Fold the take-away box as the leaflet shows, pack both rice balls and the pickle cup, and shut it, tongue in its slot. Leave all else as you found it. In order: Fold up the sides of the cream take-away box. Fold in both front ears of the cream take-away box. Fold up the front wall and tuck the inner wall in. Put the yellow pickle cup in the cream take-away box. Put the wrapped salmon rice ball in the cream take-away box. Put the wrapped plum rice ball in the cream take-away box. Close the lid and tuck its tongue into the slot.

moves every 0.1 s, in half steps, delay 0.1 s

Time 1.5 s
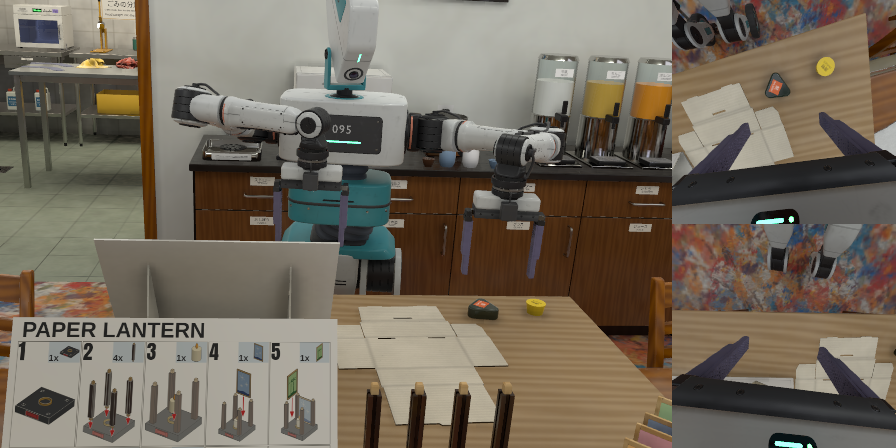C518 R490635622500600500600500495128e421566650 L591640601500600500600500496128e627582666

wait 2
L498502497498500501500
L495504491496502500500
L492508486494502501500
L489510481492504502500
L485512476490506503500e501500502
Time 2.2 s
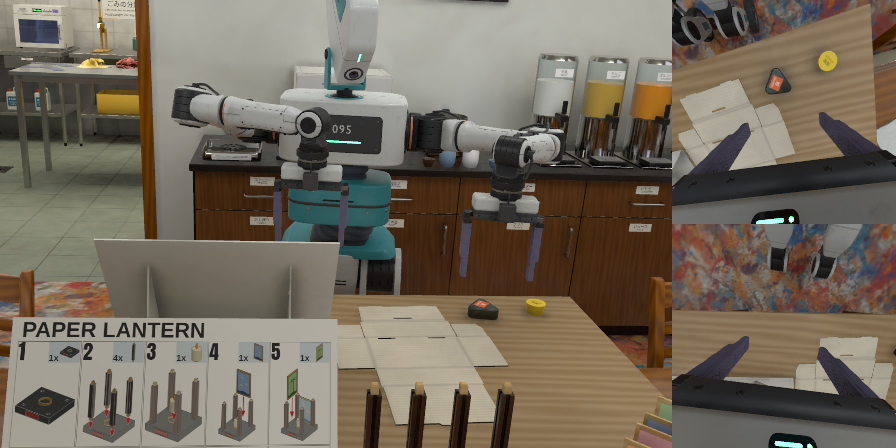C518 R490635622500600500600500495128e421566650 L590641598499600496600501495128e627582666

L482514471486506503500e501496502
L479516466483508503500e502498503
L475516463482508505500e500502500
L471516459481510506500e500502500
L465516458476512506500e500500500
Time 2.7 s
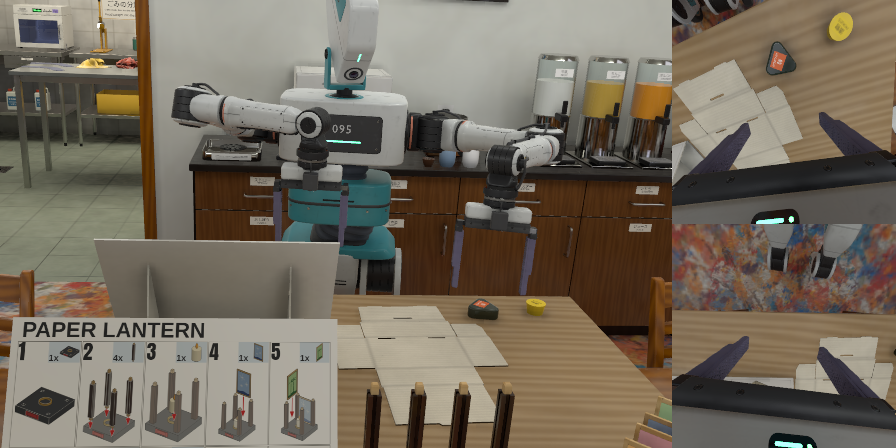C518 R490635622500600500600500495128e421566650 L584645589495598483599503487128e627582665

L460514456474514507500e500500500
L457512455473516508500e500502500
L451510456472518511500e500504500
L444508458470520512500e504508503
L439504461467520511500e504508503
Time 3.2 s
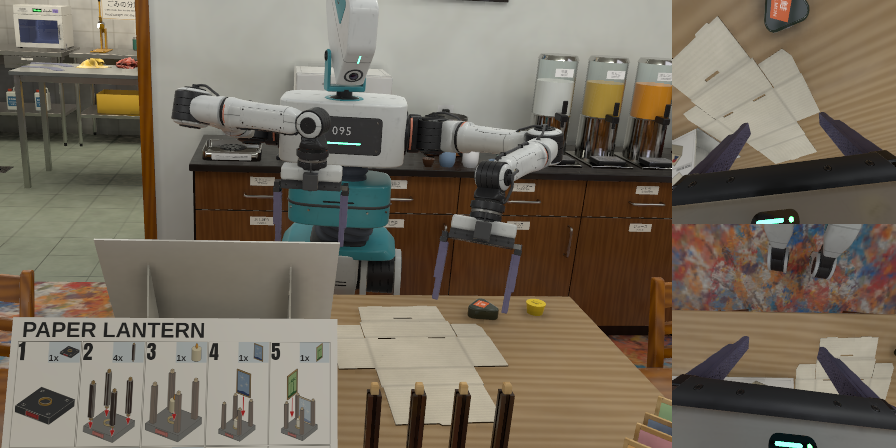C518 R490635622500600500600500495128e421567651 L572649577483590461596505471128e626583665

L437500464467522511500e500504500
L437494464465526510500e501502502
L444478456456532506500e501500502
L455460447446536498500e500498500
L470440437434542484500e499504498
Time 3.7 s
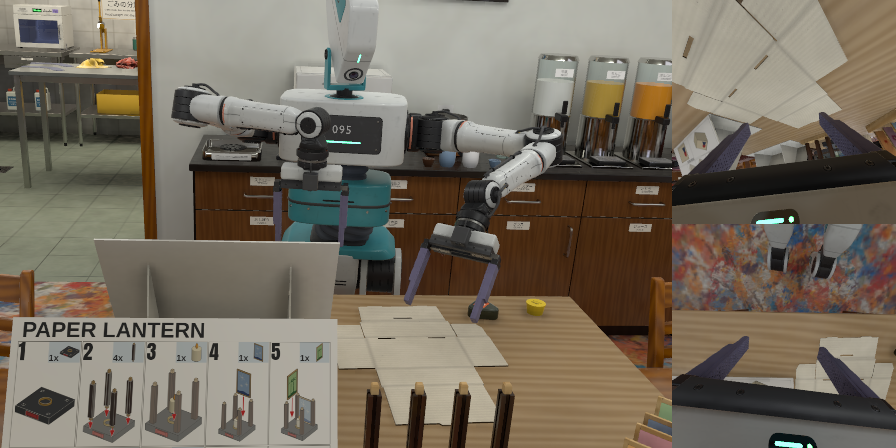C518 R490635622500600500600500495128e421566650 L556646566464570438585497447128e626583665

L485424431423546469500e500500500
L493418438419548458500e500500500
L490418453420550451500e500500500
L484430475423550447500
L476446495425552443500
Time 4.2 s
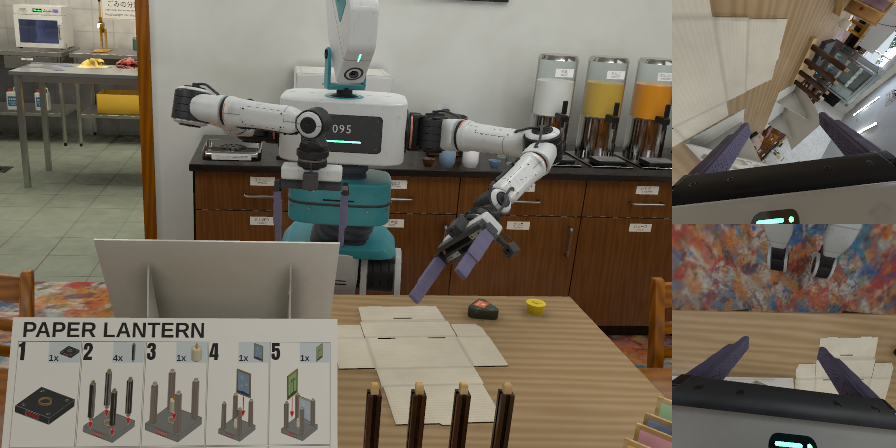C518 R490635622500600500600500495128e421566650 L551626550448534422541429442128e626583664

L469464515428556440500e498502497
L466482530430560436500
L470502544432562430500
L467512552427566426500
L470516558422570425500
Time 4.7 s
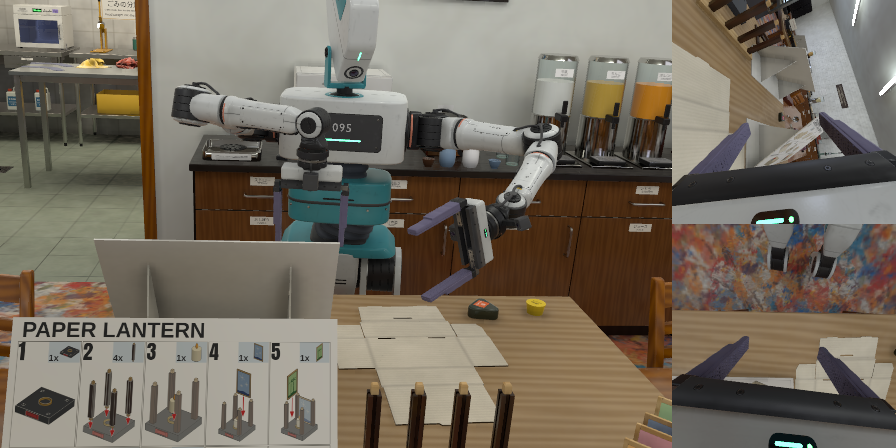C518 R490635622500600500600500495128e421566650 L543620558424525440466406503128e625581663

L476518557419570428500
L485520552422570433500
L495526549426570436500
L508530544430570440500e489496492
L520534539437570444500e489498492
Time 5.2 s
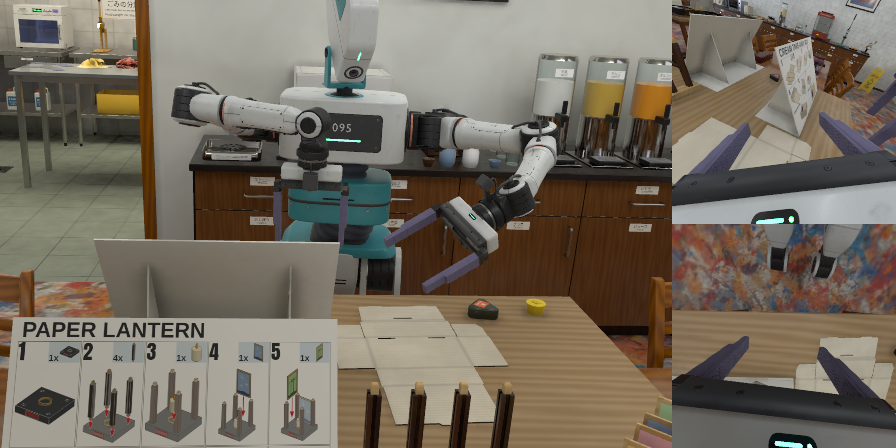C518 R490635622500600500600500495128e421566650 L538626572417547470454474585128e623579661

L531536535440568446500e491496491
L543536529446568448500e492494493
L552536524453566448500e490496490
L558534518459564452500e490496490
L562530513466562455500
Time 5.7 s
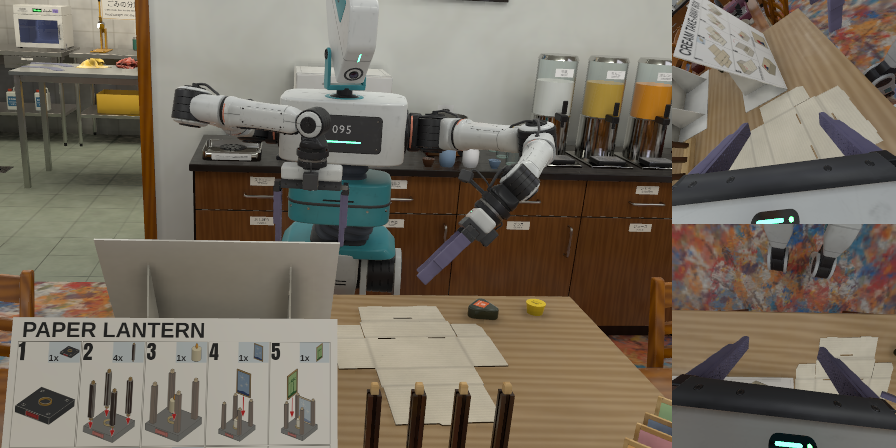C518 R490635622500600500600500495128e421566650 L550636581435575488519532593128e620578659

L568524511471558456500
L570516507475556459500e492496493
L571512504480552461500e492500493
L568510503487548464500e490496494
L564502504489544467500e493492495
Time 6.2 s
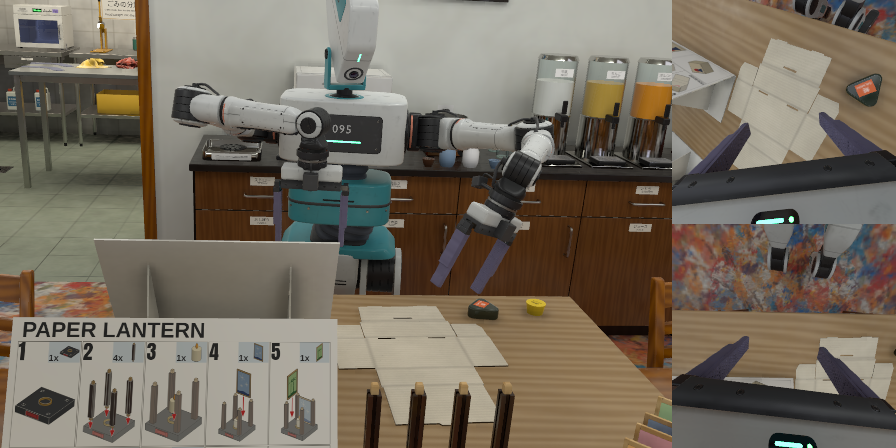C518 R490635622500600500600500495128e421566650 L569641583464593495575532557128e618577657

L561498503492538470500e494492497
L558496502496534472500e494496497
L552496503498530476500e495500496
L545494503499526478500
L538494502499522482500
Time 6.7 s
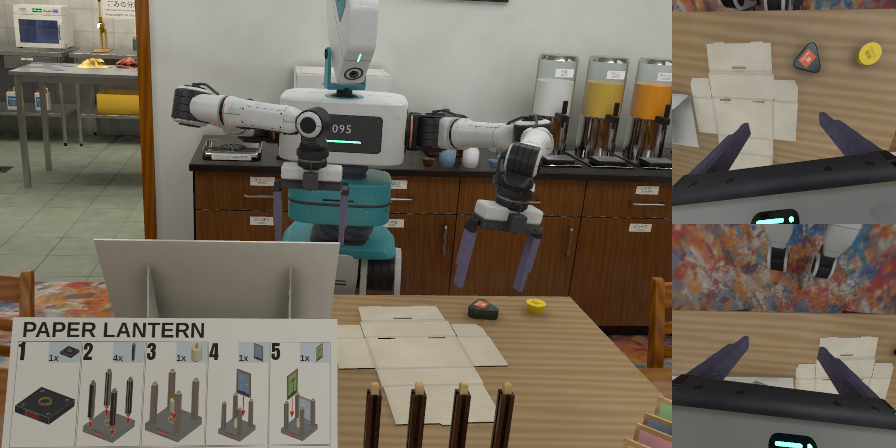C518 R490635622500600500600500495128e421566650 L585641584488599499596512526128e617576656

L532492500501518486500
L526494502500514488500
L519496501500510491500e500502500
L513498502502506495500e499506498
L507498501501502497500
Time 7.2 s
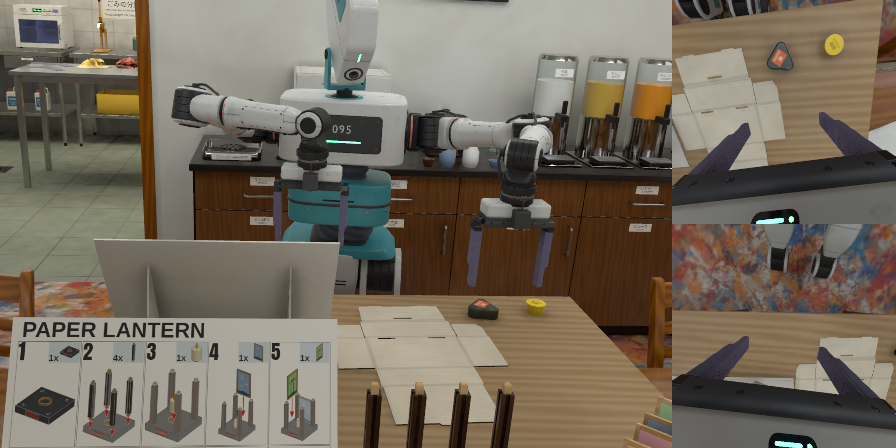C518 R490635622500600500600500495128e421566650 L592639584499600500599501512128e616575656

hold
L500500500
hold
hold
R512518464500496500460 L500522500500500500460
R521534427500492500460 L498544501500500500460
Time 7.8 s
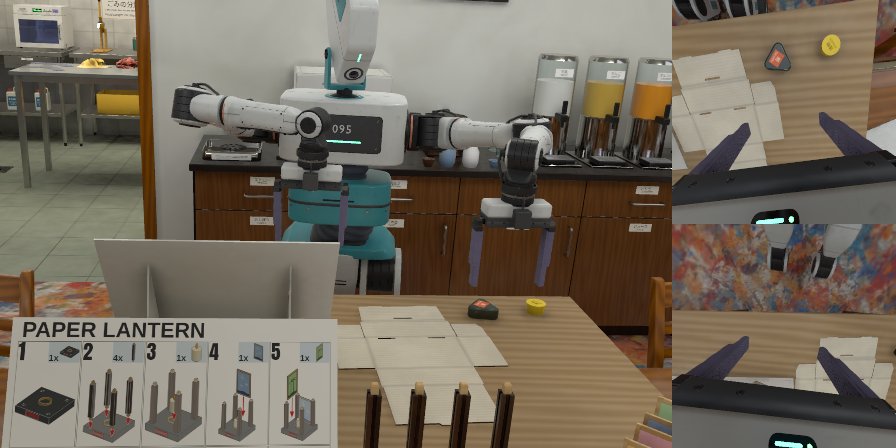C518 R491635621500600500600500496128e421566650 L592639584500600500599500512128e616575656

R526542415500490500460 L500554500502500499460
R526542415500490500460 L500552500500500500460
R524544416500492500460 L498548501500500500460
R525546417497492499460 L500546500500500500460
R523552426497490499460 L499540498500500500460
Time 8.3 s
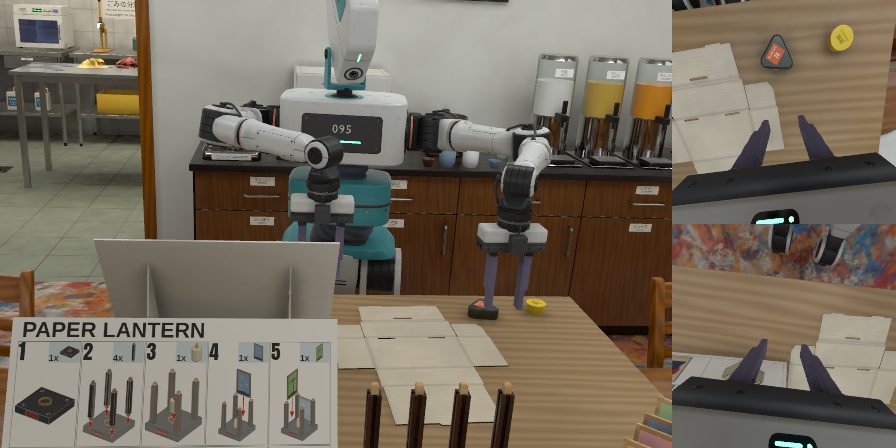C518 R497647598500600502600500504050e437575644 L592653584500600500599500512042e616581655

R519558439497490499460 L500532500500500500467
R512558464497492499479 L500528500
R503550485496494500500 L500522500
R500530496 L500512500
hold
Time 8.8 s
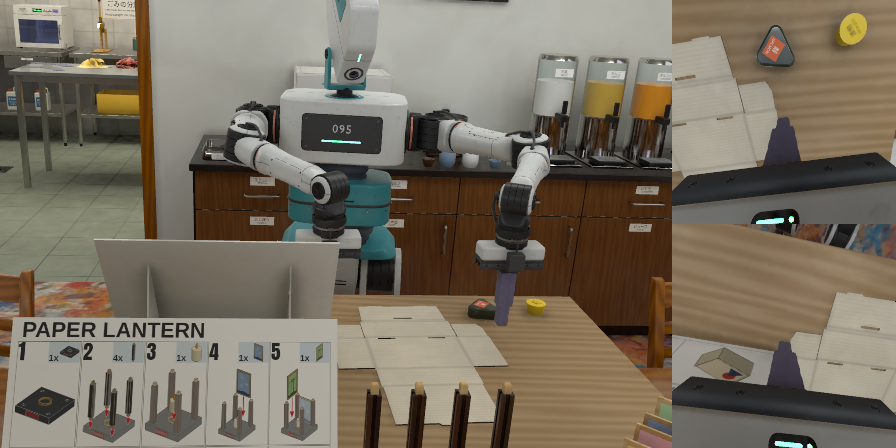C518 R501661587500600500599500512000e451586643 L592661584500600500599500512000e616585655

R502500499500500500500
hold
hold
hold
R500526500 L502526499
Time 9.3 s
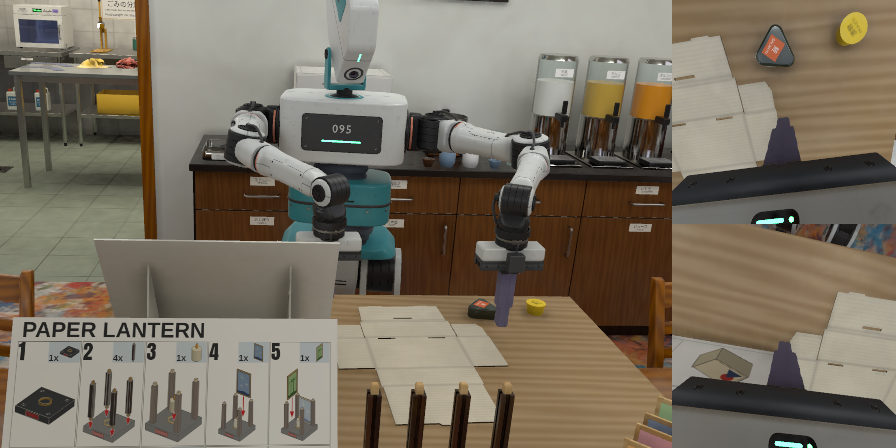C518 R501661587500600500599500512000e452586643 L592661584500600500599500512000e616585655

R502550499 L502552499
R503552498 L500554500
R503538498 L499536498
R505520502 L495518498
R508506502 L493506499
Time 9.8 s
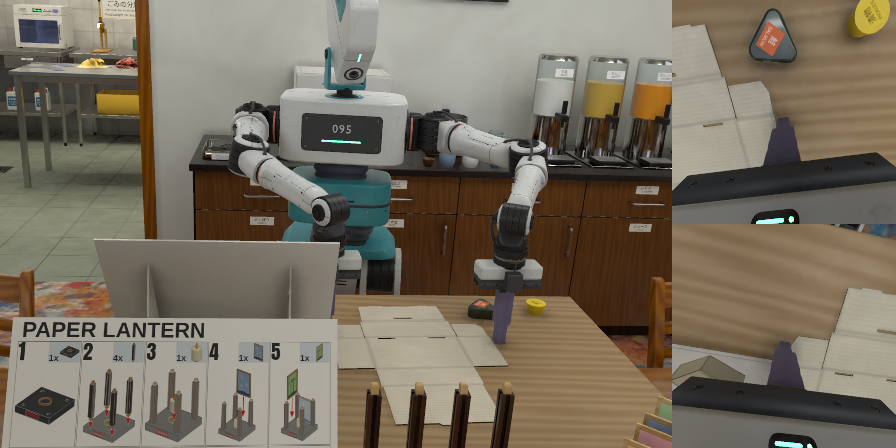C518 R501671587500600500599500512000e454592643 L592671584500600500599500512000e615589654

R511506503 L491506500
R513506502 L488506500
hold
hold
R508506502
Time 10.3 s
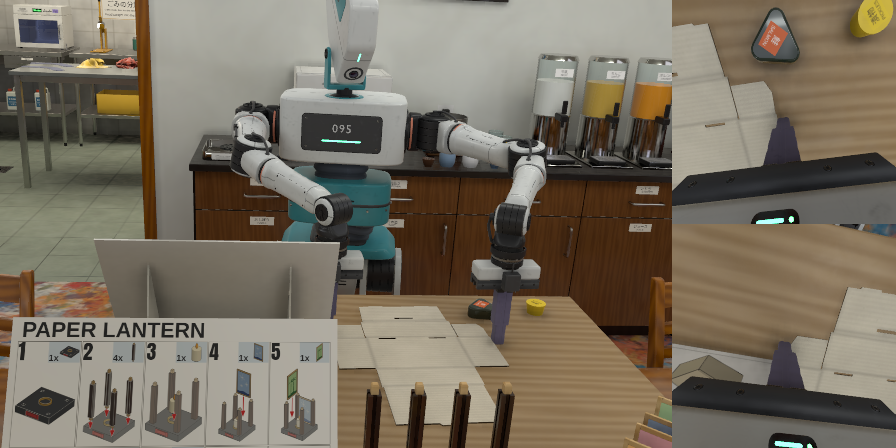C518 R502671587499600500599501511000e455592643 L592671584501600500599499512000e615589654

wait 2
R511504508 L495504498
R512502514501502497500 L497502499501504502500
R520502528501508497500 L503502501501508502500
R528502542502510499500 L511502503499512503500
R535502554502512499500 L516502505499514503500
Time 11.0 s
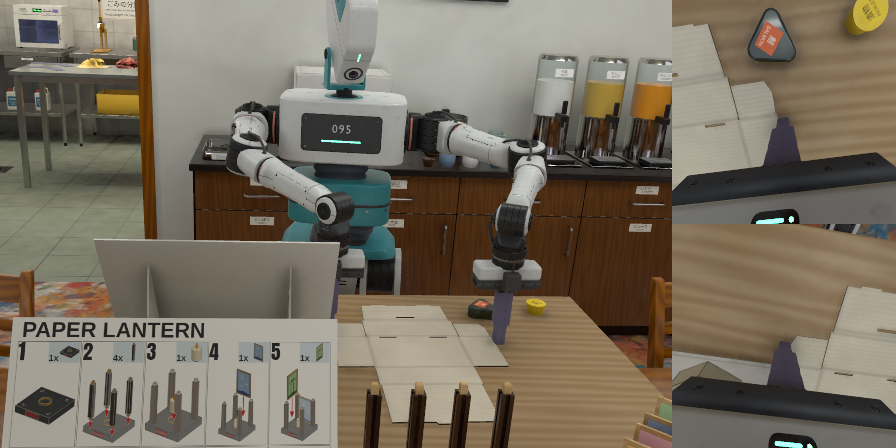C518 R503671590499600499600501507000e453591643 L593671584501600500600499508000e615589654

R537502559503514496500 L517502506500516500500
R534502550503514496500 L512502505500514500500
R526502538503510496500 L509502504501510502500
R514502524 L506502503501506502500
R499502507 L505500502
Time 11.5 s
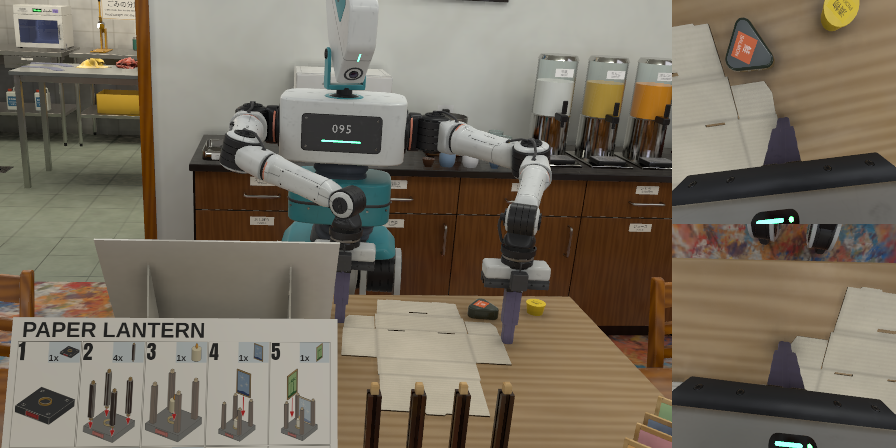C518 R509671601499600500600501496000e449589643 L597671585500600500600500497000e617589656

R493502479501500497500
R490502453
R493502442
R497502445 L502502499
R504504466 L500504500
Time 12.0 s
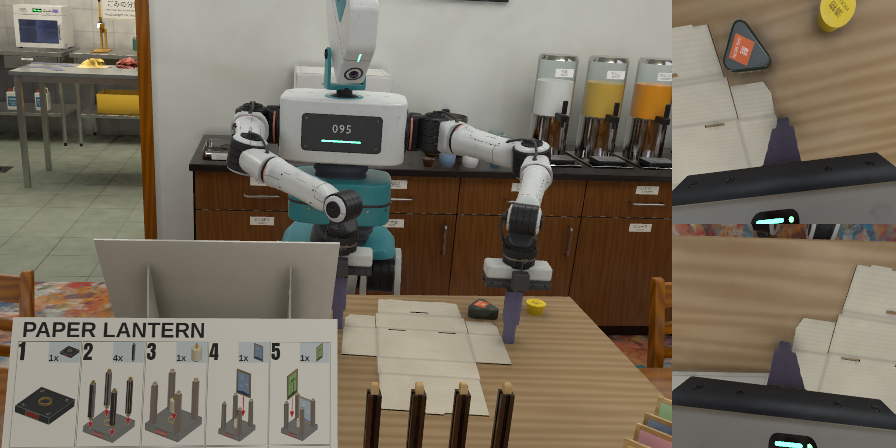C518 R508671592500600500600500496000e453591643 L598671585500600500600500496000e618589656

R507506487 L497506499
R510506497 L493506499
R512508498 L491506500
R509508500500500500500 L489506501
hold
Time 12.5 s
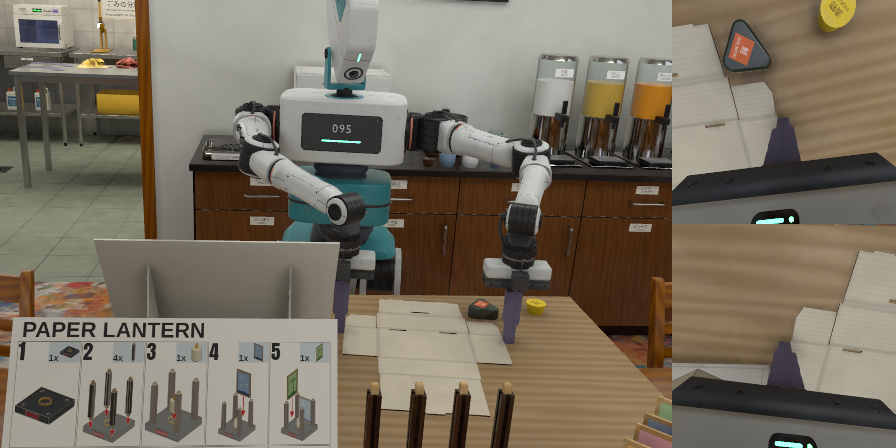C518 R509671589499600500600501496000e460592644 L598671585501600500600499497000e617589656

hold
R508496498 L489494501
R508484498 L488482500
R505472497 L481472495
R502466495 L471468493
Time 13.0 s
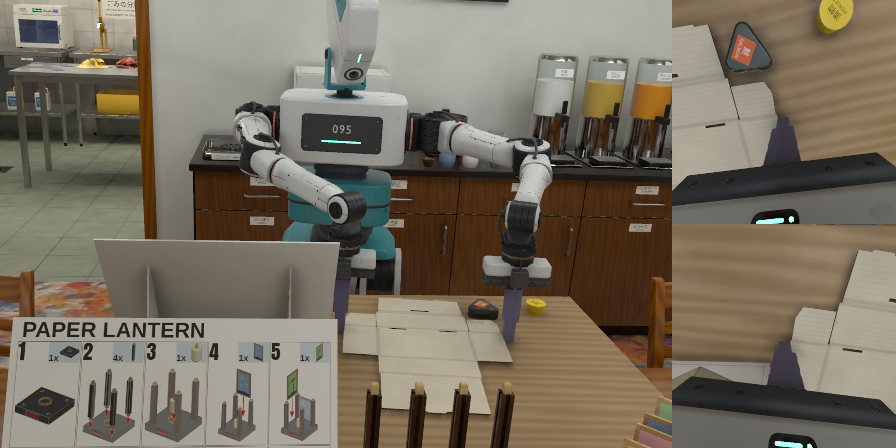C518 R508669588499600500600501496000e460592644 L597669585502600500600498497000e618589656

R501468493 L461470496
R503472494500496496500 L455472502500498504500
R507472501500492496500 L449472512500496504500
R507474508500492496500 L451474523500496504500e506480506
R504480520501492497500 L457482538500494504500
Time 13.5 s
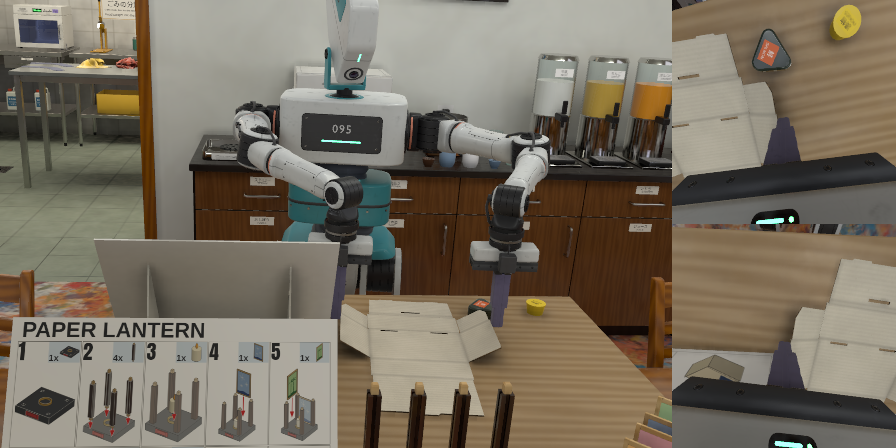C518 R506662587499600500600501499000e459588644 L590661586502600500600498500000e616585655

R504486532501492497500 L464488550500494504500
R505492550e446480498 L474496560
R504498564e444478499 L480500564
R497500568501502497500 L479502562
R488502564 L471502555502504503500
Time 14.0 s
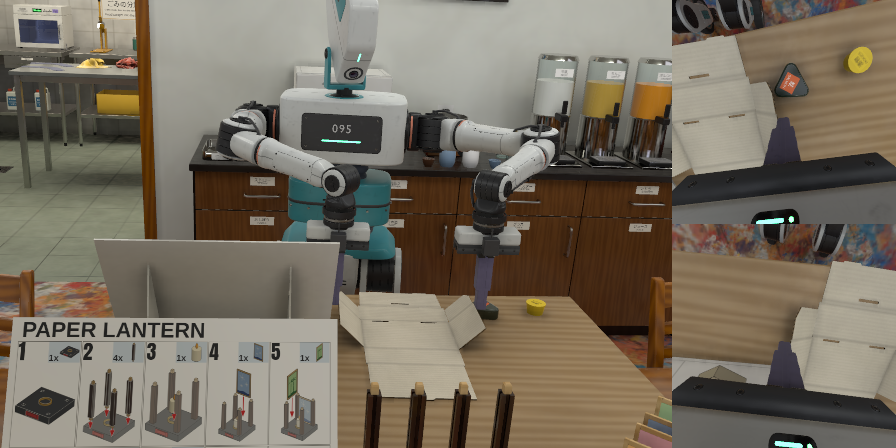C518 R505659599499600499600501502000e447582643 L584659601501600499600499503000e624582662

R476502552 L459502546
R469502540 L454504537
R467502527 L456506529
R469504519 L464508522
R467512511 L492516514
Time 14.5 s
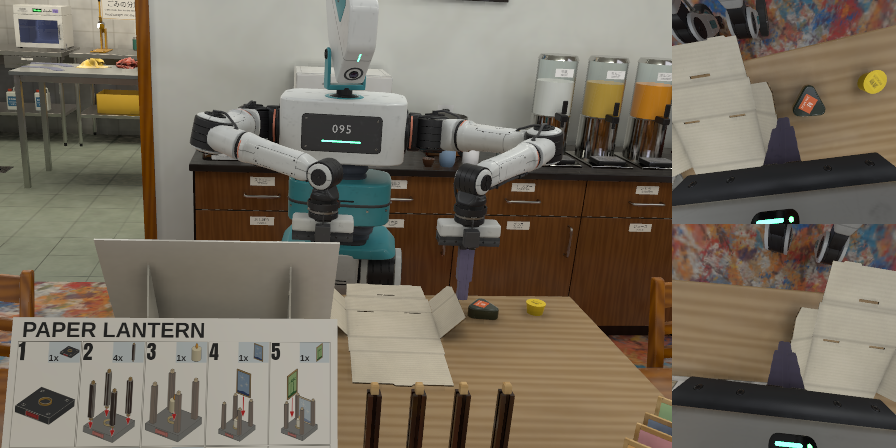C518 R496659609499600499600501502000e433580645 L575659610501600500600499502000e626582665

R465520499 L520522498501500502500
R466516464 L534518463
R469512432 L532512434
R481532442 L519532444
R495552471 L506552469
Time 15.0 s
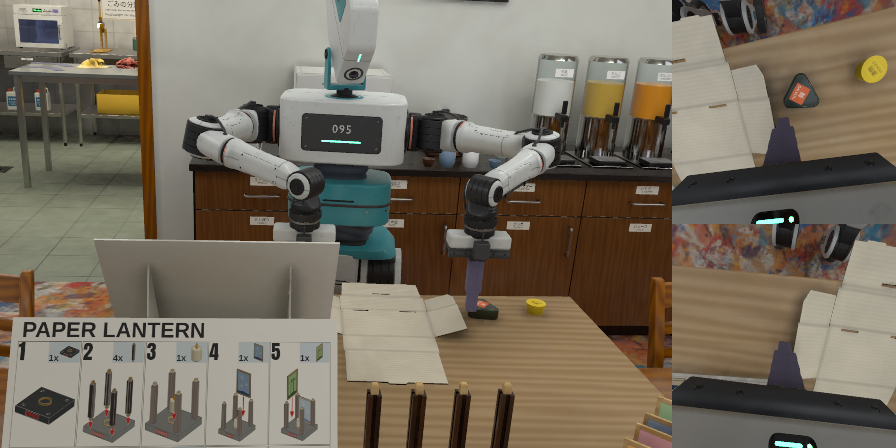C518 R488663600500600500600500501000e428583645 L581663602500600500600500502000e625584663

R511540491 L490540490e486510487
R522512499 L477512496e485496485
R525486500 L474486498
R525470500 L475472500
R530464500 L470466500
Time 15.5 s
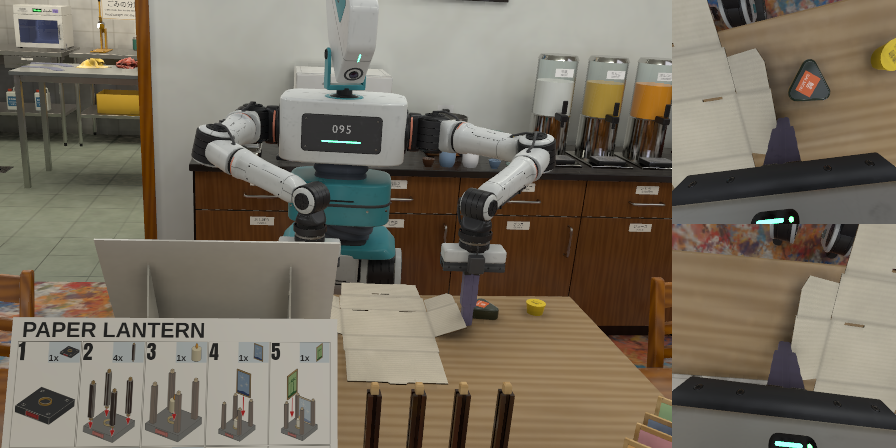C518 R491668598500600500600500502000e434587644 L577668600501600500600499502000e621586659

R538468502 L463466500
R544472501 L456472499
R551478501500500496500 L450478500502502503500
R557494500500500491500 L443494500501502511500
R558510502500500484500 L443510500501502518500
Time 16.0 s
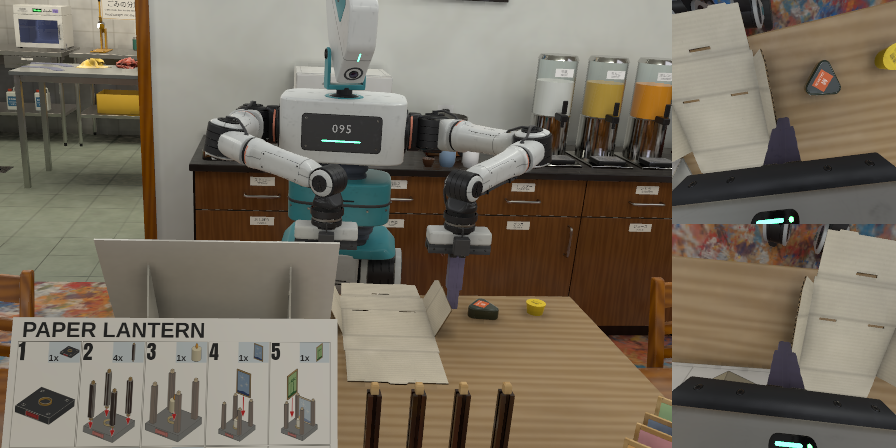C518 R501659599501600500600499502000e440583643 L567659600499600500600501502000e617582656

R554510502501500477500 L447510500499500523500
R548508501499500473500 L452508499500500525500
R544512501501500477500 L457514501501500522500
R538514502500500484500 L463514500500500516500
R529510502500500491500 L473510501499500510500
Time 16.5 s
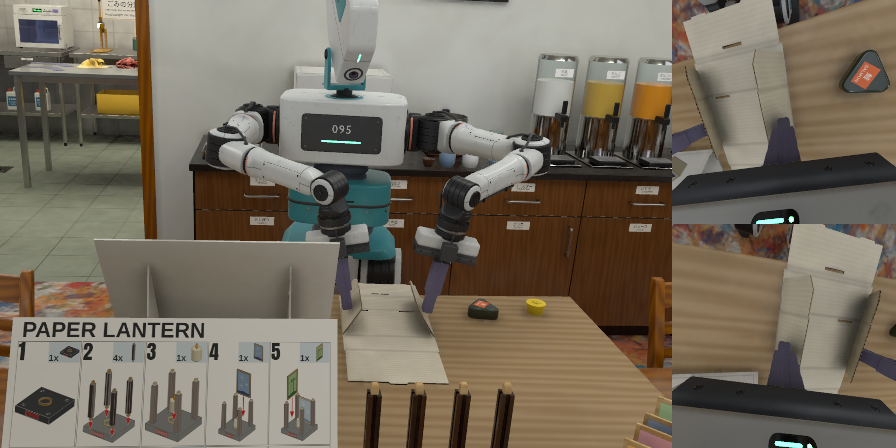C518 R513663599520598501598480502000e441588643 L555663599481598500598519502000e617587656

R514502501 L487502501
R481492499500500500500 L519492501501502497500
R450482500500500504500 L551482501501502493500
R431484499500500512500 L569484501500500488500
R433488498501500513500e471476505 L567488502500500488500
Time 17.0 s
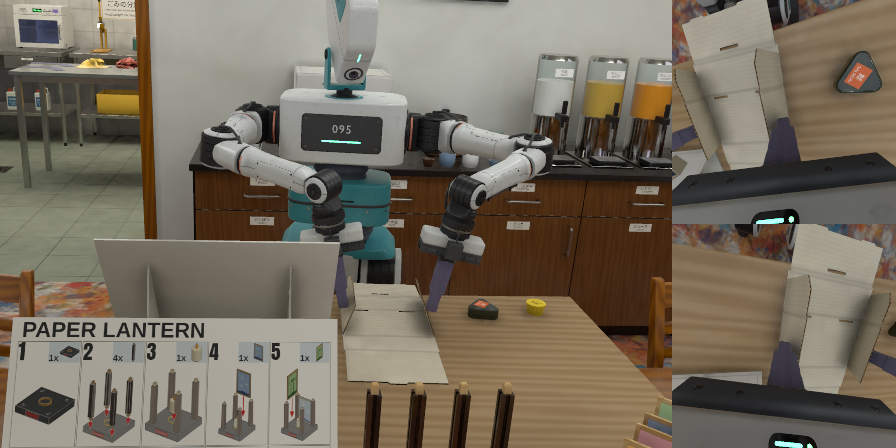C518 R509661599519598500598481502000e437588643 L560661600482598500598518502000e619587657

R444492499500500512500 L557492500500500488500
R458494498499500510500 L541494500500500491500
R477498499501500506500 L523496501501500493500
R493498499
hold
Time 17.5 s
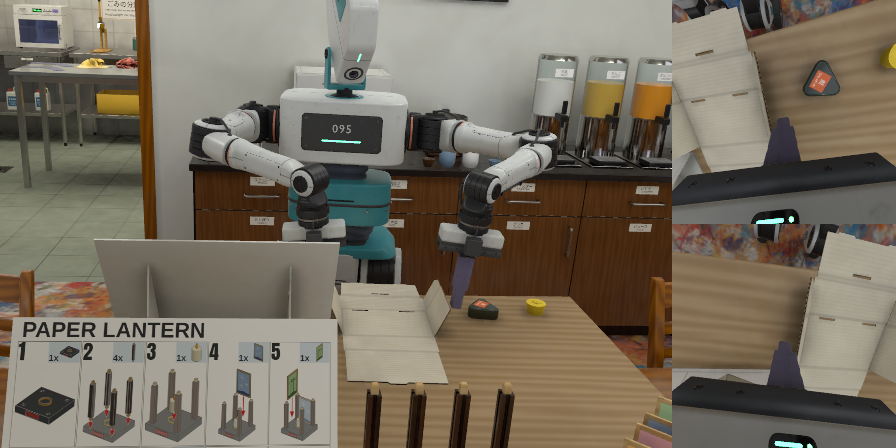C518 R497659598511599500599489502000e432584644 L571659600490599500599510502000e622585660

R500500500
R497500502498500501540 L497494499
R478504510492500507540 L486466499499498503500
R460510518488500511540 L466438501500498504500e494474497
R456512529486500512540 L435452502500500509500e479478482
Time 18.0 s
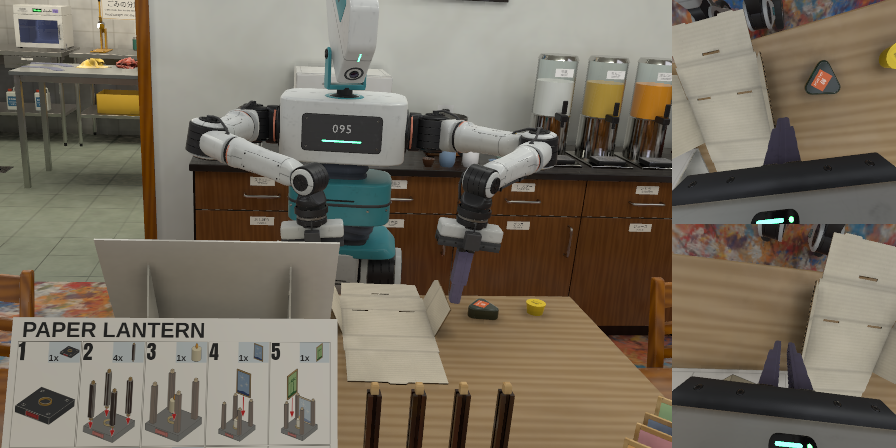C518 R494660600507600496600493502023e430583645 L569654600489599500599511503000e622584660

R463514536485500510540 L412488503500500512500e473496476
R475518541485500506522 L415526504500500512500e472514474
R485522547486500503500 L433554503500500509500e478522480
R495520549488502502500 L460574502501500506500
R499520548488500502500 L484582500
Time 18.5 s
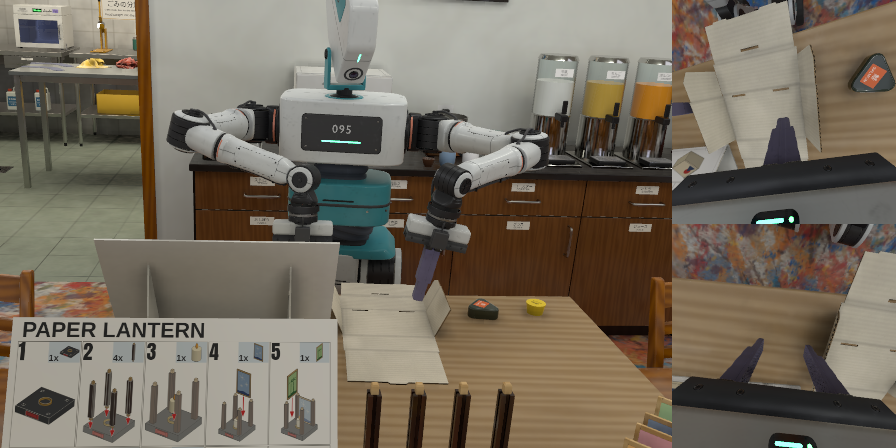C518 R487665611501598482600500502074e419580649 L549658600480598500598520502000e615583654

R502518545488500500500 L496576500
R506516540490500499500 L496558500498500501500
R525510532 L497530499
R550504525
R561502514
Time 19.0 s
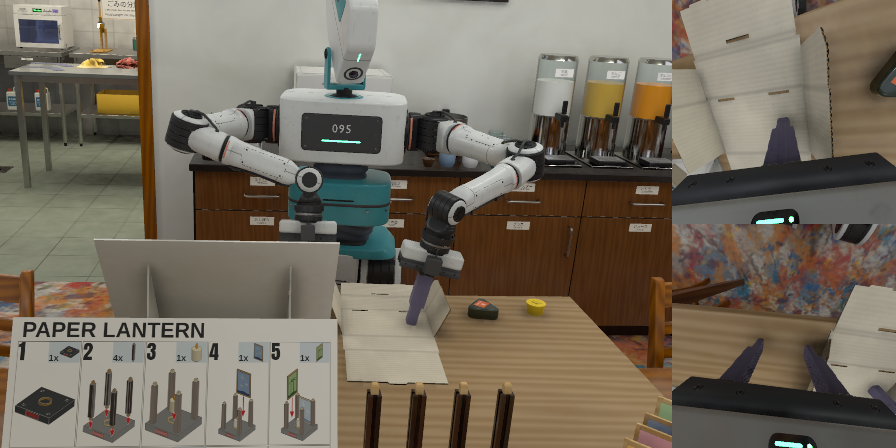C518 R491668622501596474600500502074e418581649 L548670600480598499598520502000e613590653

R561502507
R556502494
R552500478
R547502460
R529500450
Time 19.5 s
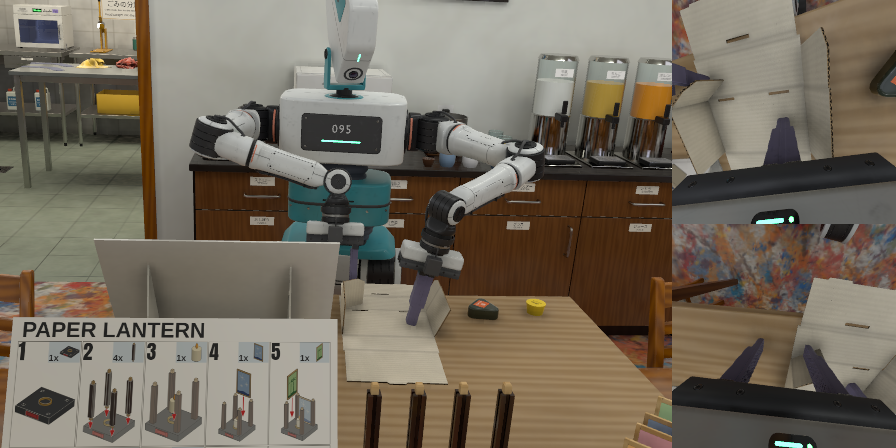C518 R506668621500597474600500502074e433582644 L548670600480598499598520502000e613590653

R506500444
R486500442
R479502445
R482502451502500499500
R491502450509500500500
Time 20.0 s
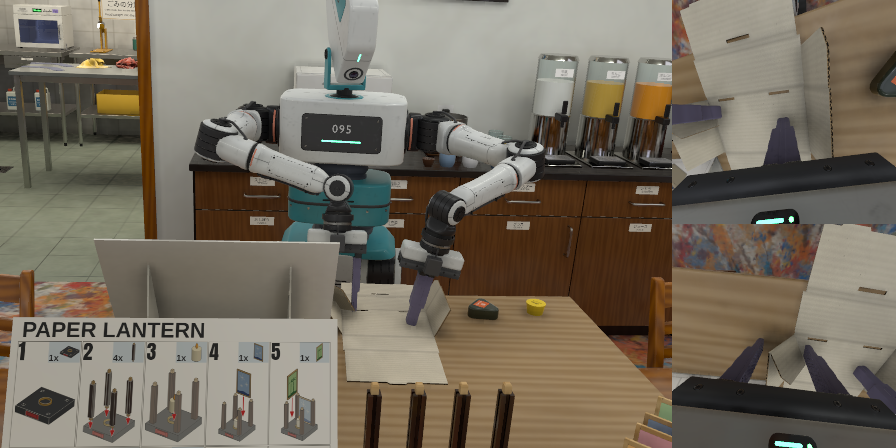C518 R505668607501597475600500503075e435584644 L548670600480598499598520502000e613590653

R500500447517502502500
R508500448522502502500
R512502455522500499500
R509502463517498493500
R507502471513500486500
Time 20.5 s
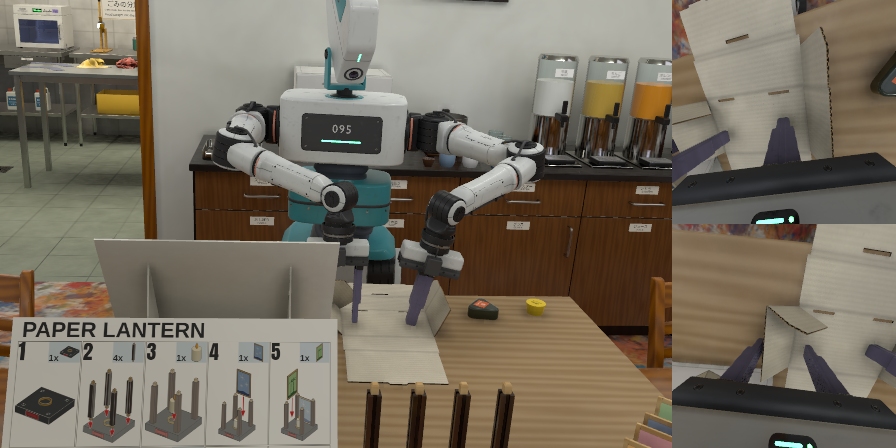C518 R506668594501600492600499502074e445588643 L548670600479598499598521502000e613590653

R503502473510500485500
R504502475510500485500
R505502484506500490500
hold
hold
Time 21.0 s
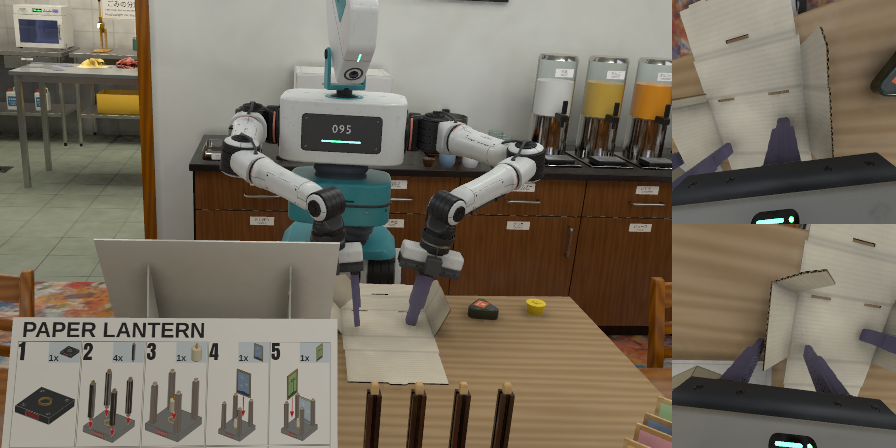C518 R507668589513599501599487502074e449592643 L548670600479598499598521502000e613590653

hold
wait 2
R500502496
R502502495
hold
hold
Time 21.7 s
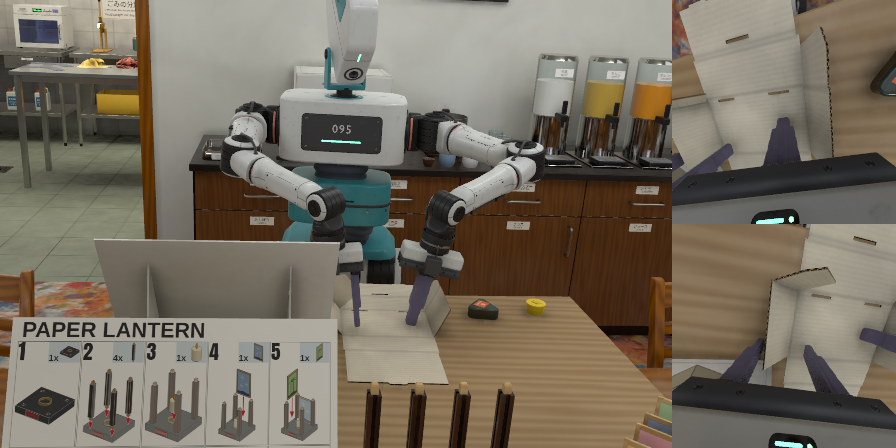C518 R507668588512599500599488502074e449592643 L548670600479598499598521502000e613590653

hold
R503502498500500491460 L503476505502500499500
R508502498500500484460 L508434507501500497500
R509500500501500486460 L513404507497500495500
R512498500 L526406511498500492500
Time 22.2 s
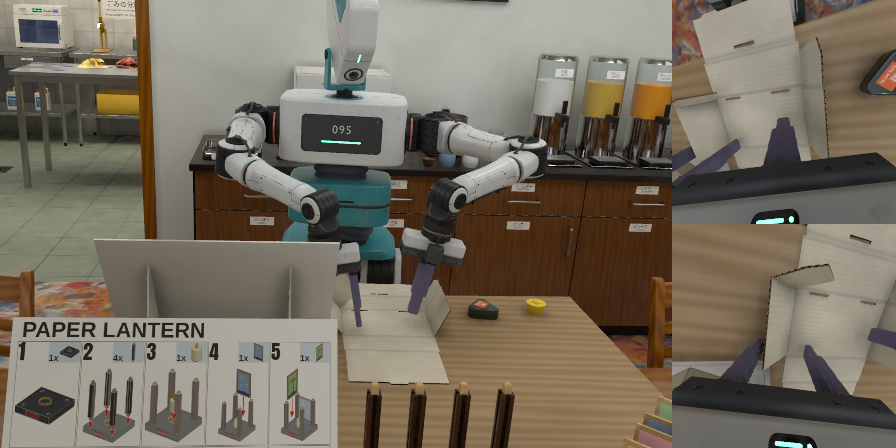C518 R508669588520598500598480502074e446593643 L549661601481598499598519502000e614587653

R507500501500500500460 L556438519493498488500
R504502500500500500460 L582474528487498484500e558476555
R501500502500500500466 L588502536482498485500
R501502502 L576522542482498485500
R500510500 L546550550484500488500
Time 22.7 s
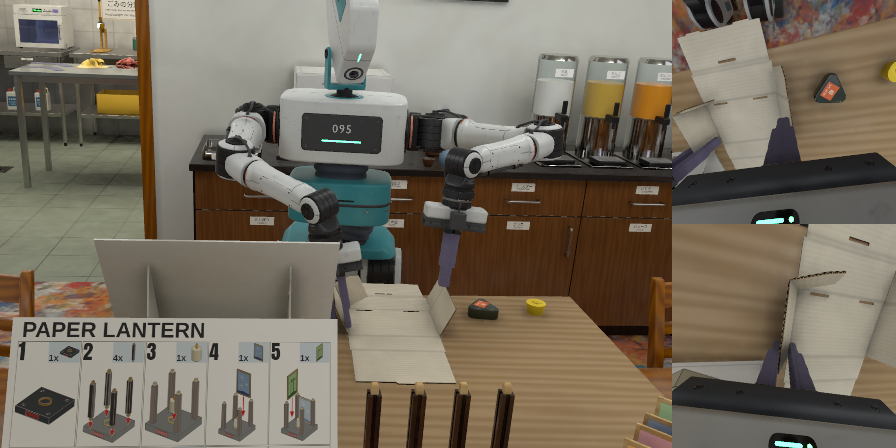C518 R510668588522598501598478502005e446594643 L567651608493599487600507503000e626580665

R499518498 L514570554486500492500
R500520500 L498574554487500493500
L490566549490500494500
L469540535494500497500
L445520528
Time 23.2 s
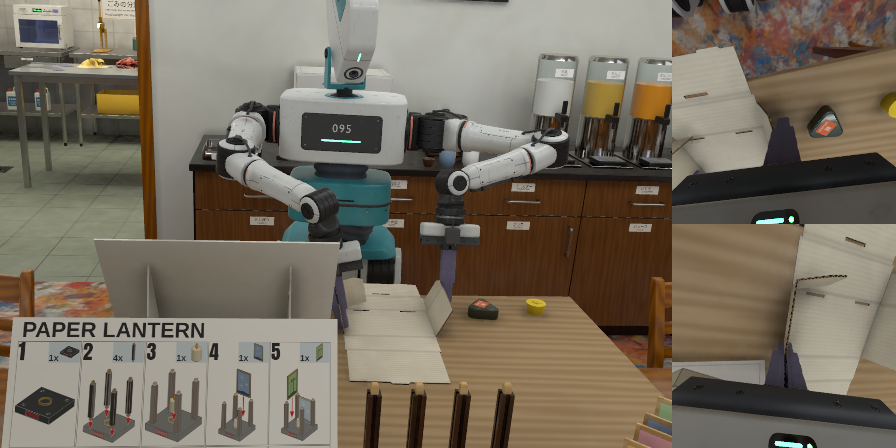C518 R510668588522598501598478504002e446594643 L569666622501596473600500503000e633586674

L437508514e464500447
L441502505e458492450
L446500489
L447500475
R502520499 L456500458
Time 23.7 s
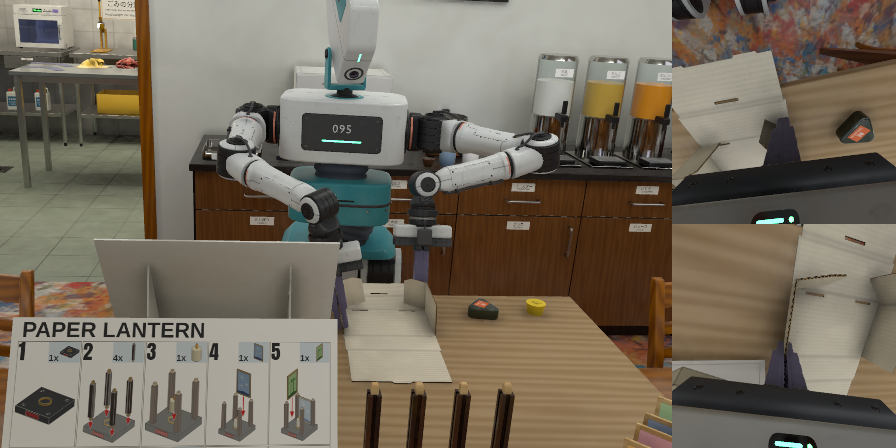C518 R510668588522598501598478504002e447594643 L554668624501596474600499503000e624586662

L474500448
L494500444
L509502442
L516502446
L517502452503500501500
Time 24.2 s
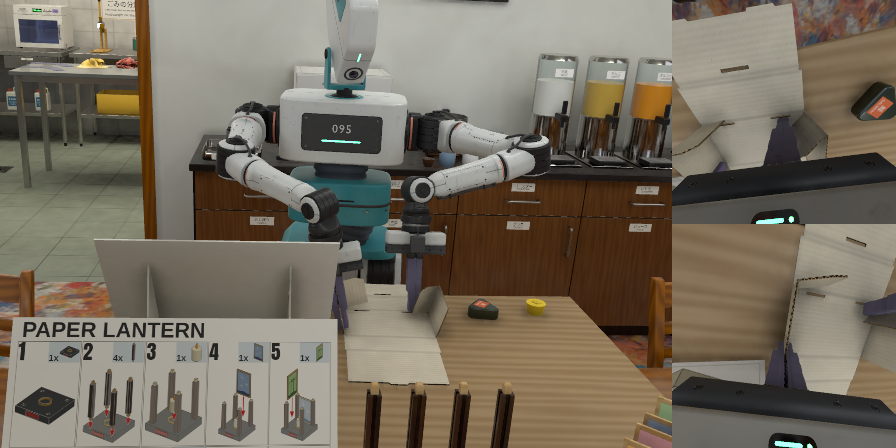C518 R510668588522598500598478502002e446594643 L550668610501597474600500502000e617587656

L509502450509500500500
L500502447516500500500
L494500448521500500500
L492494456522500499500
L493460474519500501500
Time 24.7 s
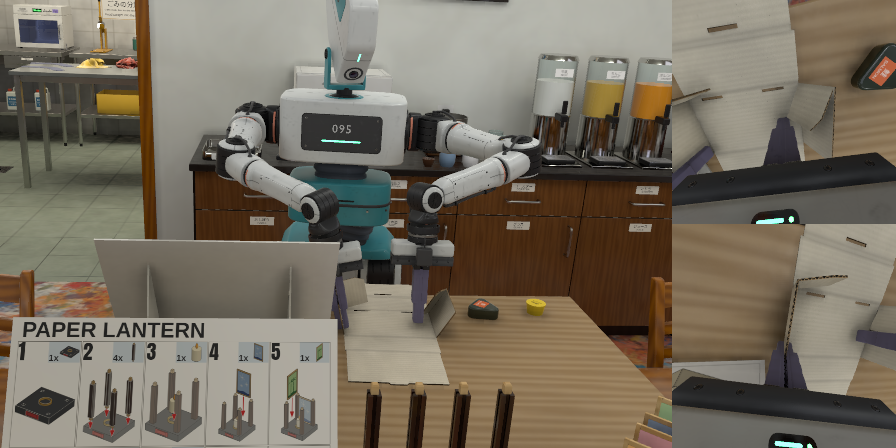C518 R510668588522598500598478502002e446594643 L551668597501599488600500502000e610587651

L496424493513500502500
L498408501509500500500
L499414503511500499500
L498448501
hold
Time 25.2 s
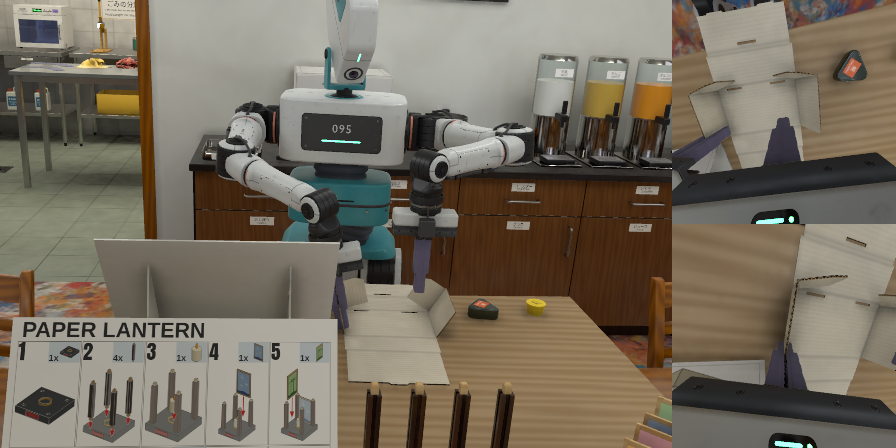C518 R510668588522598500598478502002e446594643 L550648596500600500600500502000e604580647

L501502497
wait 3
L501504497
L502506495
hold
hold
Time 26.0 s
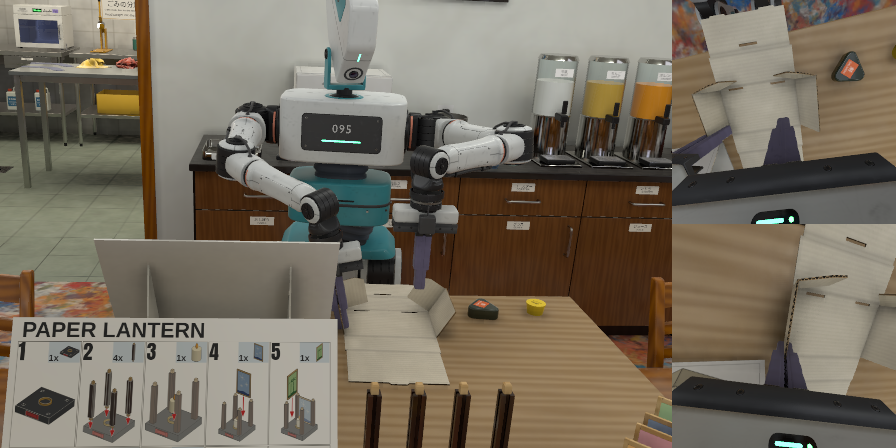C518 R510668588522598500598478502002e446594643 L550647596500600500600500502000e604579647

hold
L503500539500500500540e524490514
L506498581500500500540
L510498597502500499540
L508498596502498499540
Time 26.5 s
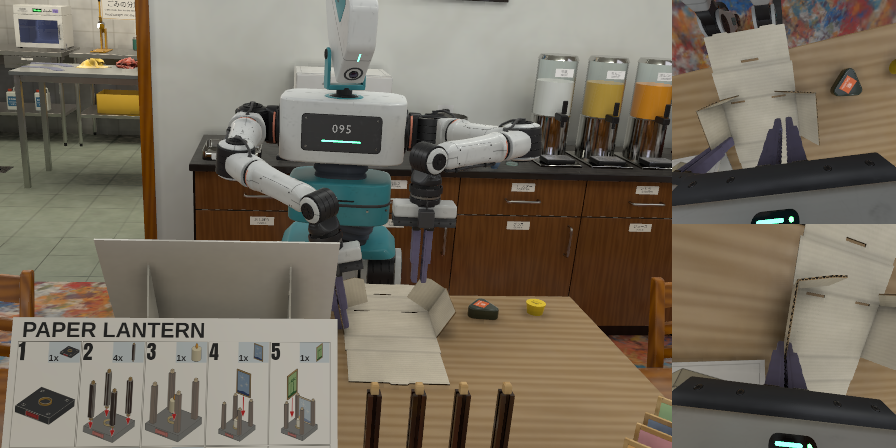C518 R510668588522598500598478502002e446594643 L551647607500600499600500502019e609578651

L508498596502498499540
L510498597503500498540
L510498597503500498540e534492532
L508500596502500499539e531494531
L507508595e524498528
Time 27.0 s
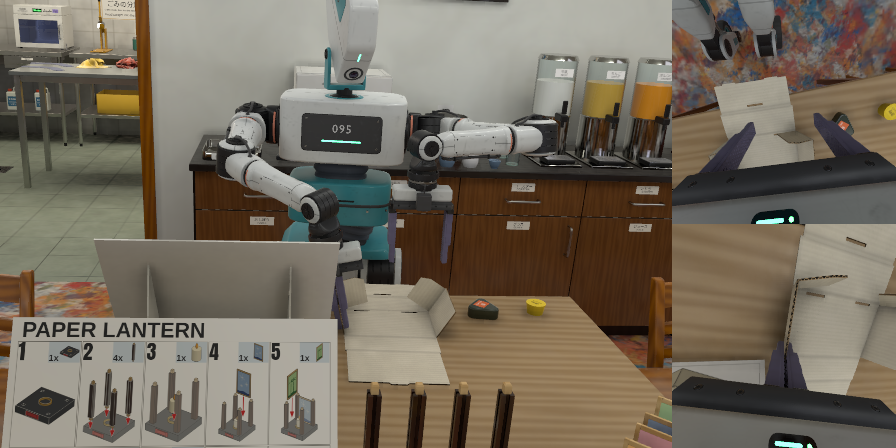C518 R510668588522598500598478502002e446594643 L553646634502600499600498502119e621577660

L507520592503500498500
L504540578
L503558560
L500560541
L500548525
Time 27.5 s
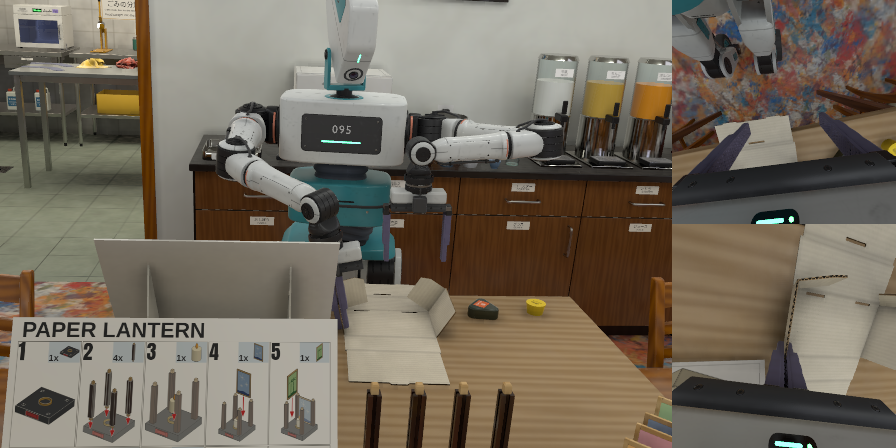C518 R510668588522598500598478502002e446594643 L554656655503600500600497502128e626580665

L500528512
hold
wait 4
L501500497
hold
hold
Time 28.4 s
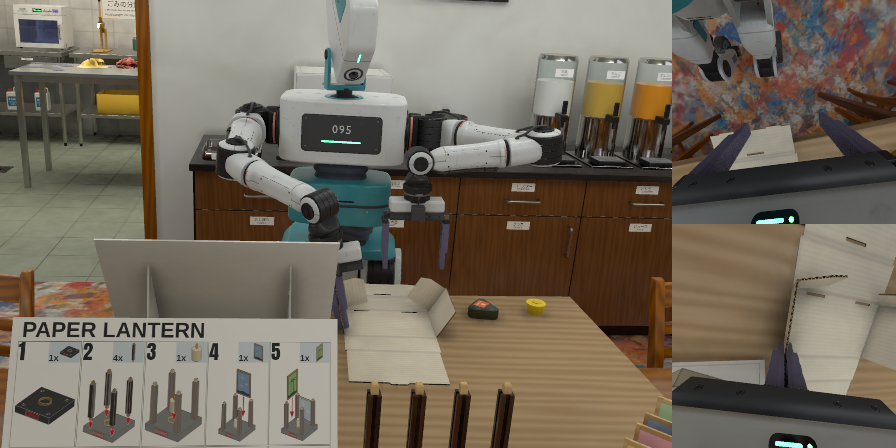C518 R510668588522598500598478502002e446594643 L554661658503600500600497502128e626583665

L504540495
L508578493
L508590493e495536496
L502578492
L500546488
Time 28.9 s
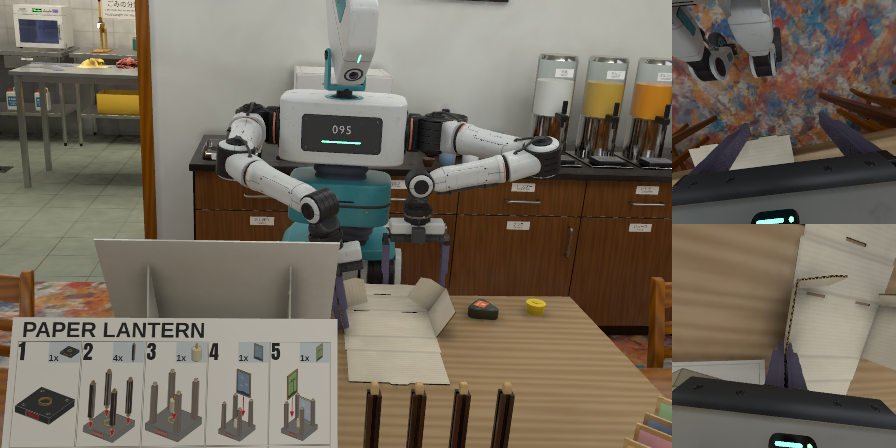C518 R510668588522598500598478502002e446594643 L555676657503600501600497502128e626589664

L500512484
L499484487
L499462487496500500500
L499452482491500500500
L499452478484498500500
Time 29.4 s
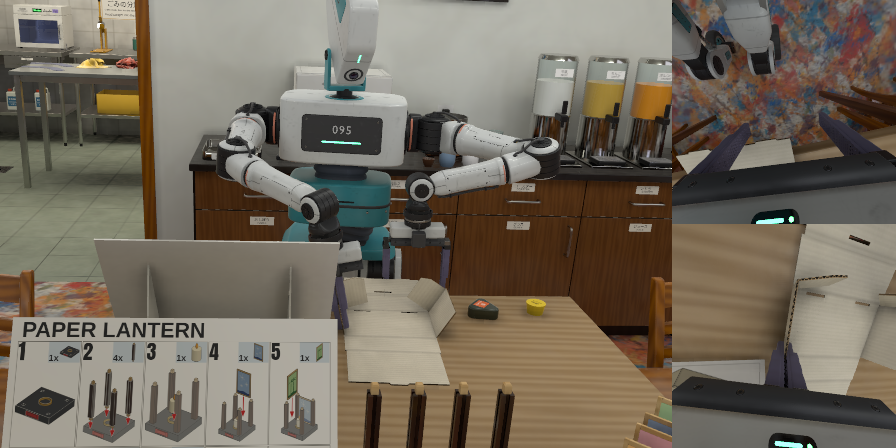C518 R510668588522598500598478502002e446594643 L555675655503600499600497501127e626590664

L500454468479498500500
L500462459478498501500
L502488446479498500500
L504512436481496499500
L504522436486496499500
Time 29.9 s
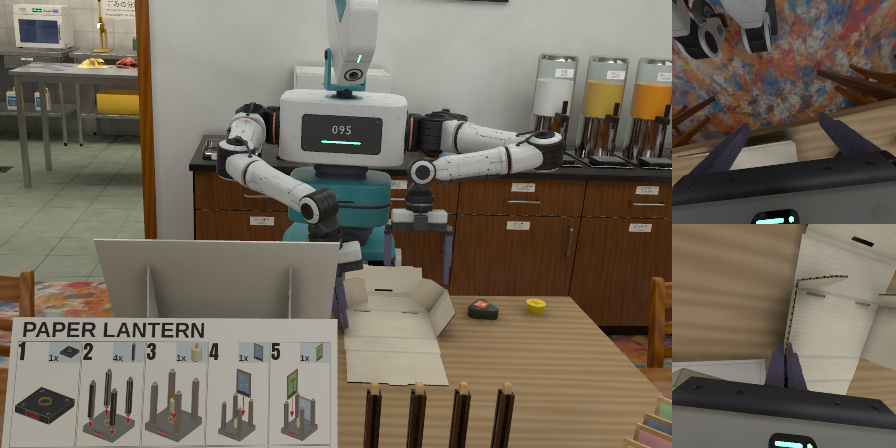C518 R510668587522598500598478501002e446594643 L556667645502598481600498500128e627586666

L504518445
L503506464495498503500e501496502
L502494478494498506500
L501486486494498510500
L501480481495498516500
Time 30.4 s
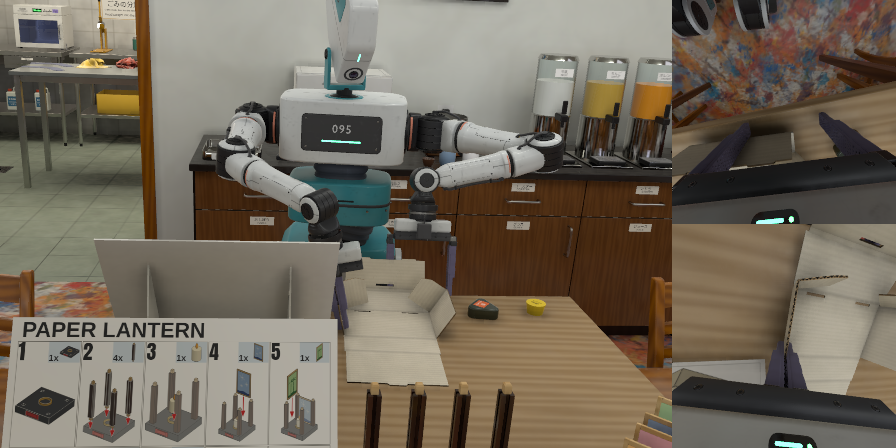C518 R510668587522598500598478501002e446594643 L556668635500597474600501501128e628587666

L501476477498498522500
L500476470501498527500
L499480457507498528500
L500484443510500526500
L502492430514502522500
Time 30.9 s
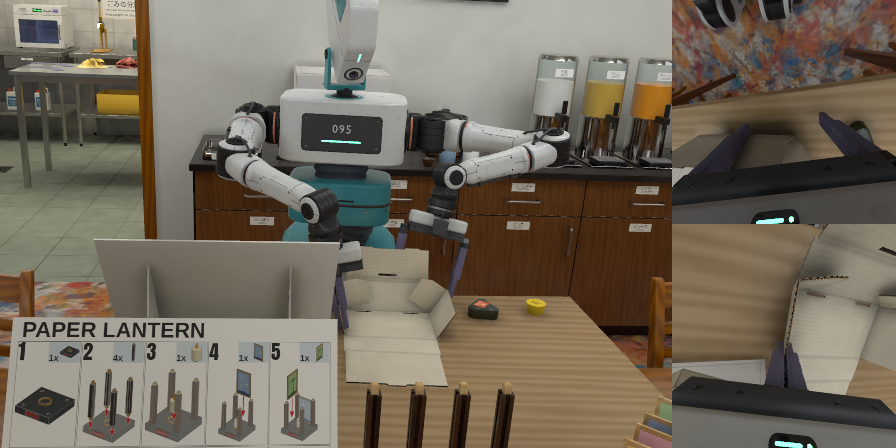C518 R510668587522598500598478501002e446594643 L556662627478595476597523501128e636586678

L502500430520504516500
L500502443521504509500
R500520504502496503500 L499496462518504504500
R502520503502494508500 L494474485514502504500
R505520504502494515500 L485456502513502507500
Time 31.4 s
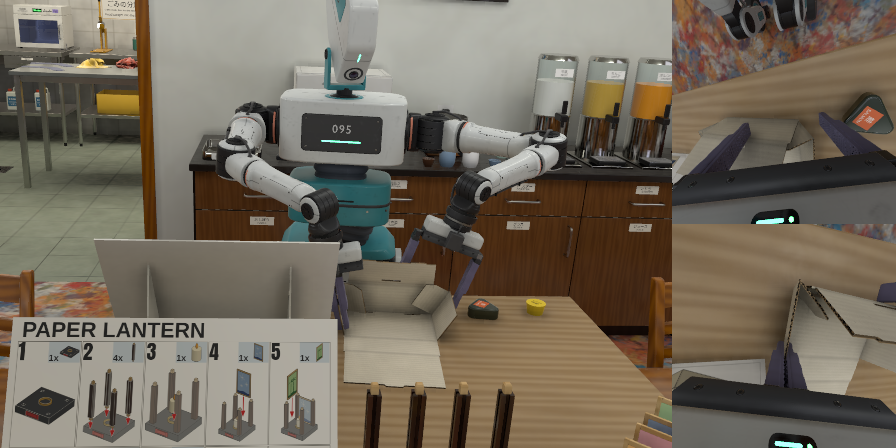C518 R511668587522598499598478499002e446594643 L556661615467594495594533501128e631587671

R505520504501494522500 L470460503509500504500e485482481
R504522503502494524500 L453472494e477484471
R504522503501496522500 L450488484e473490467
R504522503501498518500 L459498472e470496466
R503522505501498511500 L478508460e477504474
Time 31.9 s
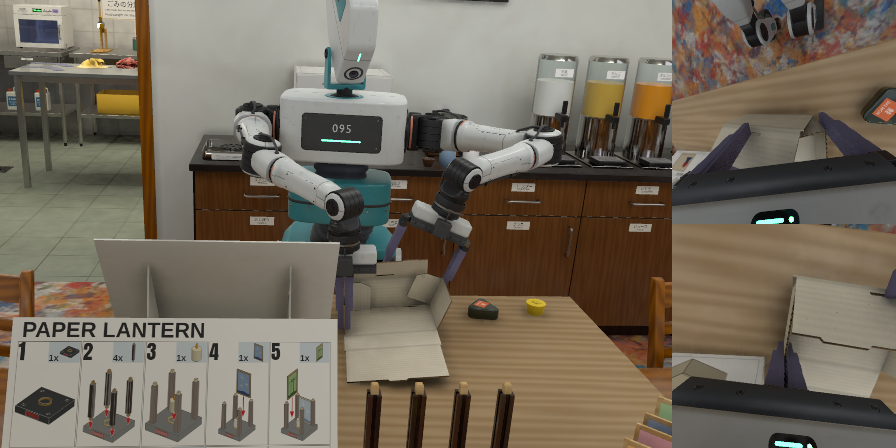C518 R511668587503600500600497501002e461592644 L547653614465594501594535501127e626583664

R504522507 L490512449e478508478
L497520449e484510484
L501528452e490512490
L502536453496488500500e490512490
L502542453e487510489
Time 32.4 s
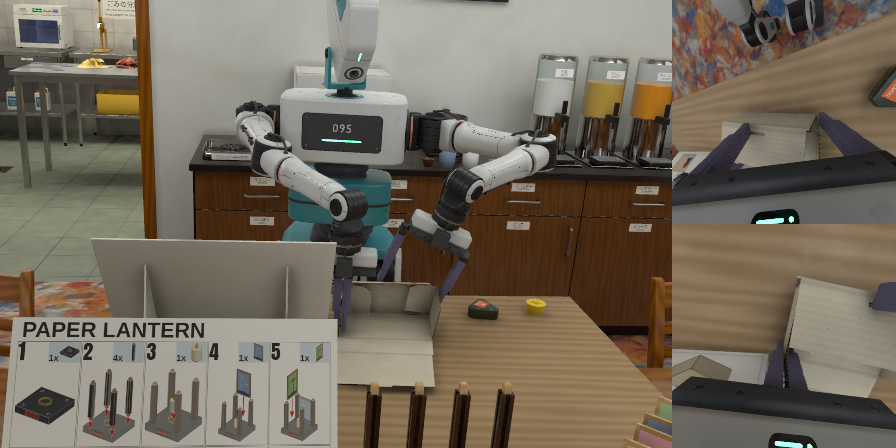C518 R508668585497600499600503497004e466592645 L546656608462593504593538496127e622585660

L500538459
hold
hold
hold
L503514494
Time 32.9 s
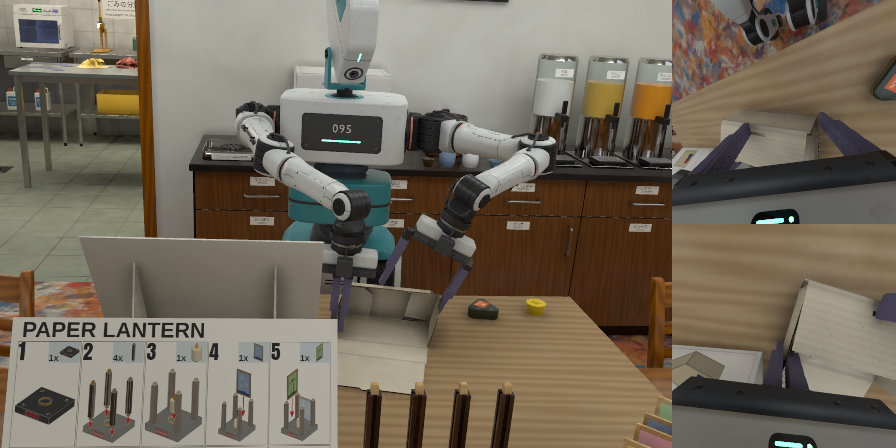C518 R507668585494600498600506497005e468592646 L546658606459591503591541494127e622587660

L509502516
L514494533
L522494540
R512520514 L530494545
L533498555
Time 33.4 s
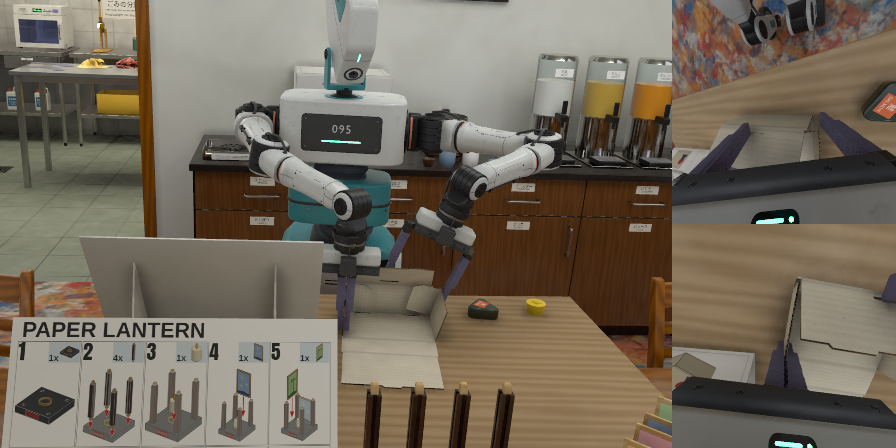C518 R511668586498600498600502499002e465592645 L549656614463593500593537500128e627585665

L535502559
L534506557
L529510548
L522512536
L512508518
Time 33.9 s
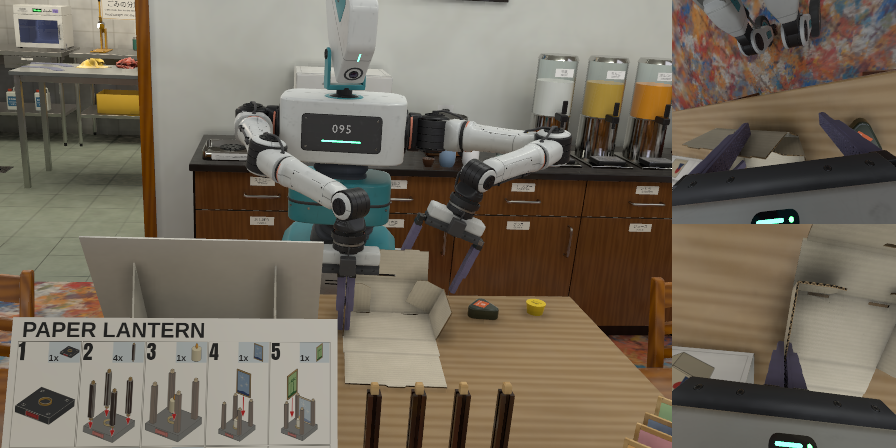C518 R511668586499600498600501500002e464592645 L558657629464593499593536502128e636586679

hold
hold
hold
R504520507507498487500 L497520499488498491500
R502520503504498475500 L493534499475494484500
R501520502504498470500 L487530493471494482500e490496487
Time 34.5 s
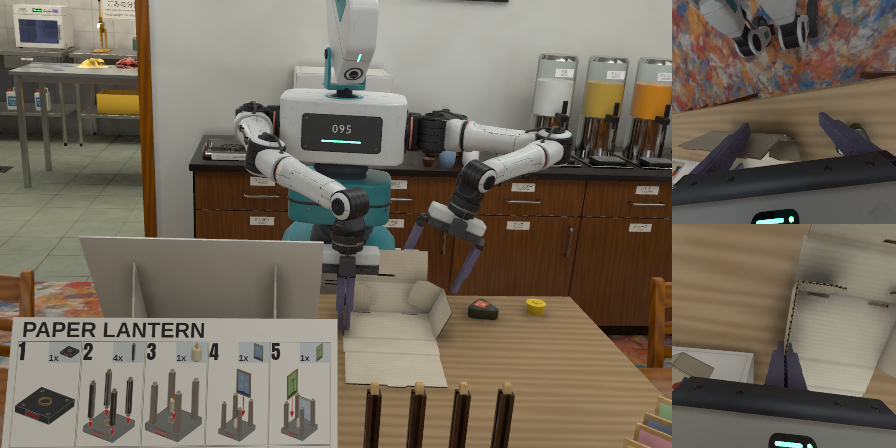C518 R511668586502600498600498501002e461592644 L559659630467594496594533501128e637586681

R504520503506500474500 L490522485475494480500
R504520503505500484500 L494510476479494487500
L499502473486496499500
L502494467498500508500
L501490456510502515500
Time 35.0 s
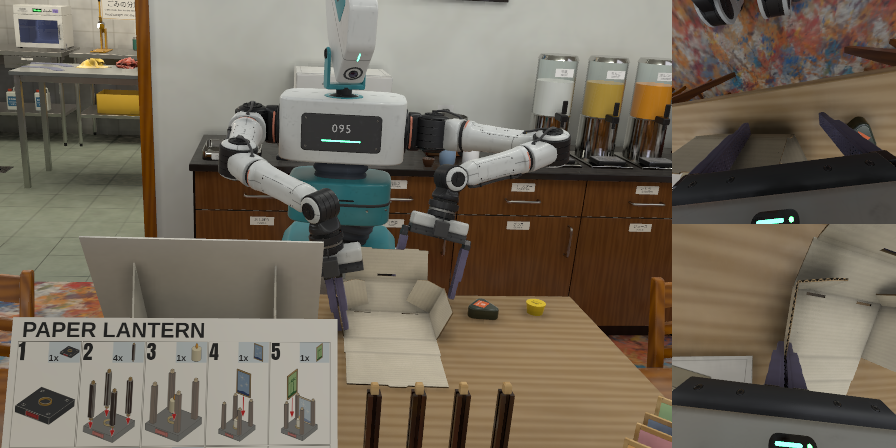C518 R510668586521598499598479500002e448594643 L556663626480594474598521501128e636586678

L500496443518504515500
L501502436519506514500
L502502446518506508500
L504498461515504503500
L514494483513502502500
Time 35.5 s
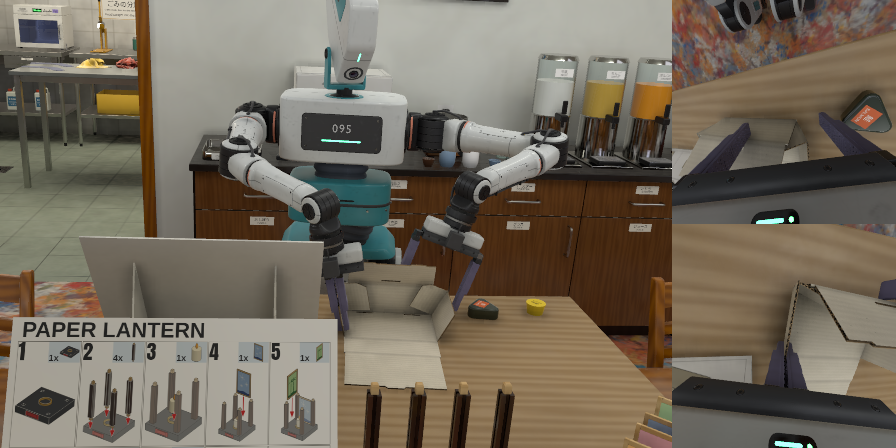C518 R511668585521598498598478498002e448594643 L557662613468594490595532499128e632587672

L526490502508500502500
R500520509503492510500 L522480506506498503500
R500520509503492514500 L511468503506498503500
R500520509505494518500 L503466496505498502500
R500520509503494519500 L499472494
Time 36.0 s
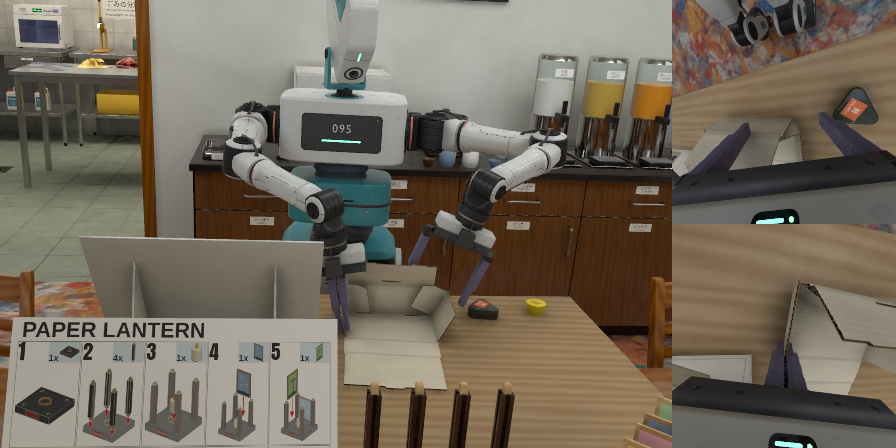C518 R511668585517598498598483499002e451593643 L560657613464593499593536499128e631586671

R500520509505496513500 L499484494
hold
hold
hold
L500504500500500500500
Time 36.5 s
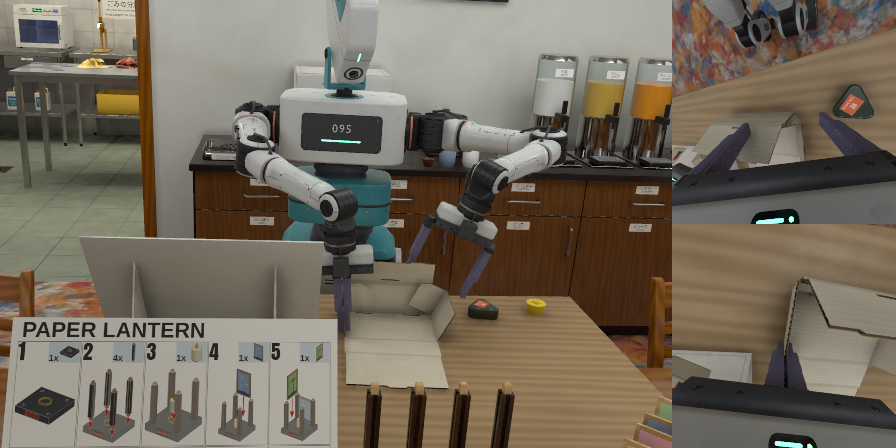C518 R511668585509600498600491500002e457592644 L560652612464593500593536500128e631585671

L495504498e495492496
R498520508504498507500e522506502 L466502492
R498520508504498511500 L437498482e469492460
R499520510505498513500 L431502479
R498520508504498511500 L442506477
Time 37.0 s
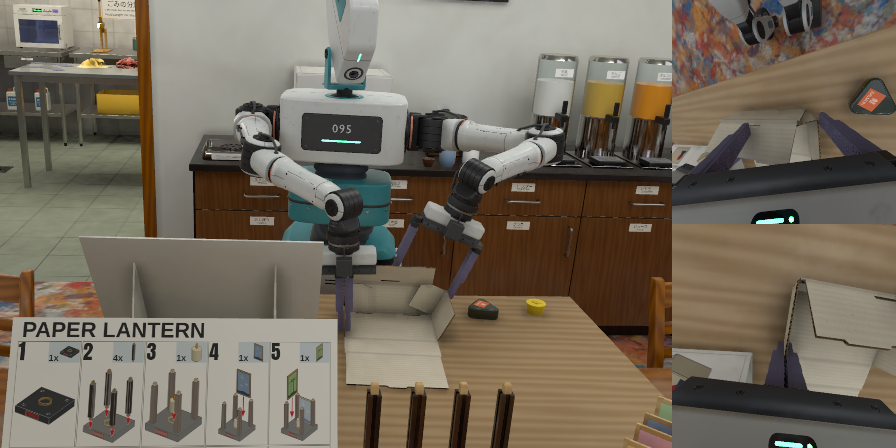C518 R511668585504600498600495500002e460592644 L551653610464593500593536500128e627582666

L466510468
L491520459
L502526462
L506532469
L507534476
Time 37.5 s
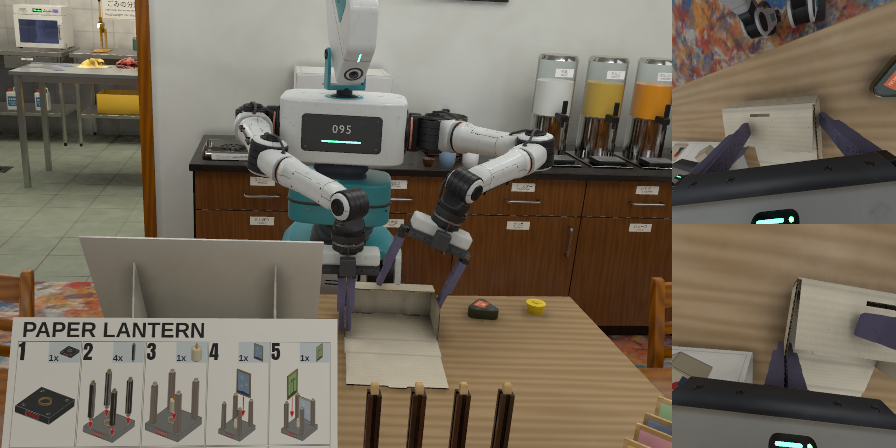C518 R511668585501600498600499500002e464592645 L545656602464593501593536500128e619584658

L507532480
L505522488
L504512495
hold
hold
R501514502504500503540
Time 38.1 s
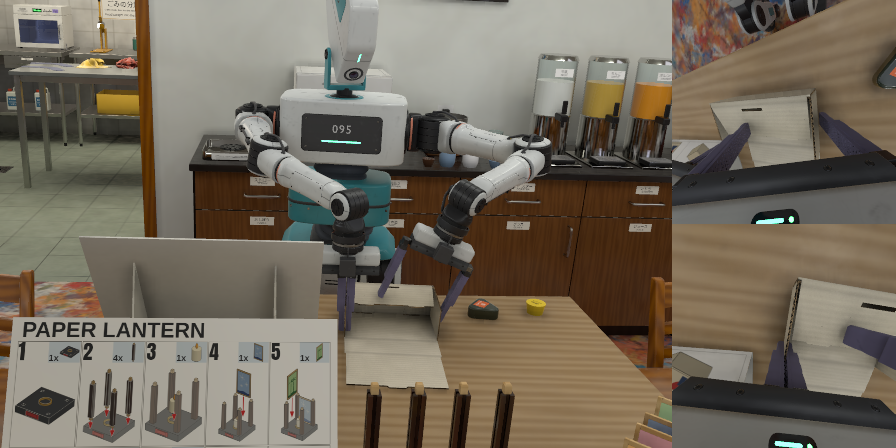C518 R511668585501600498600499500002e464592645 L546661599463593500593537500128e618587656

R504510495504500503540
R503510494505500502540
R502504499504504500540
R500470504502516499540
R497432504500530496529
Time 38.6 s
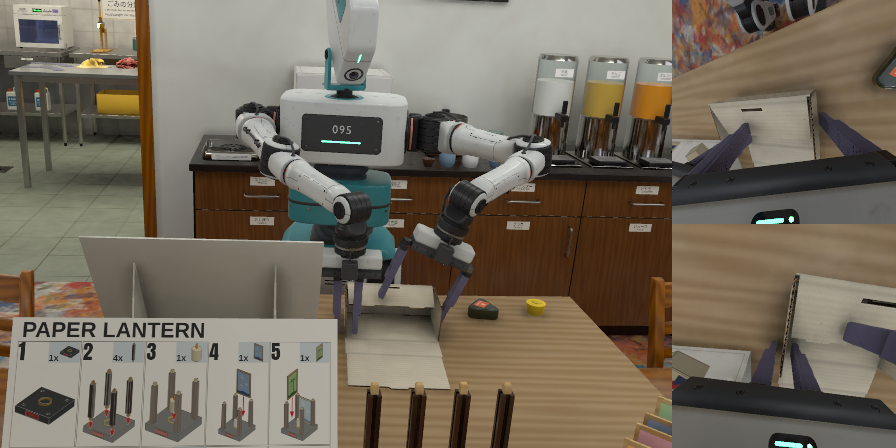C518 R512669585500600500600500499036e471593647 L546661599463593500593537501128e618587656

R498420505502536495500
R501424506503538494500
R504442511503538494500
R507462517503536494500
R509480520506536494500
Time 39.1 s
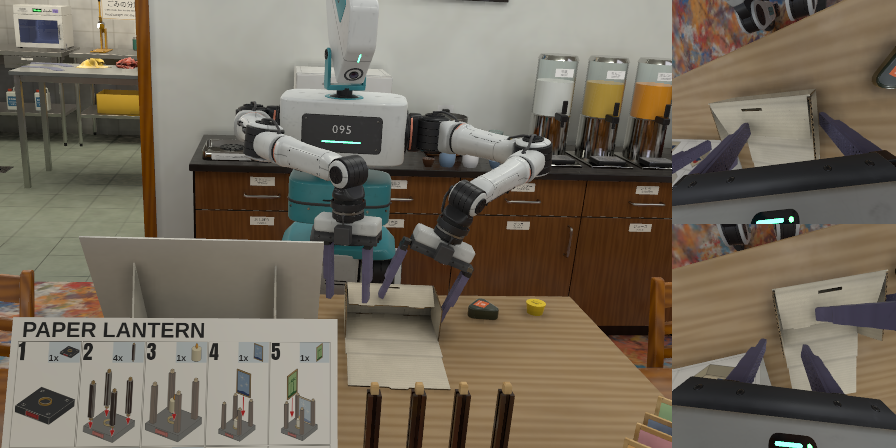C518 R512650586505600500594495466065e461583644 L546661599463593500593537501128e618587656

R513490523506536494500
R514496524505536493500
R514500524507536492500 L501504502
R514502524508536493500
R515502526508536493500
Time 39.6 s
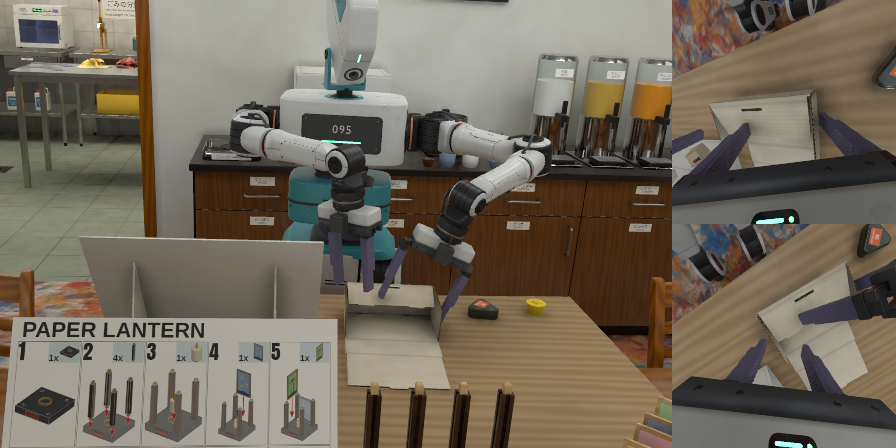C518 R515647593512599502576492436065e453581643 L546661599464593500593536500128e618587656

R515500526505536493500
R514500524505536493500
R513500523508536493500
R514502524508536493500
R514504524505536493500e475494500
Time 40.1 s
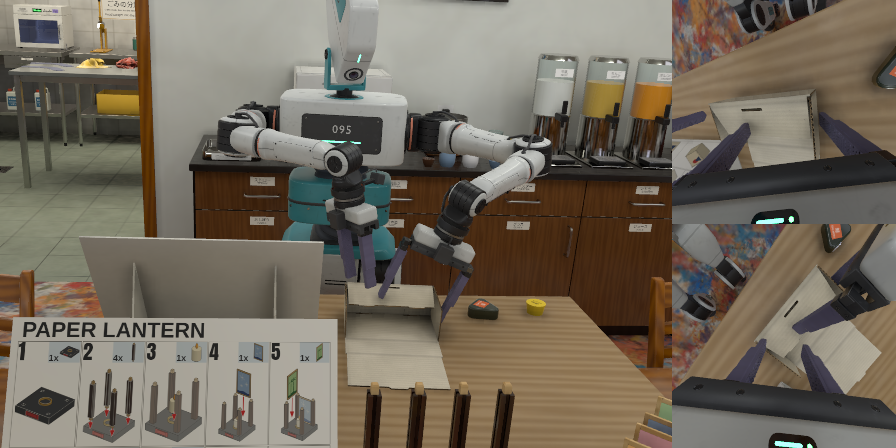C518 R519647600519598502549493413065e447581643 L546661599463593500593537500128e618587656

R513504523506536494500e479490503
R512510521508536493500
R510520517508536493500
R504536511508536498500
R504552507509534500500 L501498502
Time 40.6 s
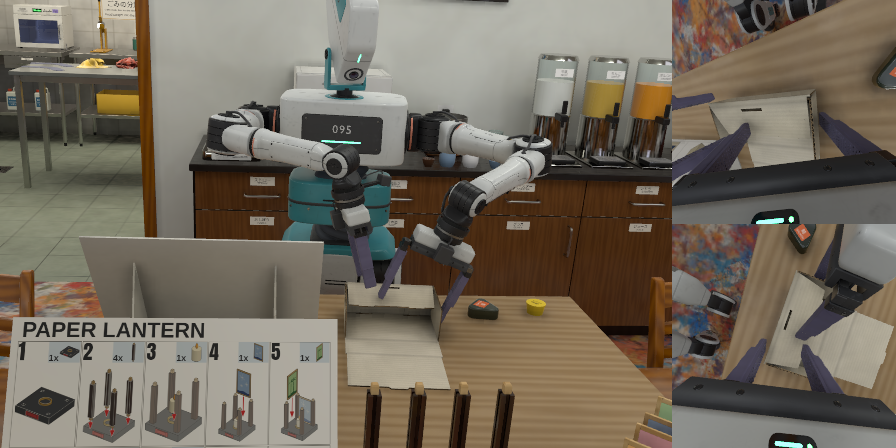C518 R523649606526597500516496401065e441580643 L546661599464593500593536501128e618587656

R504556503506522499500 L505476509
R500554500 L510456522
R499556503 L515468535
R498556505 L520498544500502500500
R499536507 L514508529
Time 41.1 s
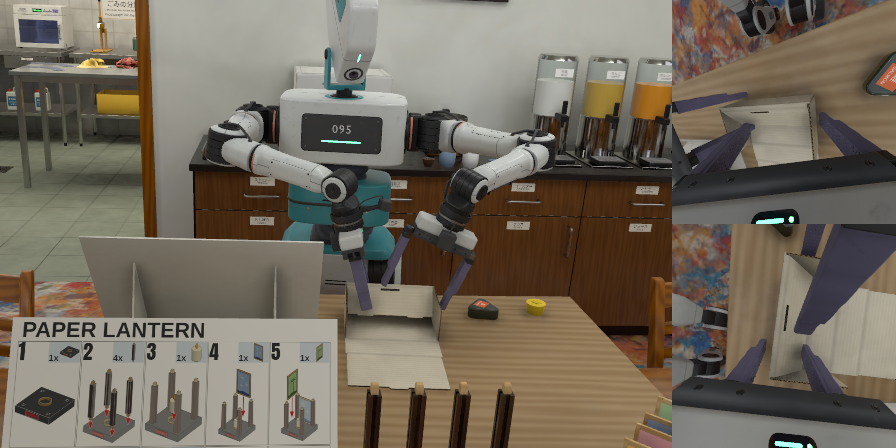C518 R523663607526597500499500400065e441587643 L548655603464593500593536500128e622585660

R499514503 L503502510
hold
R500500500500500500497 L500500500
R500500500500500500496
R500500500500498500509
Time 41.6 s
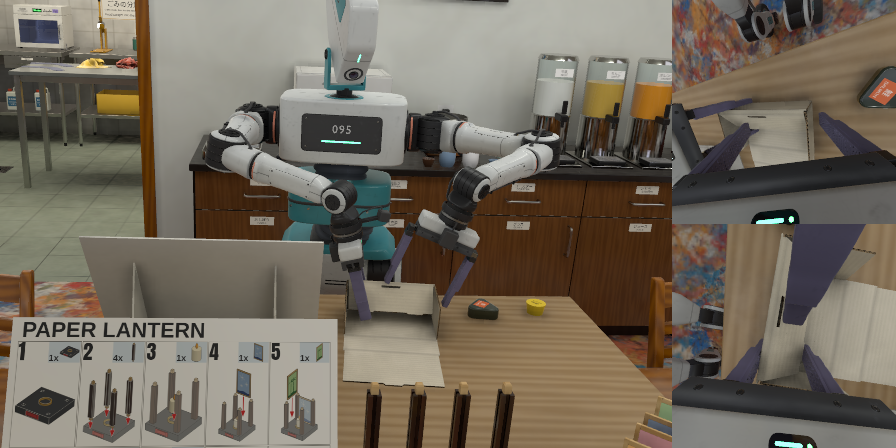C518 R523668608526597500499500400065e441589643 L550656607464593500593536500128e624585662

hold
hold
L501500502
hold
hold
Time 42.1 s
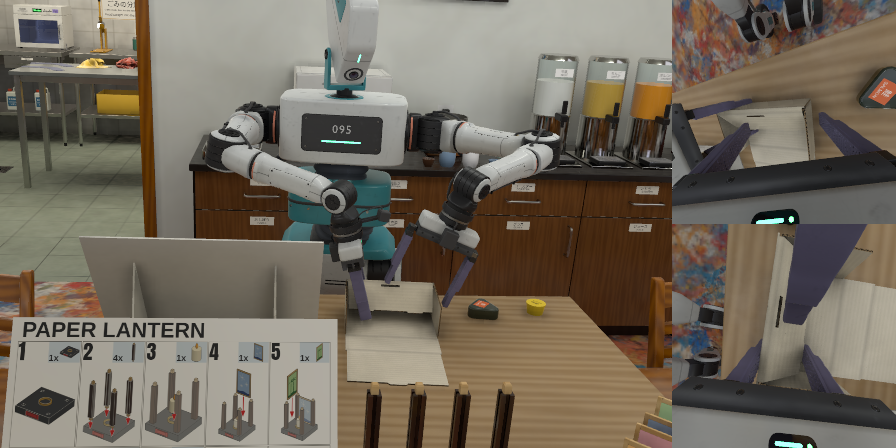C518 R523668608526597500500500400065e441589643 L550656607464593500593536500128e624585663

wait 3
R500500500500500500490
R500500500500500500490
R500500500500500500490
hold
R500500500500500500490
R500500500500500500490
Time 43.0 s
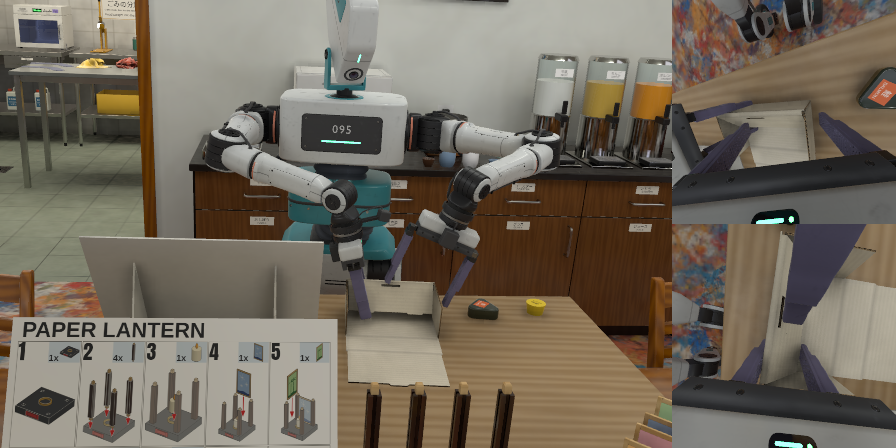C518 R523668608526597499500500400056e441589643 L550656607464593500593536500128e625585663

R500500500500500500490
hold
R500500500502500499490
R500500500502500499490
R500500500500500500490
R500500500500500500490
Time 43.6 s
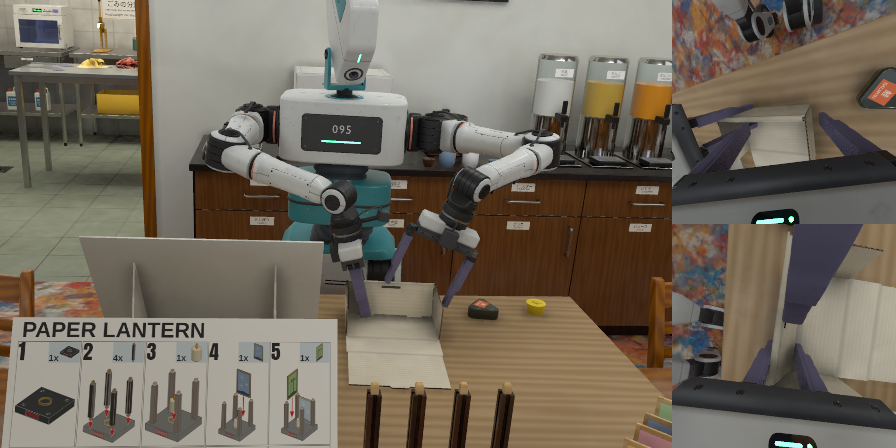C518 R523668608526596500500500400038e441589643 L550656607464593500593536500128e625585663

R500500500500500500490
R500500500500500500490
R500500500500500500490
R500500500500500500490
R500500500500500500490
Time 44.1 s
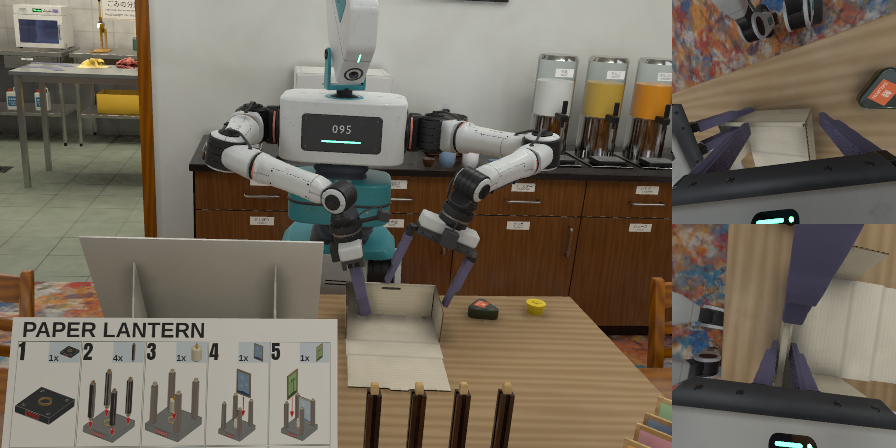C518 R523668608526596500500500400021e441589643 L550656607464593500593536500128e625585663

R500500500501500502492
R500500500501500502493
R500500500500500500495
R500500500499500498495
hold
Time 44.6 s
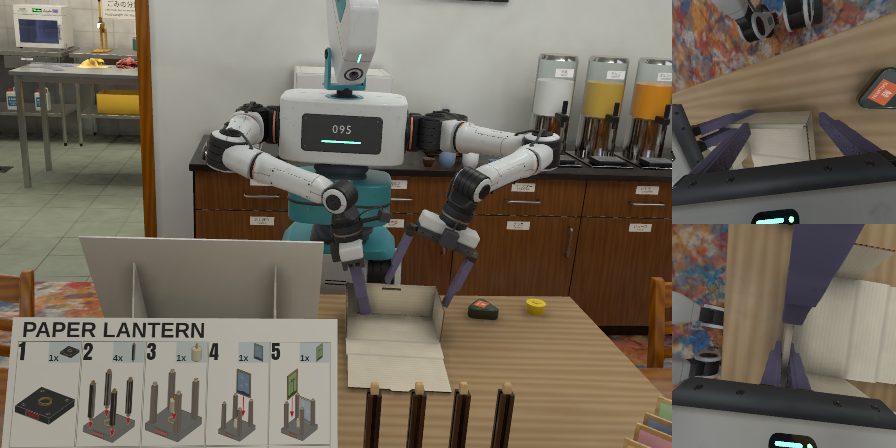C518 R523668608526597500500500400009e441589643 L550656607464593500593536500128e625585663

hold
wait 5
R498498501
R499498503
hold
hold
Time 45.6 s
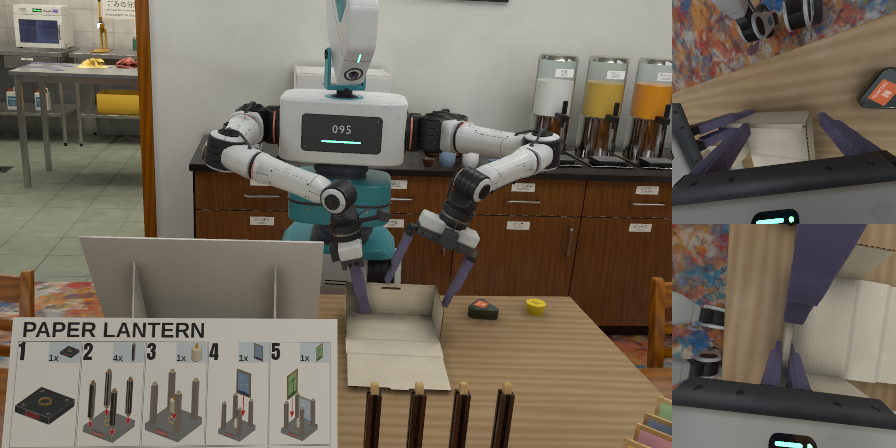C518 R523668608526596500500500400009e441589643 L550656607464593500593536500128e625585663

hold
L498512501
L498524501
R502502499500500500500 L500528500
R506500499 L503532501
R504500500 L504536503e496504493
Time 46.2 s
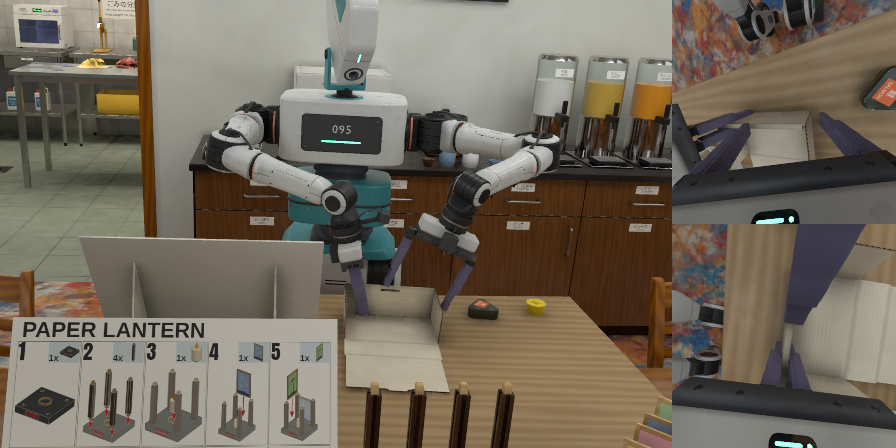C518 R522669608525597500500500400009e441590643 L550658607463593500593537499128e625586663

R504500500 L505538502
L506538503
hold
hold
hold
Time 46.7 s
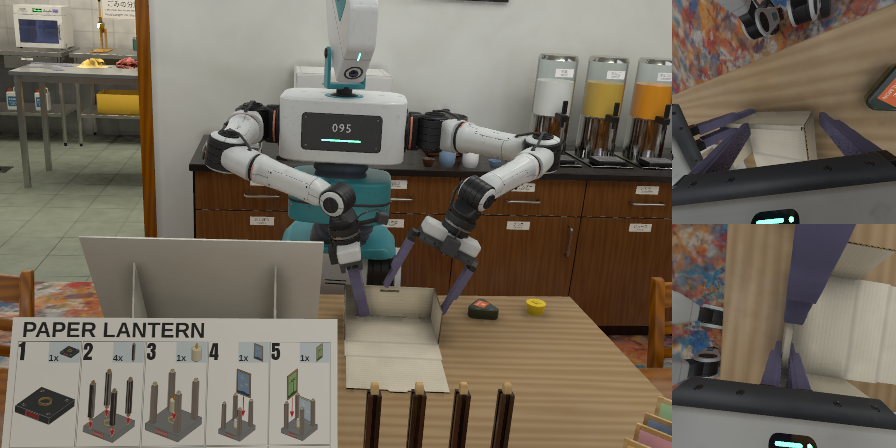C518 R522670608526596500499500400009e441590643 L549659607458591499591542498128e626587664

R504502500498500501521
hold
hold
hold
hold
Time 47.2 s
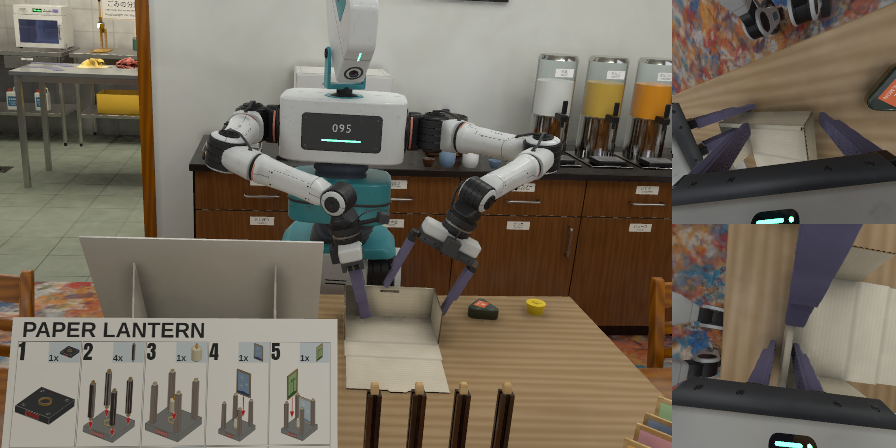C518 R523670608526596500500500400030e441590643 L549659607458591499591542498128e626587664

hold
hold
hold
hold
hold
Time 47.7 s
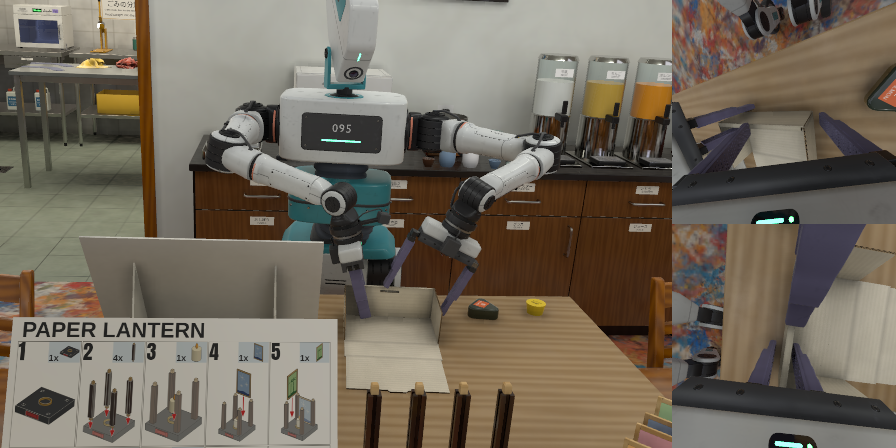C518 R523670608526597499500499400030e441590643 L549659607458591499591542499128e626587664

R500504496
hold
hold
hold
hold
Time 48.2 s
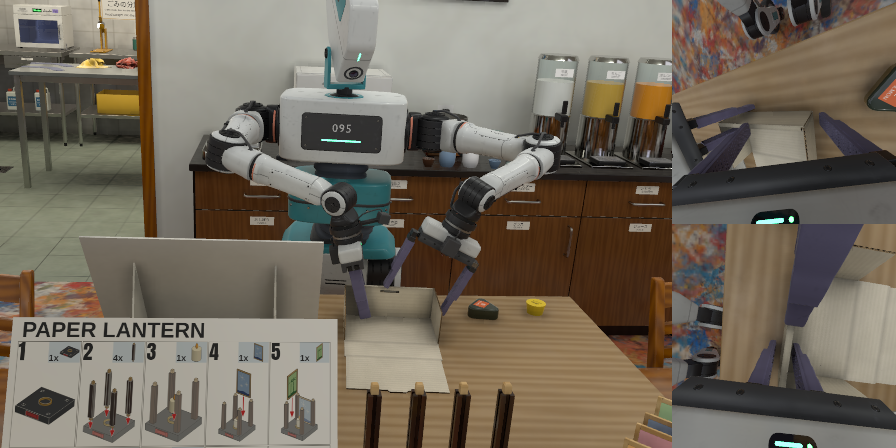C518 R523670608526597499500499400029e441590643 L549659607458591499591542499128e626587664

hold
hold
R501496497 L507528505
R501460497 L507502505
R501420497 L507472505
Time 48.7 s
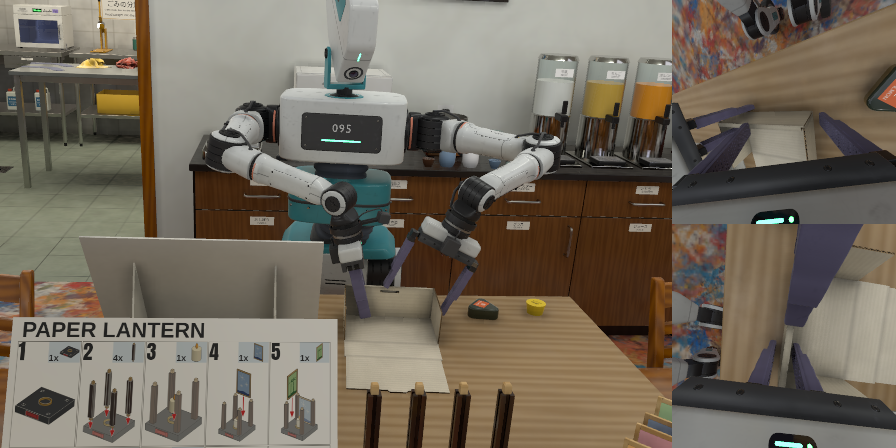C518 R523668608526597499500500400030e441590643 L549659607459591499591541499128e626587664

R500402500 L504444503
R492402502 L507430501501498493500
R455420502500494500500 L541444507501492490500
R414442506498486501500 L579462515504486486500
R387460510496480500500 L606480521505480484500e537484550
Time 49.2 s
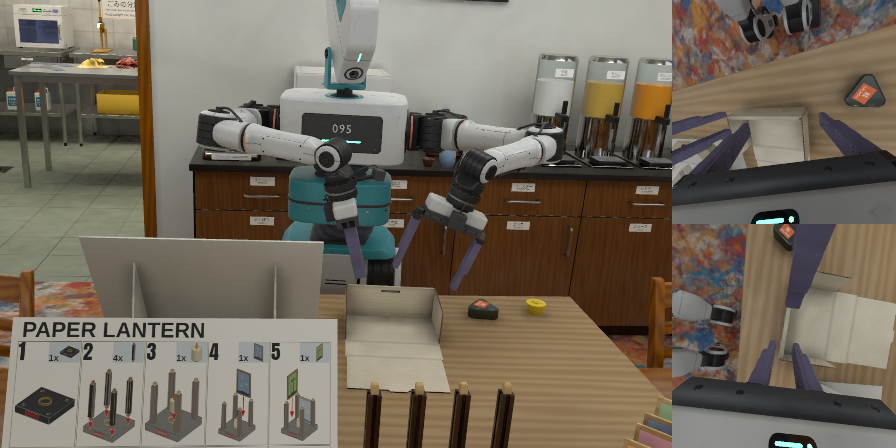C518 R516644608526597499503499400030e436578644 L556646609467594499594533504128e626582665

R379472512496478500500 L617494525505478484500e538490557
R381480511496480500500 L621502524505478484500e536500558
R391484510497482502500 L623502523505476481500
R411486508498486501500 L621502524505476481500
R433490507498488501500 L621504524505478481500
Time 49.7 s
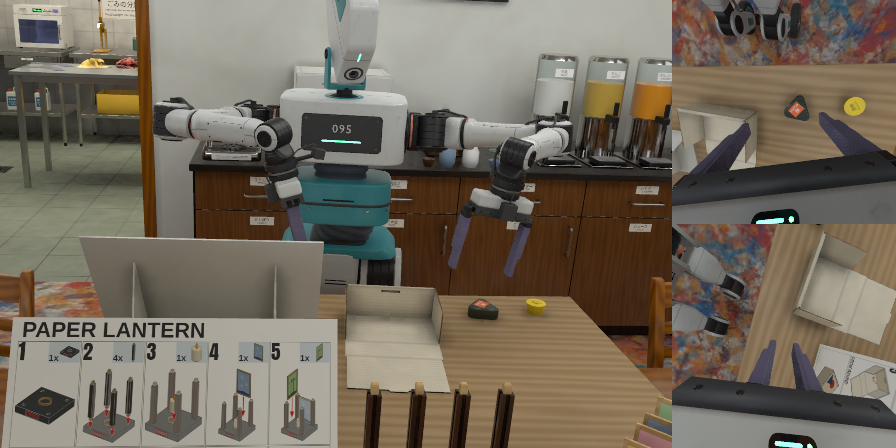C518 R486637611526596499520493402030e409576654 L589644615483598498595517526128e637580681

R463496504 L622504526505478481500
L618506526504478482500
L600524520503480485500
L574544514505486488500
R499502498 L539554508502492492500
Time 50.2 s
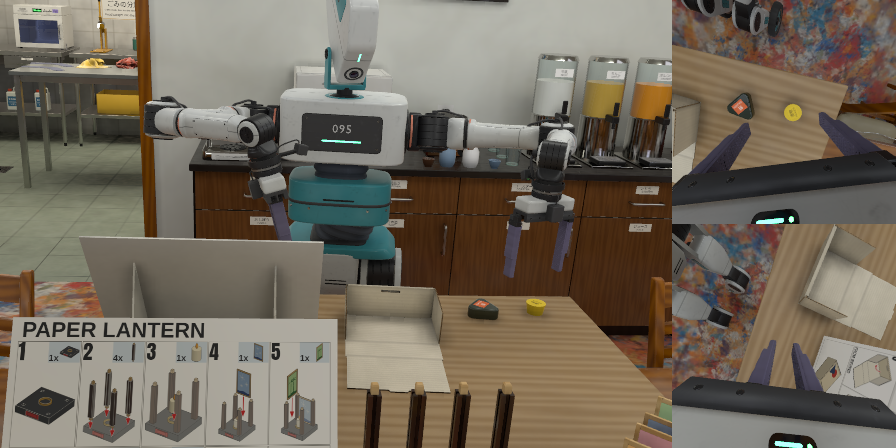C518 R479636612526597499524493403030e402576658 L619648622498600500589502545128e642583693

L511550503
L501530502
hold
hold
hold
hold
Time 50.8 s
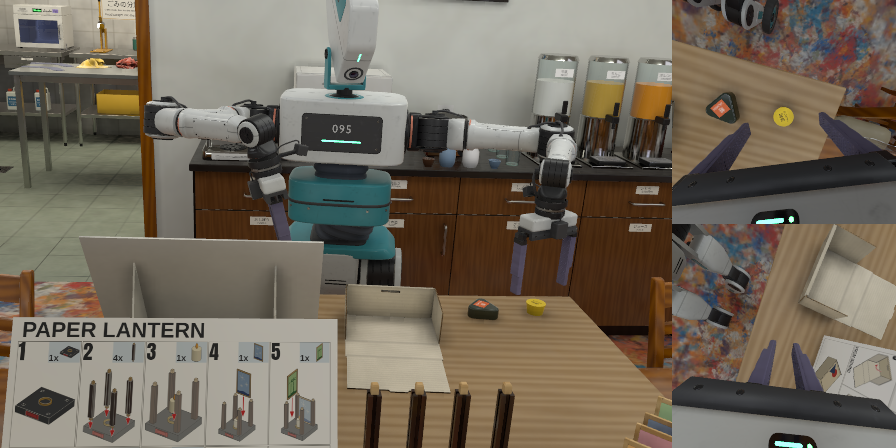C518 R479636611526597499524493403030e403576658 L622656623500600500588500547128e642585695

hold
R501500502
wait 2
R498498501
hold
R500500500 L500506500500500500460
L500536500500500500460
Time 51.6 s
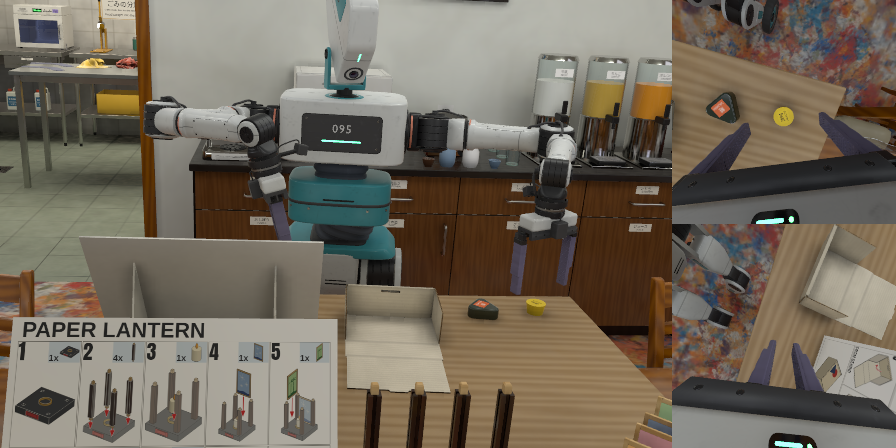C518 R479636612526597499524493403030e402576658 L622656623500600500588500547128e642585695

L500564500500500500460
L500564500
L500548500500500500463
L500524500
hold
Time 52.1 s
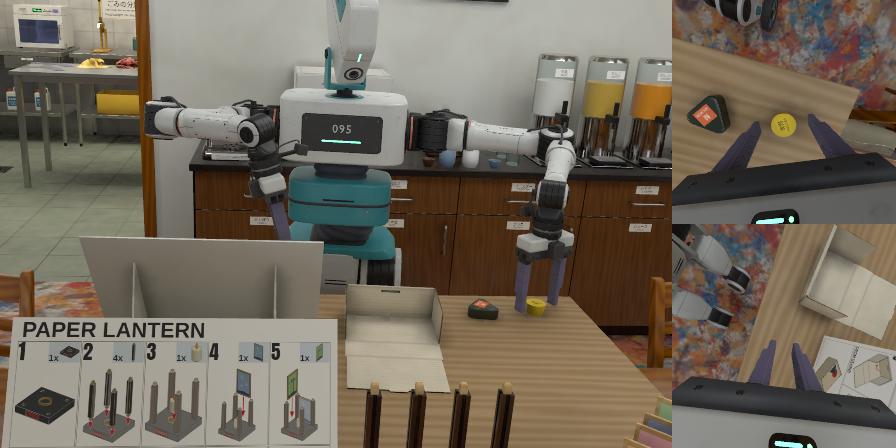C518 R479636612526597499524493403030e402576658 L622669623500600501588499547088e642587693

L500500500
hold
hold
hold
L500500500500500500470
hold
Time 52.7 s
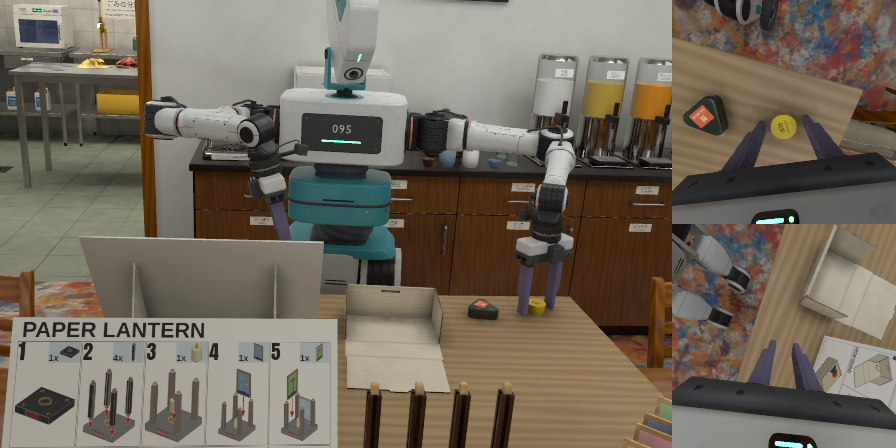C518 R479636612526597499524493403030e402576658 L622670623500600501588499547070e642587693

hold
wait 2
L499500498500500500496
hold
L500500500
hold
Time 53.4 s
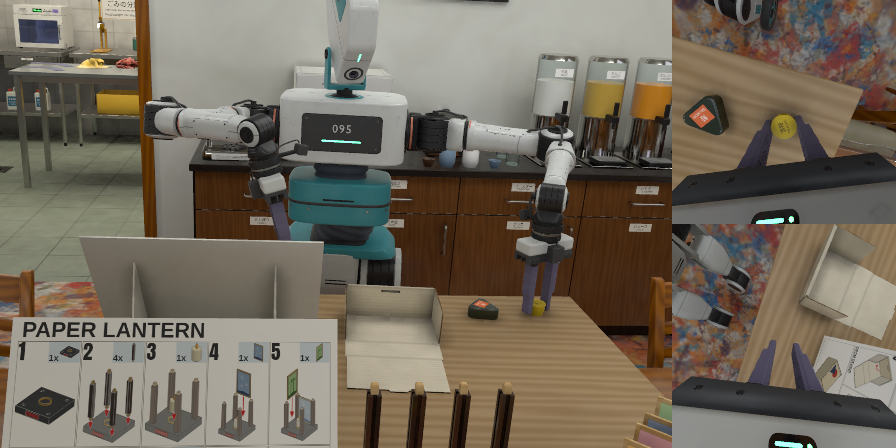C518 R479636612526597499524493403030e402576658 L622670622500600501588499547043e642587693

hold
Re502500499 L500446500e502484508
L497392499
L489374497
L473386492
L435424477
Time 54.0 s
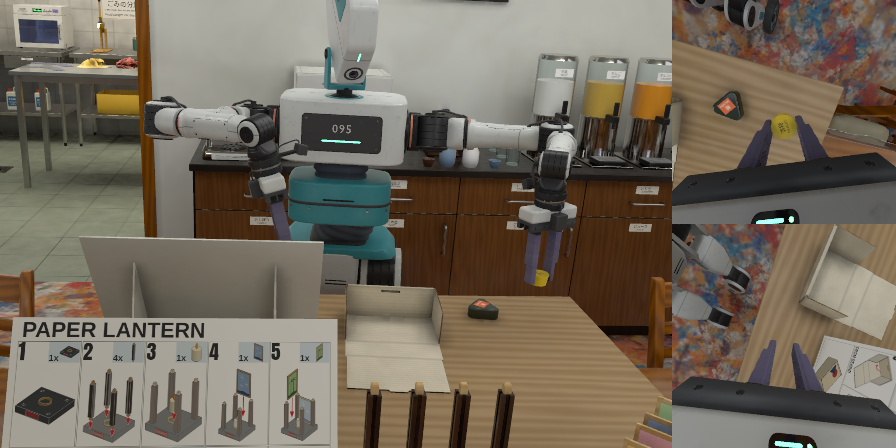C518 R479636612526597499524493403030e402576658 L620648622500600500588500547043e642584694

L398466465
L382490460500498500500e465476424
L381498459e457474423
L379500459e450480422
L379500459e439480419
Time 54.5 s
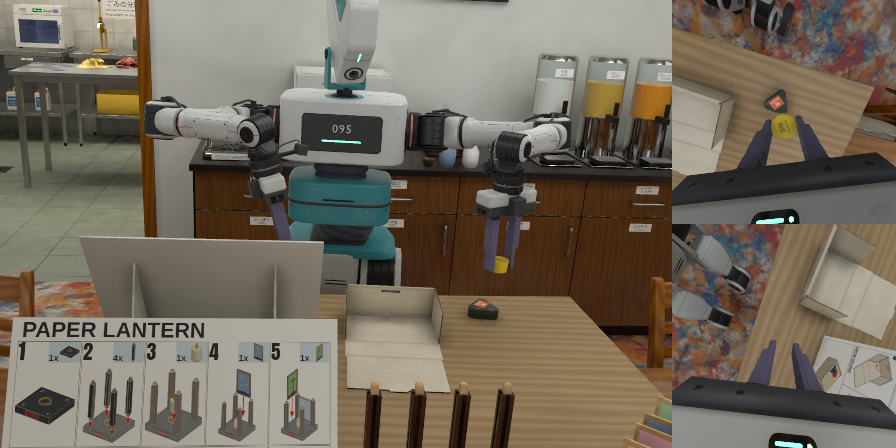C518 R479636612526597499524493403030e402576658 L592641612501600500588499548043e634577676

L378500458499498503500
L381500459
L381500459
L381500459
L382500460498498501500
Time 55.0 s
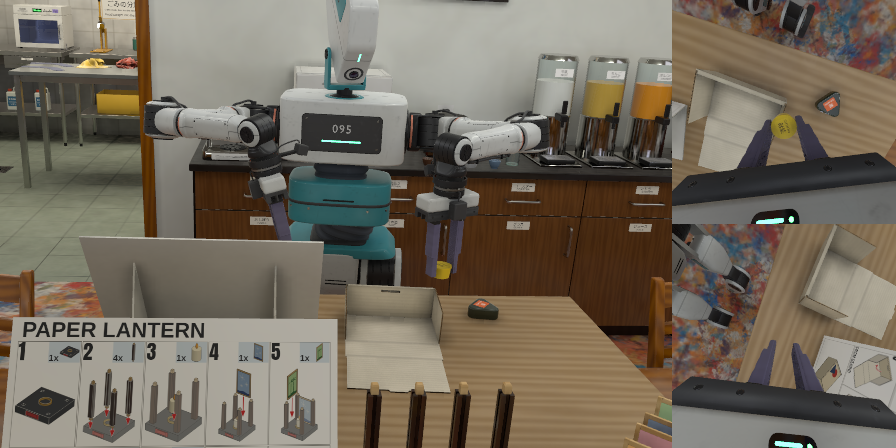C518 R479636612526597499524493403030e402576658 L558641600500600501587499549043e614574655

L390504463
L417520470
L446540482e452514479
L475566496e483524491
L495582507e503532496
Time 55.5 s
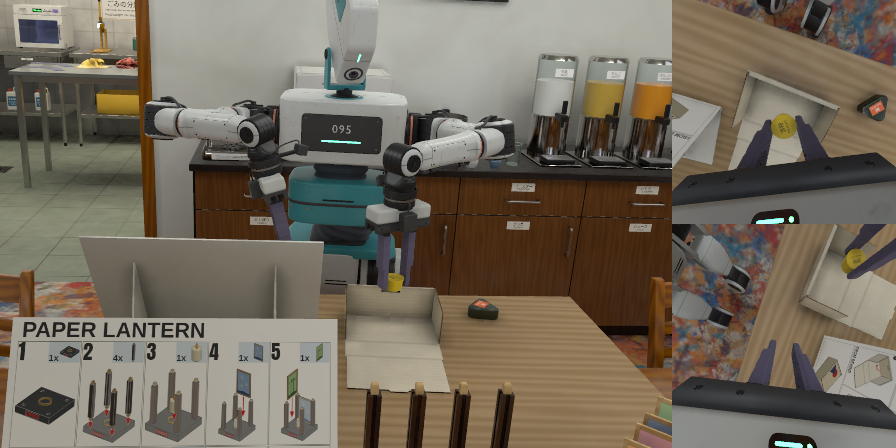C518 R479636612526597499524493403030e402576658 L535647593500600501587499549043e592575643

Re499492503 L502586508
L503576505
L501558502
L500542500
L500522500
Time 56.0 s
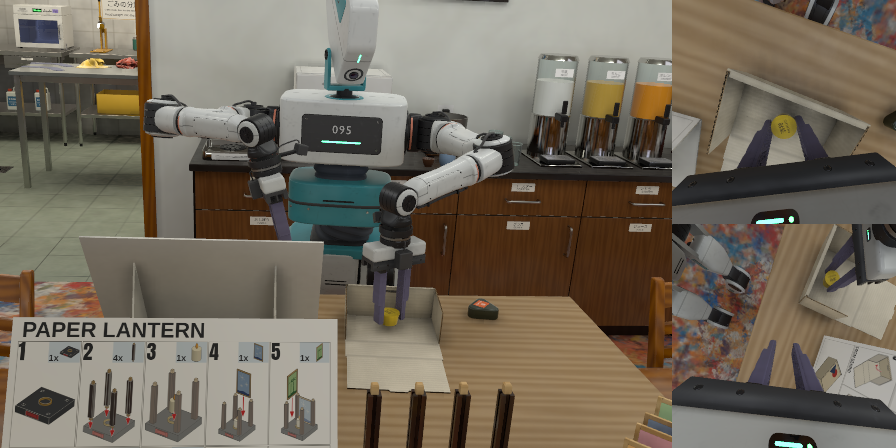C518 R479636612526597499524493403030e402575658 L535667594500600500587500549043e592584642

L500506500
hold
hold
L501502502500500500511
hold
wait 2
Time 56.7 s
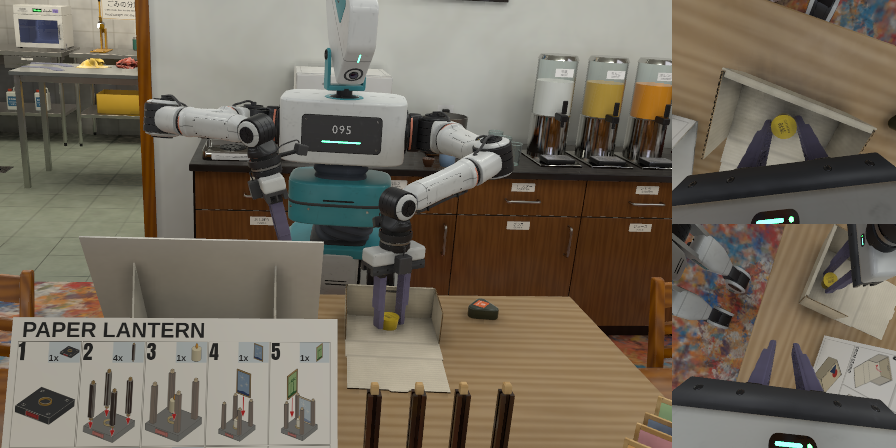C518 R479636612526597499524493403030e402575658 L535669594500600500587500549046e592586642

hold
hold
L499476498
L499438498
L500410500
L500402500
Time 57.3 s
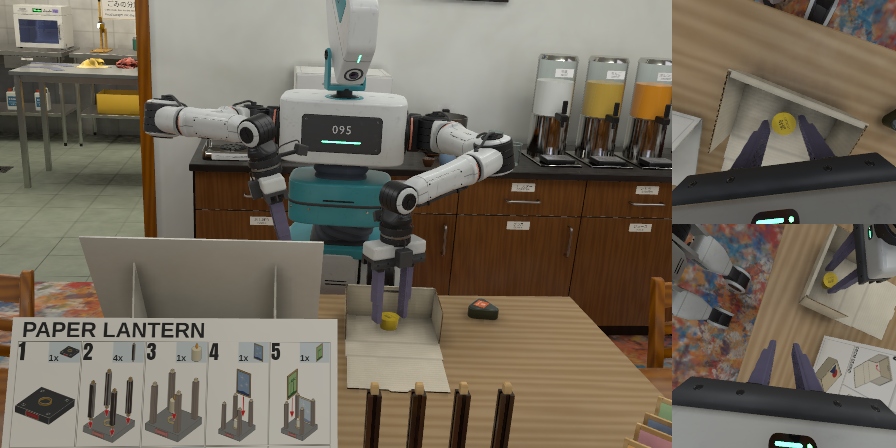C518 R479636612526597500524493403030e403575658 L535663594500600500587500549054e592583642

L521418509502488499500
L558446523502470499500
L588472536500456500500
L604490543500448500500
L607498544502444499500e590494560
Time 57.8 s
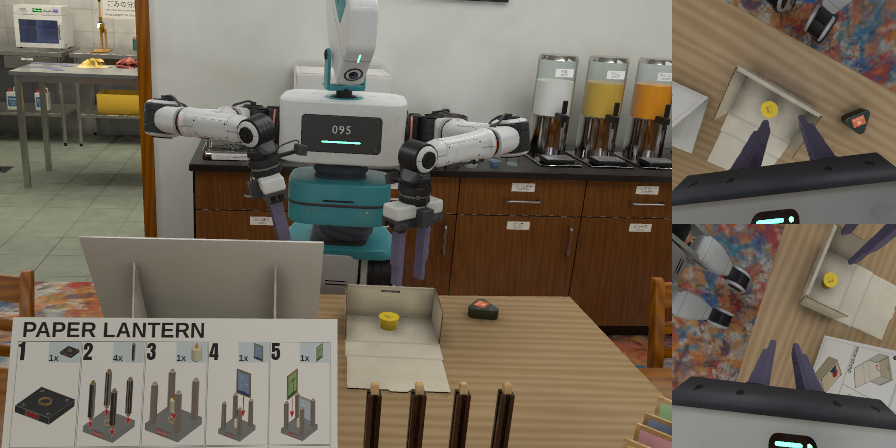C518 R479636612526597500524493403030e402575658 L547645599500600500575500566054e604574648

L608500543502444499500e584496565
L609500545502444499500e581506572
L609502545502444499500e574512576
L598512541502448499500e559512570
L587530537502456499500
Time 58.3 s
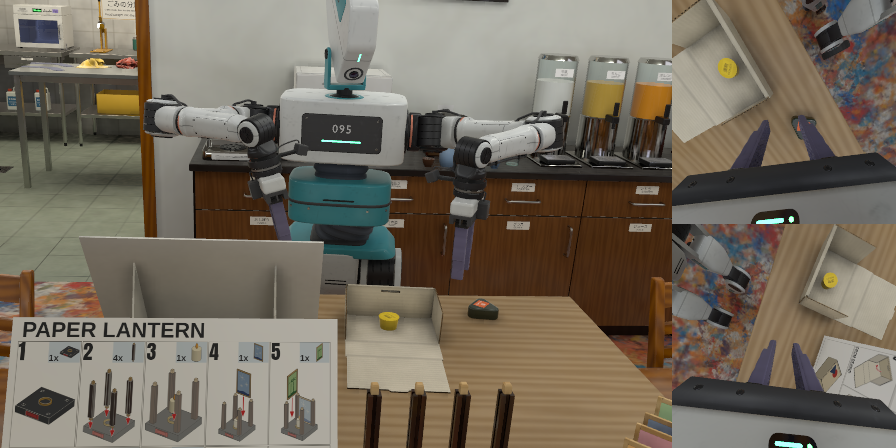C518 R479636612526597500524493403030e402575658 L577644611500600500531500595054e627575667

L562548525502470499500
L526556511
L505546502
L500520500500500500500
hold
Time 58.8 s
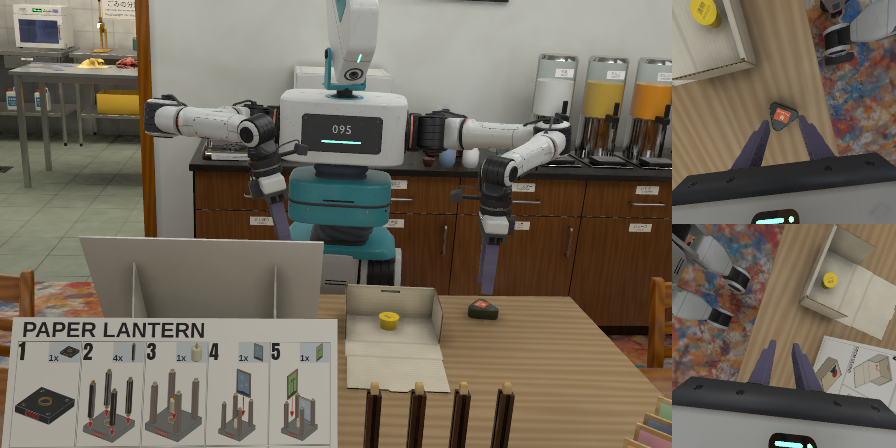C518 R479636612526597499524493403030e402575658 L590656617500600501508499600054e634580677

hold
hold
L500508500500500500535
L501514502
L501516502500498500500
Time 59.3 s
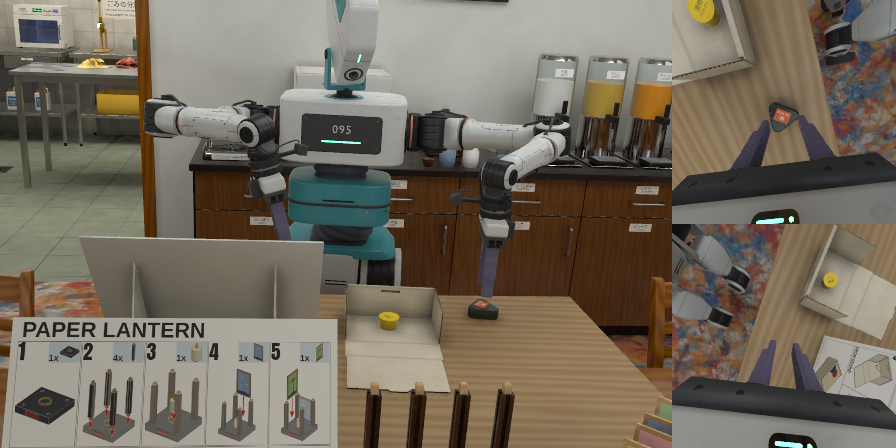C518 R479636612526597499524493403030e402575658 L590657617500600500508500600054e635581677

L501518502
L501532502
L500548500
L500548500
L500538500
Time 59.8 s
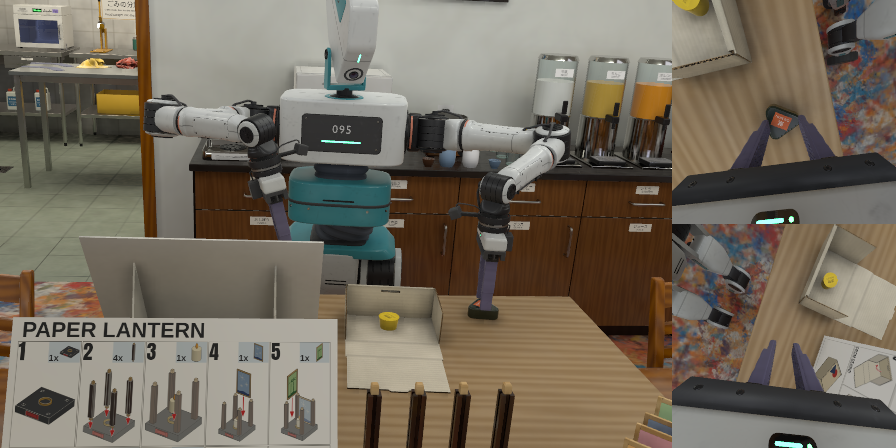C518 R479636612526597499524493403030e402575658 L590664617500600499507501600061e634583676

L503542505
hold
hold
hold
hold
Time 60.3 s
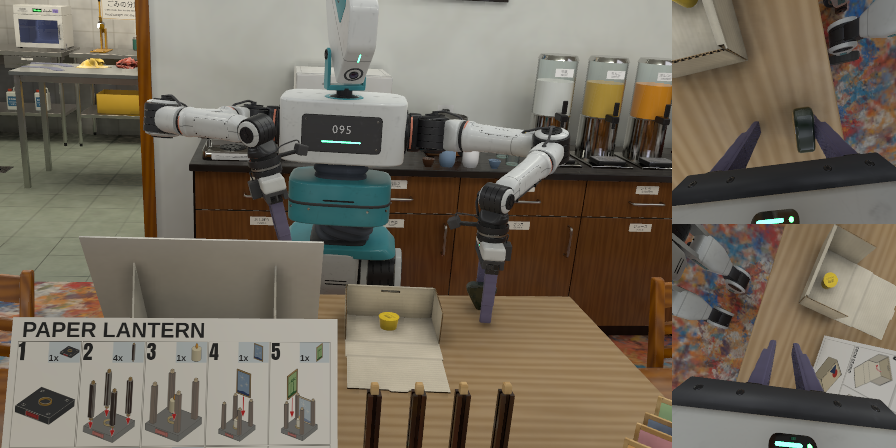C518 R479636612526597499524493403030e403575658 L590670617500600501507499600089e634585675

L502500499
hold
L500500500
hold
L500498500
L499484498
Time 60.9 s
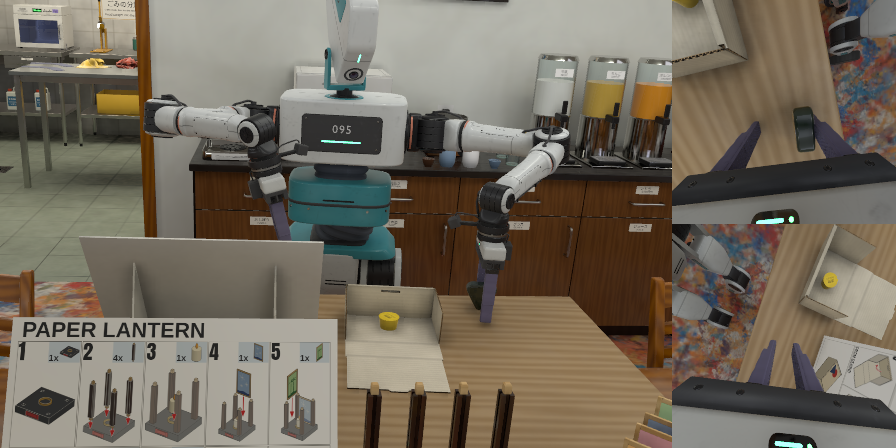C518 R479636612526597499524493403030e402575658 L590670617500600500507500600089e634585676

L498468497
L500464496e496482497
L501468493
L499474487
L498480480
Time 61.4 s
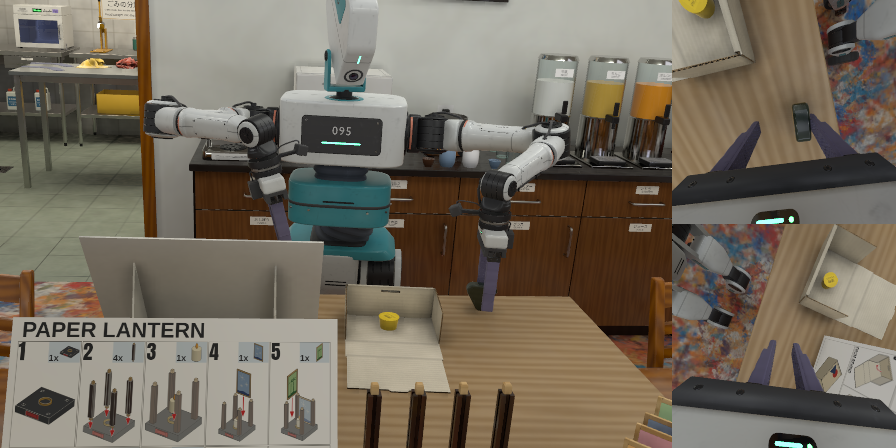C518 R479636612526597499524493403030e403575658 L590662616500600500507500600089e634582676

L497486479
L497490479
L498490485
L501488493
L502486503
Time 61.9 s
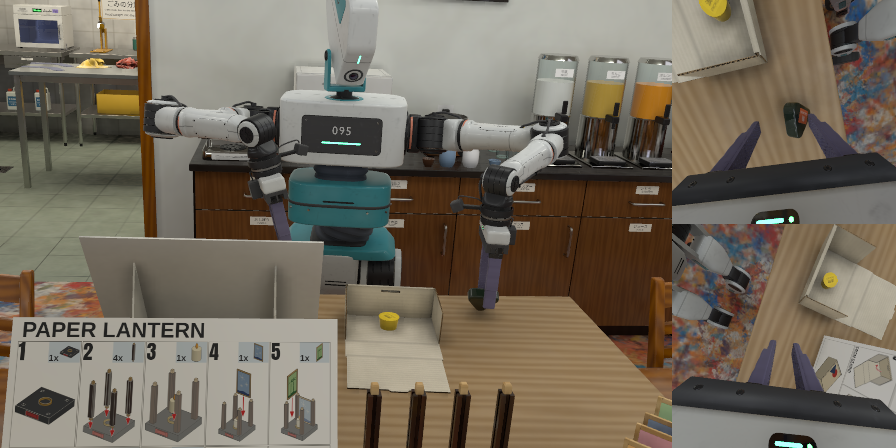C518 R479636612526597499524493403030e403575658 L590658611500600501507499600089e632580672

L501488513
L500492512
L500498504
hold
hold
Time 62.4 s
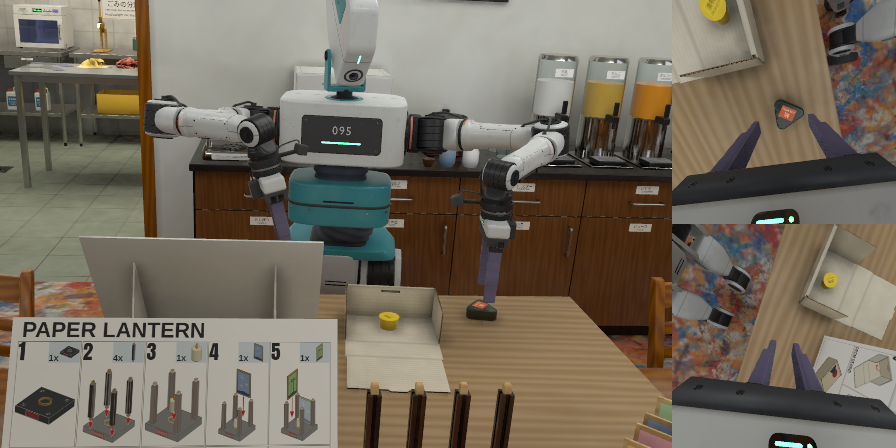C518 R479636612526597499524493403030e403575658 L590656613500600500507500600089e633580674

L500534512
L497564520500498500500
L499566514
L500548504
L500526500
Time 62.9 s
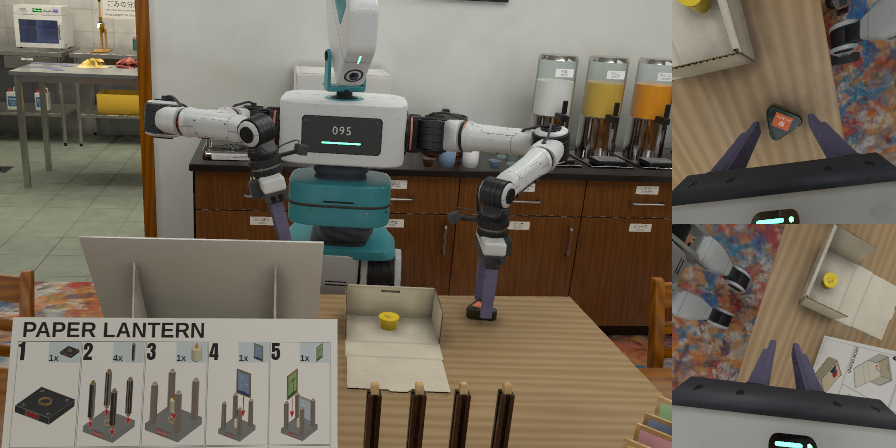C518 R479636612526597499524493403030e403575658 L590668616500600500506500600089e633583674

hold
hold
hold
L500500500
L500500500500500500470
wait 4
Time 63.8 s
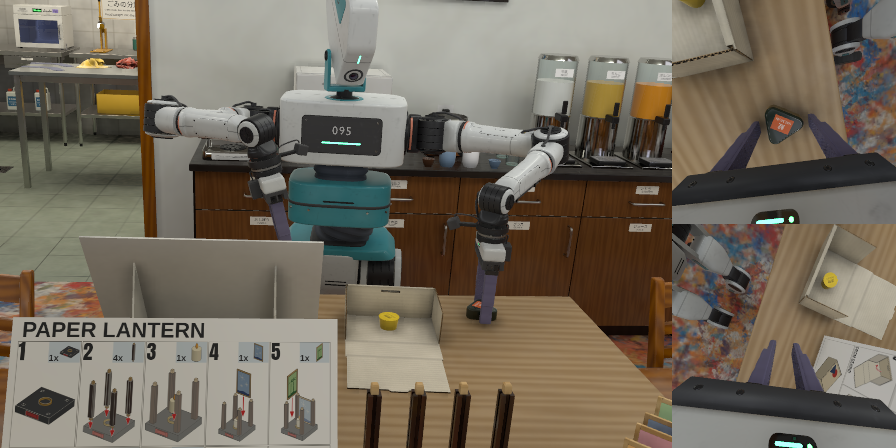C518 R479636612526597499524493403030e403575658 L590670616500600500506500600083e633584674

hold
hold
L500500500500500500495
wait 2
L500446500
L499390498e502464508
L489372492e495454498
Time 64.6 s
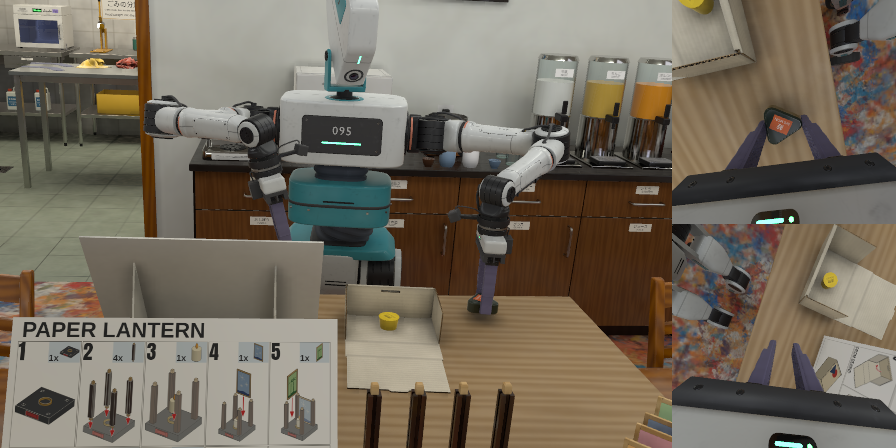C518 R479636612526597500524493403030e403575658 L590662615500600500506500600063e633583675

L472386483
L440426462502498499500
L408468441502496499500
L393492431500496500500
L392498429497496499500
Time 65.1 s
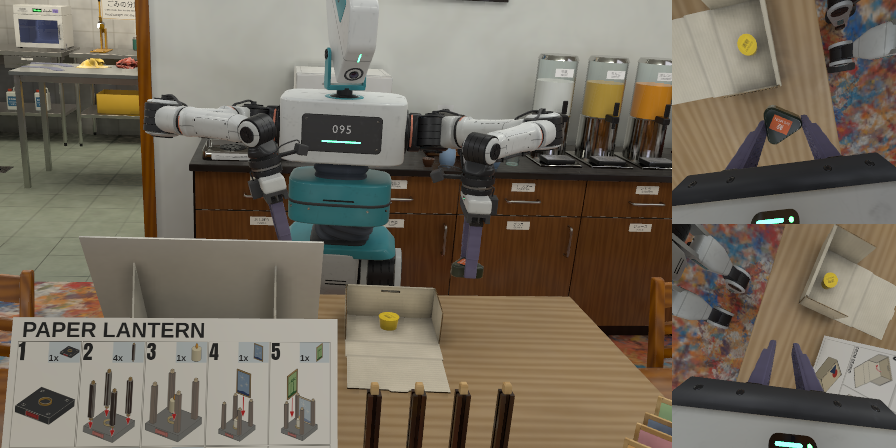C518 R479636612526597499524493403030e403575658 L574641605500600502504498600063e624573664

L393500431498496501500
L400506434498496501500
L422522450
L449540466496498500500
L482566480e483524489
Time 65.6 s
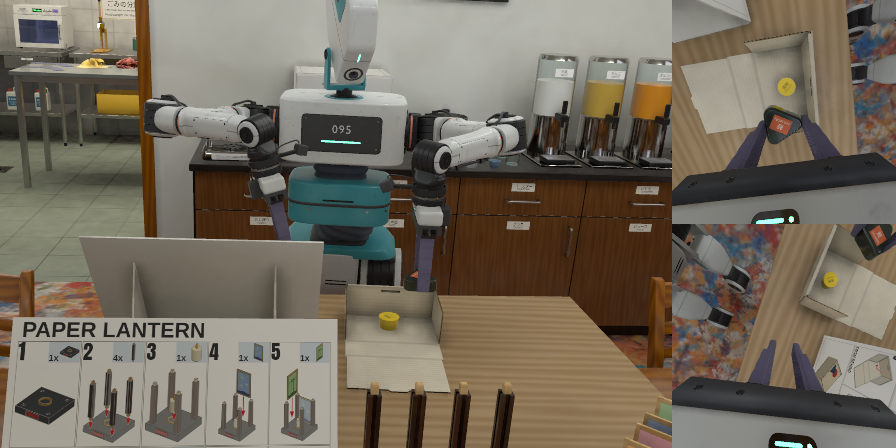C518 R479636612526597499524493403030e403575658 L549644589501600502501498600063e599574646

L503584489e496532493
L509586495
L506578499
L504560500
L502542499
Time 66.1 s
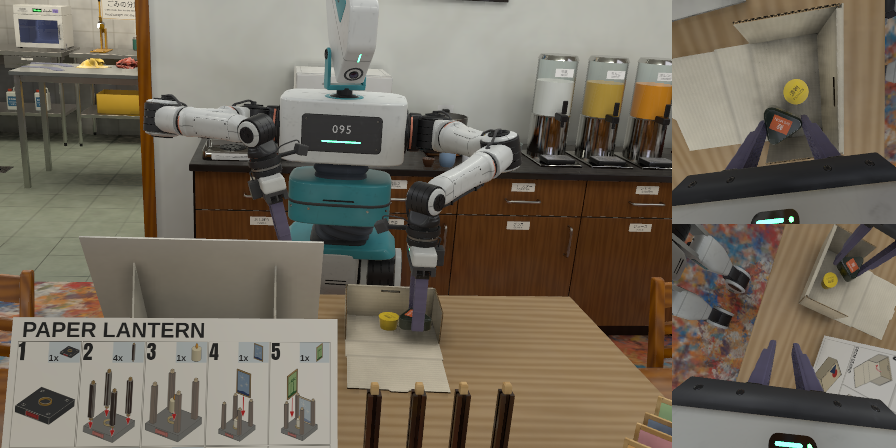C518 R479636612526597499524493403030e402575658 L549665587501600501501499600063e596582643

L500522500
L500506500
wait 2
L500502500500500500510
L500502500500500500509
hold
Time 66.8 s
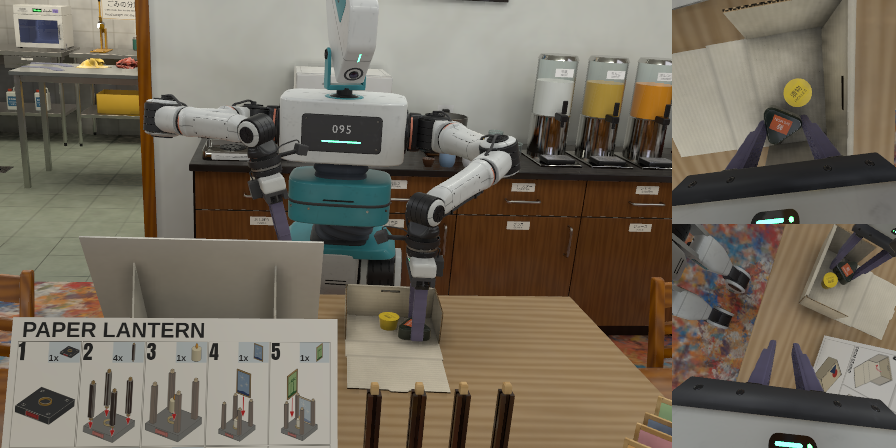C518 R479636612526597499524493403030e402575658 L549669587500600500501500600063e596585643

hold
L500500500
hold
R482498517501500502500 L500476500
R448494550500500509500 L500438500
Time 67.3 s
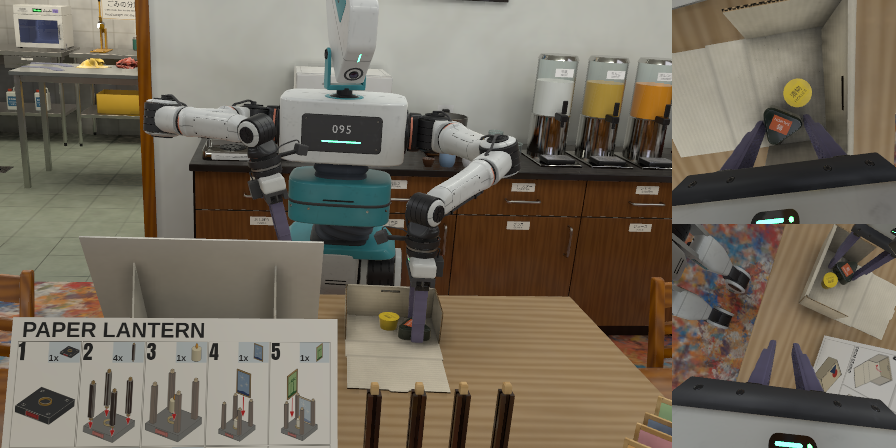C518 R479636612526597500524493403030e402575658 L549669587500600500501500600072e596585643

R423490572501500513500 L499408498
R417490578501500513500 L500402500
R417492578501500513500 L510416522500494500500
R417492578501500513500 L528434558500482500500
R420490579503500514500 L541452587500474500500e577464549
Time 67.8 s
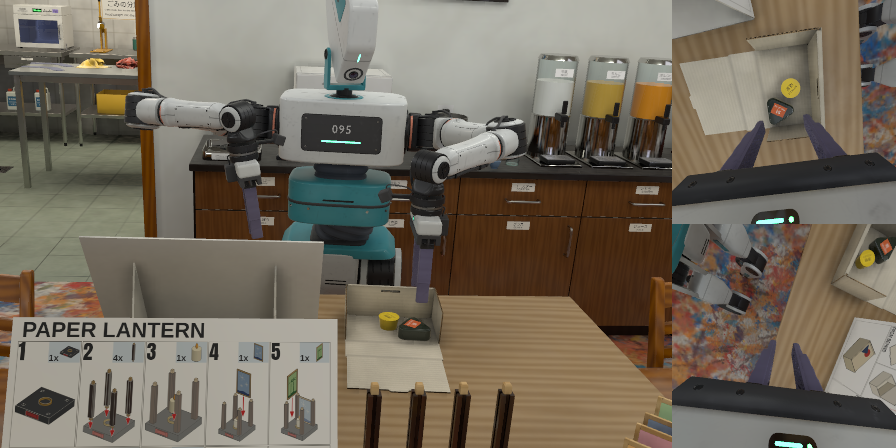C518 R458634631515599499524495403030e388574672 L550646591500600500497500600072e599575645

R420490579503500514500 L547466605503470501500
R424492574503500514500 L550476612503468501500
R429494567502500512500 L550476612502468499500
R441494555501500511500 L550476612502468499500
R454494544502500508500 L550478612503468501500
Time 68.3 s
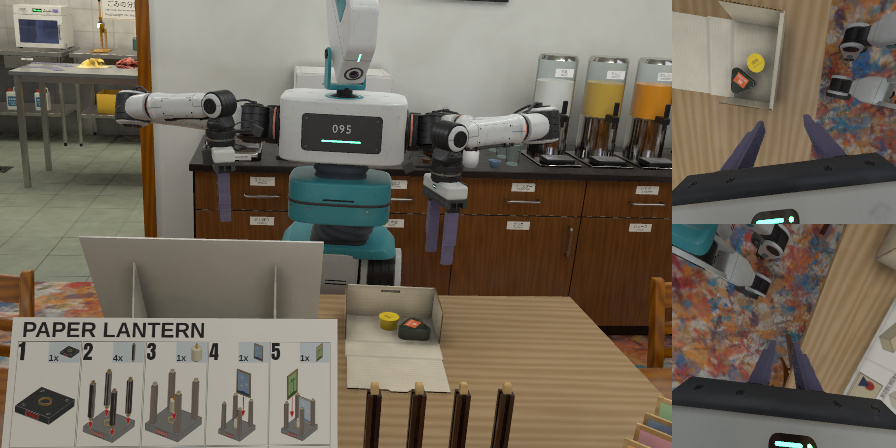C518 R438632651504600499524498403030e375576693 L563637619500600499469501595072e622570663

R468496529501500506500 L548478608504470500500e559506582
R486498512 L545480601504472500500e548508579
L539484586504476500500
R500500500503500501500 L530488566502480499500
L520492544502488499500
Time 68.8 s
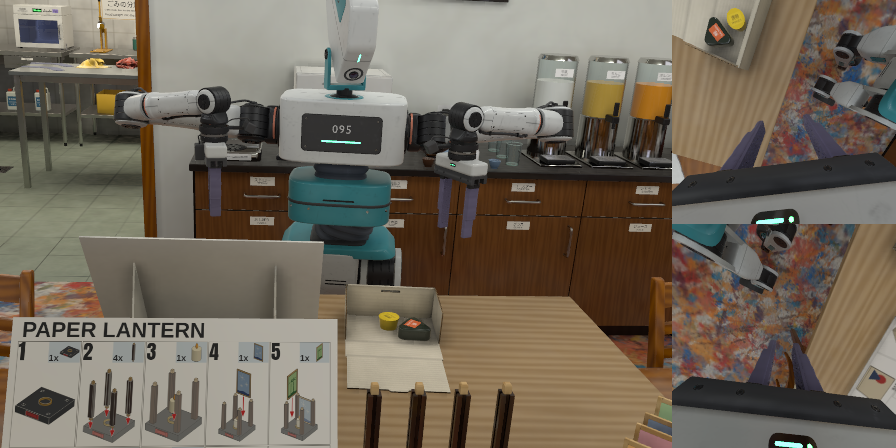C518 R432631656501600499524499403030e373578700 L575631646500600499446501584072e637573685

L508496518
L502500503504498500500
hold
L500500500
R500496500e501488502 L500496500
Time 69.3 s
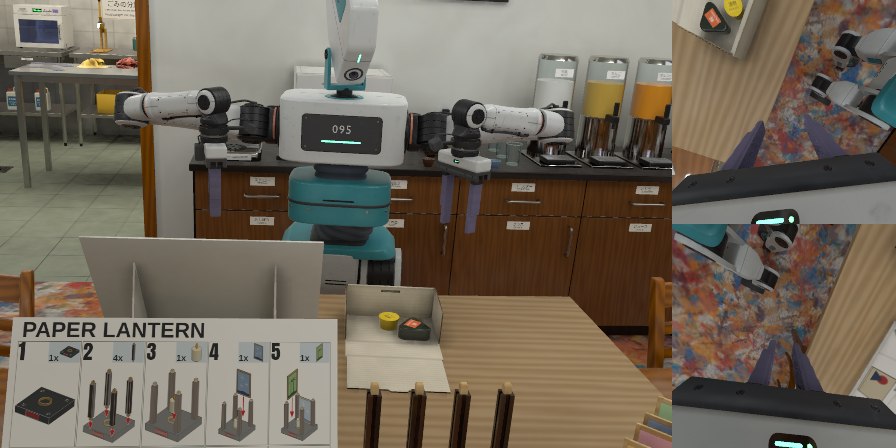C518 R432631656500600500524500403030e373578700 L577631650500600501442500582072e640575689

R500484500e500476500 L500484500e500482500
R502468499e500466500 L500468500e500466500
R500456500e502458499 L500456500e500458500
R500446500e502454499 L500448500e500454500
R500448500e501454497 L500450500e500454500
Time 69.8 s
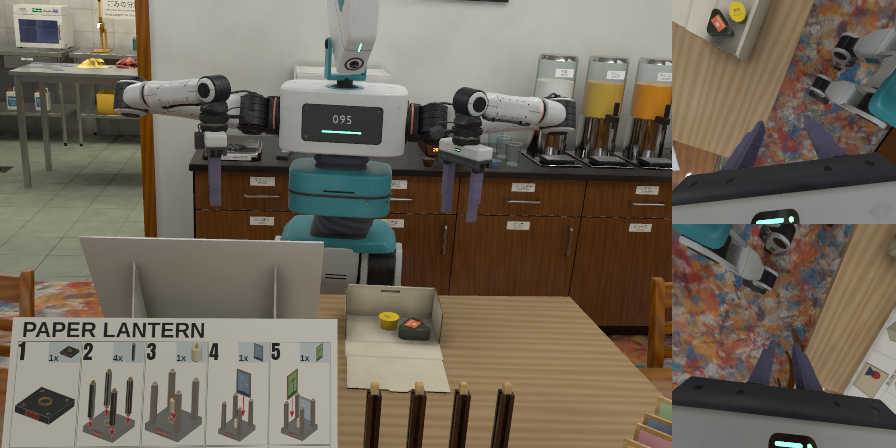C518 R432623656500600500524500403030e373571700 L577622650500600501442500582072e640568689

R500454500e502456499 L500454500e500456500
R500462500e500460500 L500460500e500460500
R500468500e500464500 L500466500e500462500
R500480500e498470501 L500480500e501470502
hold
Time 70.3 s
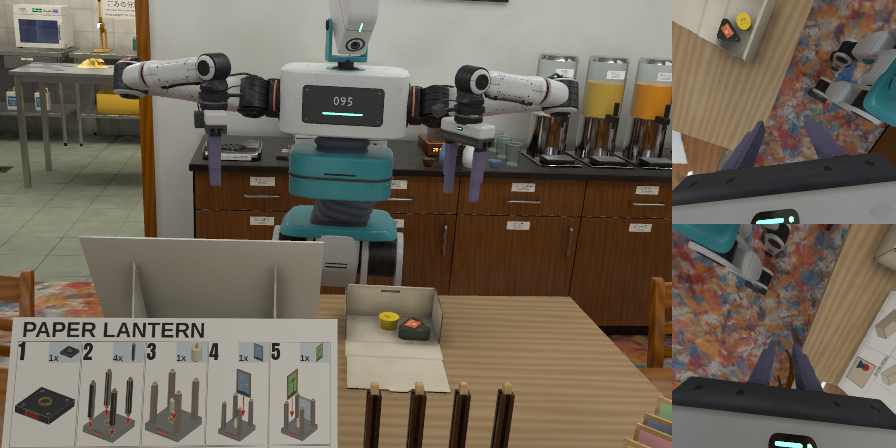C518 R432611656500600500524500403030e373559700 L577611650500600501442500582072e639556689

hold
hold
hold
hold
B500500499
B502500494
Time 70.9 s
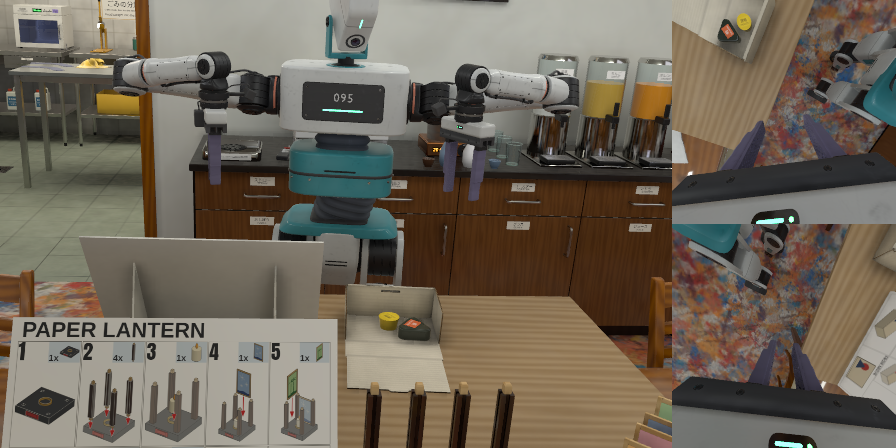C518 R432611656500600500524500403030e373558700 L577611650500600501442500582072e640555689

B504500486
B506500478
R498500501 L497500499 B509500470
B511500463
B513499457
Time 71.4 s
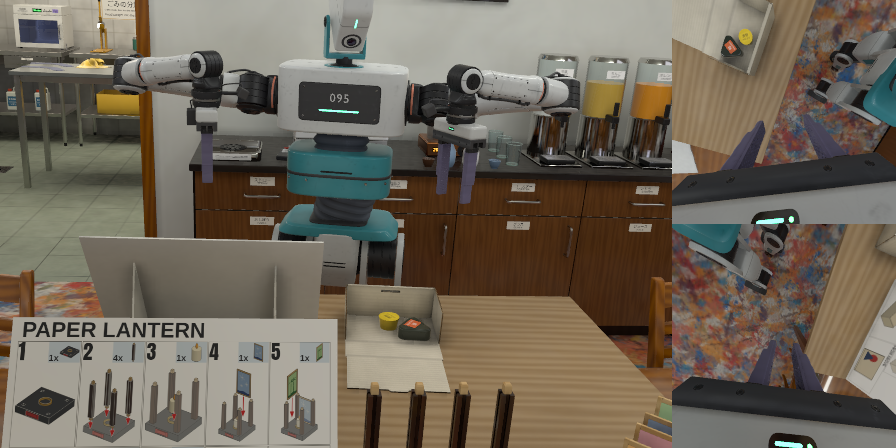C518 R426611659500600500517500401030e371558706 L570611641500600501449500586072e636555678

B514499450
B516499444
B517499439
L499500498 B519499434
R498500501 B520499429
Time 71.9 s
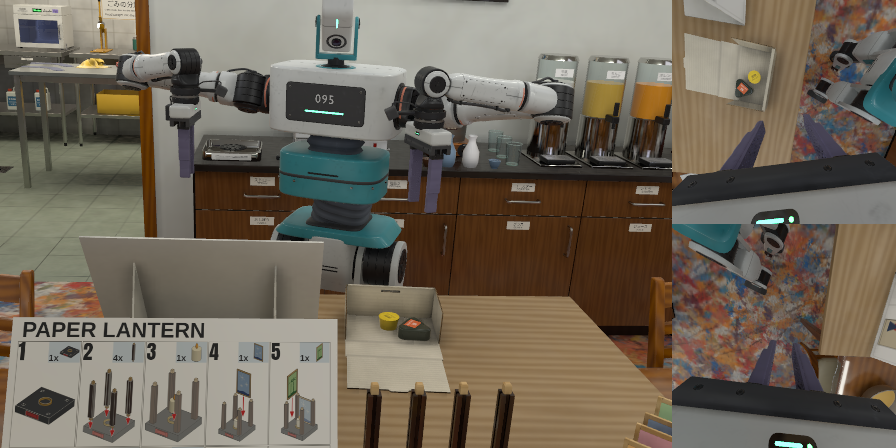C518 R412611670500600500496500400030e368558726 L549611622500600501468499595072e622554645

B521499426
B522498423
B523498421
B523498419
B523498419
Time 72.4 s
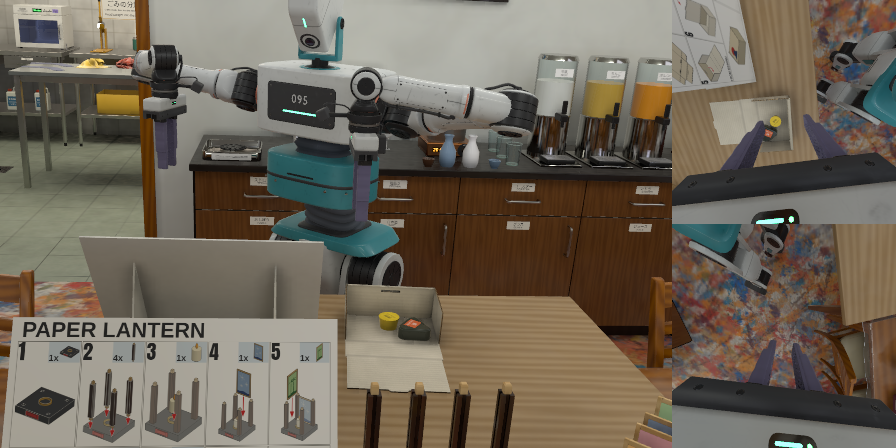C518 R396611688500600500467500406030e370558755 L513611603501600501497499600072e591554604

B523498419
B523499420
B523499421
B522498423
B521498426
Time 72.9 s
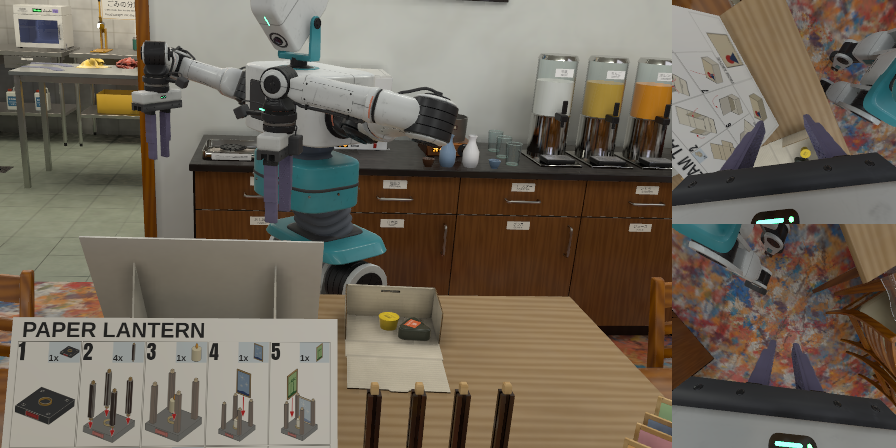C518 R386611712500600500439500421030e382558783 L471611595501600501528499596072e545554572

B520499430
B519499434
B517499439
B516499444
B514499450
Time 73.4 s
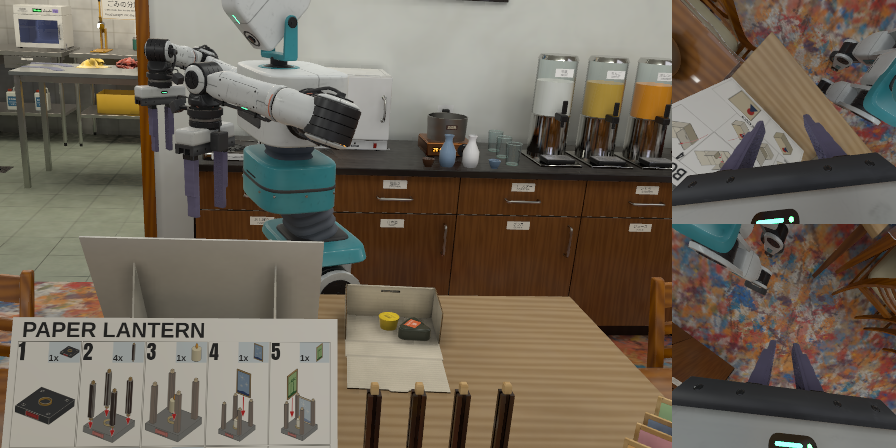C518 R383611733500600500421500439030e398558804 L435611598501600500551499586072e501554558

B512500457
B510500464
R501500497 L502500499 B508500471
B506500478
B504500486
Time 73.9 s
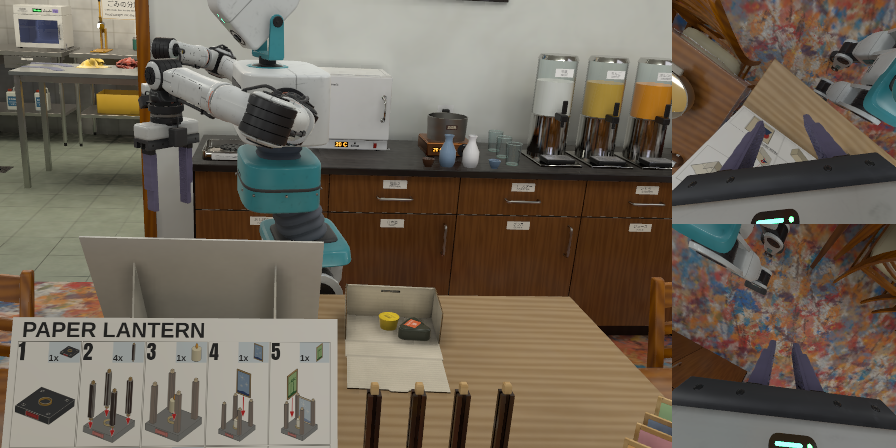C518 R385611745500600500413500451030e410558814 L417611604501600500563499578072e473554554

L502500499
hold
hold
hold
hold
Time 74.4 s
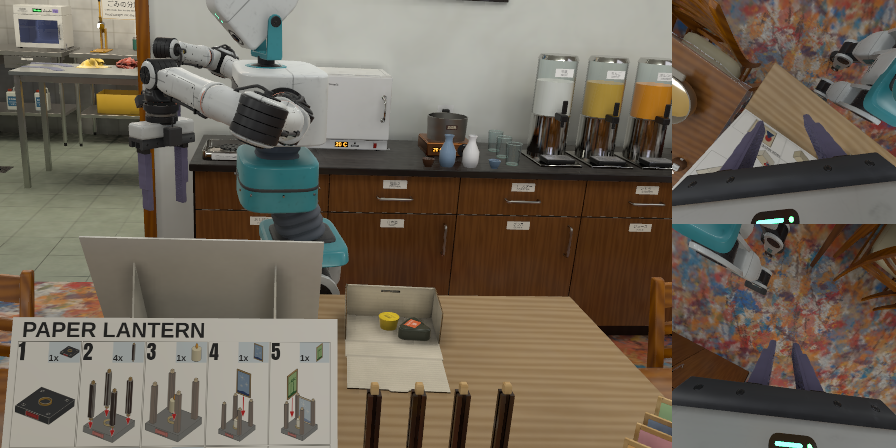C518 R385611747500600500412500452030e412558815 L415611605501600500564500577072e469555554

L502482451500500500517
L507462402
L503456386501500502500
L494460387499500503500
L478464391500500504500
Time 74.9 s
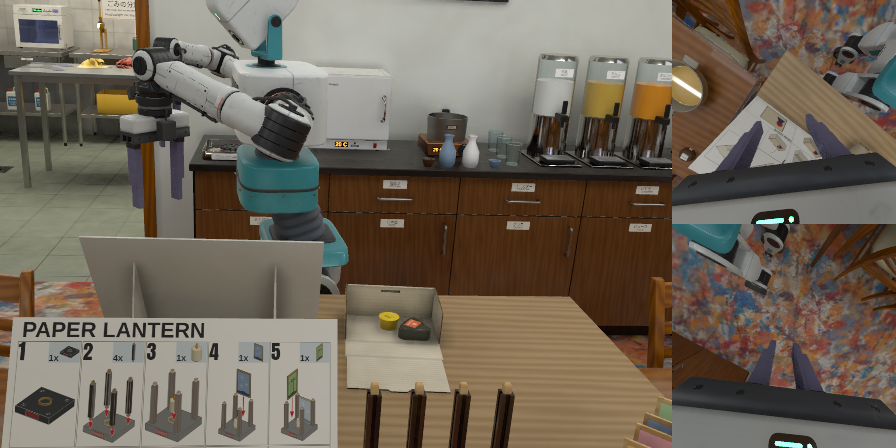C518 R385611746500600500412500452030e412558815 L415603585499600501564500577089e478559553

L467466390502500508500
L463468383501500513500
L466470377499500514500
L479474367496498514500
L494480361495498512500
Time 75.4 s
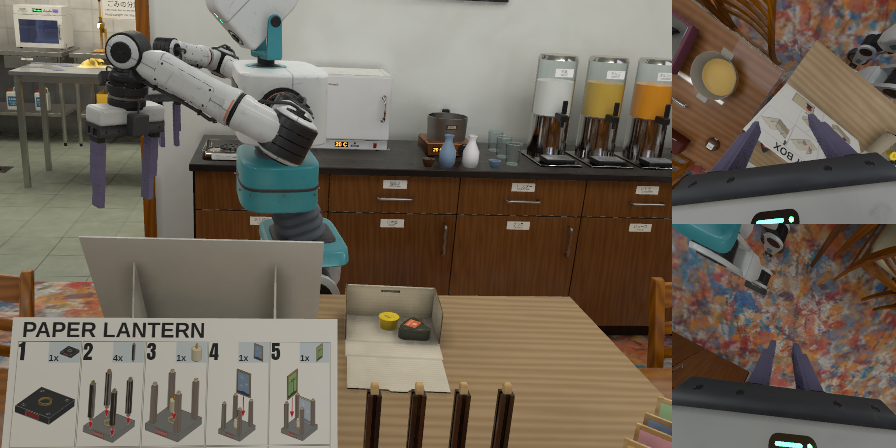C518 R385611747500600500412500452030e412558815 L407594553490599503564504577089e481561553

L516492361492500507500
L534506367491500500500
L546528385493500492500
L552554407496500484500
L546584435497500483500
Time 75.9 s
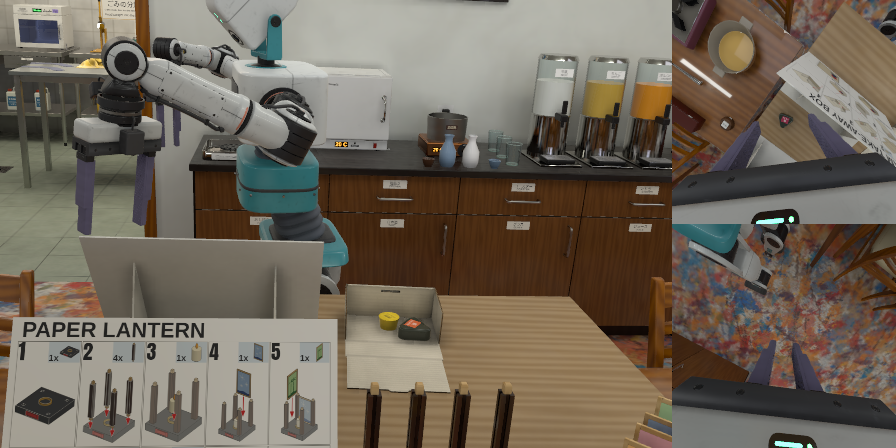C518 R385611747500600500412500452030e412558815 L415597519490599500564506577089e481562553

L536604462498500485500
L524616473499498489500
L512618477
L506620478499500498500
L502618478
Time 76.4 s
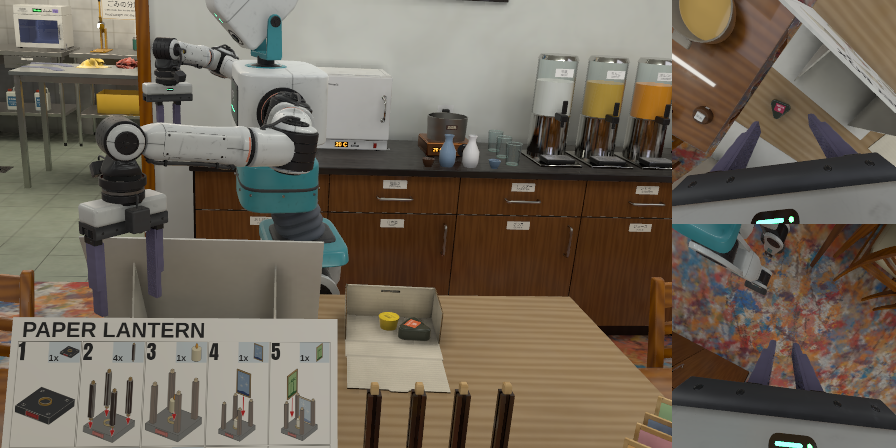C518 R385611747500600500412500452030e412558815 L423627510500600500564500577089e483566553

Re502500499 L499610482e486502499
L500600488e481502499
L499578494e484506500
L499558498e487508501
L499530498e493504499
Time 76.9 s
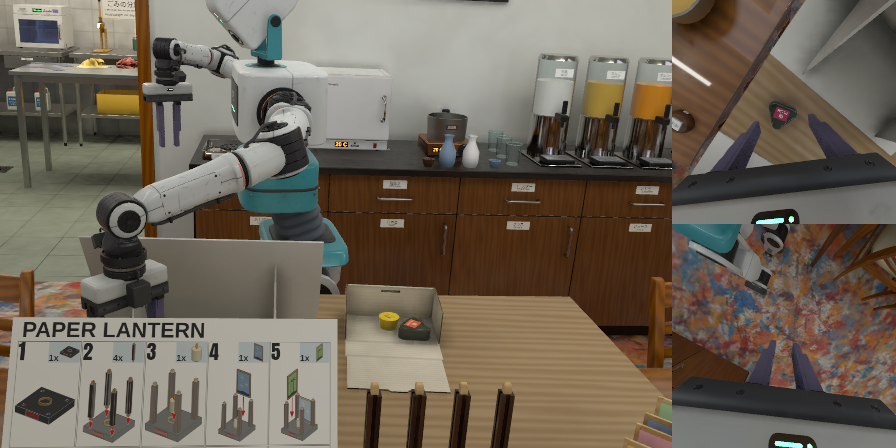C518 R385611747500600500412500452030e412558815 L423654506501600500564499577089e479567553

L500508500e502500499
Le503500498
L500500500
hold
hold
L498534501
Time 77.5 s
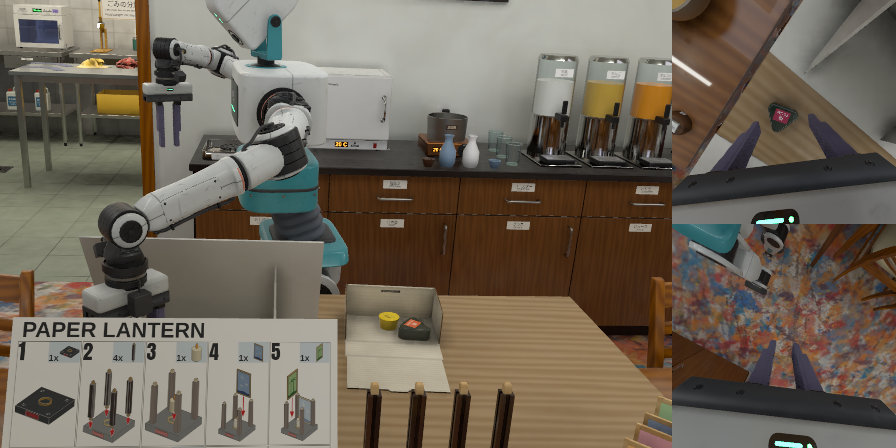C518 R385611747500600500412500452030e412558815 L423656506500600500564500577089e478568553

L500566500
L501566497
L499546498
L500524500
hold
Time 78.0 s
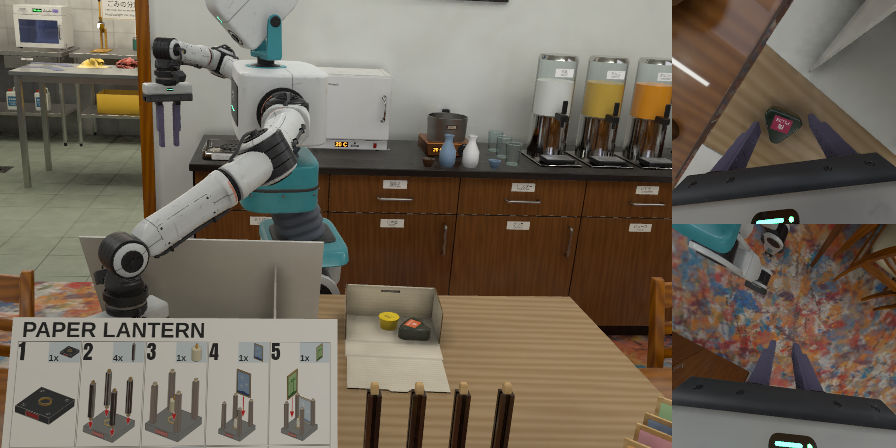C518 R385611746500600500412500452030e412558815 L423669506500600500564500577089e472571553

hold
hold
hold
L500500500500500500469
hold
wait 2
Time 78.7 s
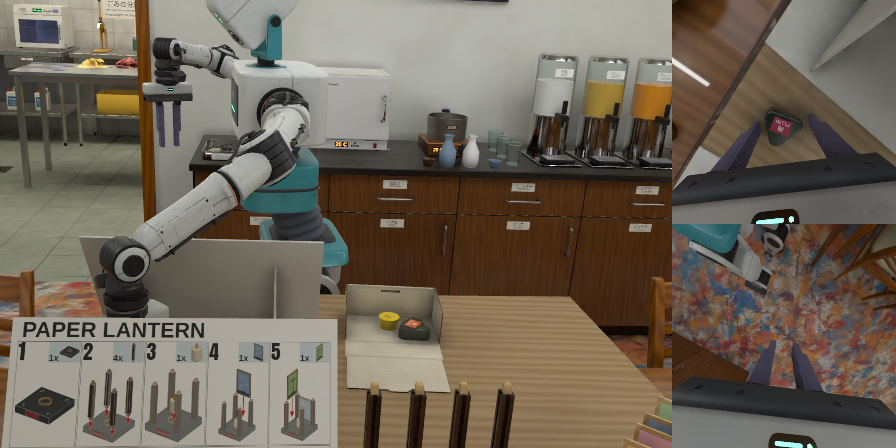C518 R385611747500600500412500452030e412558815 L423670506500600500564500577081e472571553

hold
hold
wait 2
R502518451495496498500 L500448500
R504536400489490497500 L498394501
R506544382488488495500 L499376503
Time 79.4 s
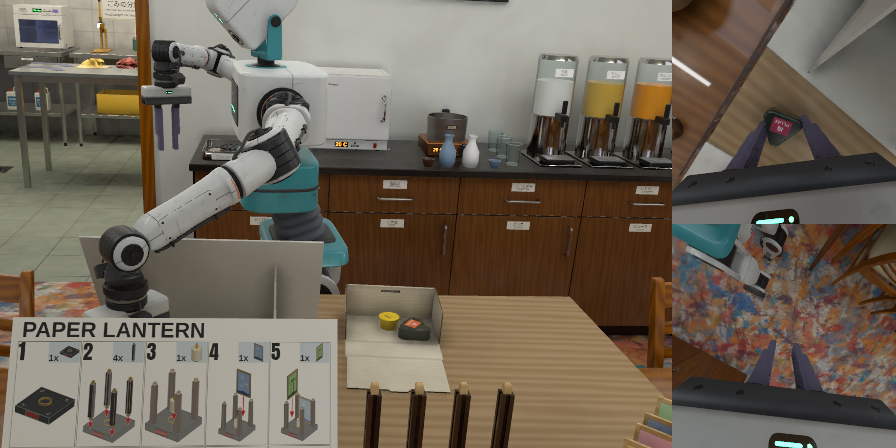C518 R385614739501600497413500450030e409557813 L423662506500600499564501577063e474570553

R506544382486490496500e425490432 L499376507
R507542384486490496500 L498376513502502499500
R507542384486490496500 L495378519
R506542382486490496500 L494380522
R506542382485490497500e447516417 L492378523501502497500
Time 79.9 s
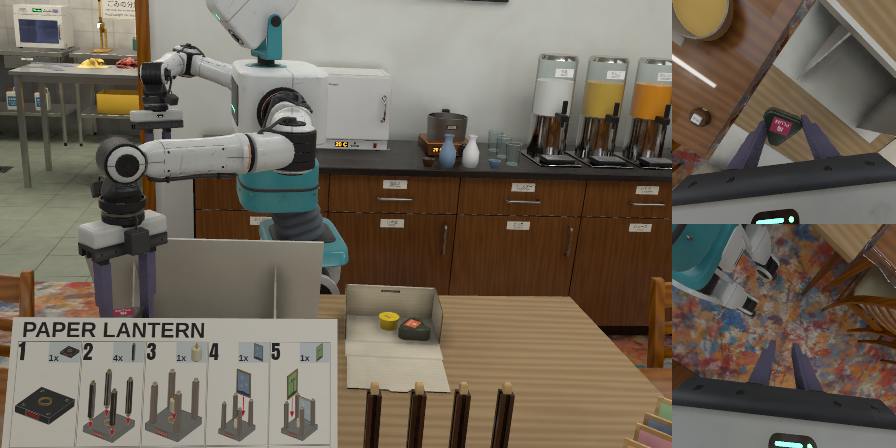C518 R387626707507599487419498442030e388556793 L422628509499600500565501576063e483566553

R506538391485490497500 L489378525500504500500
R504534404487490498500 L483382528498504505500e482472501
R505528422490492499500 L469394543499506510500e490470503
R504520441492496498500 L456410561498508513500e492476502
R500510468495498498500 L453440588499510510500e496492500
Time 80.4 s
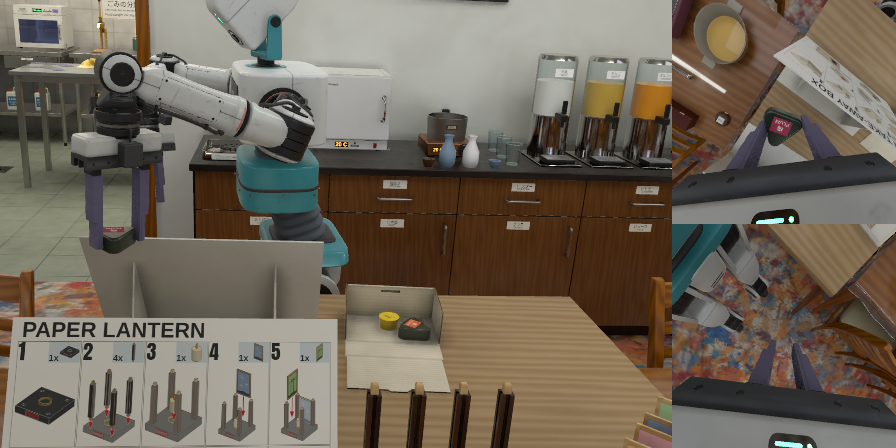C518 R389635682511597479424494435030e377561772 L416597518494600498568506574063e480560553

L454468608501512506500
L466490620502512499500
L478502624503512494500
L486524620504512491500
L491542612503510489500
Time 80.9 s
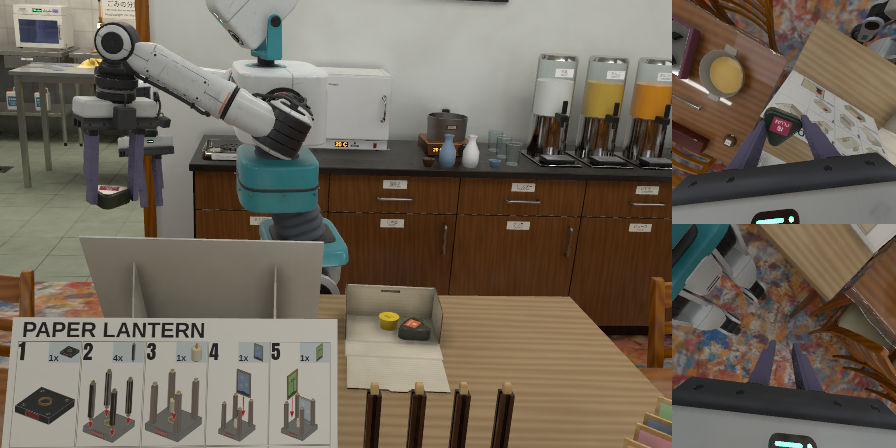C518 R388636679512597477424494435030e376562769 L406592548493600498575507566063e479559553

L488556607503510489500
L482562604504510491500e473492501
L475564603504510495500e470484503
L472564602502510499500e459488504
L470566603501508502500e451490507
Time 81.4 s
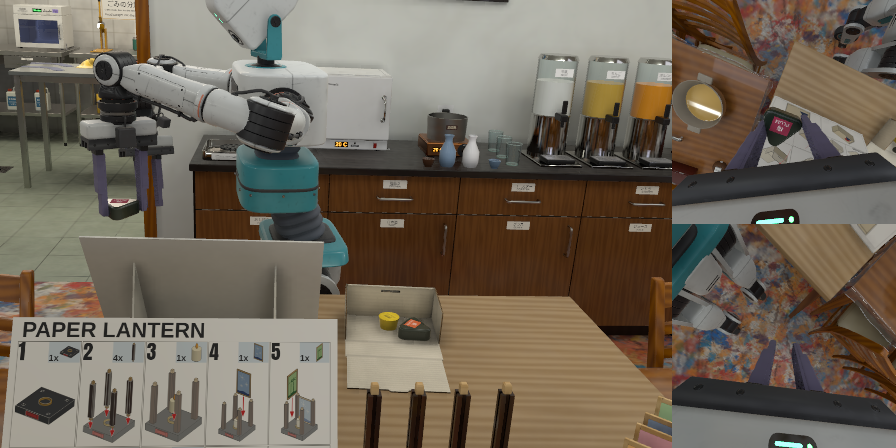C518 R388636679512597477424494435030e376562769 L402608577500600499581500558063e472556554

L469566602503508501500e441492510
L469566602503510501500e430496514
R500500500 L470566603503510501500e422496520
L470566603503510501500e417494528
L469566602503510501500
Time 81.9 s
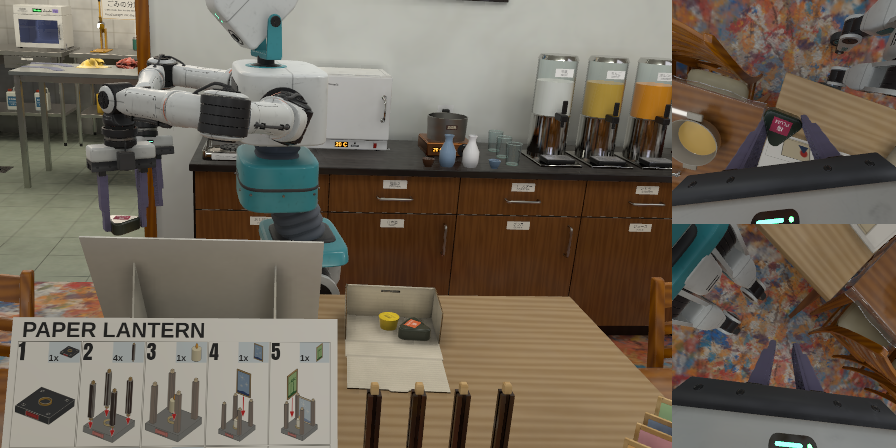C518 R388636679512597477424494435030e376562769 L394625605501600499586500551063e454554557

L470560594503508501500
L474554585503506501500
L479544569502506503500
L483534553502506503500
L490518528
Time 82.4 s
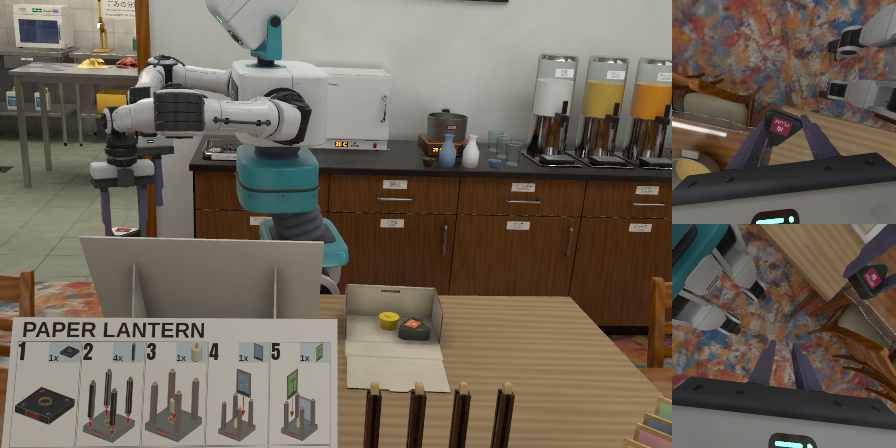C518 R388636679512597477424494435030e376563769 L387640627500600499589500545063e431556568

L496506509
hold
hold
B499500501
B495500508
B486500521
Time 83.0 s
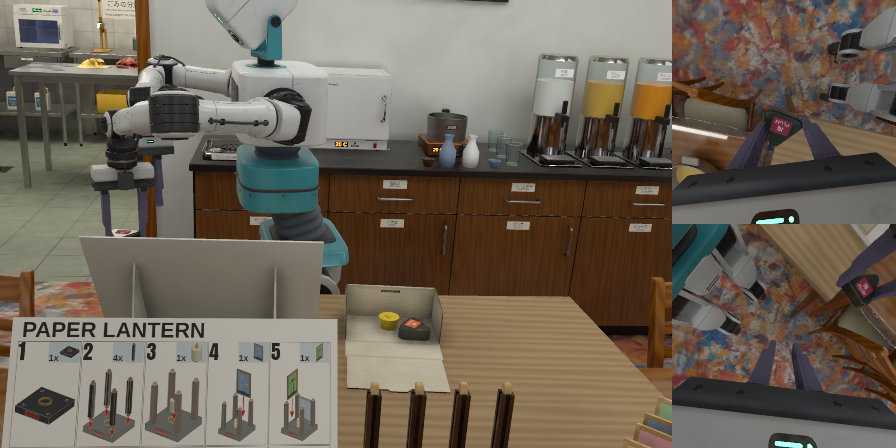C518 R389636679512597477424494435030e376563769 L386641630500600500590500544063e429557570

L503498498 B476499536
R503498498 B467498549
R503498498 L504498500 B460498559
B456498566
B454497570
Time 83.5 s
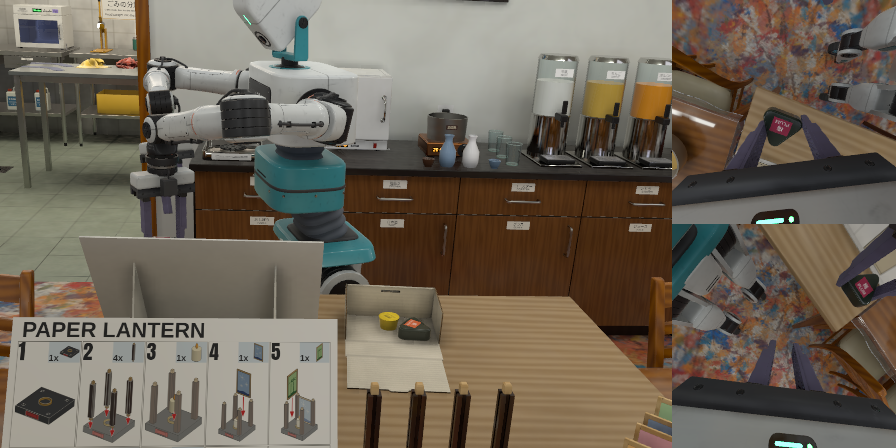C518 R408636669516597479437494423030e379563757 L414641620500600500581500559063e461557568

B454497570
B456497566
L500500500499500498500 B460498560
B466498550
L498500501 B475499538
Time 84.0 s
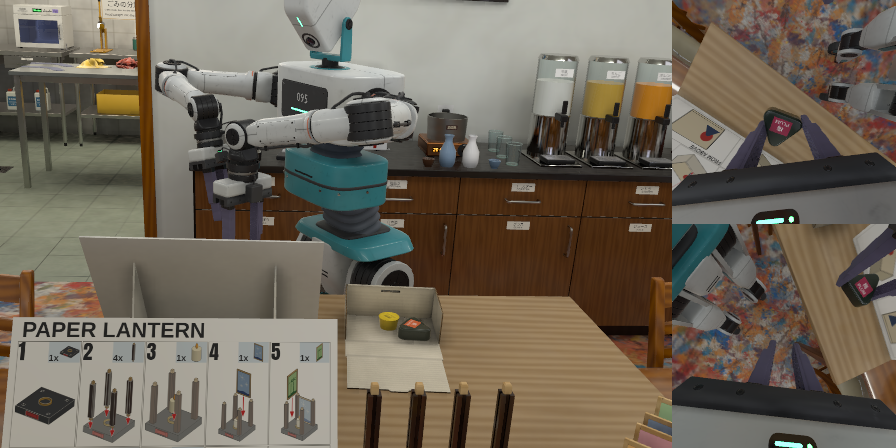C518 R439636661520597484458494409030e389563738 L458641615500600500563500577063e517557577

B485499524
L496500500 B494500511
R496502500 B501500508
L497500499 B505500517
B508500531
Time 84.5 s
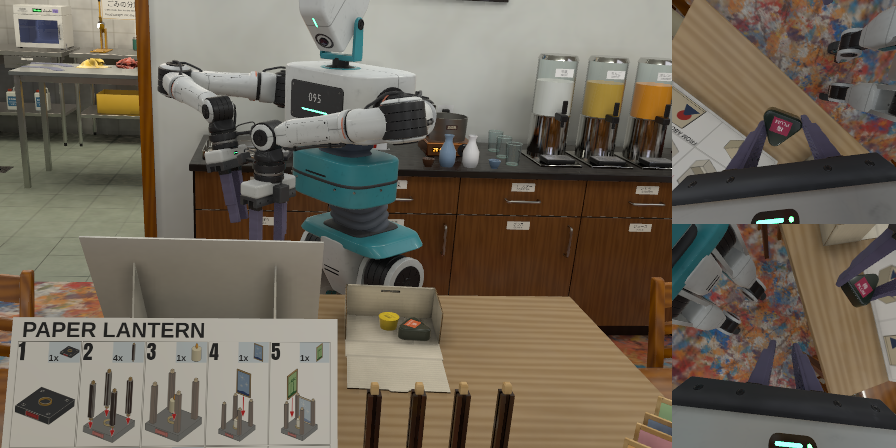C518 R446636659521597485465493407030e393563732 L468641615500600500557500582063e534557583

R502500499 B510501544
L503500498 B512501555
R502500499 B513501563
R502500499 B515501569
B516501572
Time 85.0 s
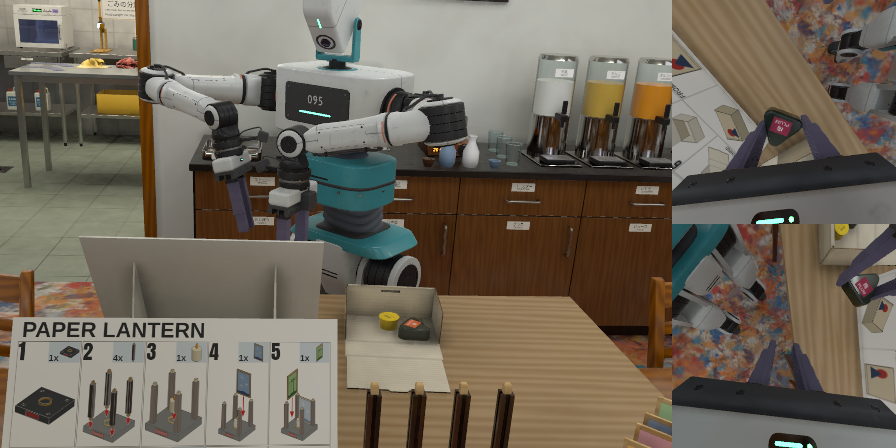C518 R454636641524597490484494401030e387563706 L484641602500600500540500592063e553557583

B517501574
B516501573
B515501569
B514501562
B513501554
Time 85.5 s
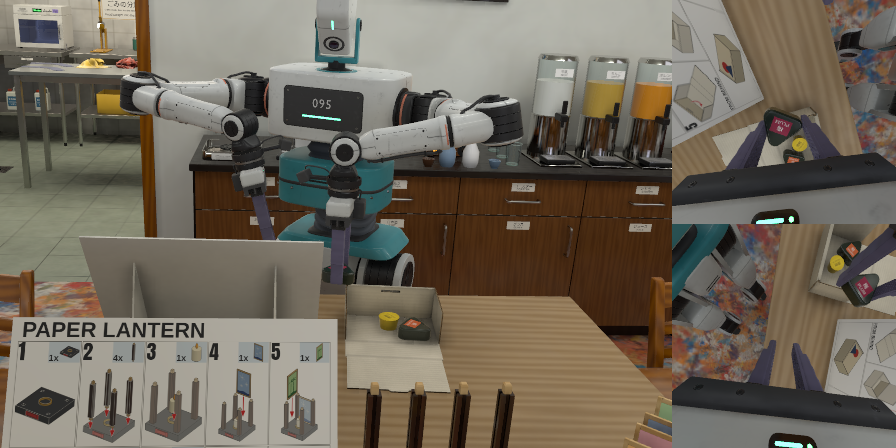C518 R470636620526597497512494401030e388563664 L510641591500600500514500599063e581557592

B510501544
B507500533
B504500520
R498500501 L497500499
L497500499
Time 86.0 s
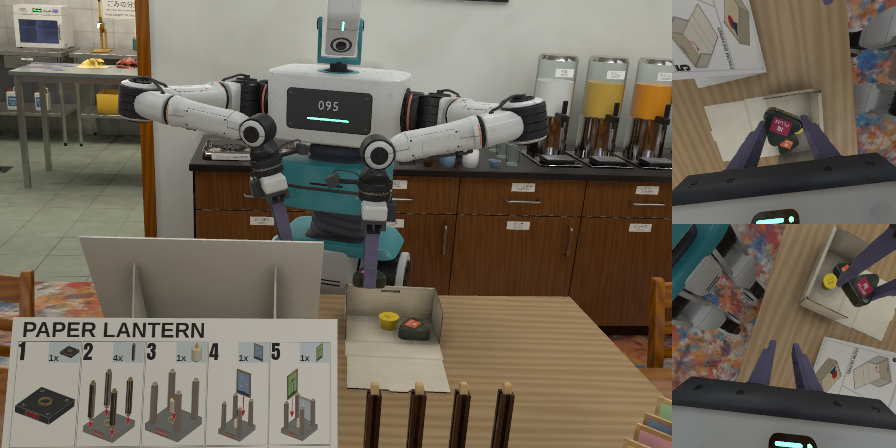C518 R480636612526597500525494403030e393563641 L523641588500600500500500600063e595557599

R498500501
hold
hold
L502502499
L508518502
L514538504
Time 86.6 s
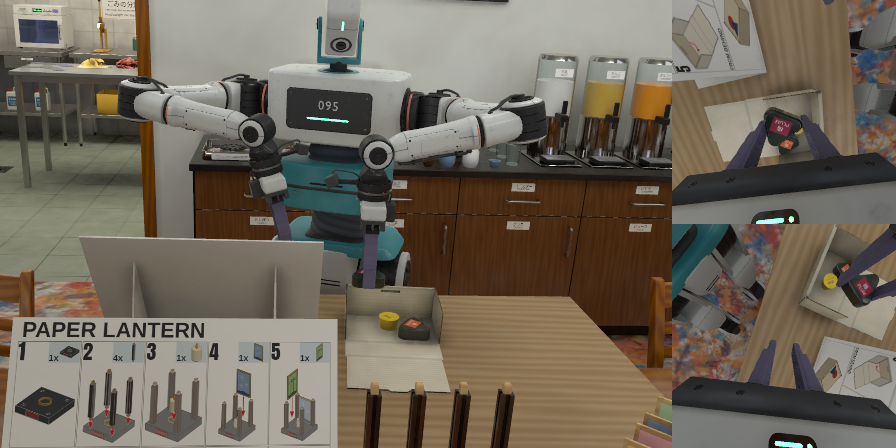C518 R479636612526597500524494403030e393563641 L522641588500600500501500600063e595557599

L505564502
L496584497
L491586496
L494574497
L497558499
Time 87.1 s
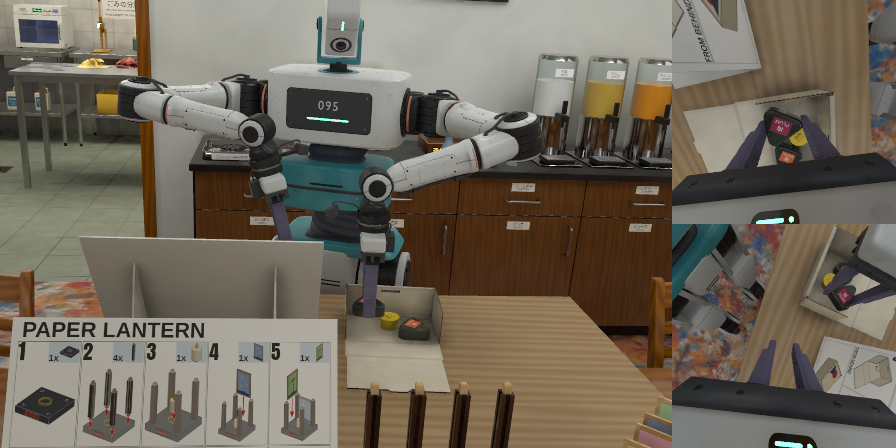C518 R479636612526597500524494403030e393563641 L523660588501600500501500600063e593566597

L500542500e492518498
L501522502e497506499
Le500500500
hold
hold
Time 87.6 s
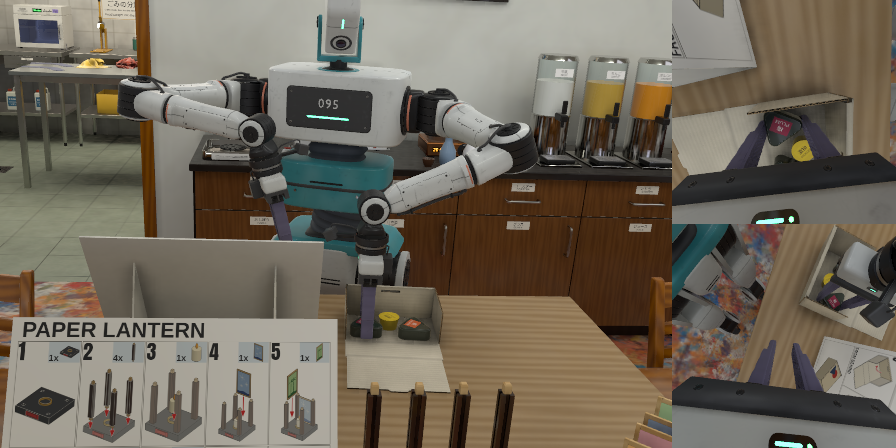C518 R479636612526597500524494403030e393562641 L523669588500600500501500600063e591571597

L500500500500500500510
L500500500500500500509
hold
hold
L500494500
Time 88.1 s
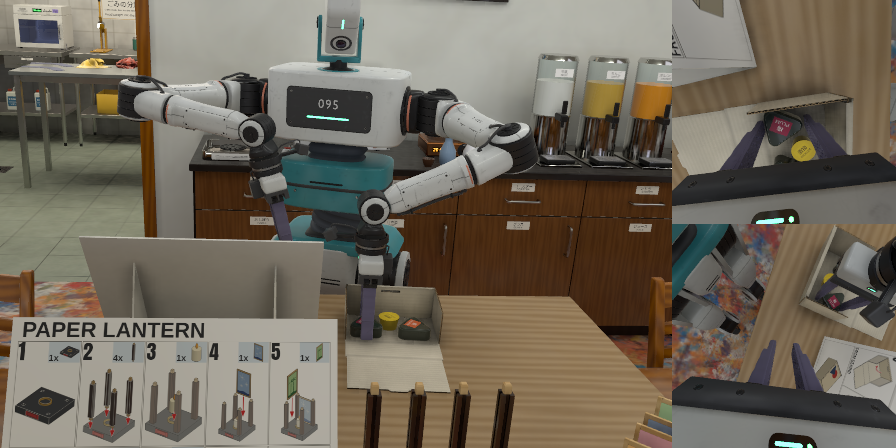C518 R479636612526597500524494403030e393562641 L523669588500600500501500600073e591571597

L500466500
L500436500
L500422500
L502428499
L500456500
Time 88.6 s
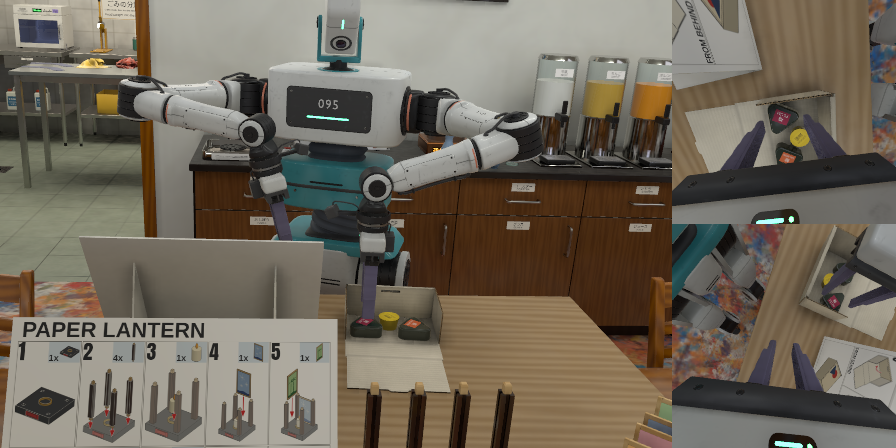C518 R479636612526597500524494403030e393562641 L523655588500600500501500600072e593565598

hold
L500500500
hold
R507500501500500500470 L502498495500500500460
R547504499502506499500 L511486466500500500460
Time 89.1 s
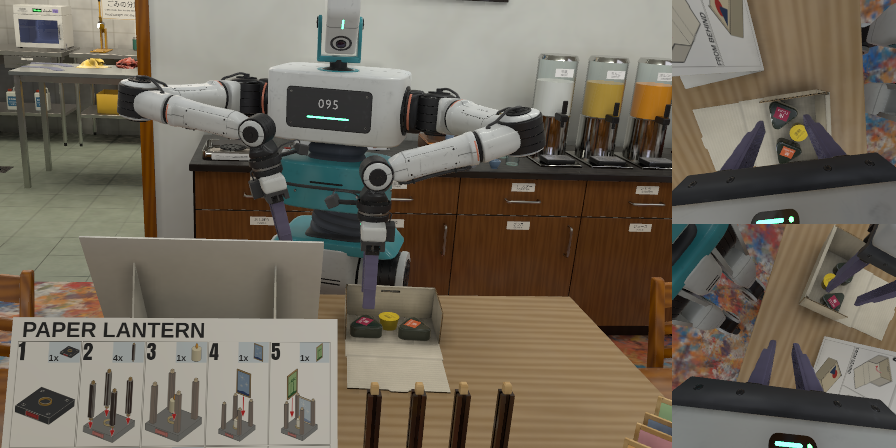C518 R479636612526597500524494403030e393562641 L523652588500600500501500600072e594563598

R589510496503512496500 L525476434500500500460e511484508
R607512495504514495500 L534482413500500500460
R609510494503514494500 L534492404500500500460
R609510494503514494500 L533498402
R607512495503514494500e587508463 L534502401
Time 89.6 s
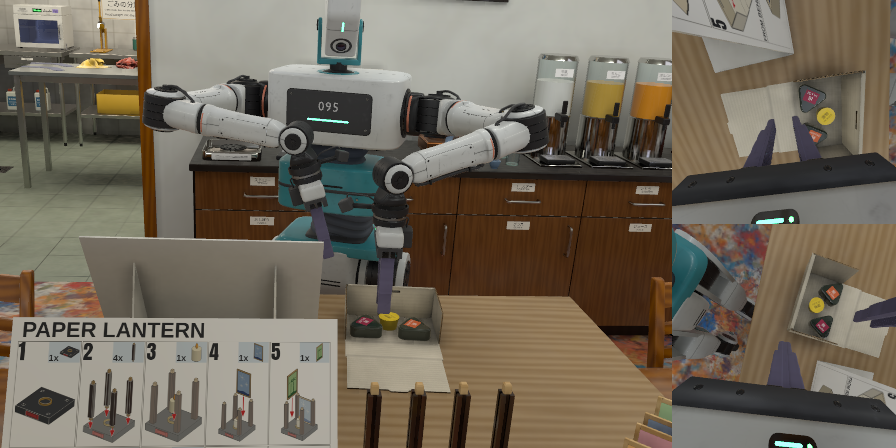C518 R504638611529596500513496401000e410565629 L530648567500600500501500600024e596561599

R605518496503514494500 L536502400
R597528497503514494500 L537500402
R563544497502512495500 L534502401
R529556498502510495500 L534508404
R506548499 L529526413
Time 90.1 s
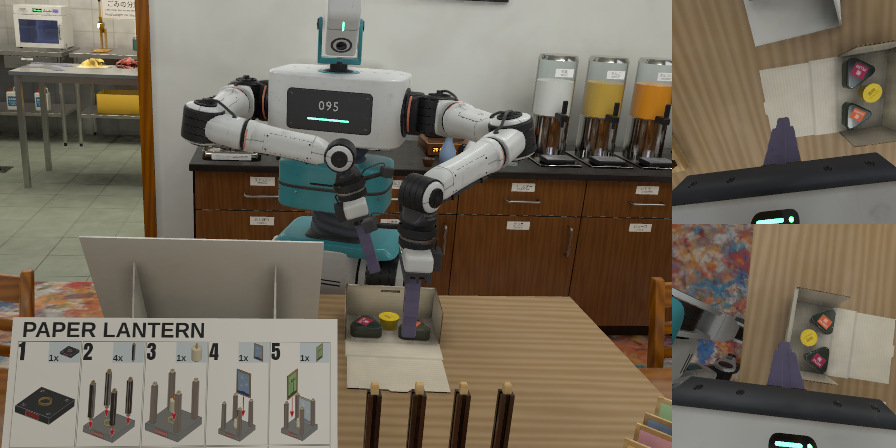C518 R528647610533594500501500400000e432570622 L540648540500600501501499600000e589565596

R500530500499502498500 L525546429
R499518498 L513558458
R500516500 L503556485
R500516500 L501536497
hold
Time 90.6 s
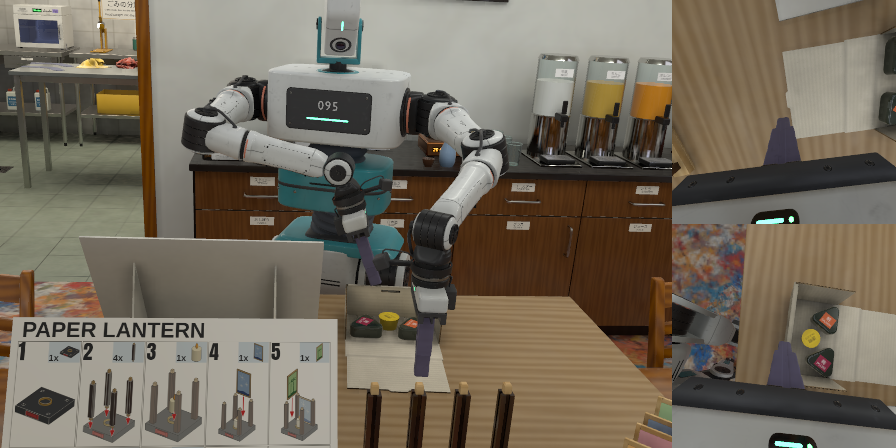C518 R528652610534594499499499400000e432574622 L545661528500600501501499600000e576574593

hold
hold
L499528498
L499552498
L500552500
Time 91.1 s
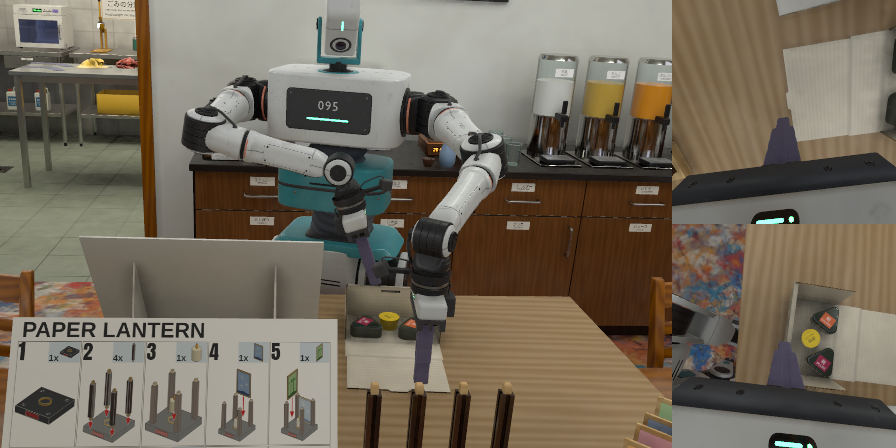C518 R528652610534594499499499400000e432574622 L545665528500600500501500600000e576576593

L501534502
L501518506
L500508509
L500502509
L500502509
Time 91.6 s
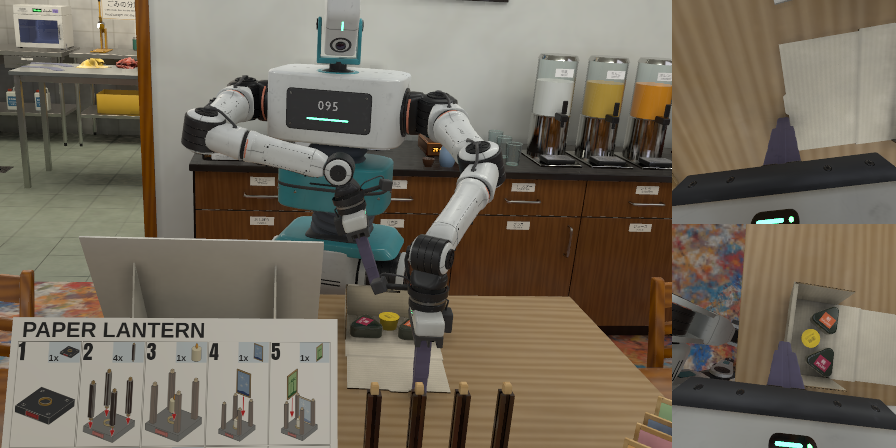C518 R528652610534594499499499400000e432574622 L545671529500600499501501600000e575580593

L502502508
hold
hold
hold
L499488507
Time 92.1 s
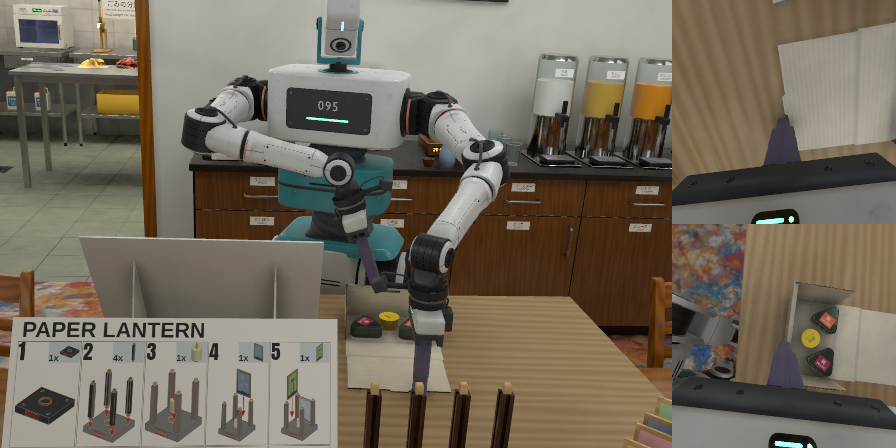C518 R528652610534594499499499400000e432574622 L545671529500600499501501600000e577579593

L500472509
L501458513
L499450519
L498442526e531456506
L499438535
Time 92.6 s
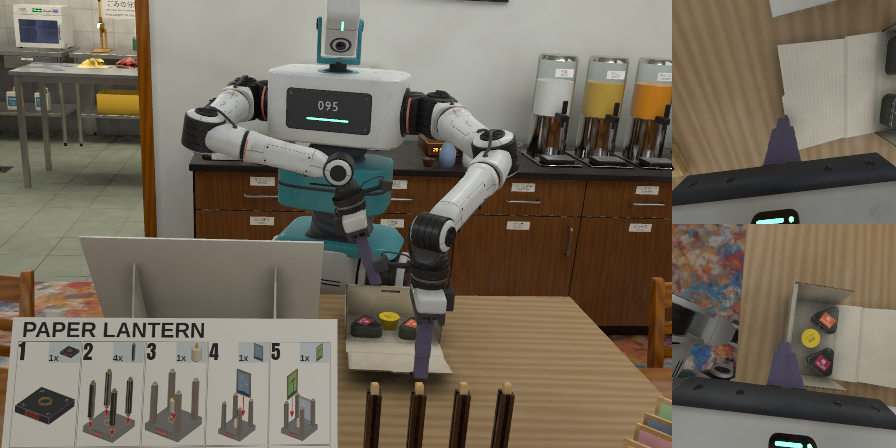C518 R528652610534594499499499400000e432574622 L545661531500600498500502600000e582574594

L499440544
L499448544
L499466507
L498488467
L500530450
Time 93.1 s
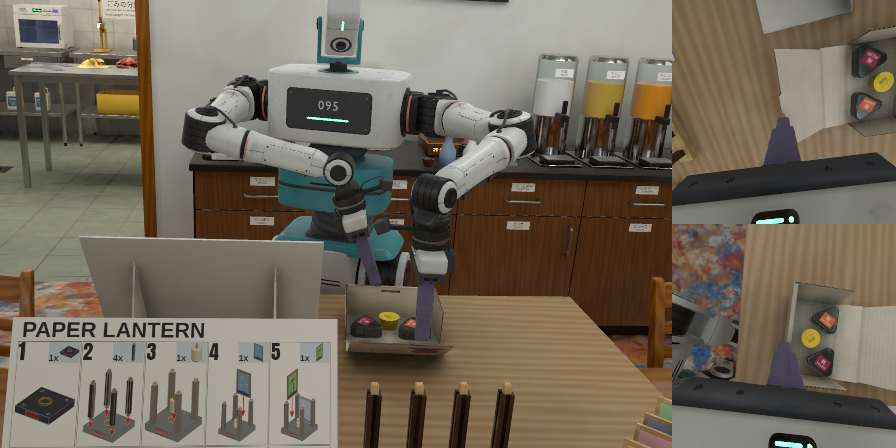C518 R528652610534594499499499400000e432574622 L545647536500600499501501600000e589564596

L500568454
L500586468
L500584484
L502572495
L501554502
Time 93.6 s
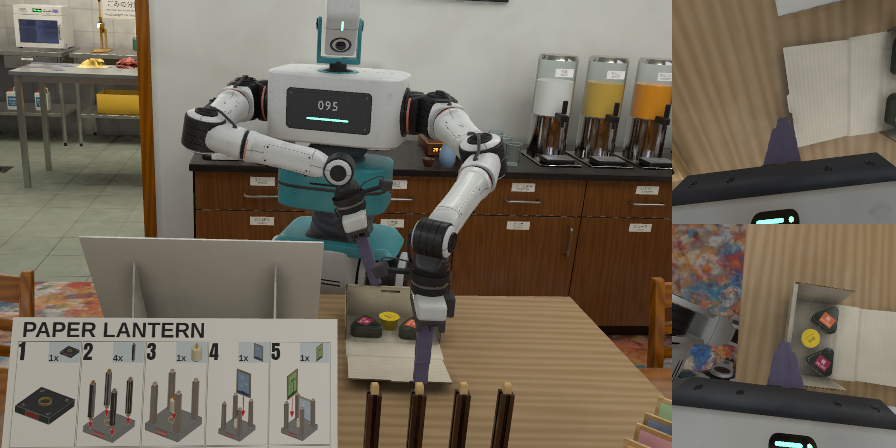C518 R528652610534594499499499400000e433574622 L545665528500600501501499600000e576576593

L501528511
L501500518
L501464522
L500438530
L501434547507500501500
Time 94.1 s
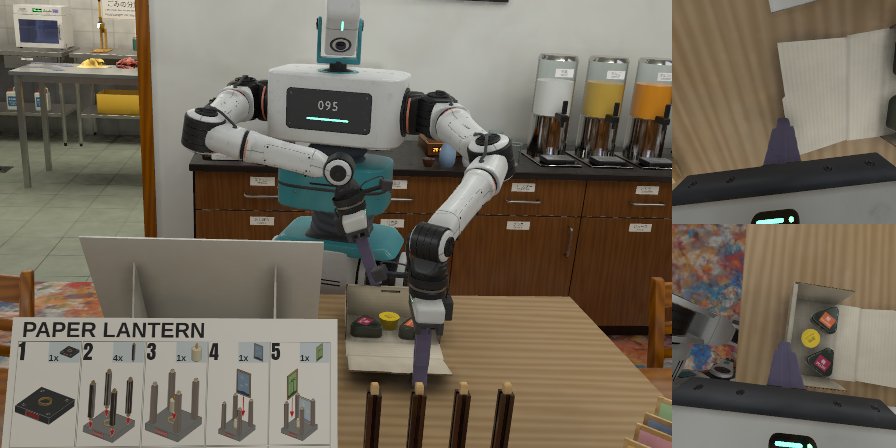C518 R528652610534594499499499400000e432574622 L545665531500600499501501600000e580576594

L501444564512500500500
L501476575519500501500
L502512581525502500500e516496505
L502548581530502500500
L502554561527500499500
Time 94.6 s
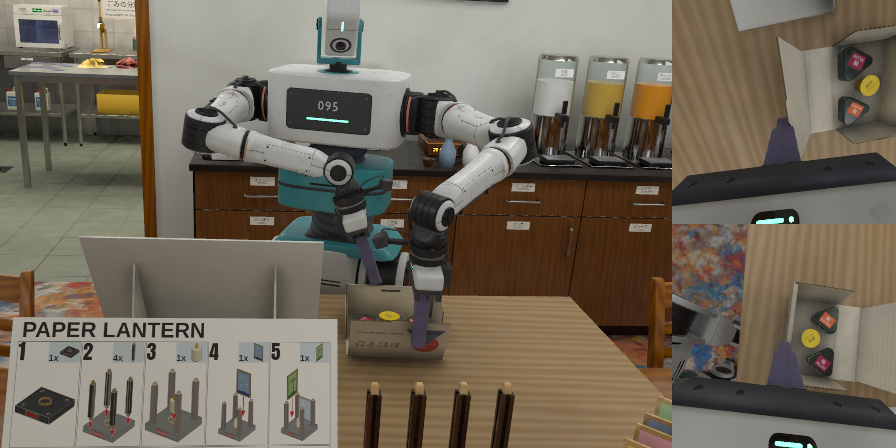C518 R528652611534594499499500400000e432575622 L545656548500599511501489599000e590568596

L502570561531500499500
L503566546528500501500
L501514527514500501500
L499480519
L499464523
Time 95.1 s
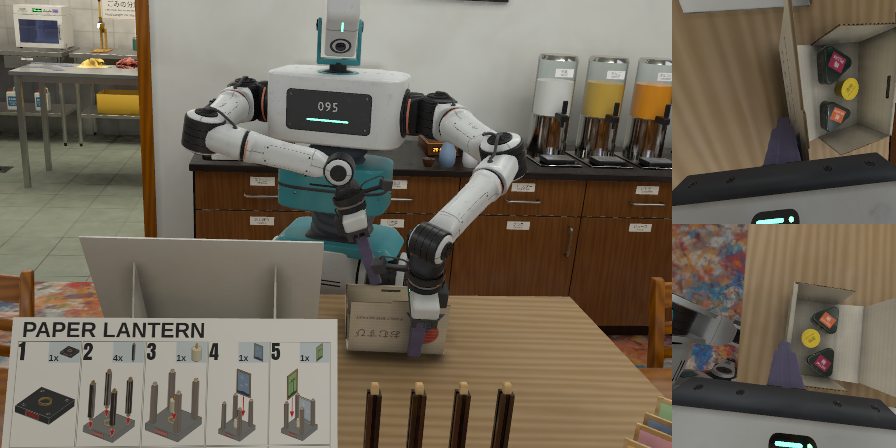C518 R528652611534594500499500400000e432575622 L545665559500595530501470595000e586575595

L499462530498500501500
L499466539498500501500
L498472547498500501500
L499482551498500501500
L500492550498500501500
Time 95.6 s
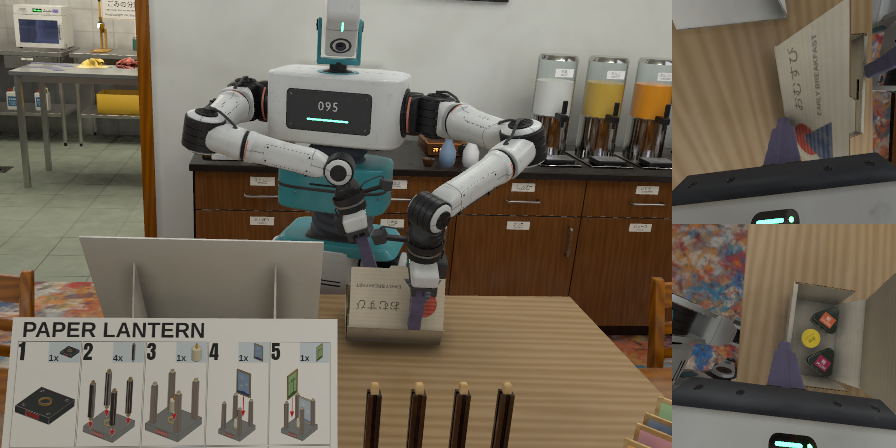C518 R528652611534594500499500400000e432575622 L545656568500596526501474596000e596569599

L500502532
hold
L499508503
hold
L499508503500500500540
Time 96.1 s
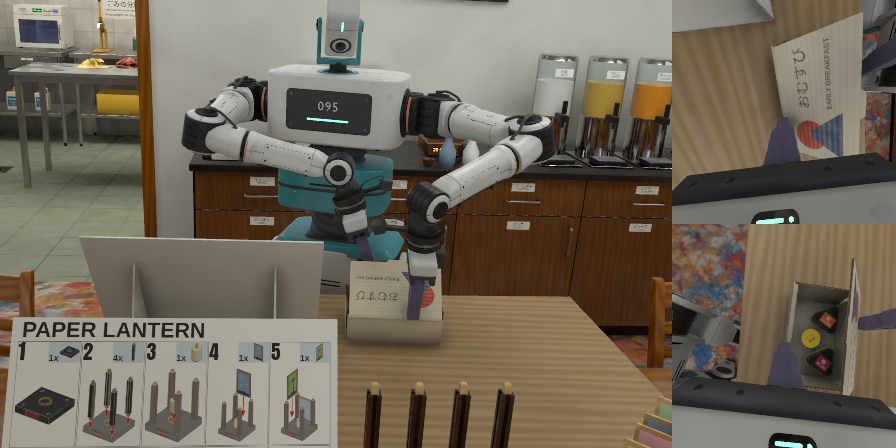C518 R528652611534594499499500400000e433575622 L545654574500597526501474597000e601567601

L499506503496500500540
L499504503494500501540
L500502500494500501540
L500498496496500500540
L499500498502500499540
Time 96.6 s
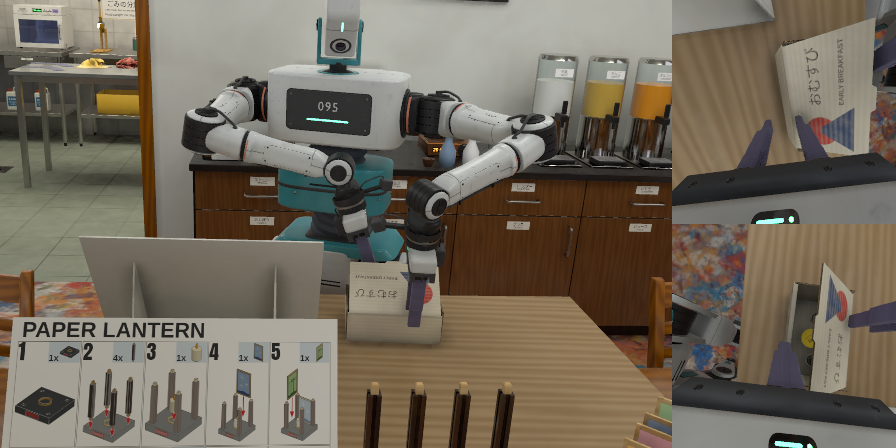C518 R528652611534594500499500400000e432575622 L545654574500598521501479598053e602567602

L500506500509500500536
L501514511519500501500
L502518524525500500500
L502508545518500499500
L502498554
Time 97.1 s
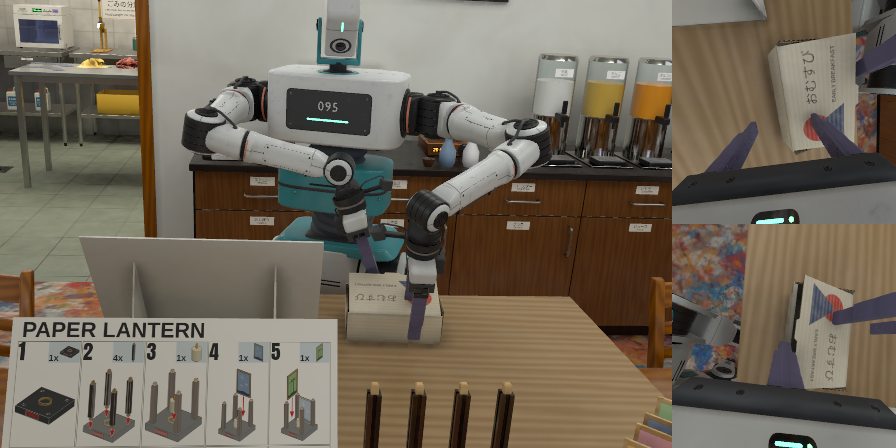C518 R528652611534594500499500400000e433575622 L545656577500594535500465594099e599569600

L503500517e506494503
L501508472e483496491
L499516466496500500500
L500522484488500500500
L501516497487500501500
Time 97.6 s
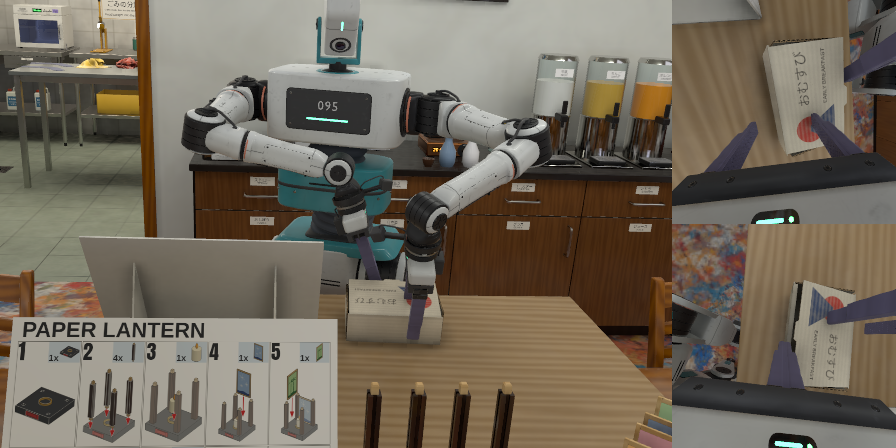C518 R528652611534594500499500400000e433575622 L545657578500594534501466594100e599569601

L500508504489500501500
L501504522491500500500
L501504543491500500500
L502502549
L503504546
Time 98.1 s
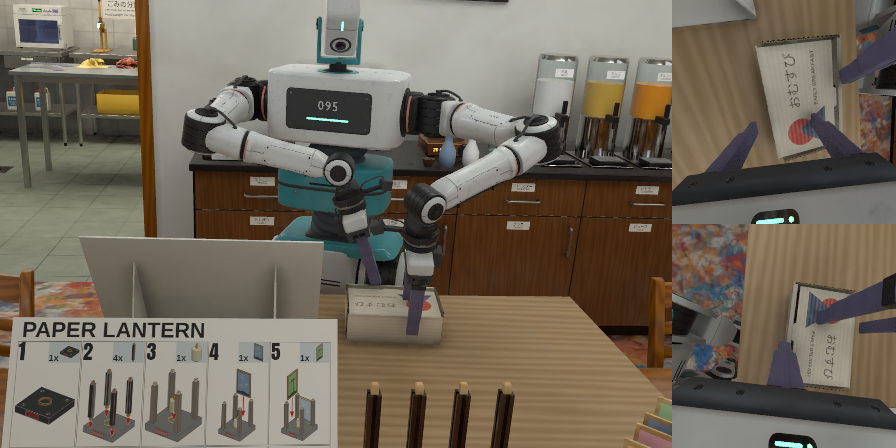C518 R528652611534594500499500400000e433575622 L545658584500597525501475597099e605568604

L501502531500500500500
L501502522
L502502515
L502504515
L501506513
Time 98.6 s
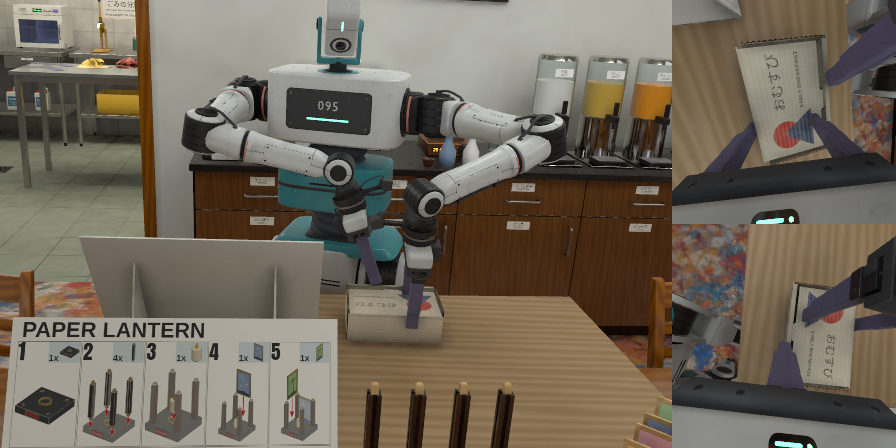C518 R528652611534594500499500400000e433574622 L545658590500597523500477597101e608567606

L500508512
R498514492
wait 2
L499504514
L500502516
L500498516
L499496514
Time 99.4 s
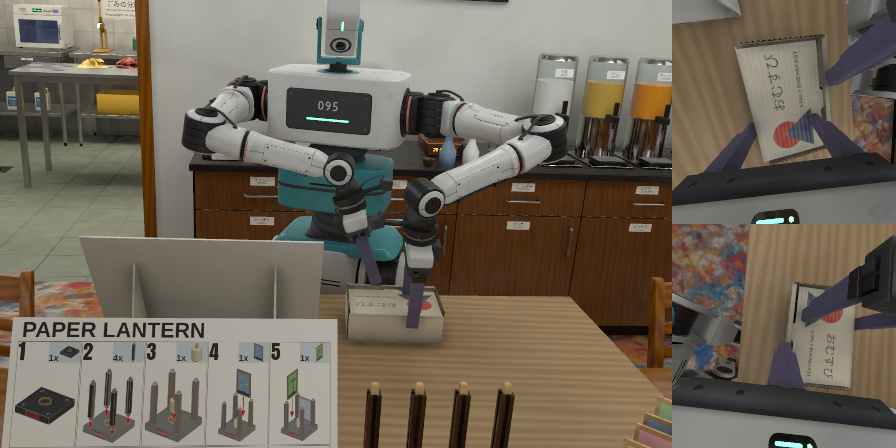C518 R528652611534594500499501400000e433575622 L545658590500597523499477597101e609567607

L495496512
hold
hold
L495502512
L494508515
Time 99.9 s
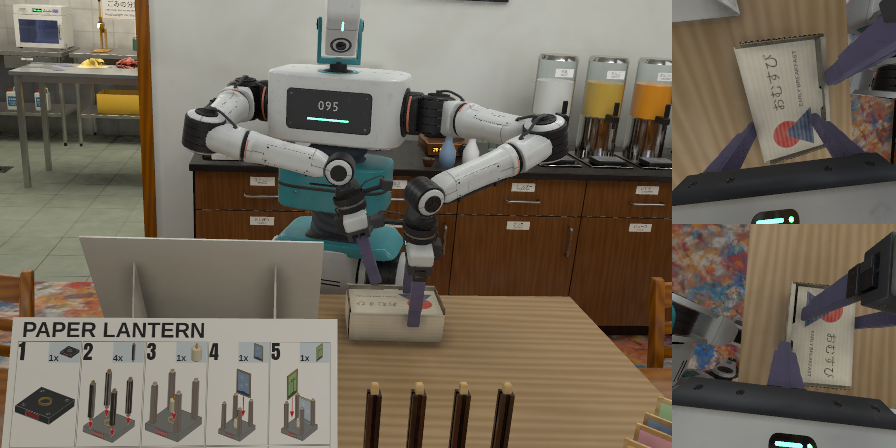C518 R528652611534594501499501400000e433575622 L546657590500597522499478597101e609567607

L494512515
L494514515
L497514511
hold
L497512511503502501500
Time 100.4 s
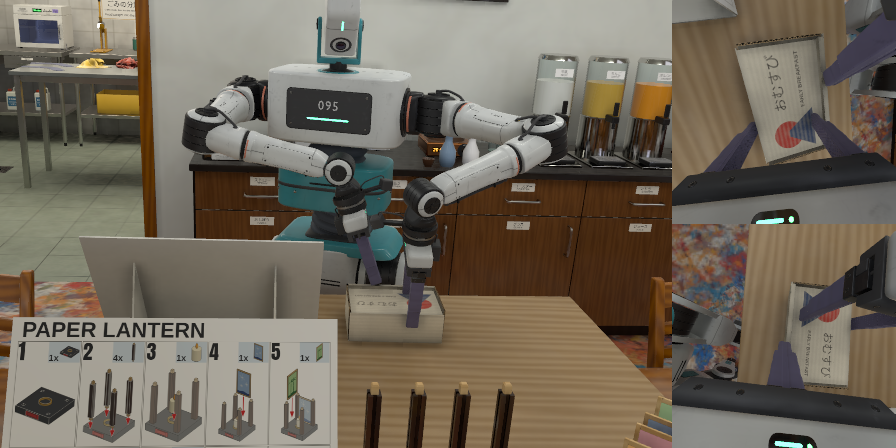C518 R528652611534594500499500400000e433575622 L545658591500597523500477597100e609568607

hold
R498514492498500501540 L498510508
R498514492498500501540 L498498497
R496508493500500500540 L498480485
R488472495500500500540 L499448478501502502500
R476434502498498501540 L507422480499502503500e513468511
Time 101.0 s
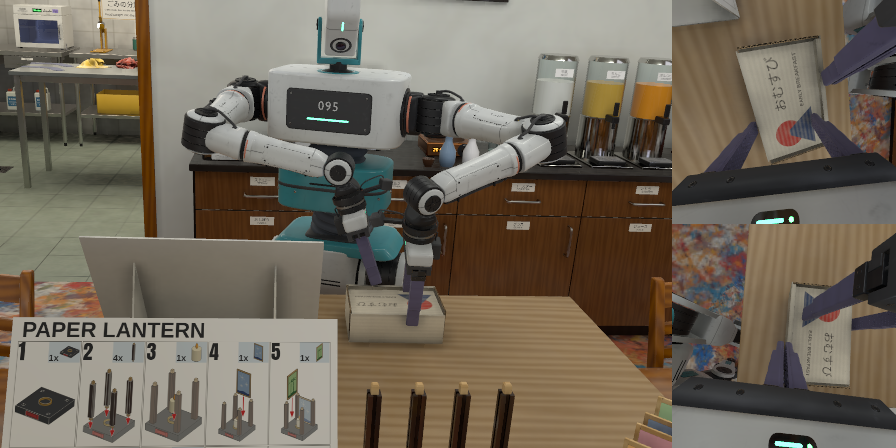C518 R528652611534594500499501400014e432575622 L545655589500597524501476597100e608567606

R452422508497496499540 L528418493497508506500e535468531
R425434509498494501526 L547430506494514510500e556476551
R414446506498492501500 L560444513493516513500
R418452504498490501500 L563454515493516513500
R429462505498492501500 L554466516495514512500
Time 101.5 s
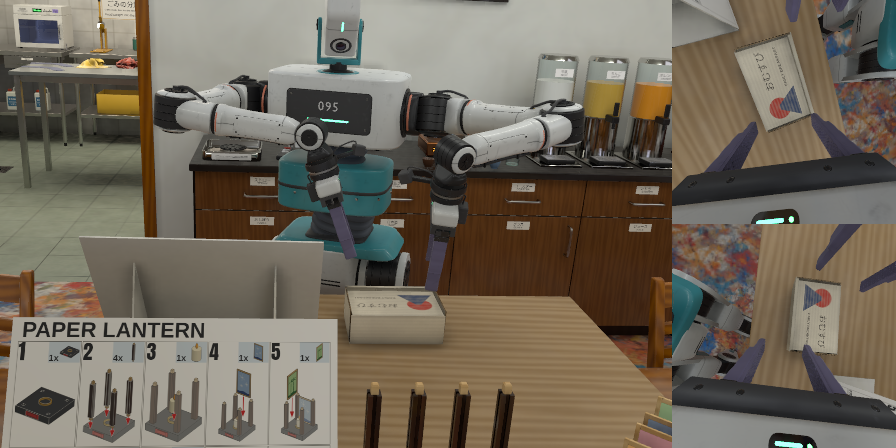C518 R511634612535594499504498400069e416565627 L556635589494598519513482598100e620561617

R445470503498494501500 L541476512498510508500
R469486501 L522488506499506503500
R491496500
L502500499
hold
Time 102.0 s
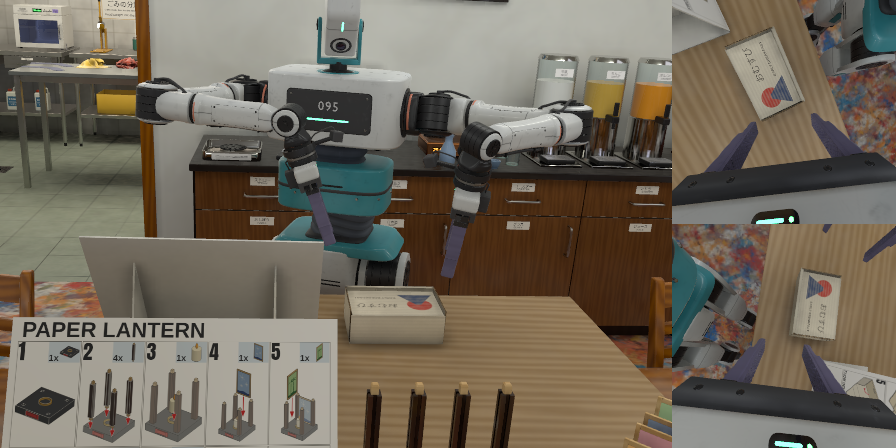C518 R501628613534594499508497400069e406562632 L564631591490598517520485597100e628563628

hold
hold
hold
hold
hold
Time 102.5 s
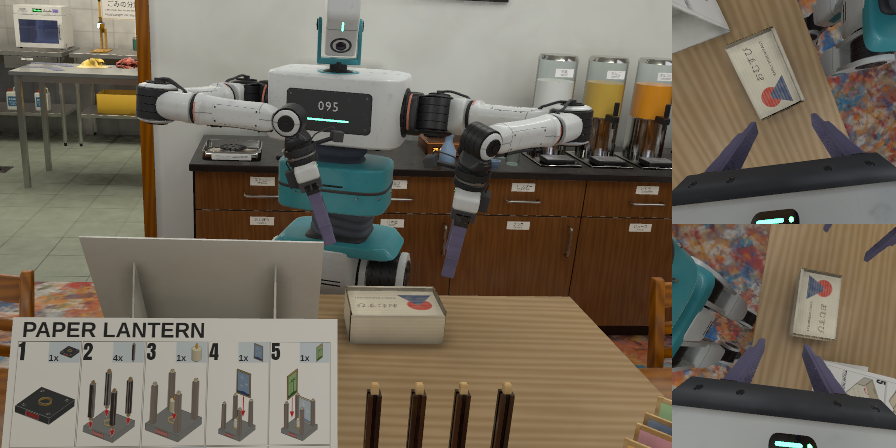C518 R501628613534594500508497400069e406562632 L564631591490598517520485597100e628563628

hold
hold
hold
hold
hold
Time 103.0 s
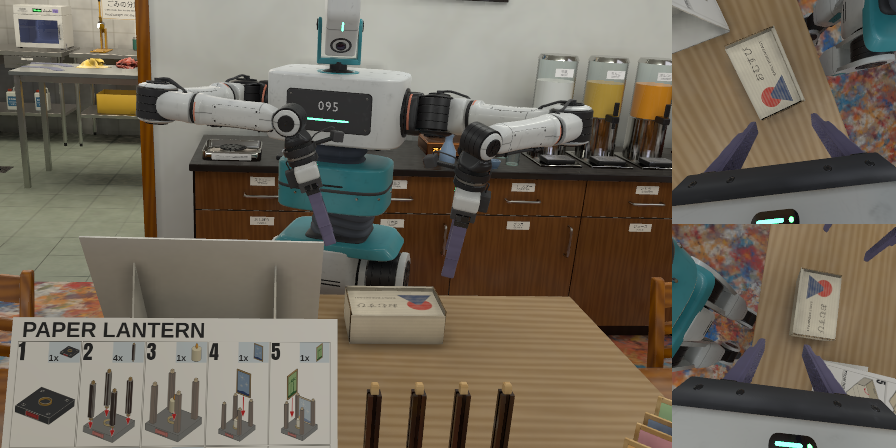C518 R501628613534594500508497400069e406562632 L564631591490598518520485597100e628563628

done
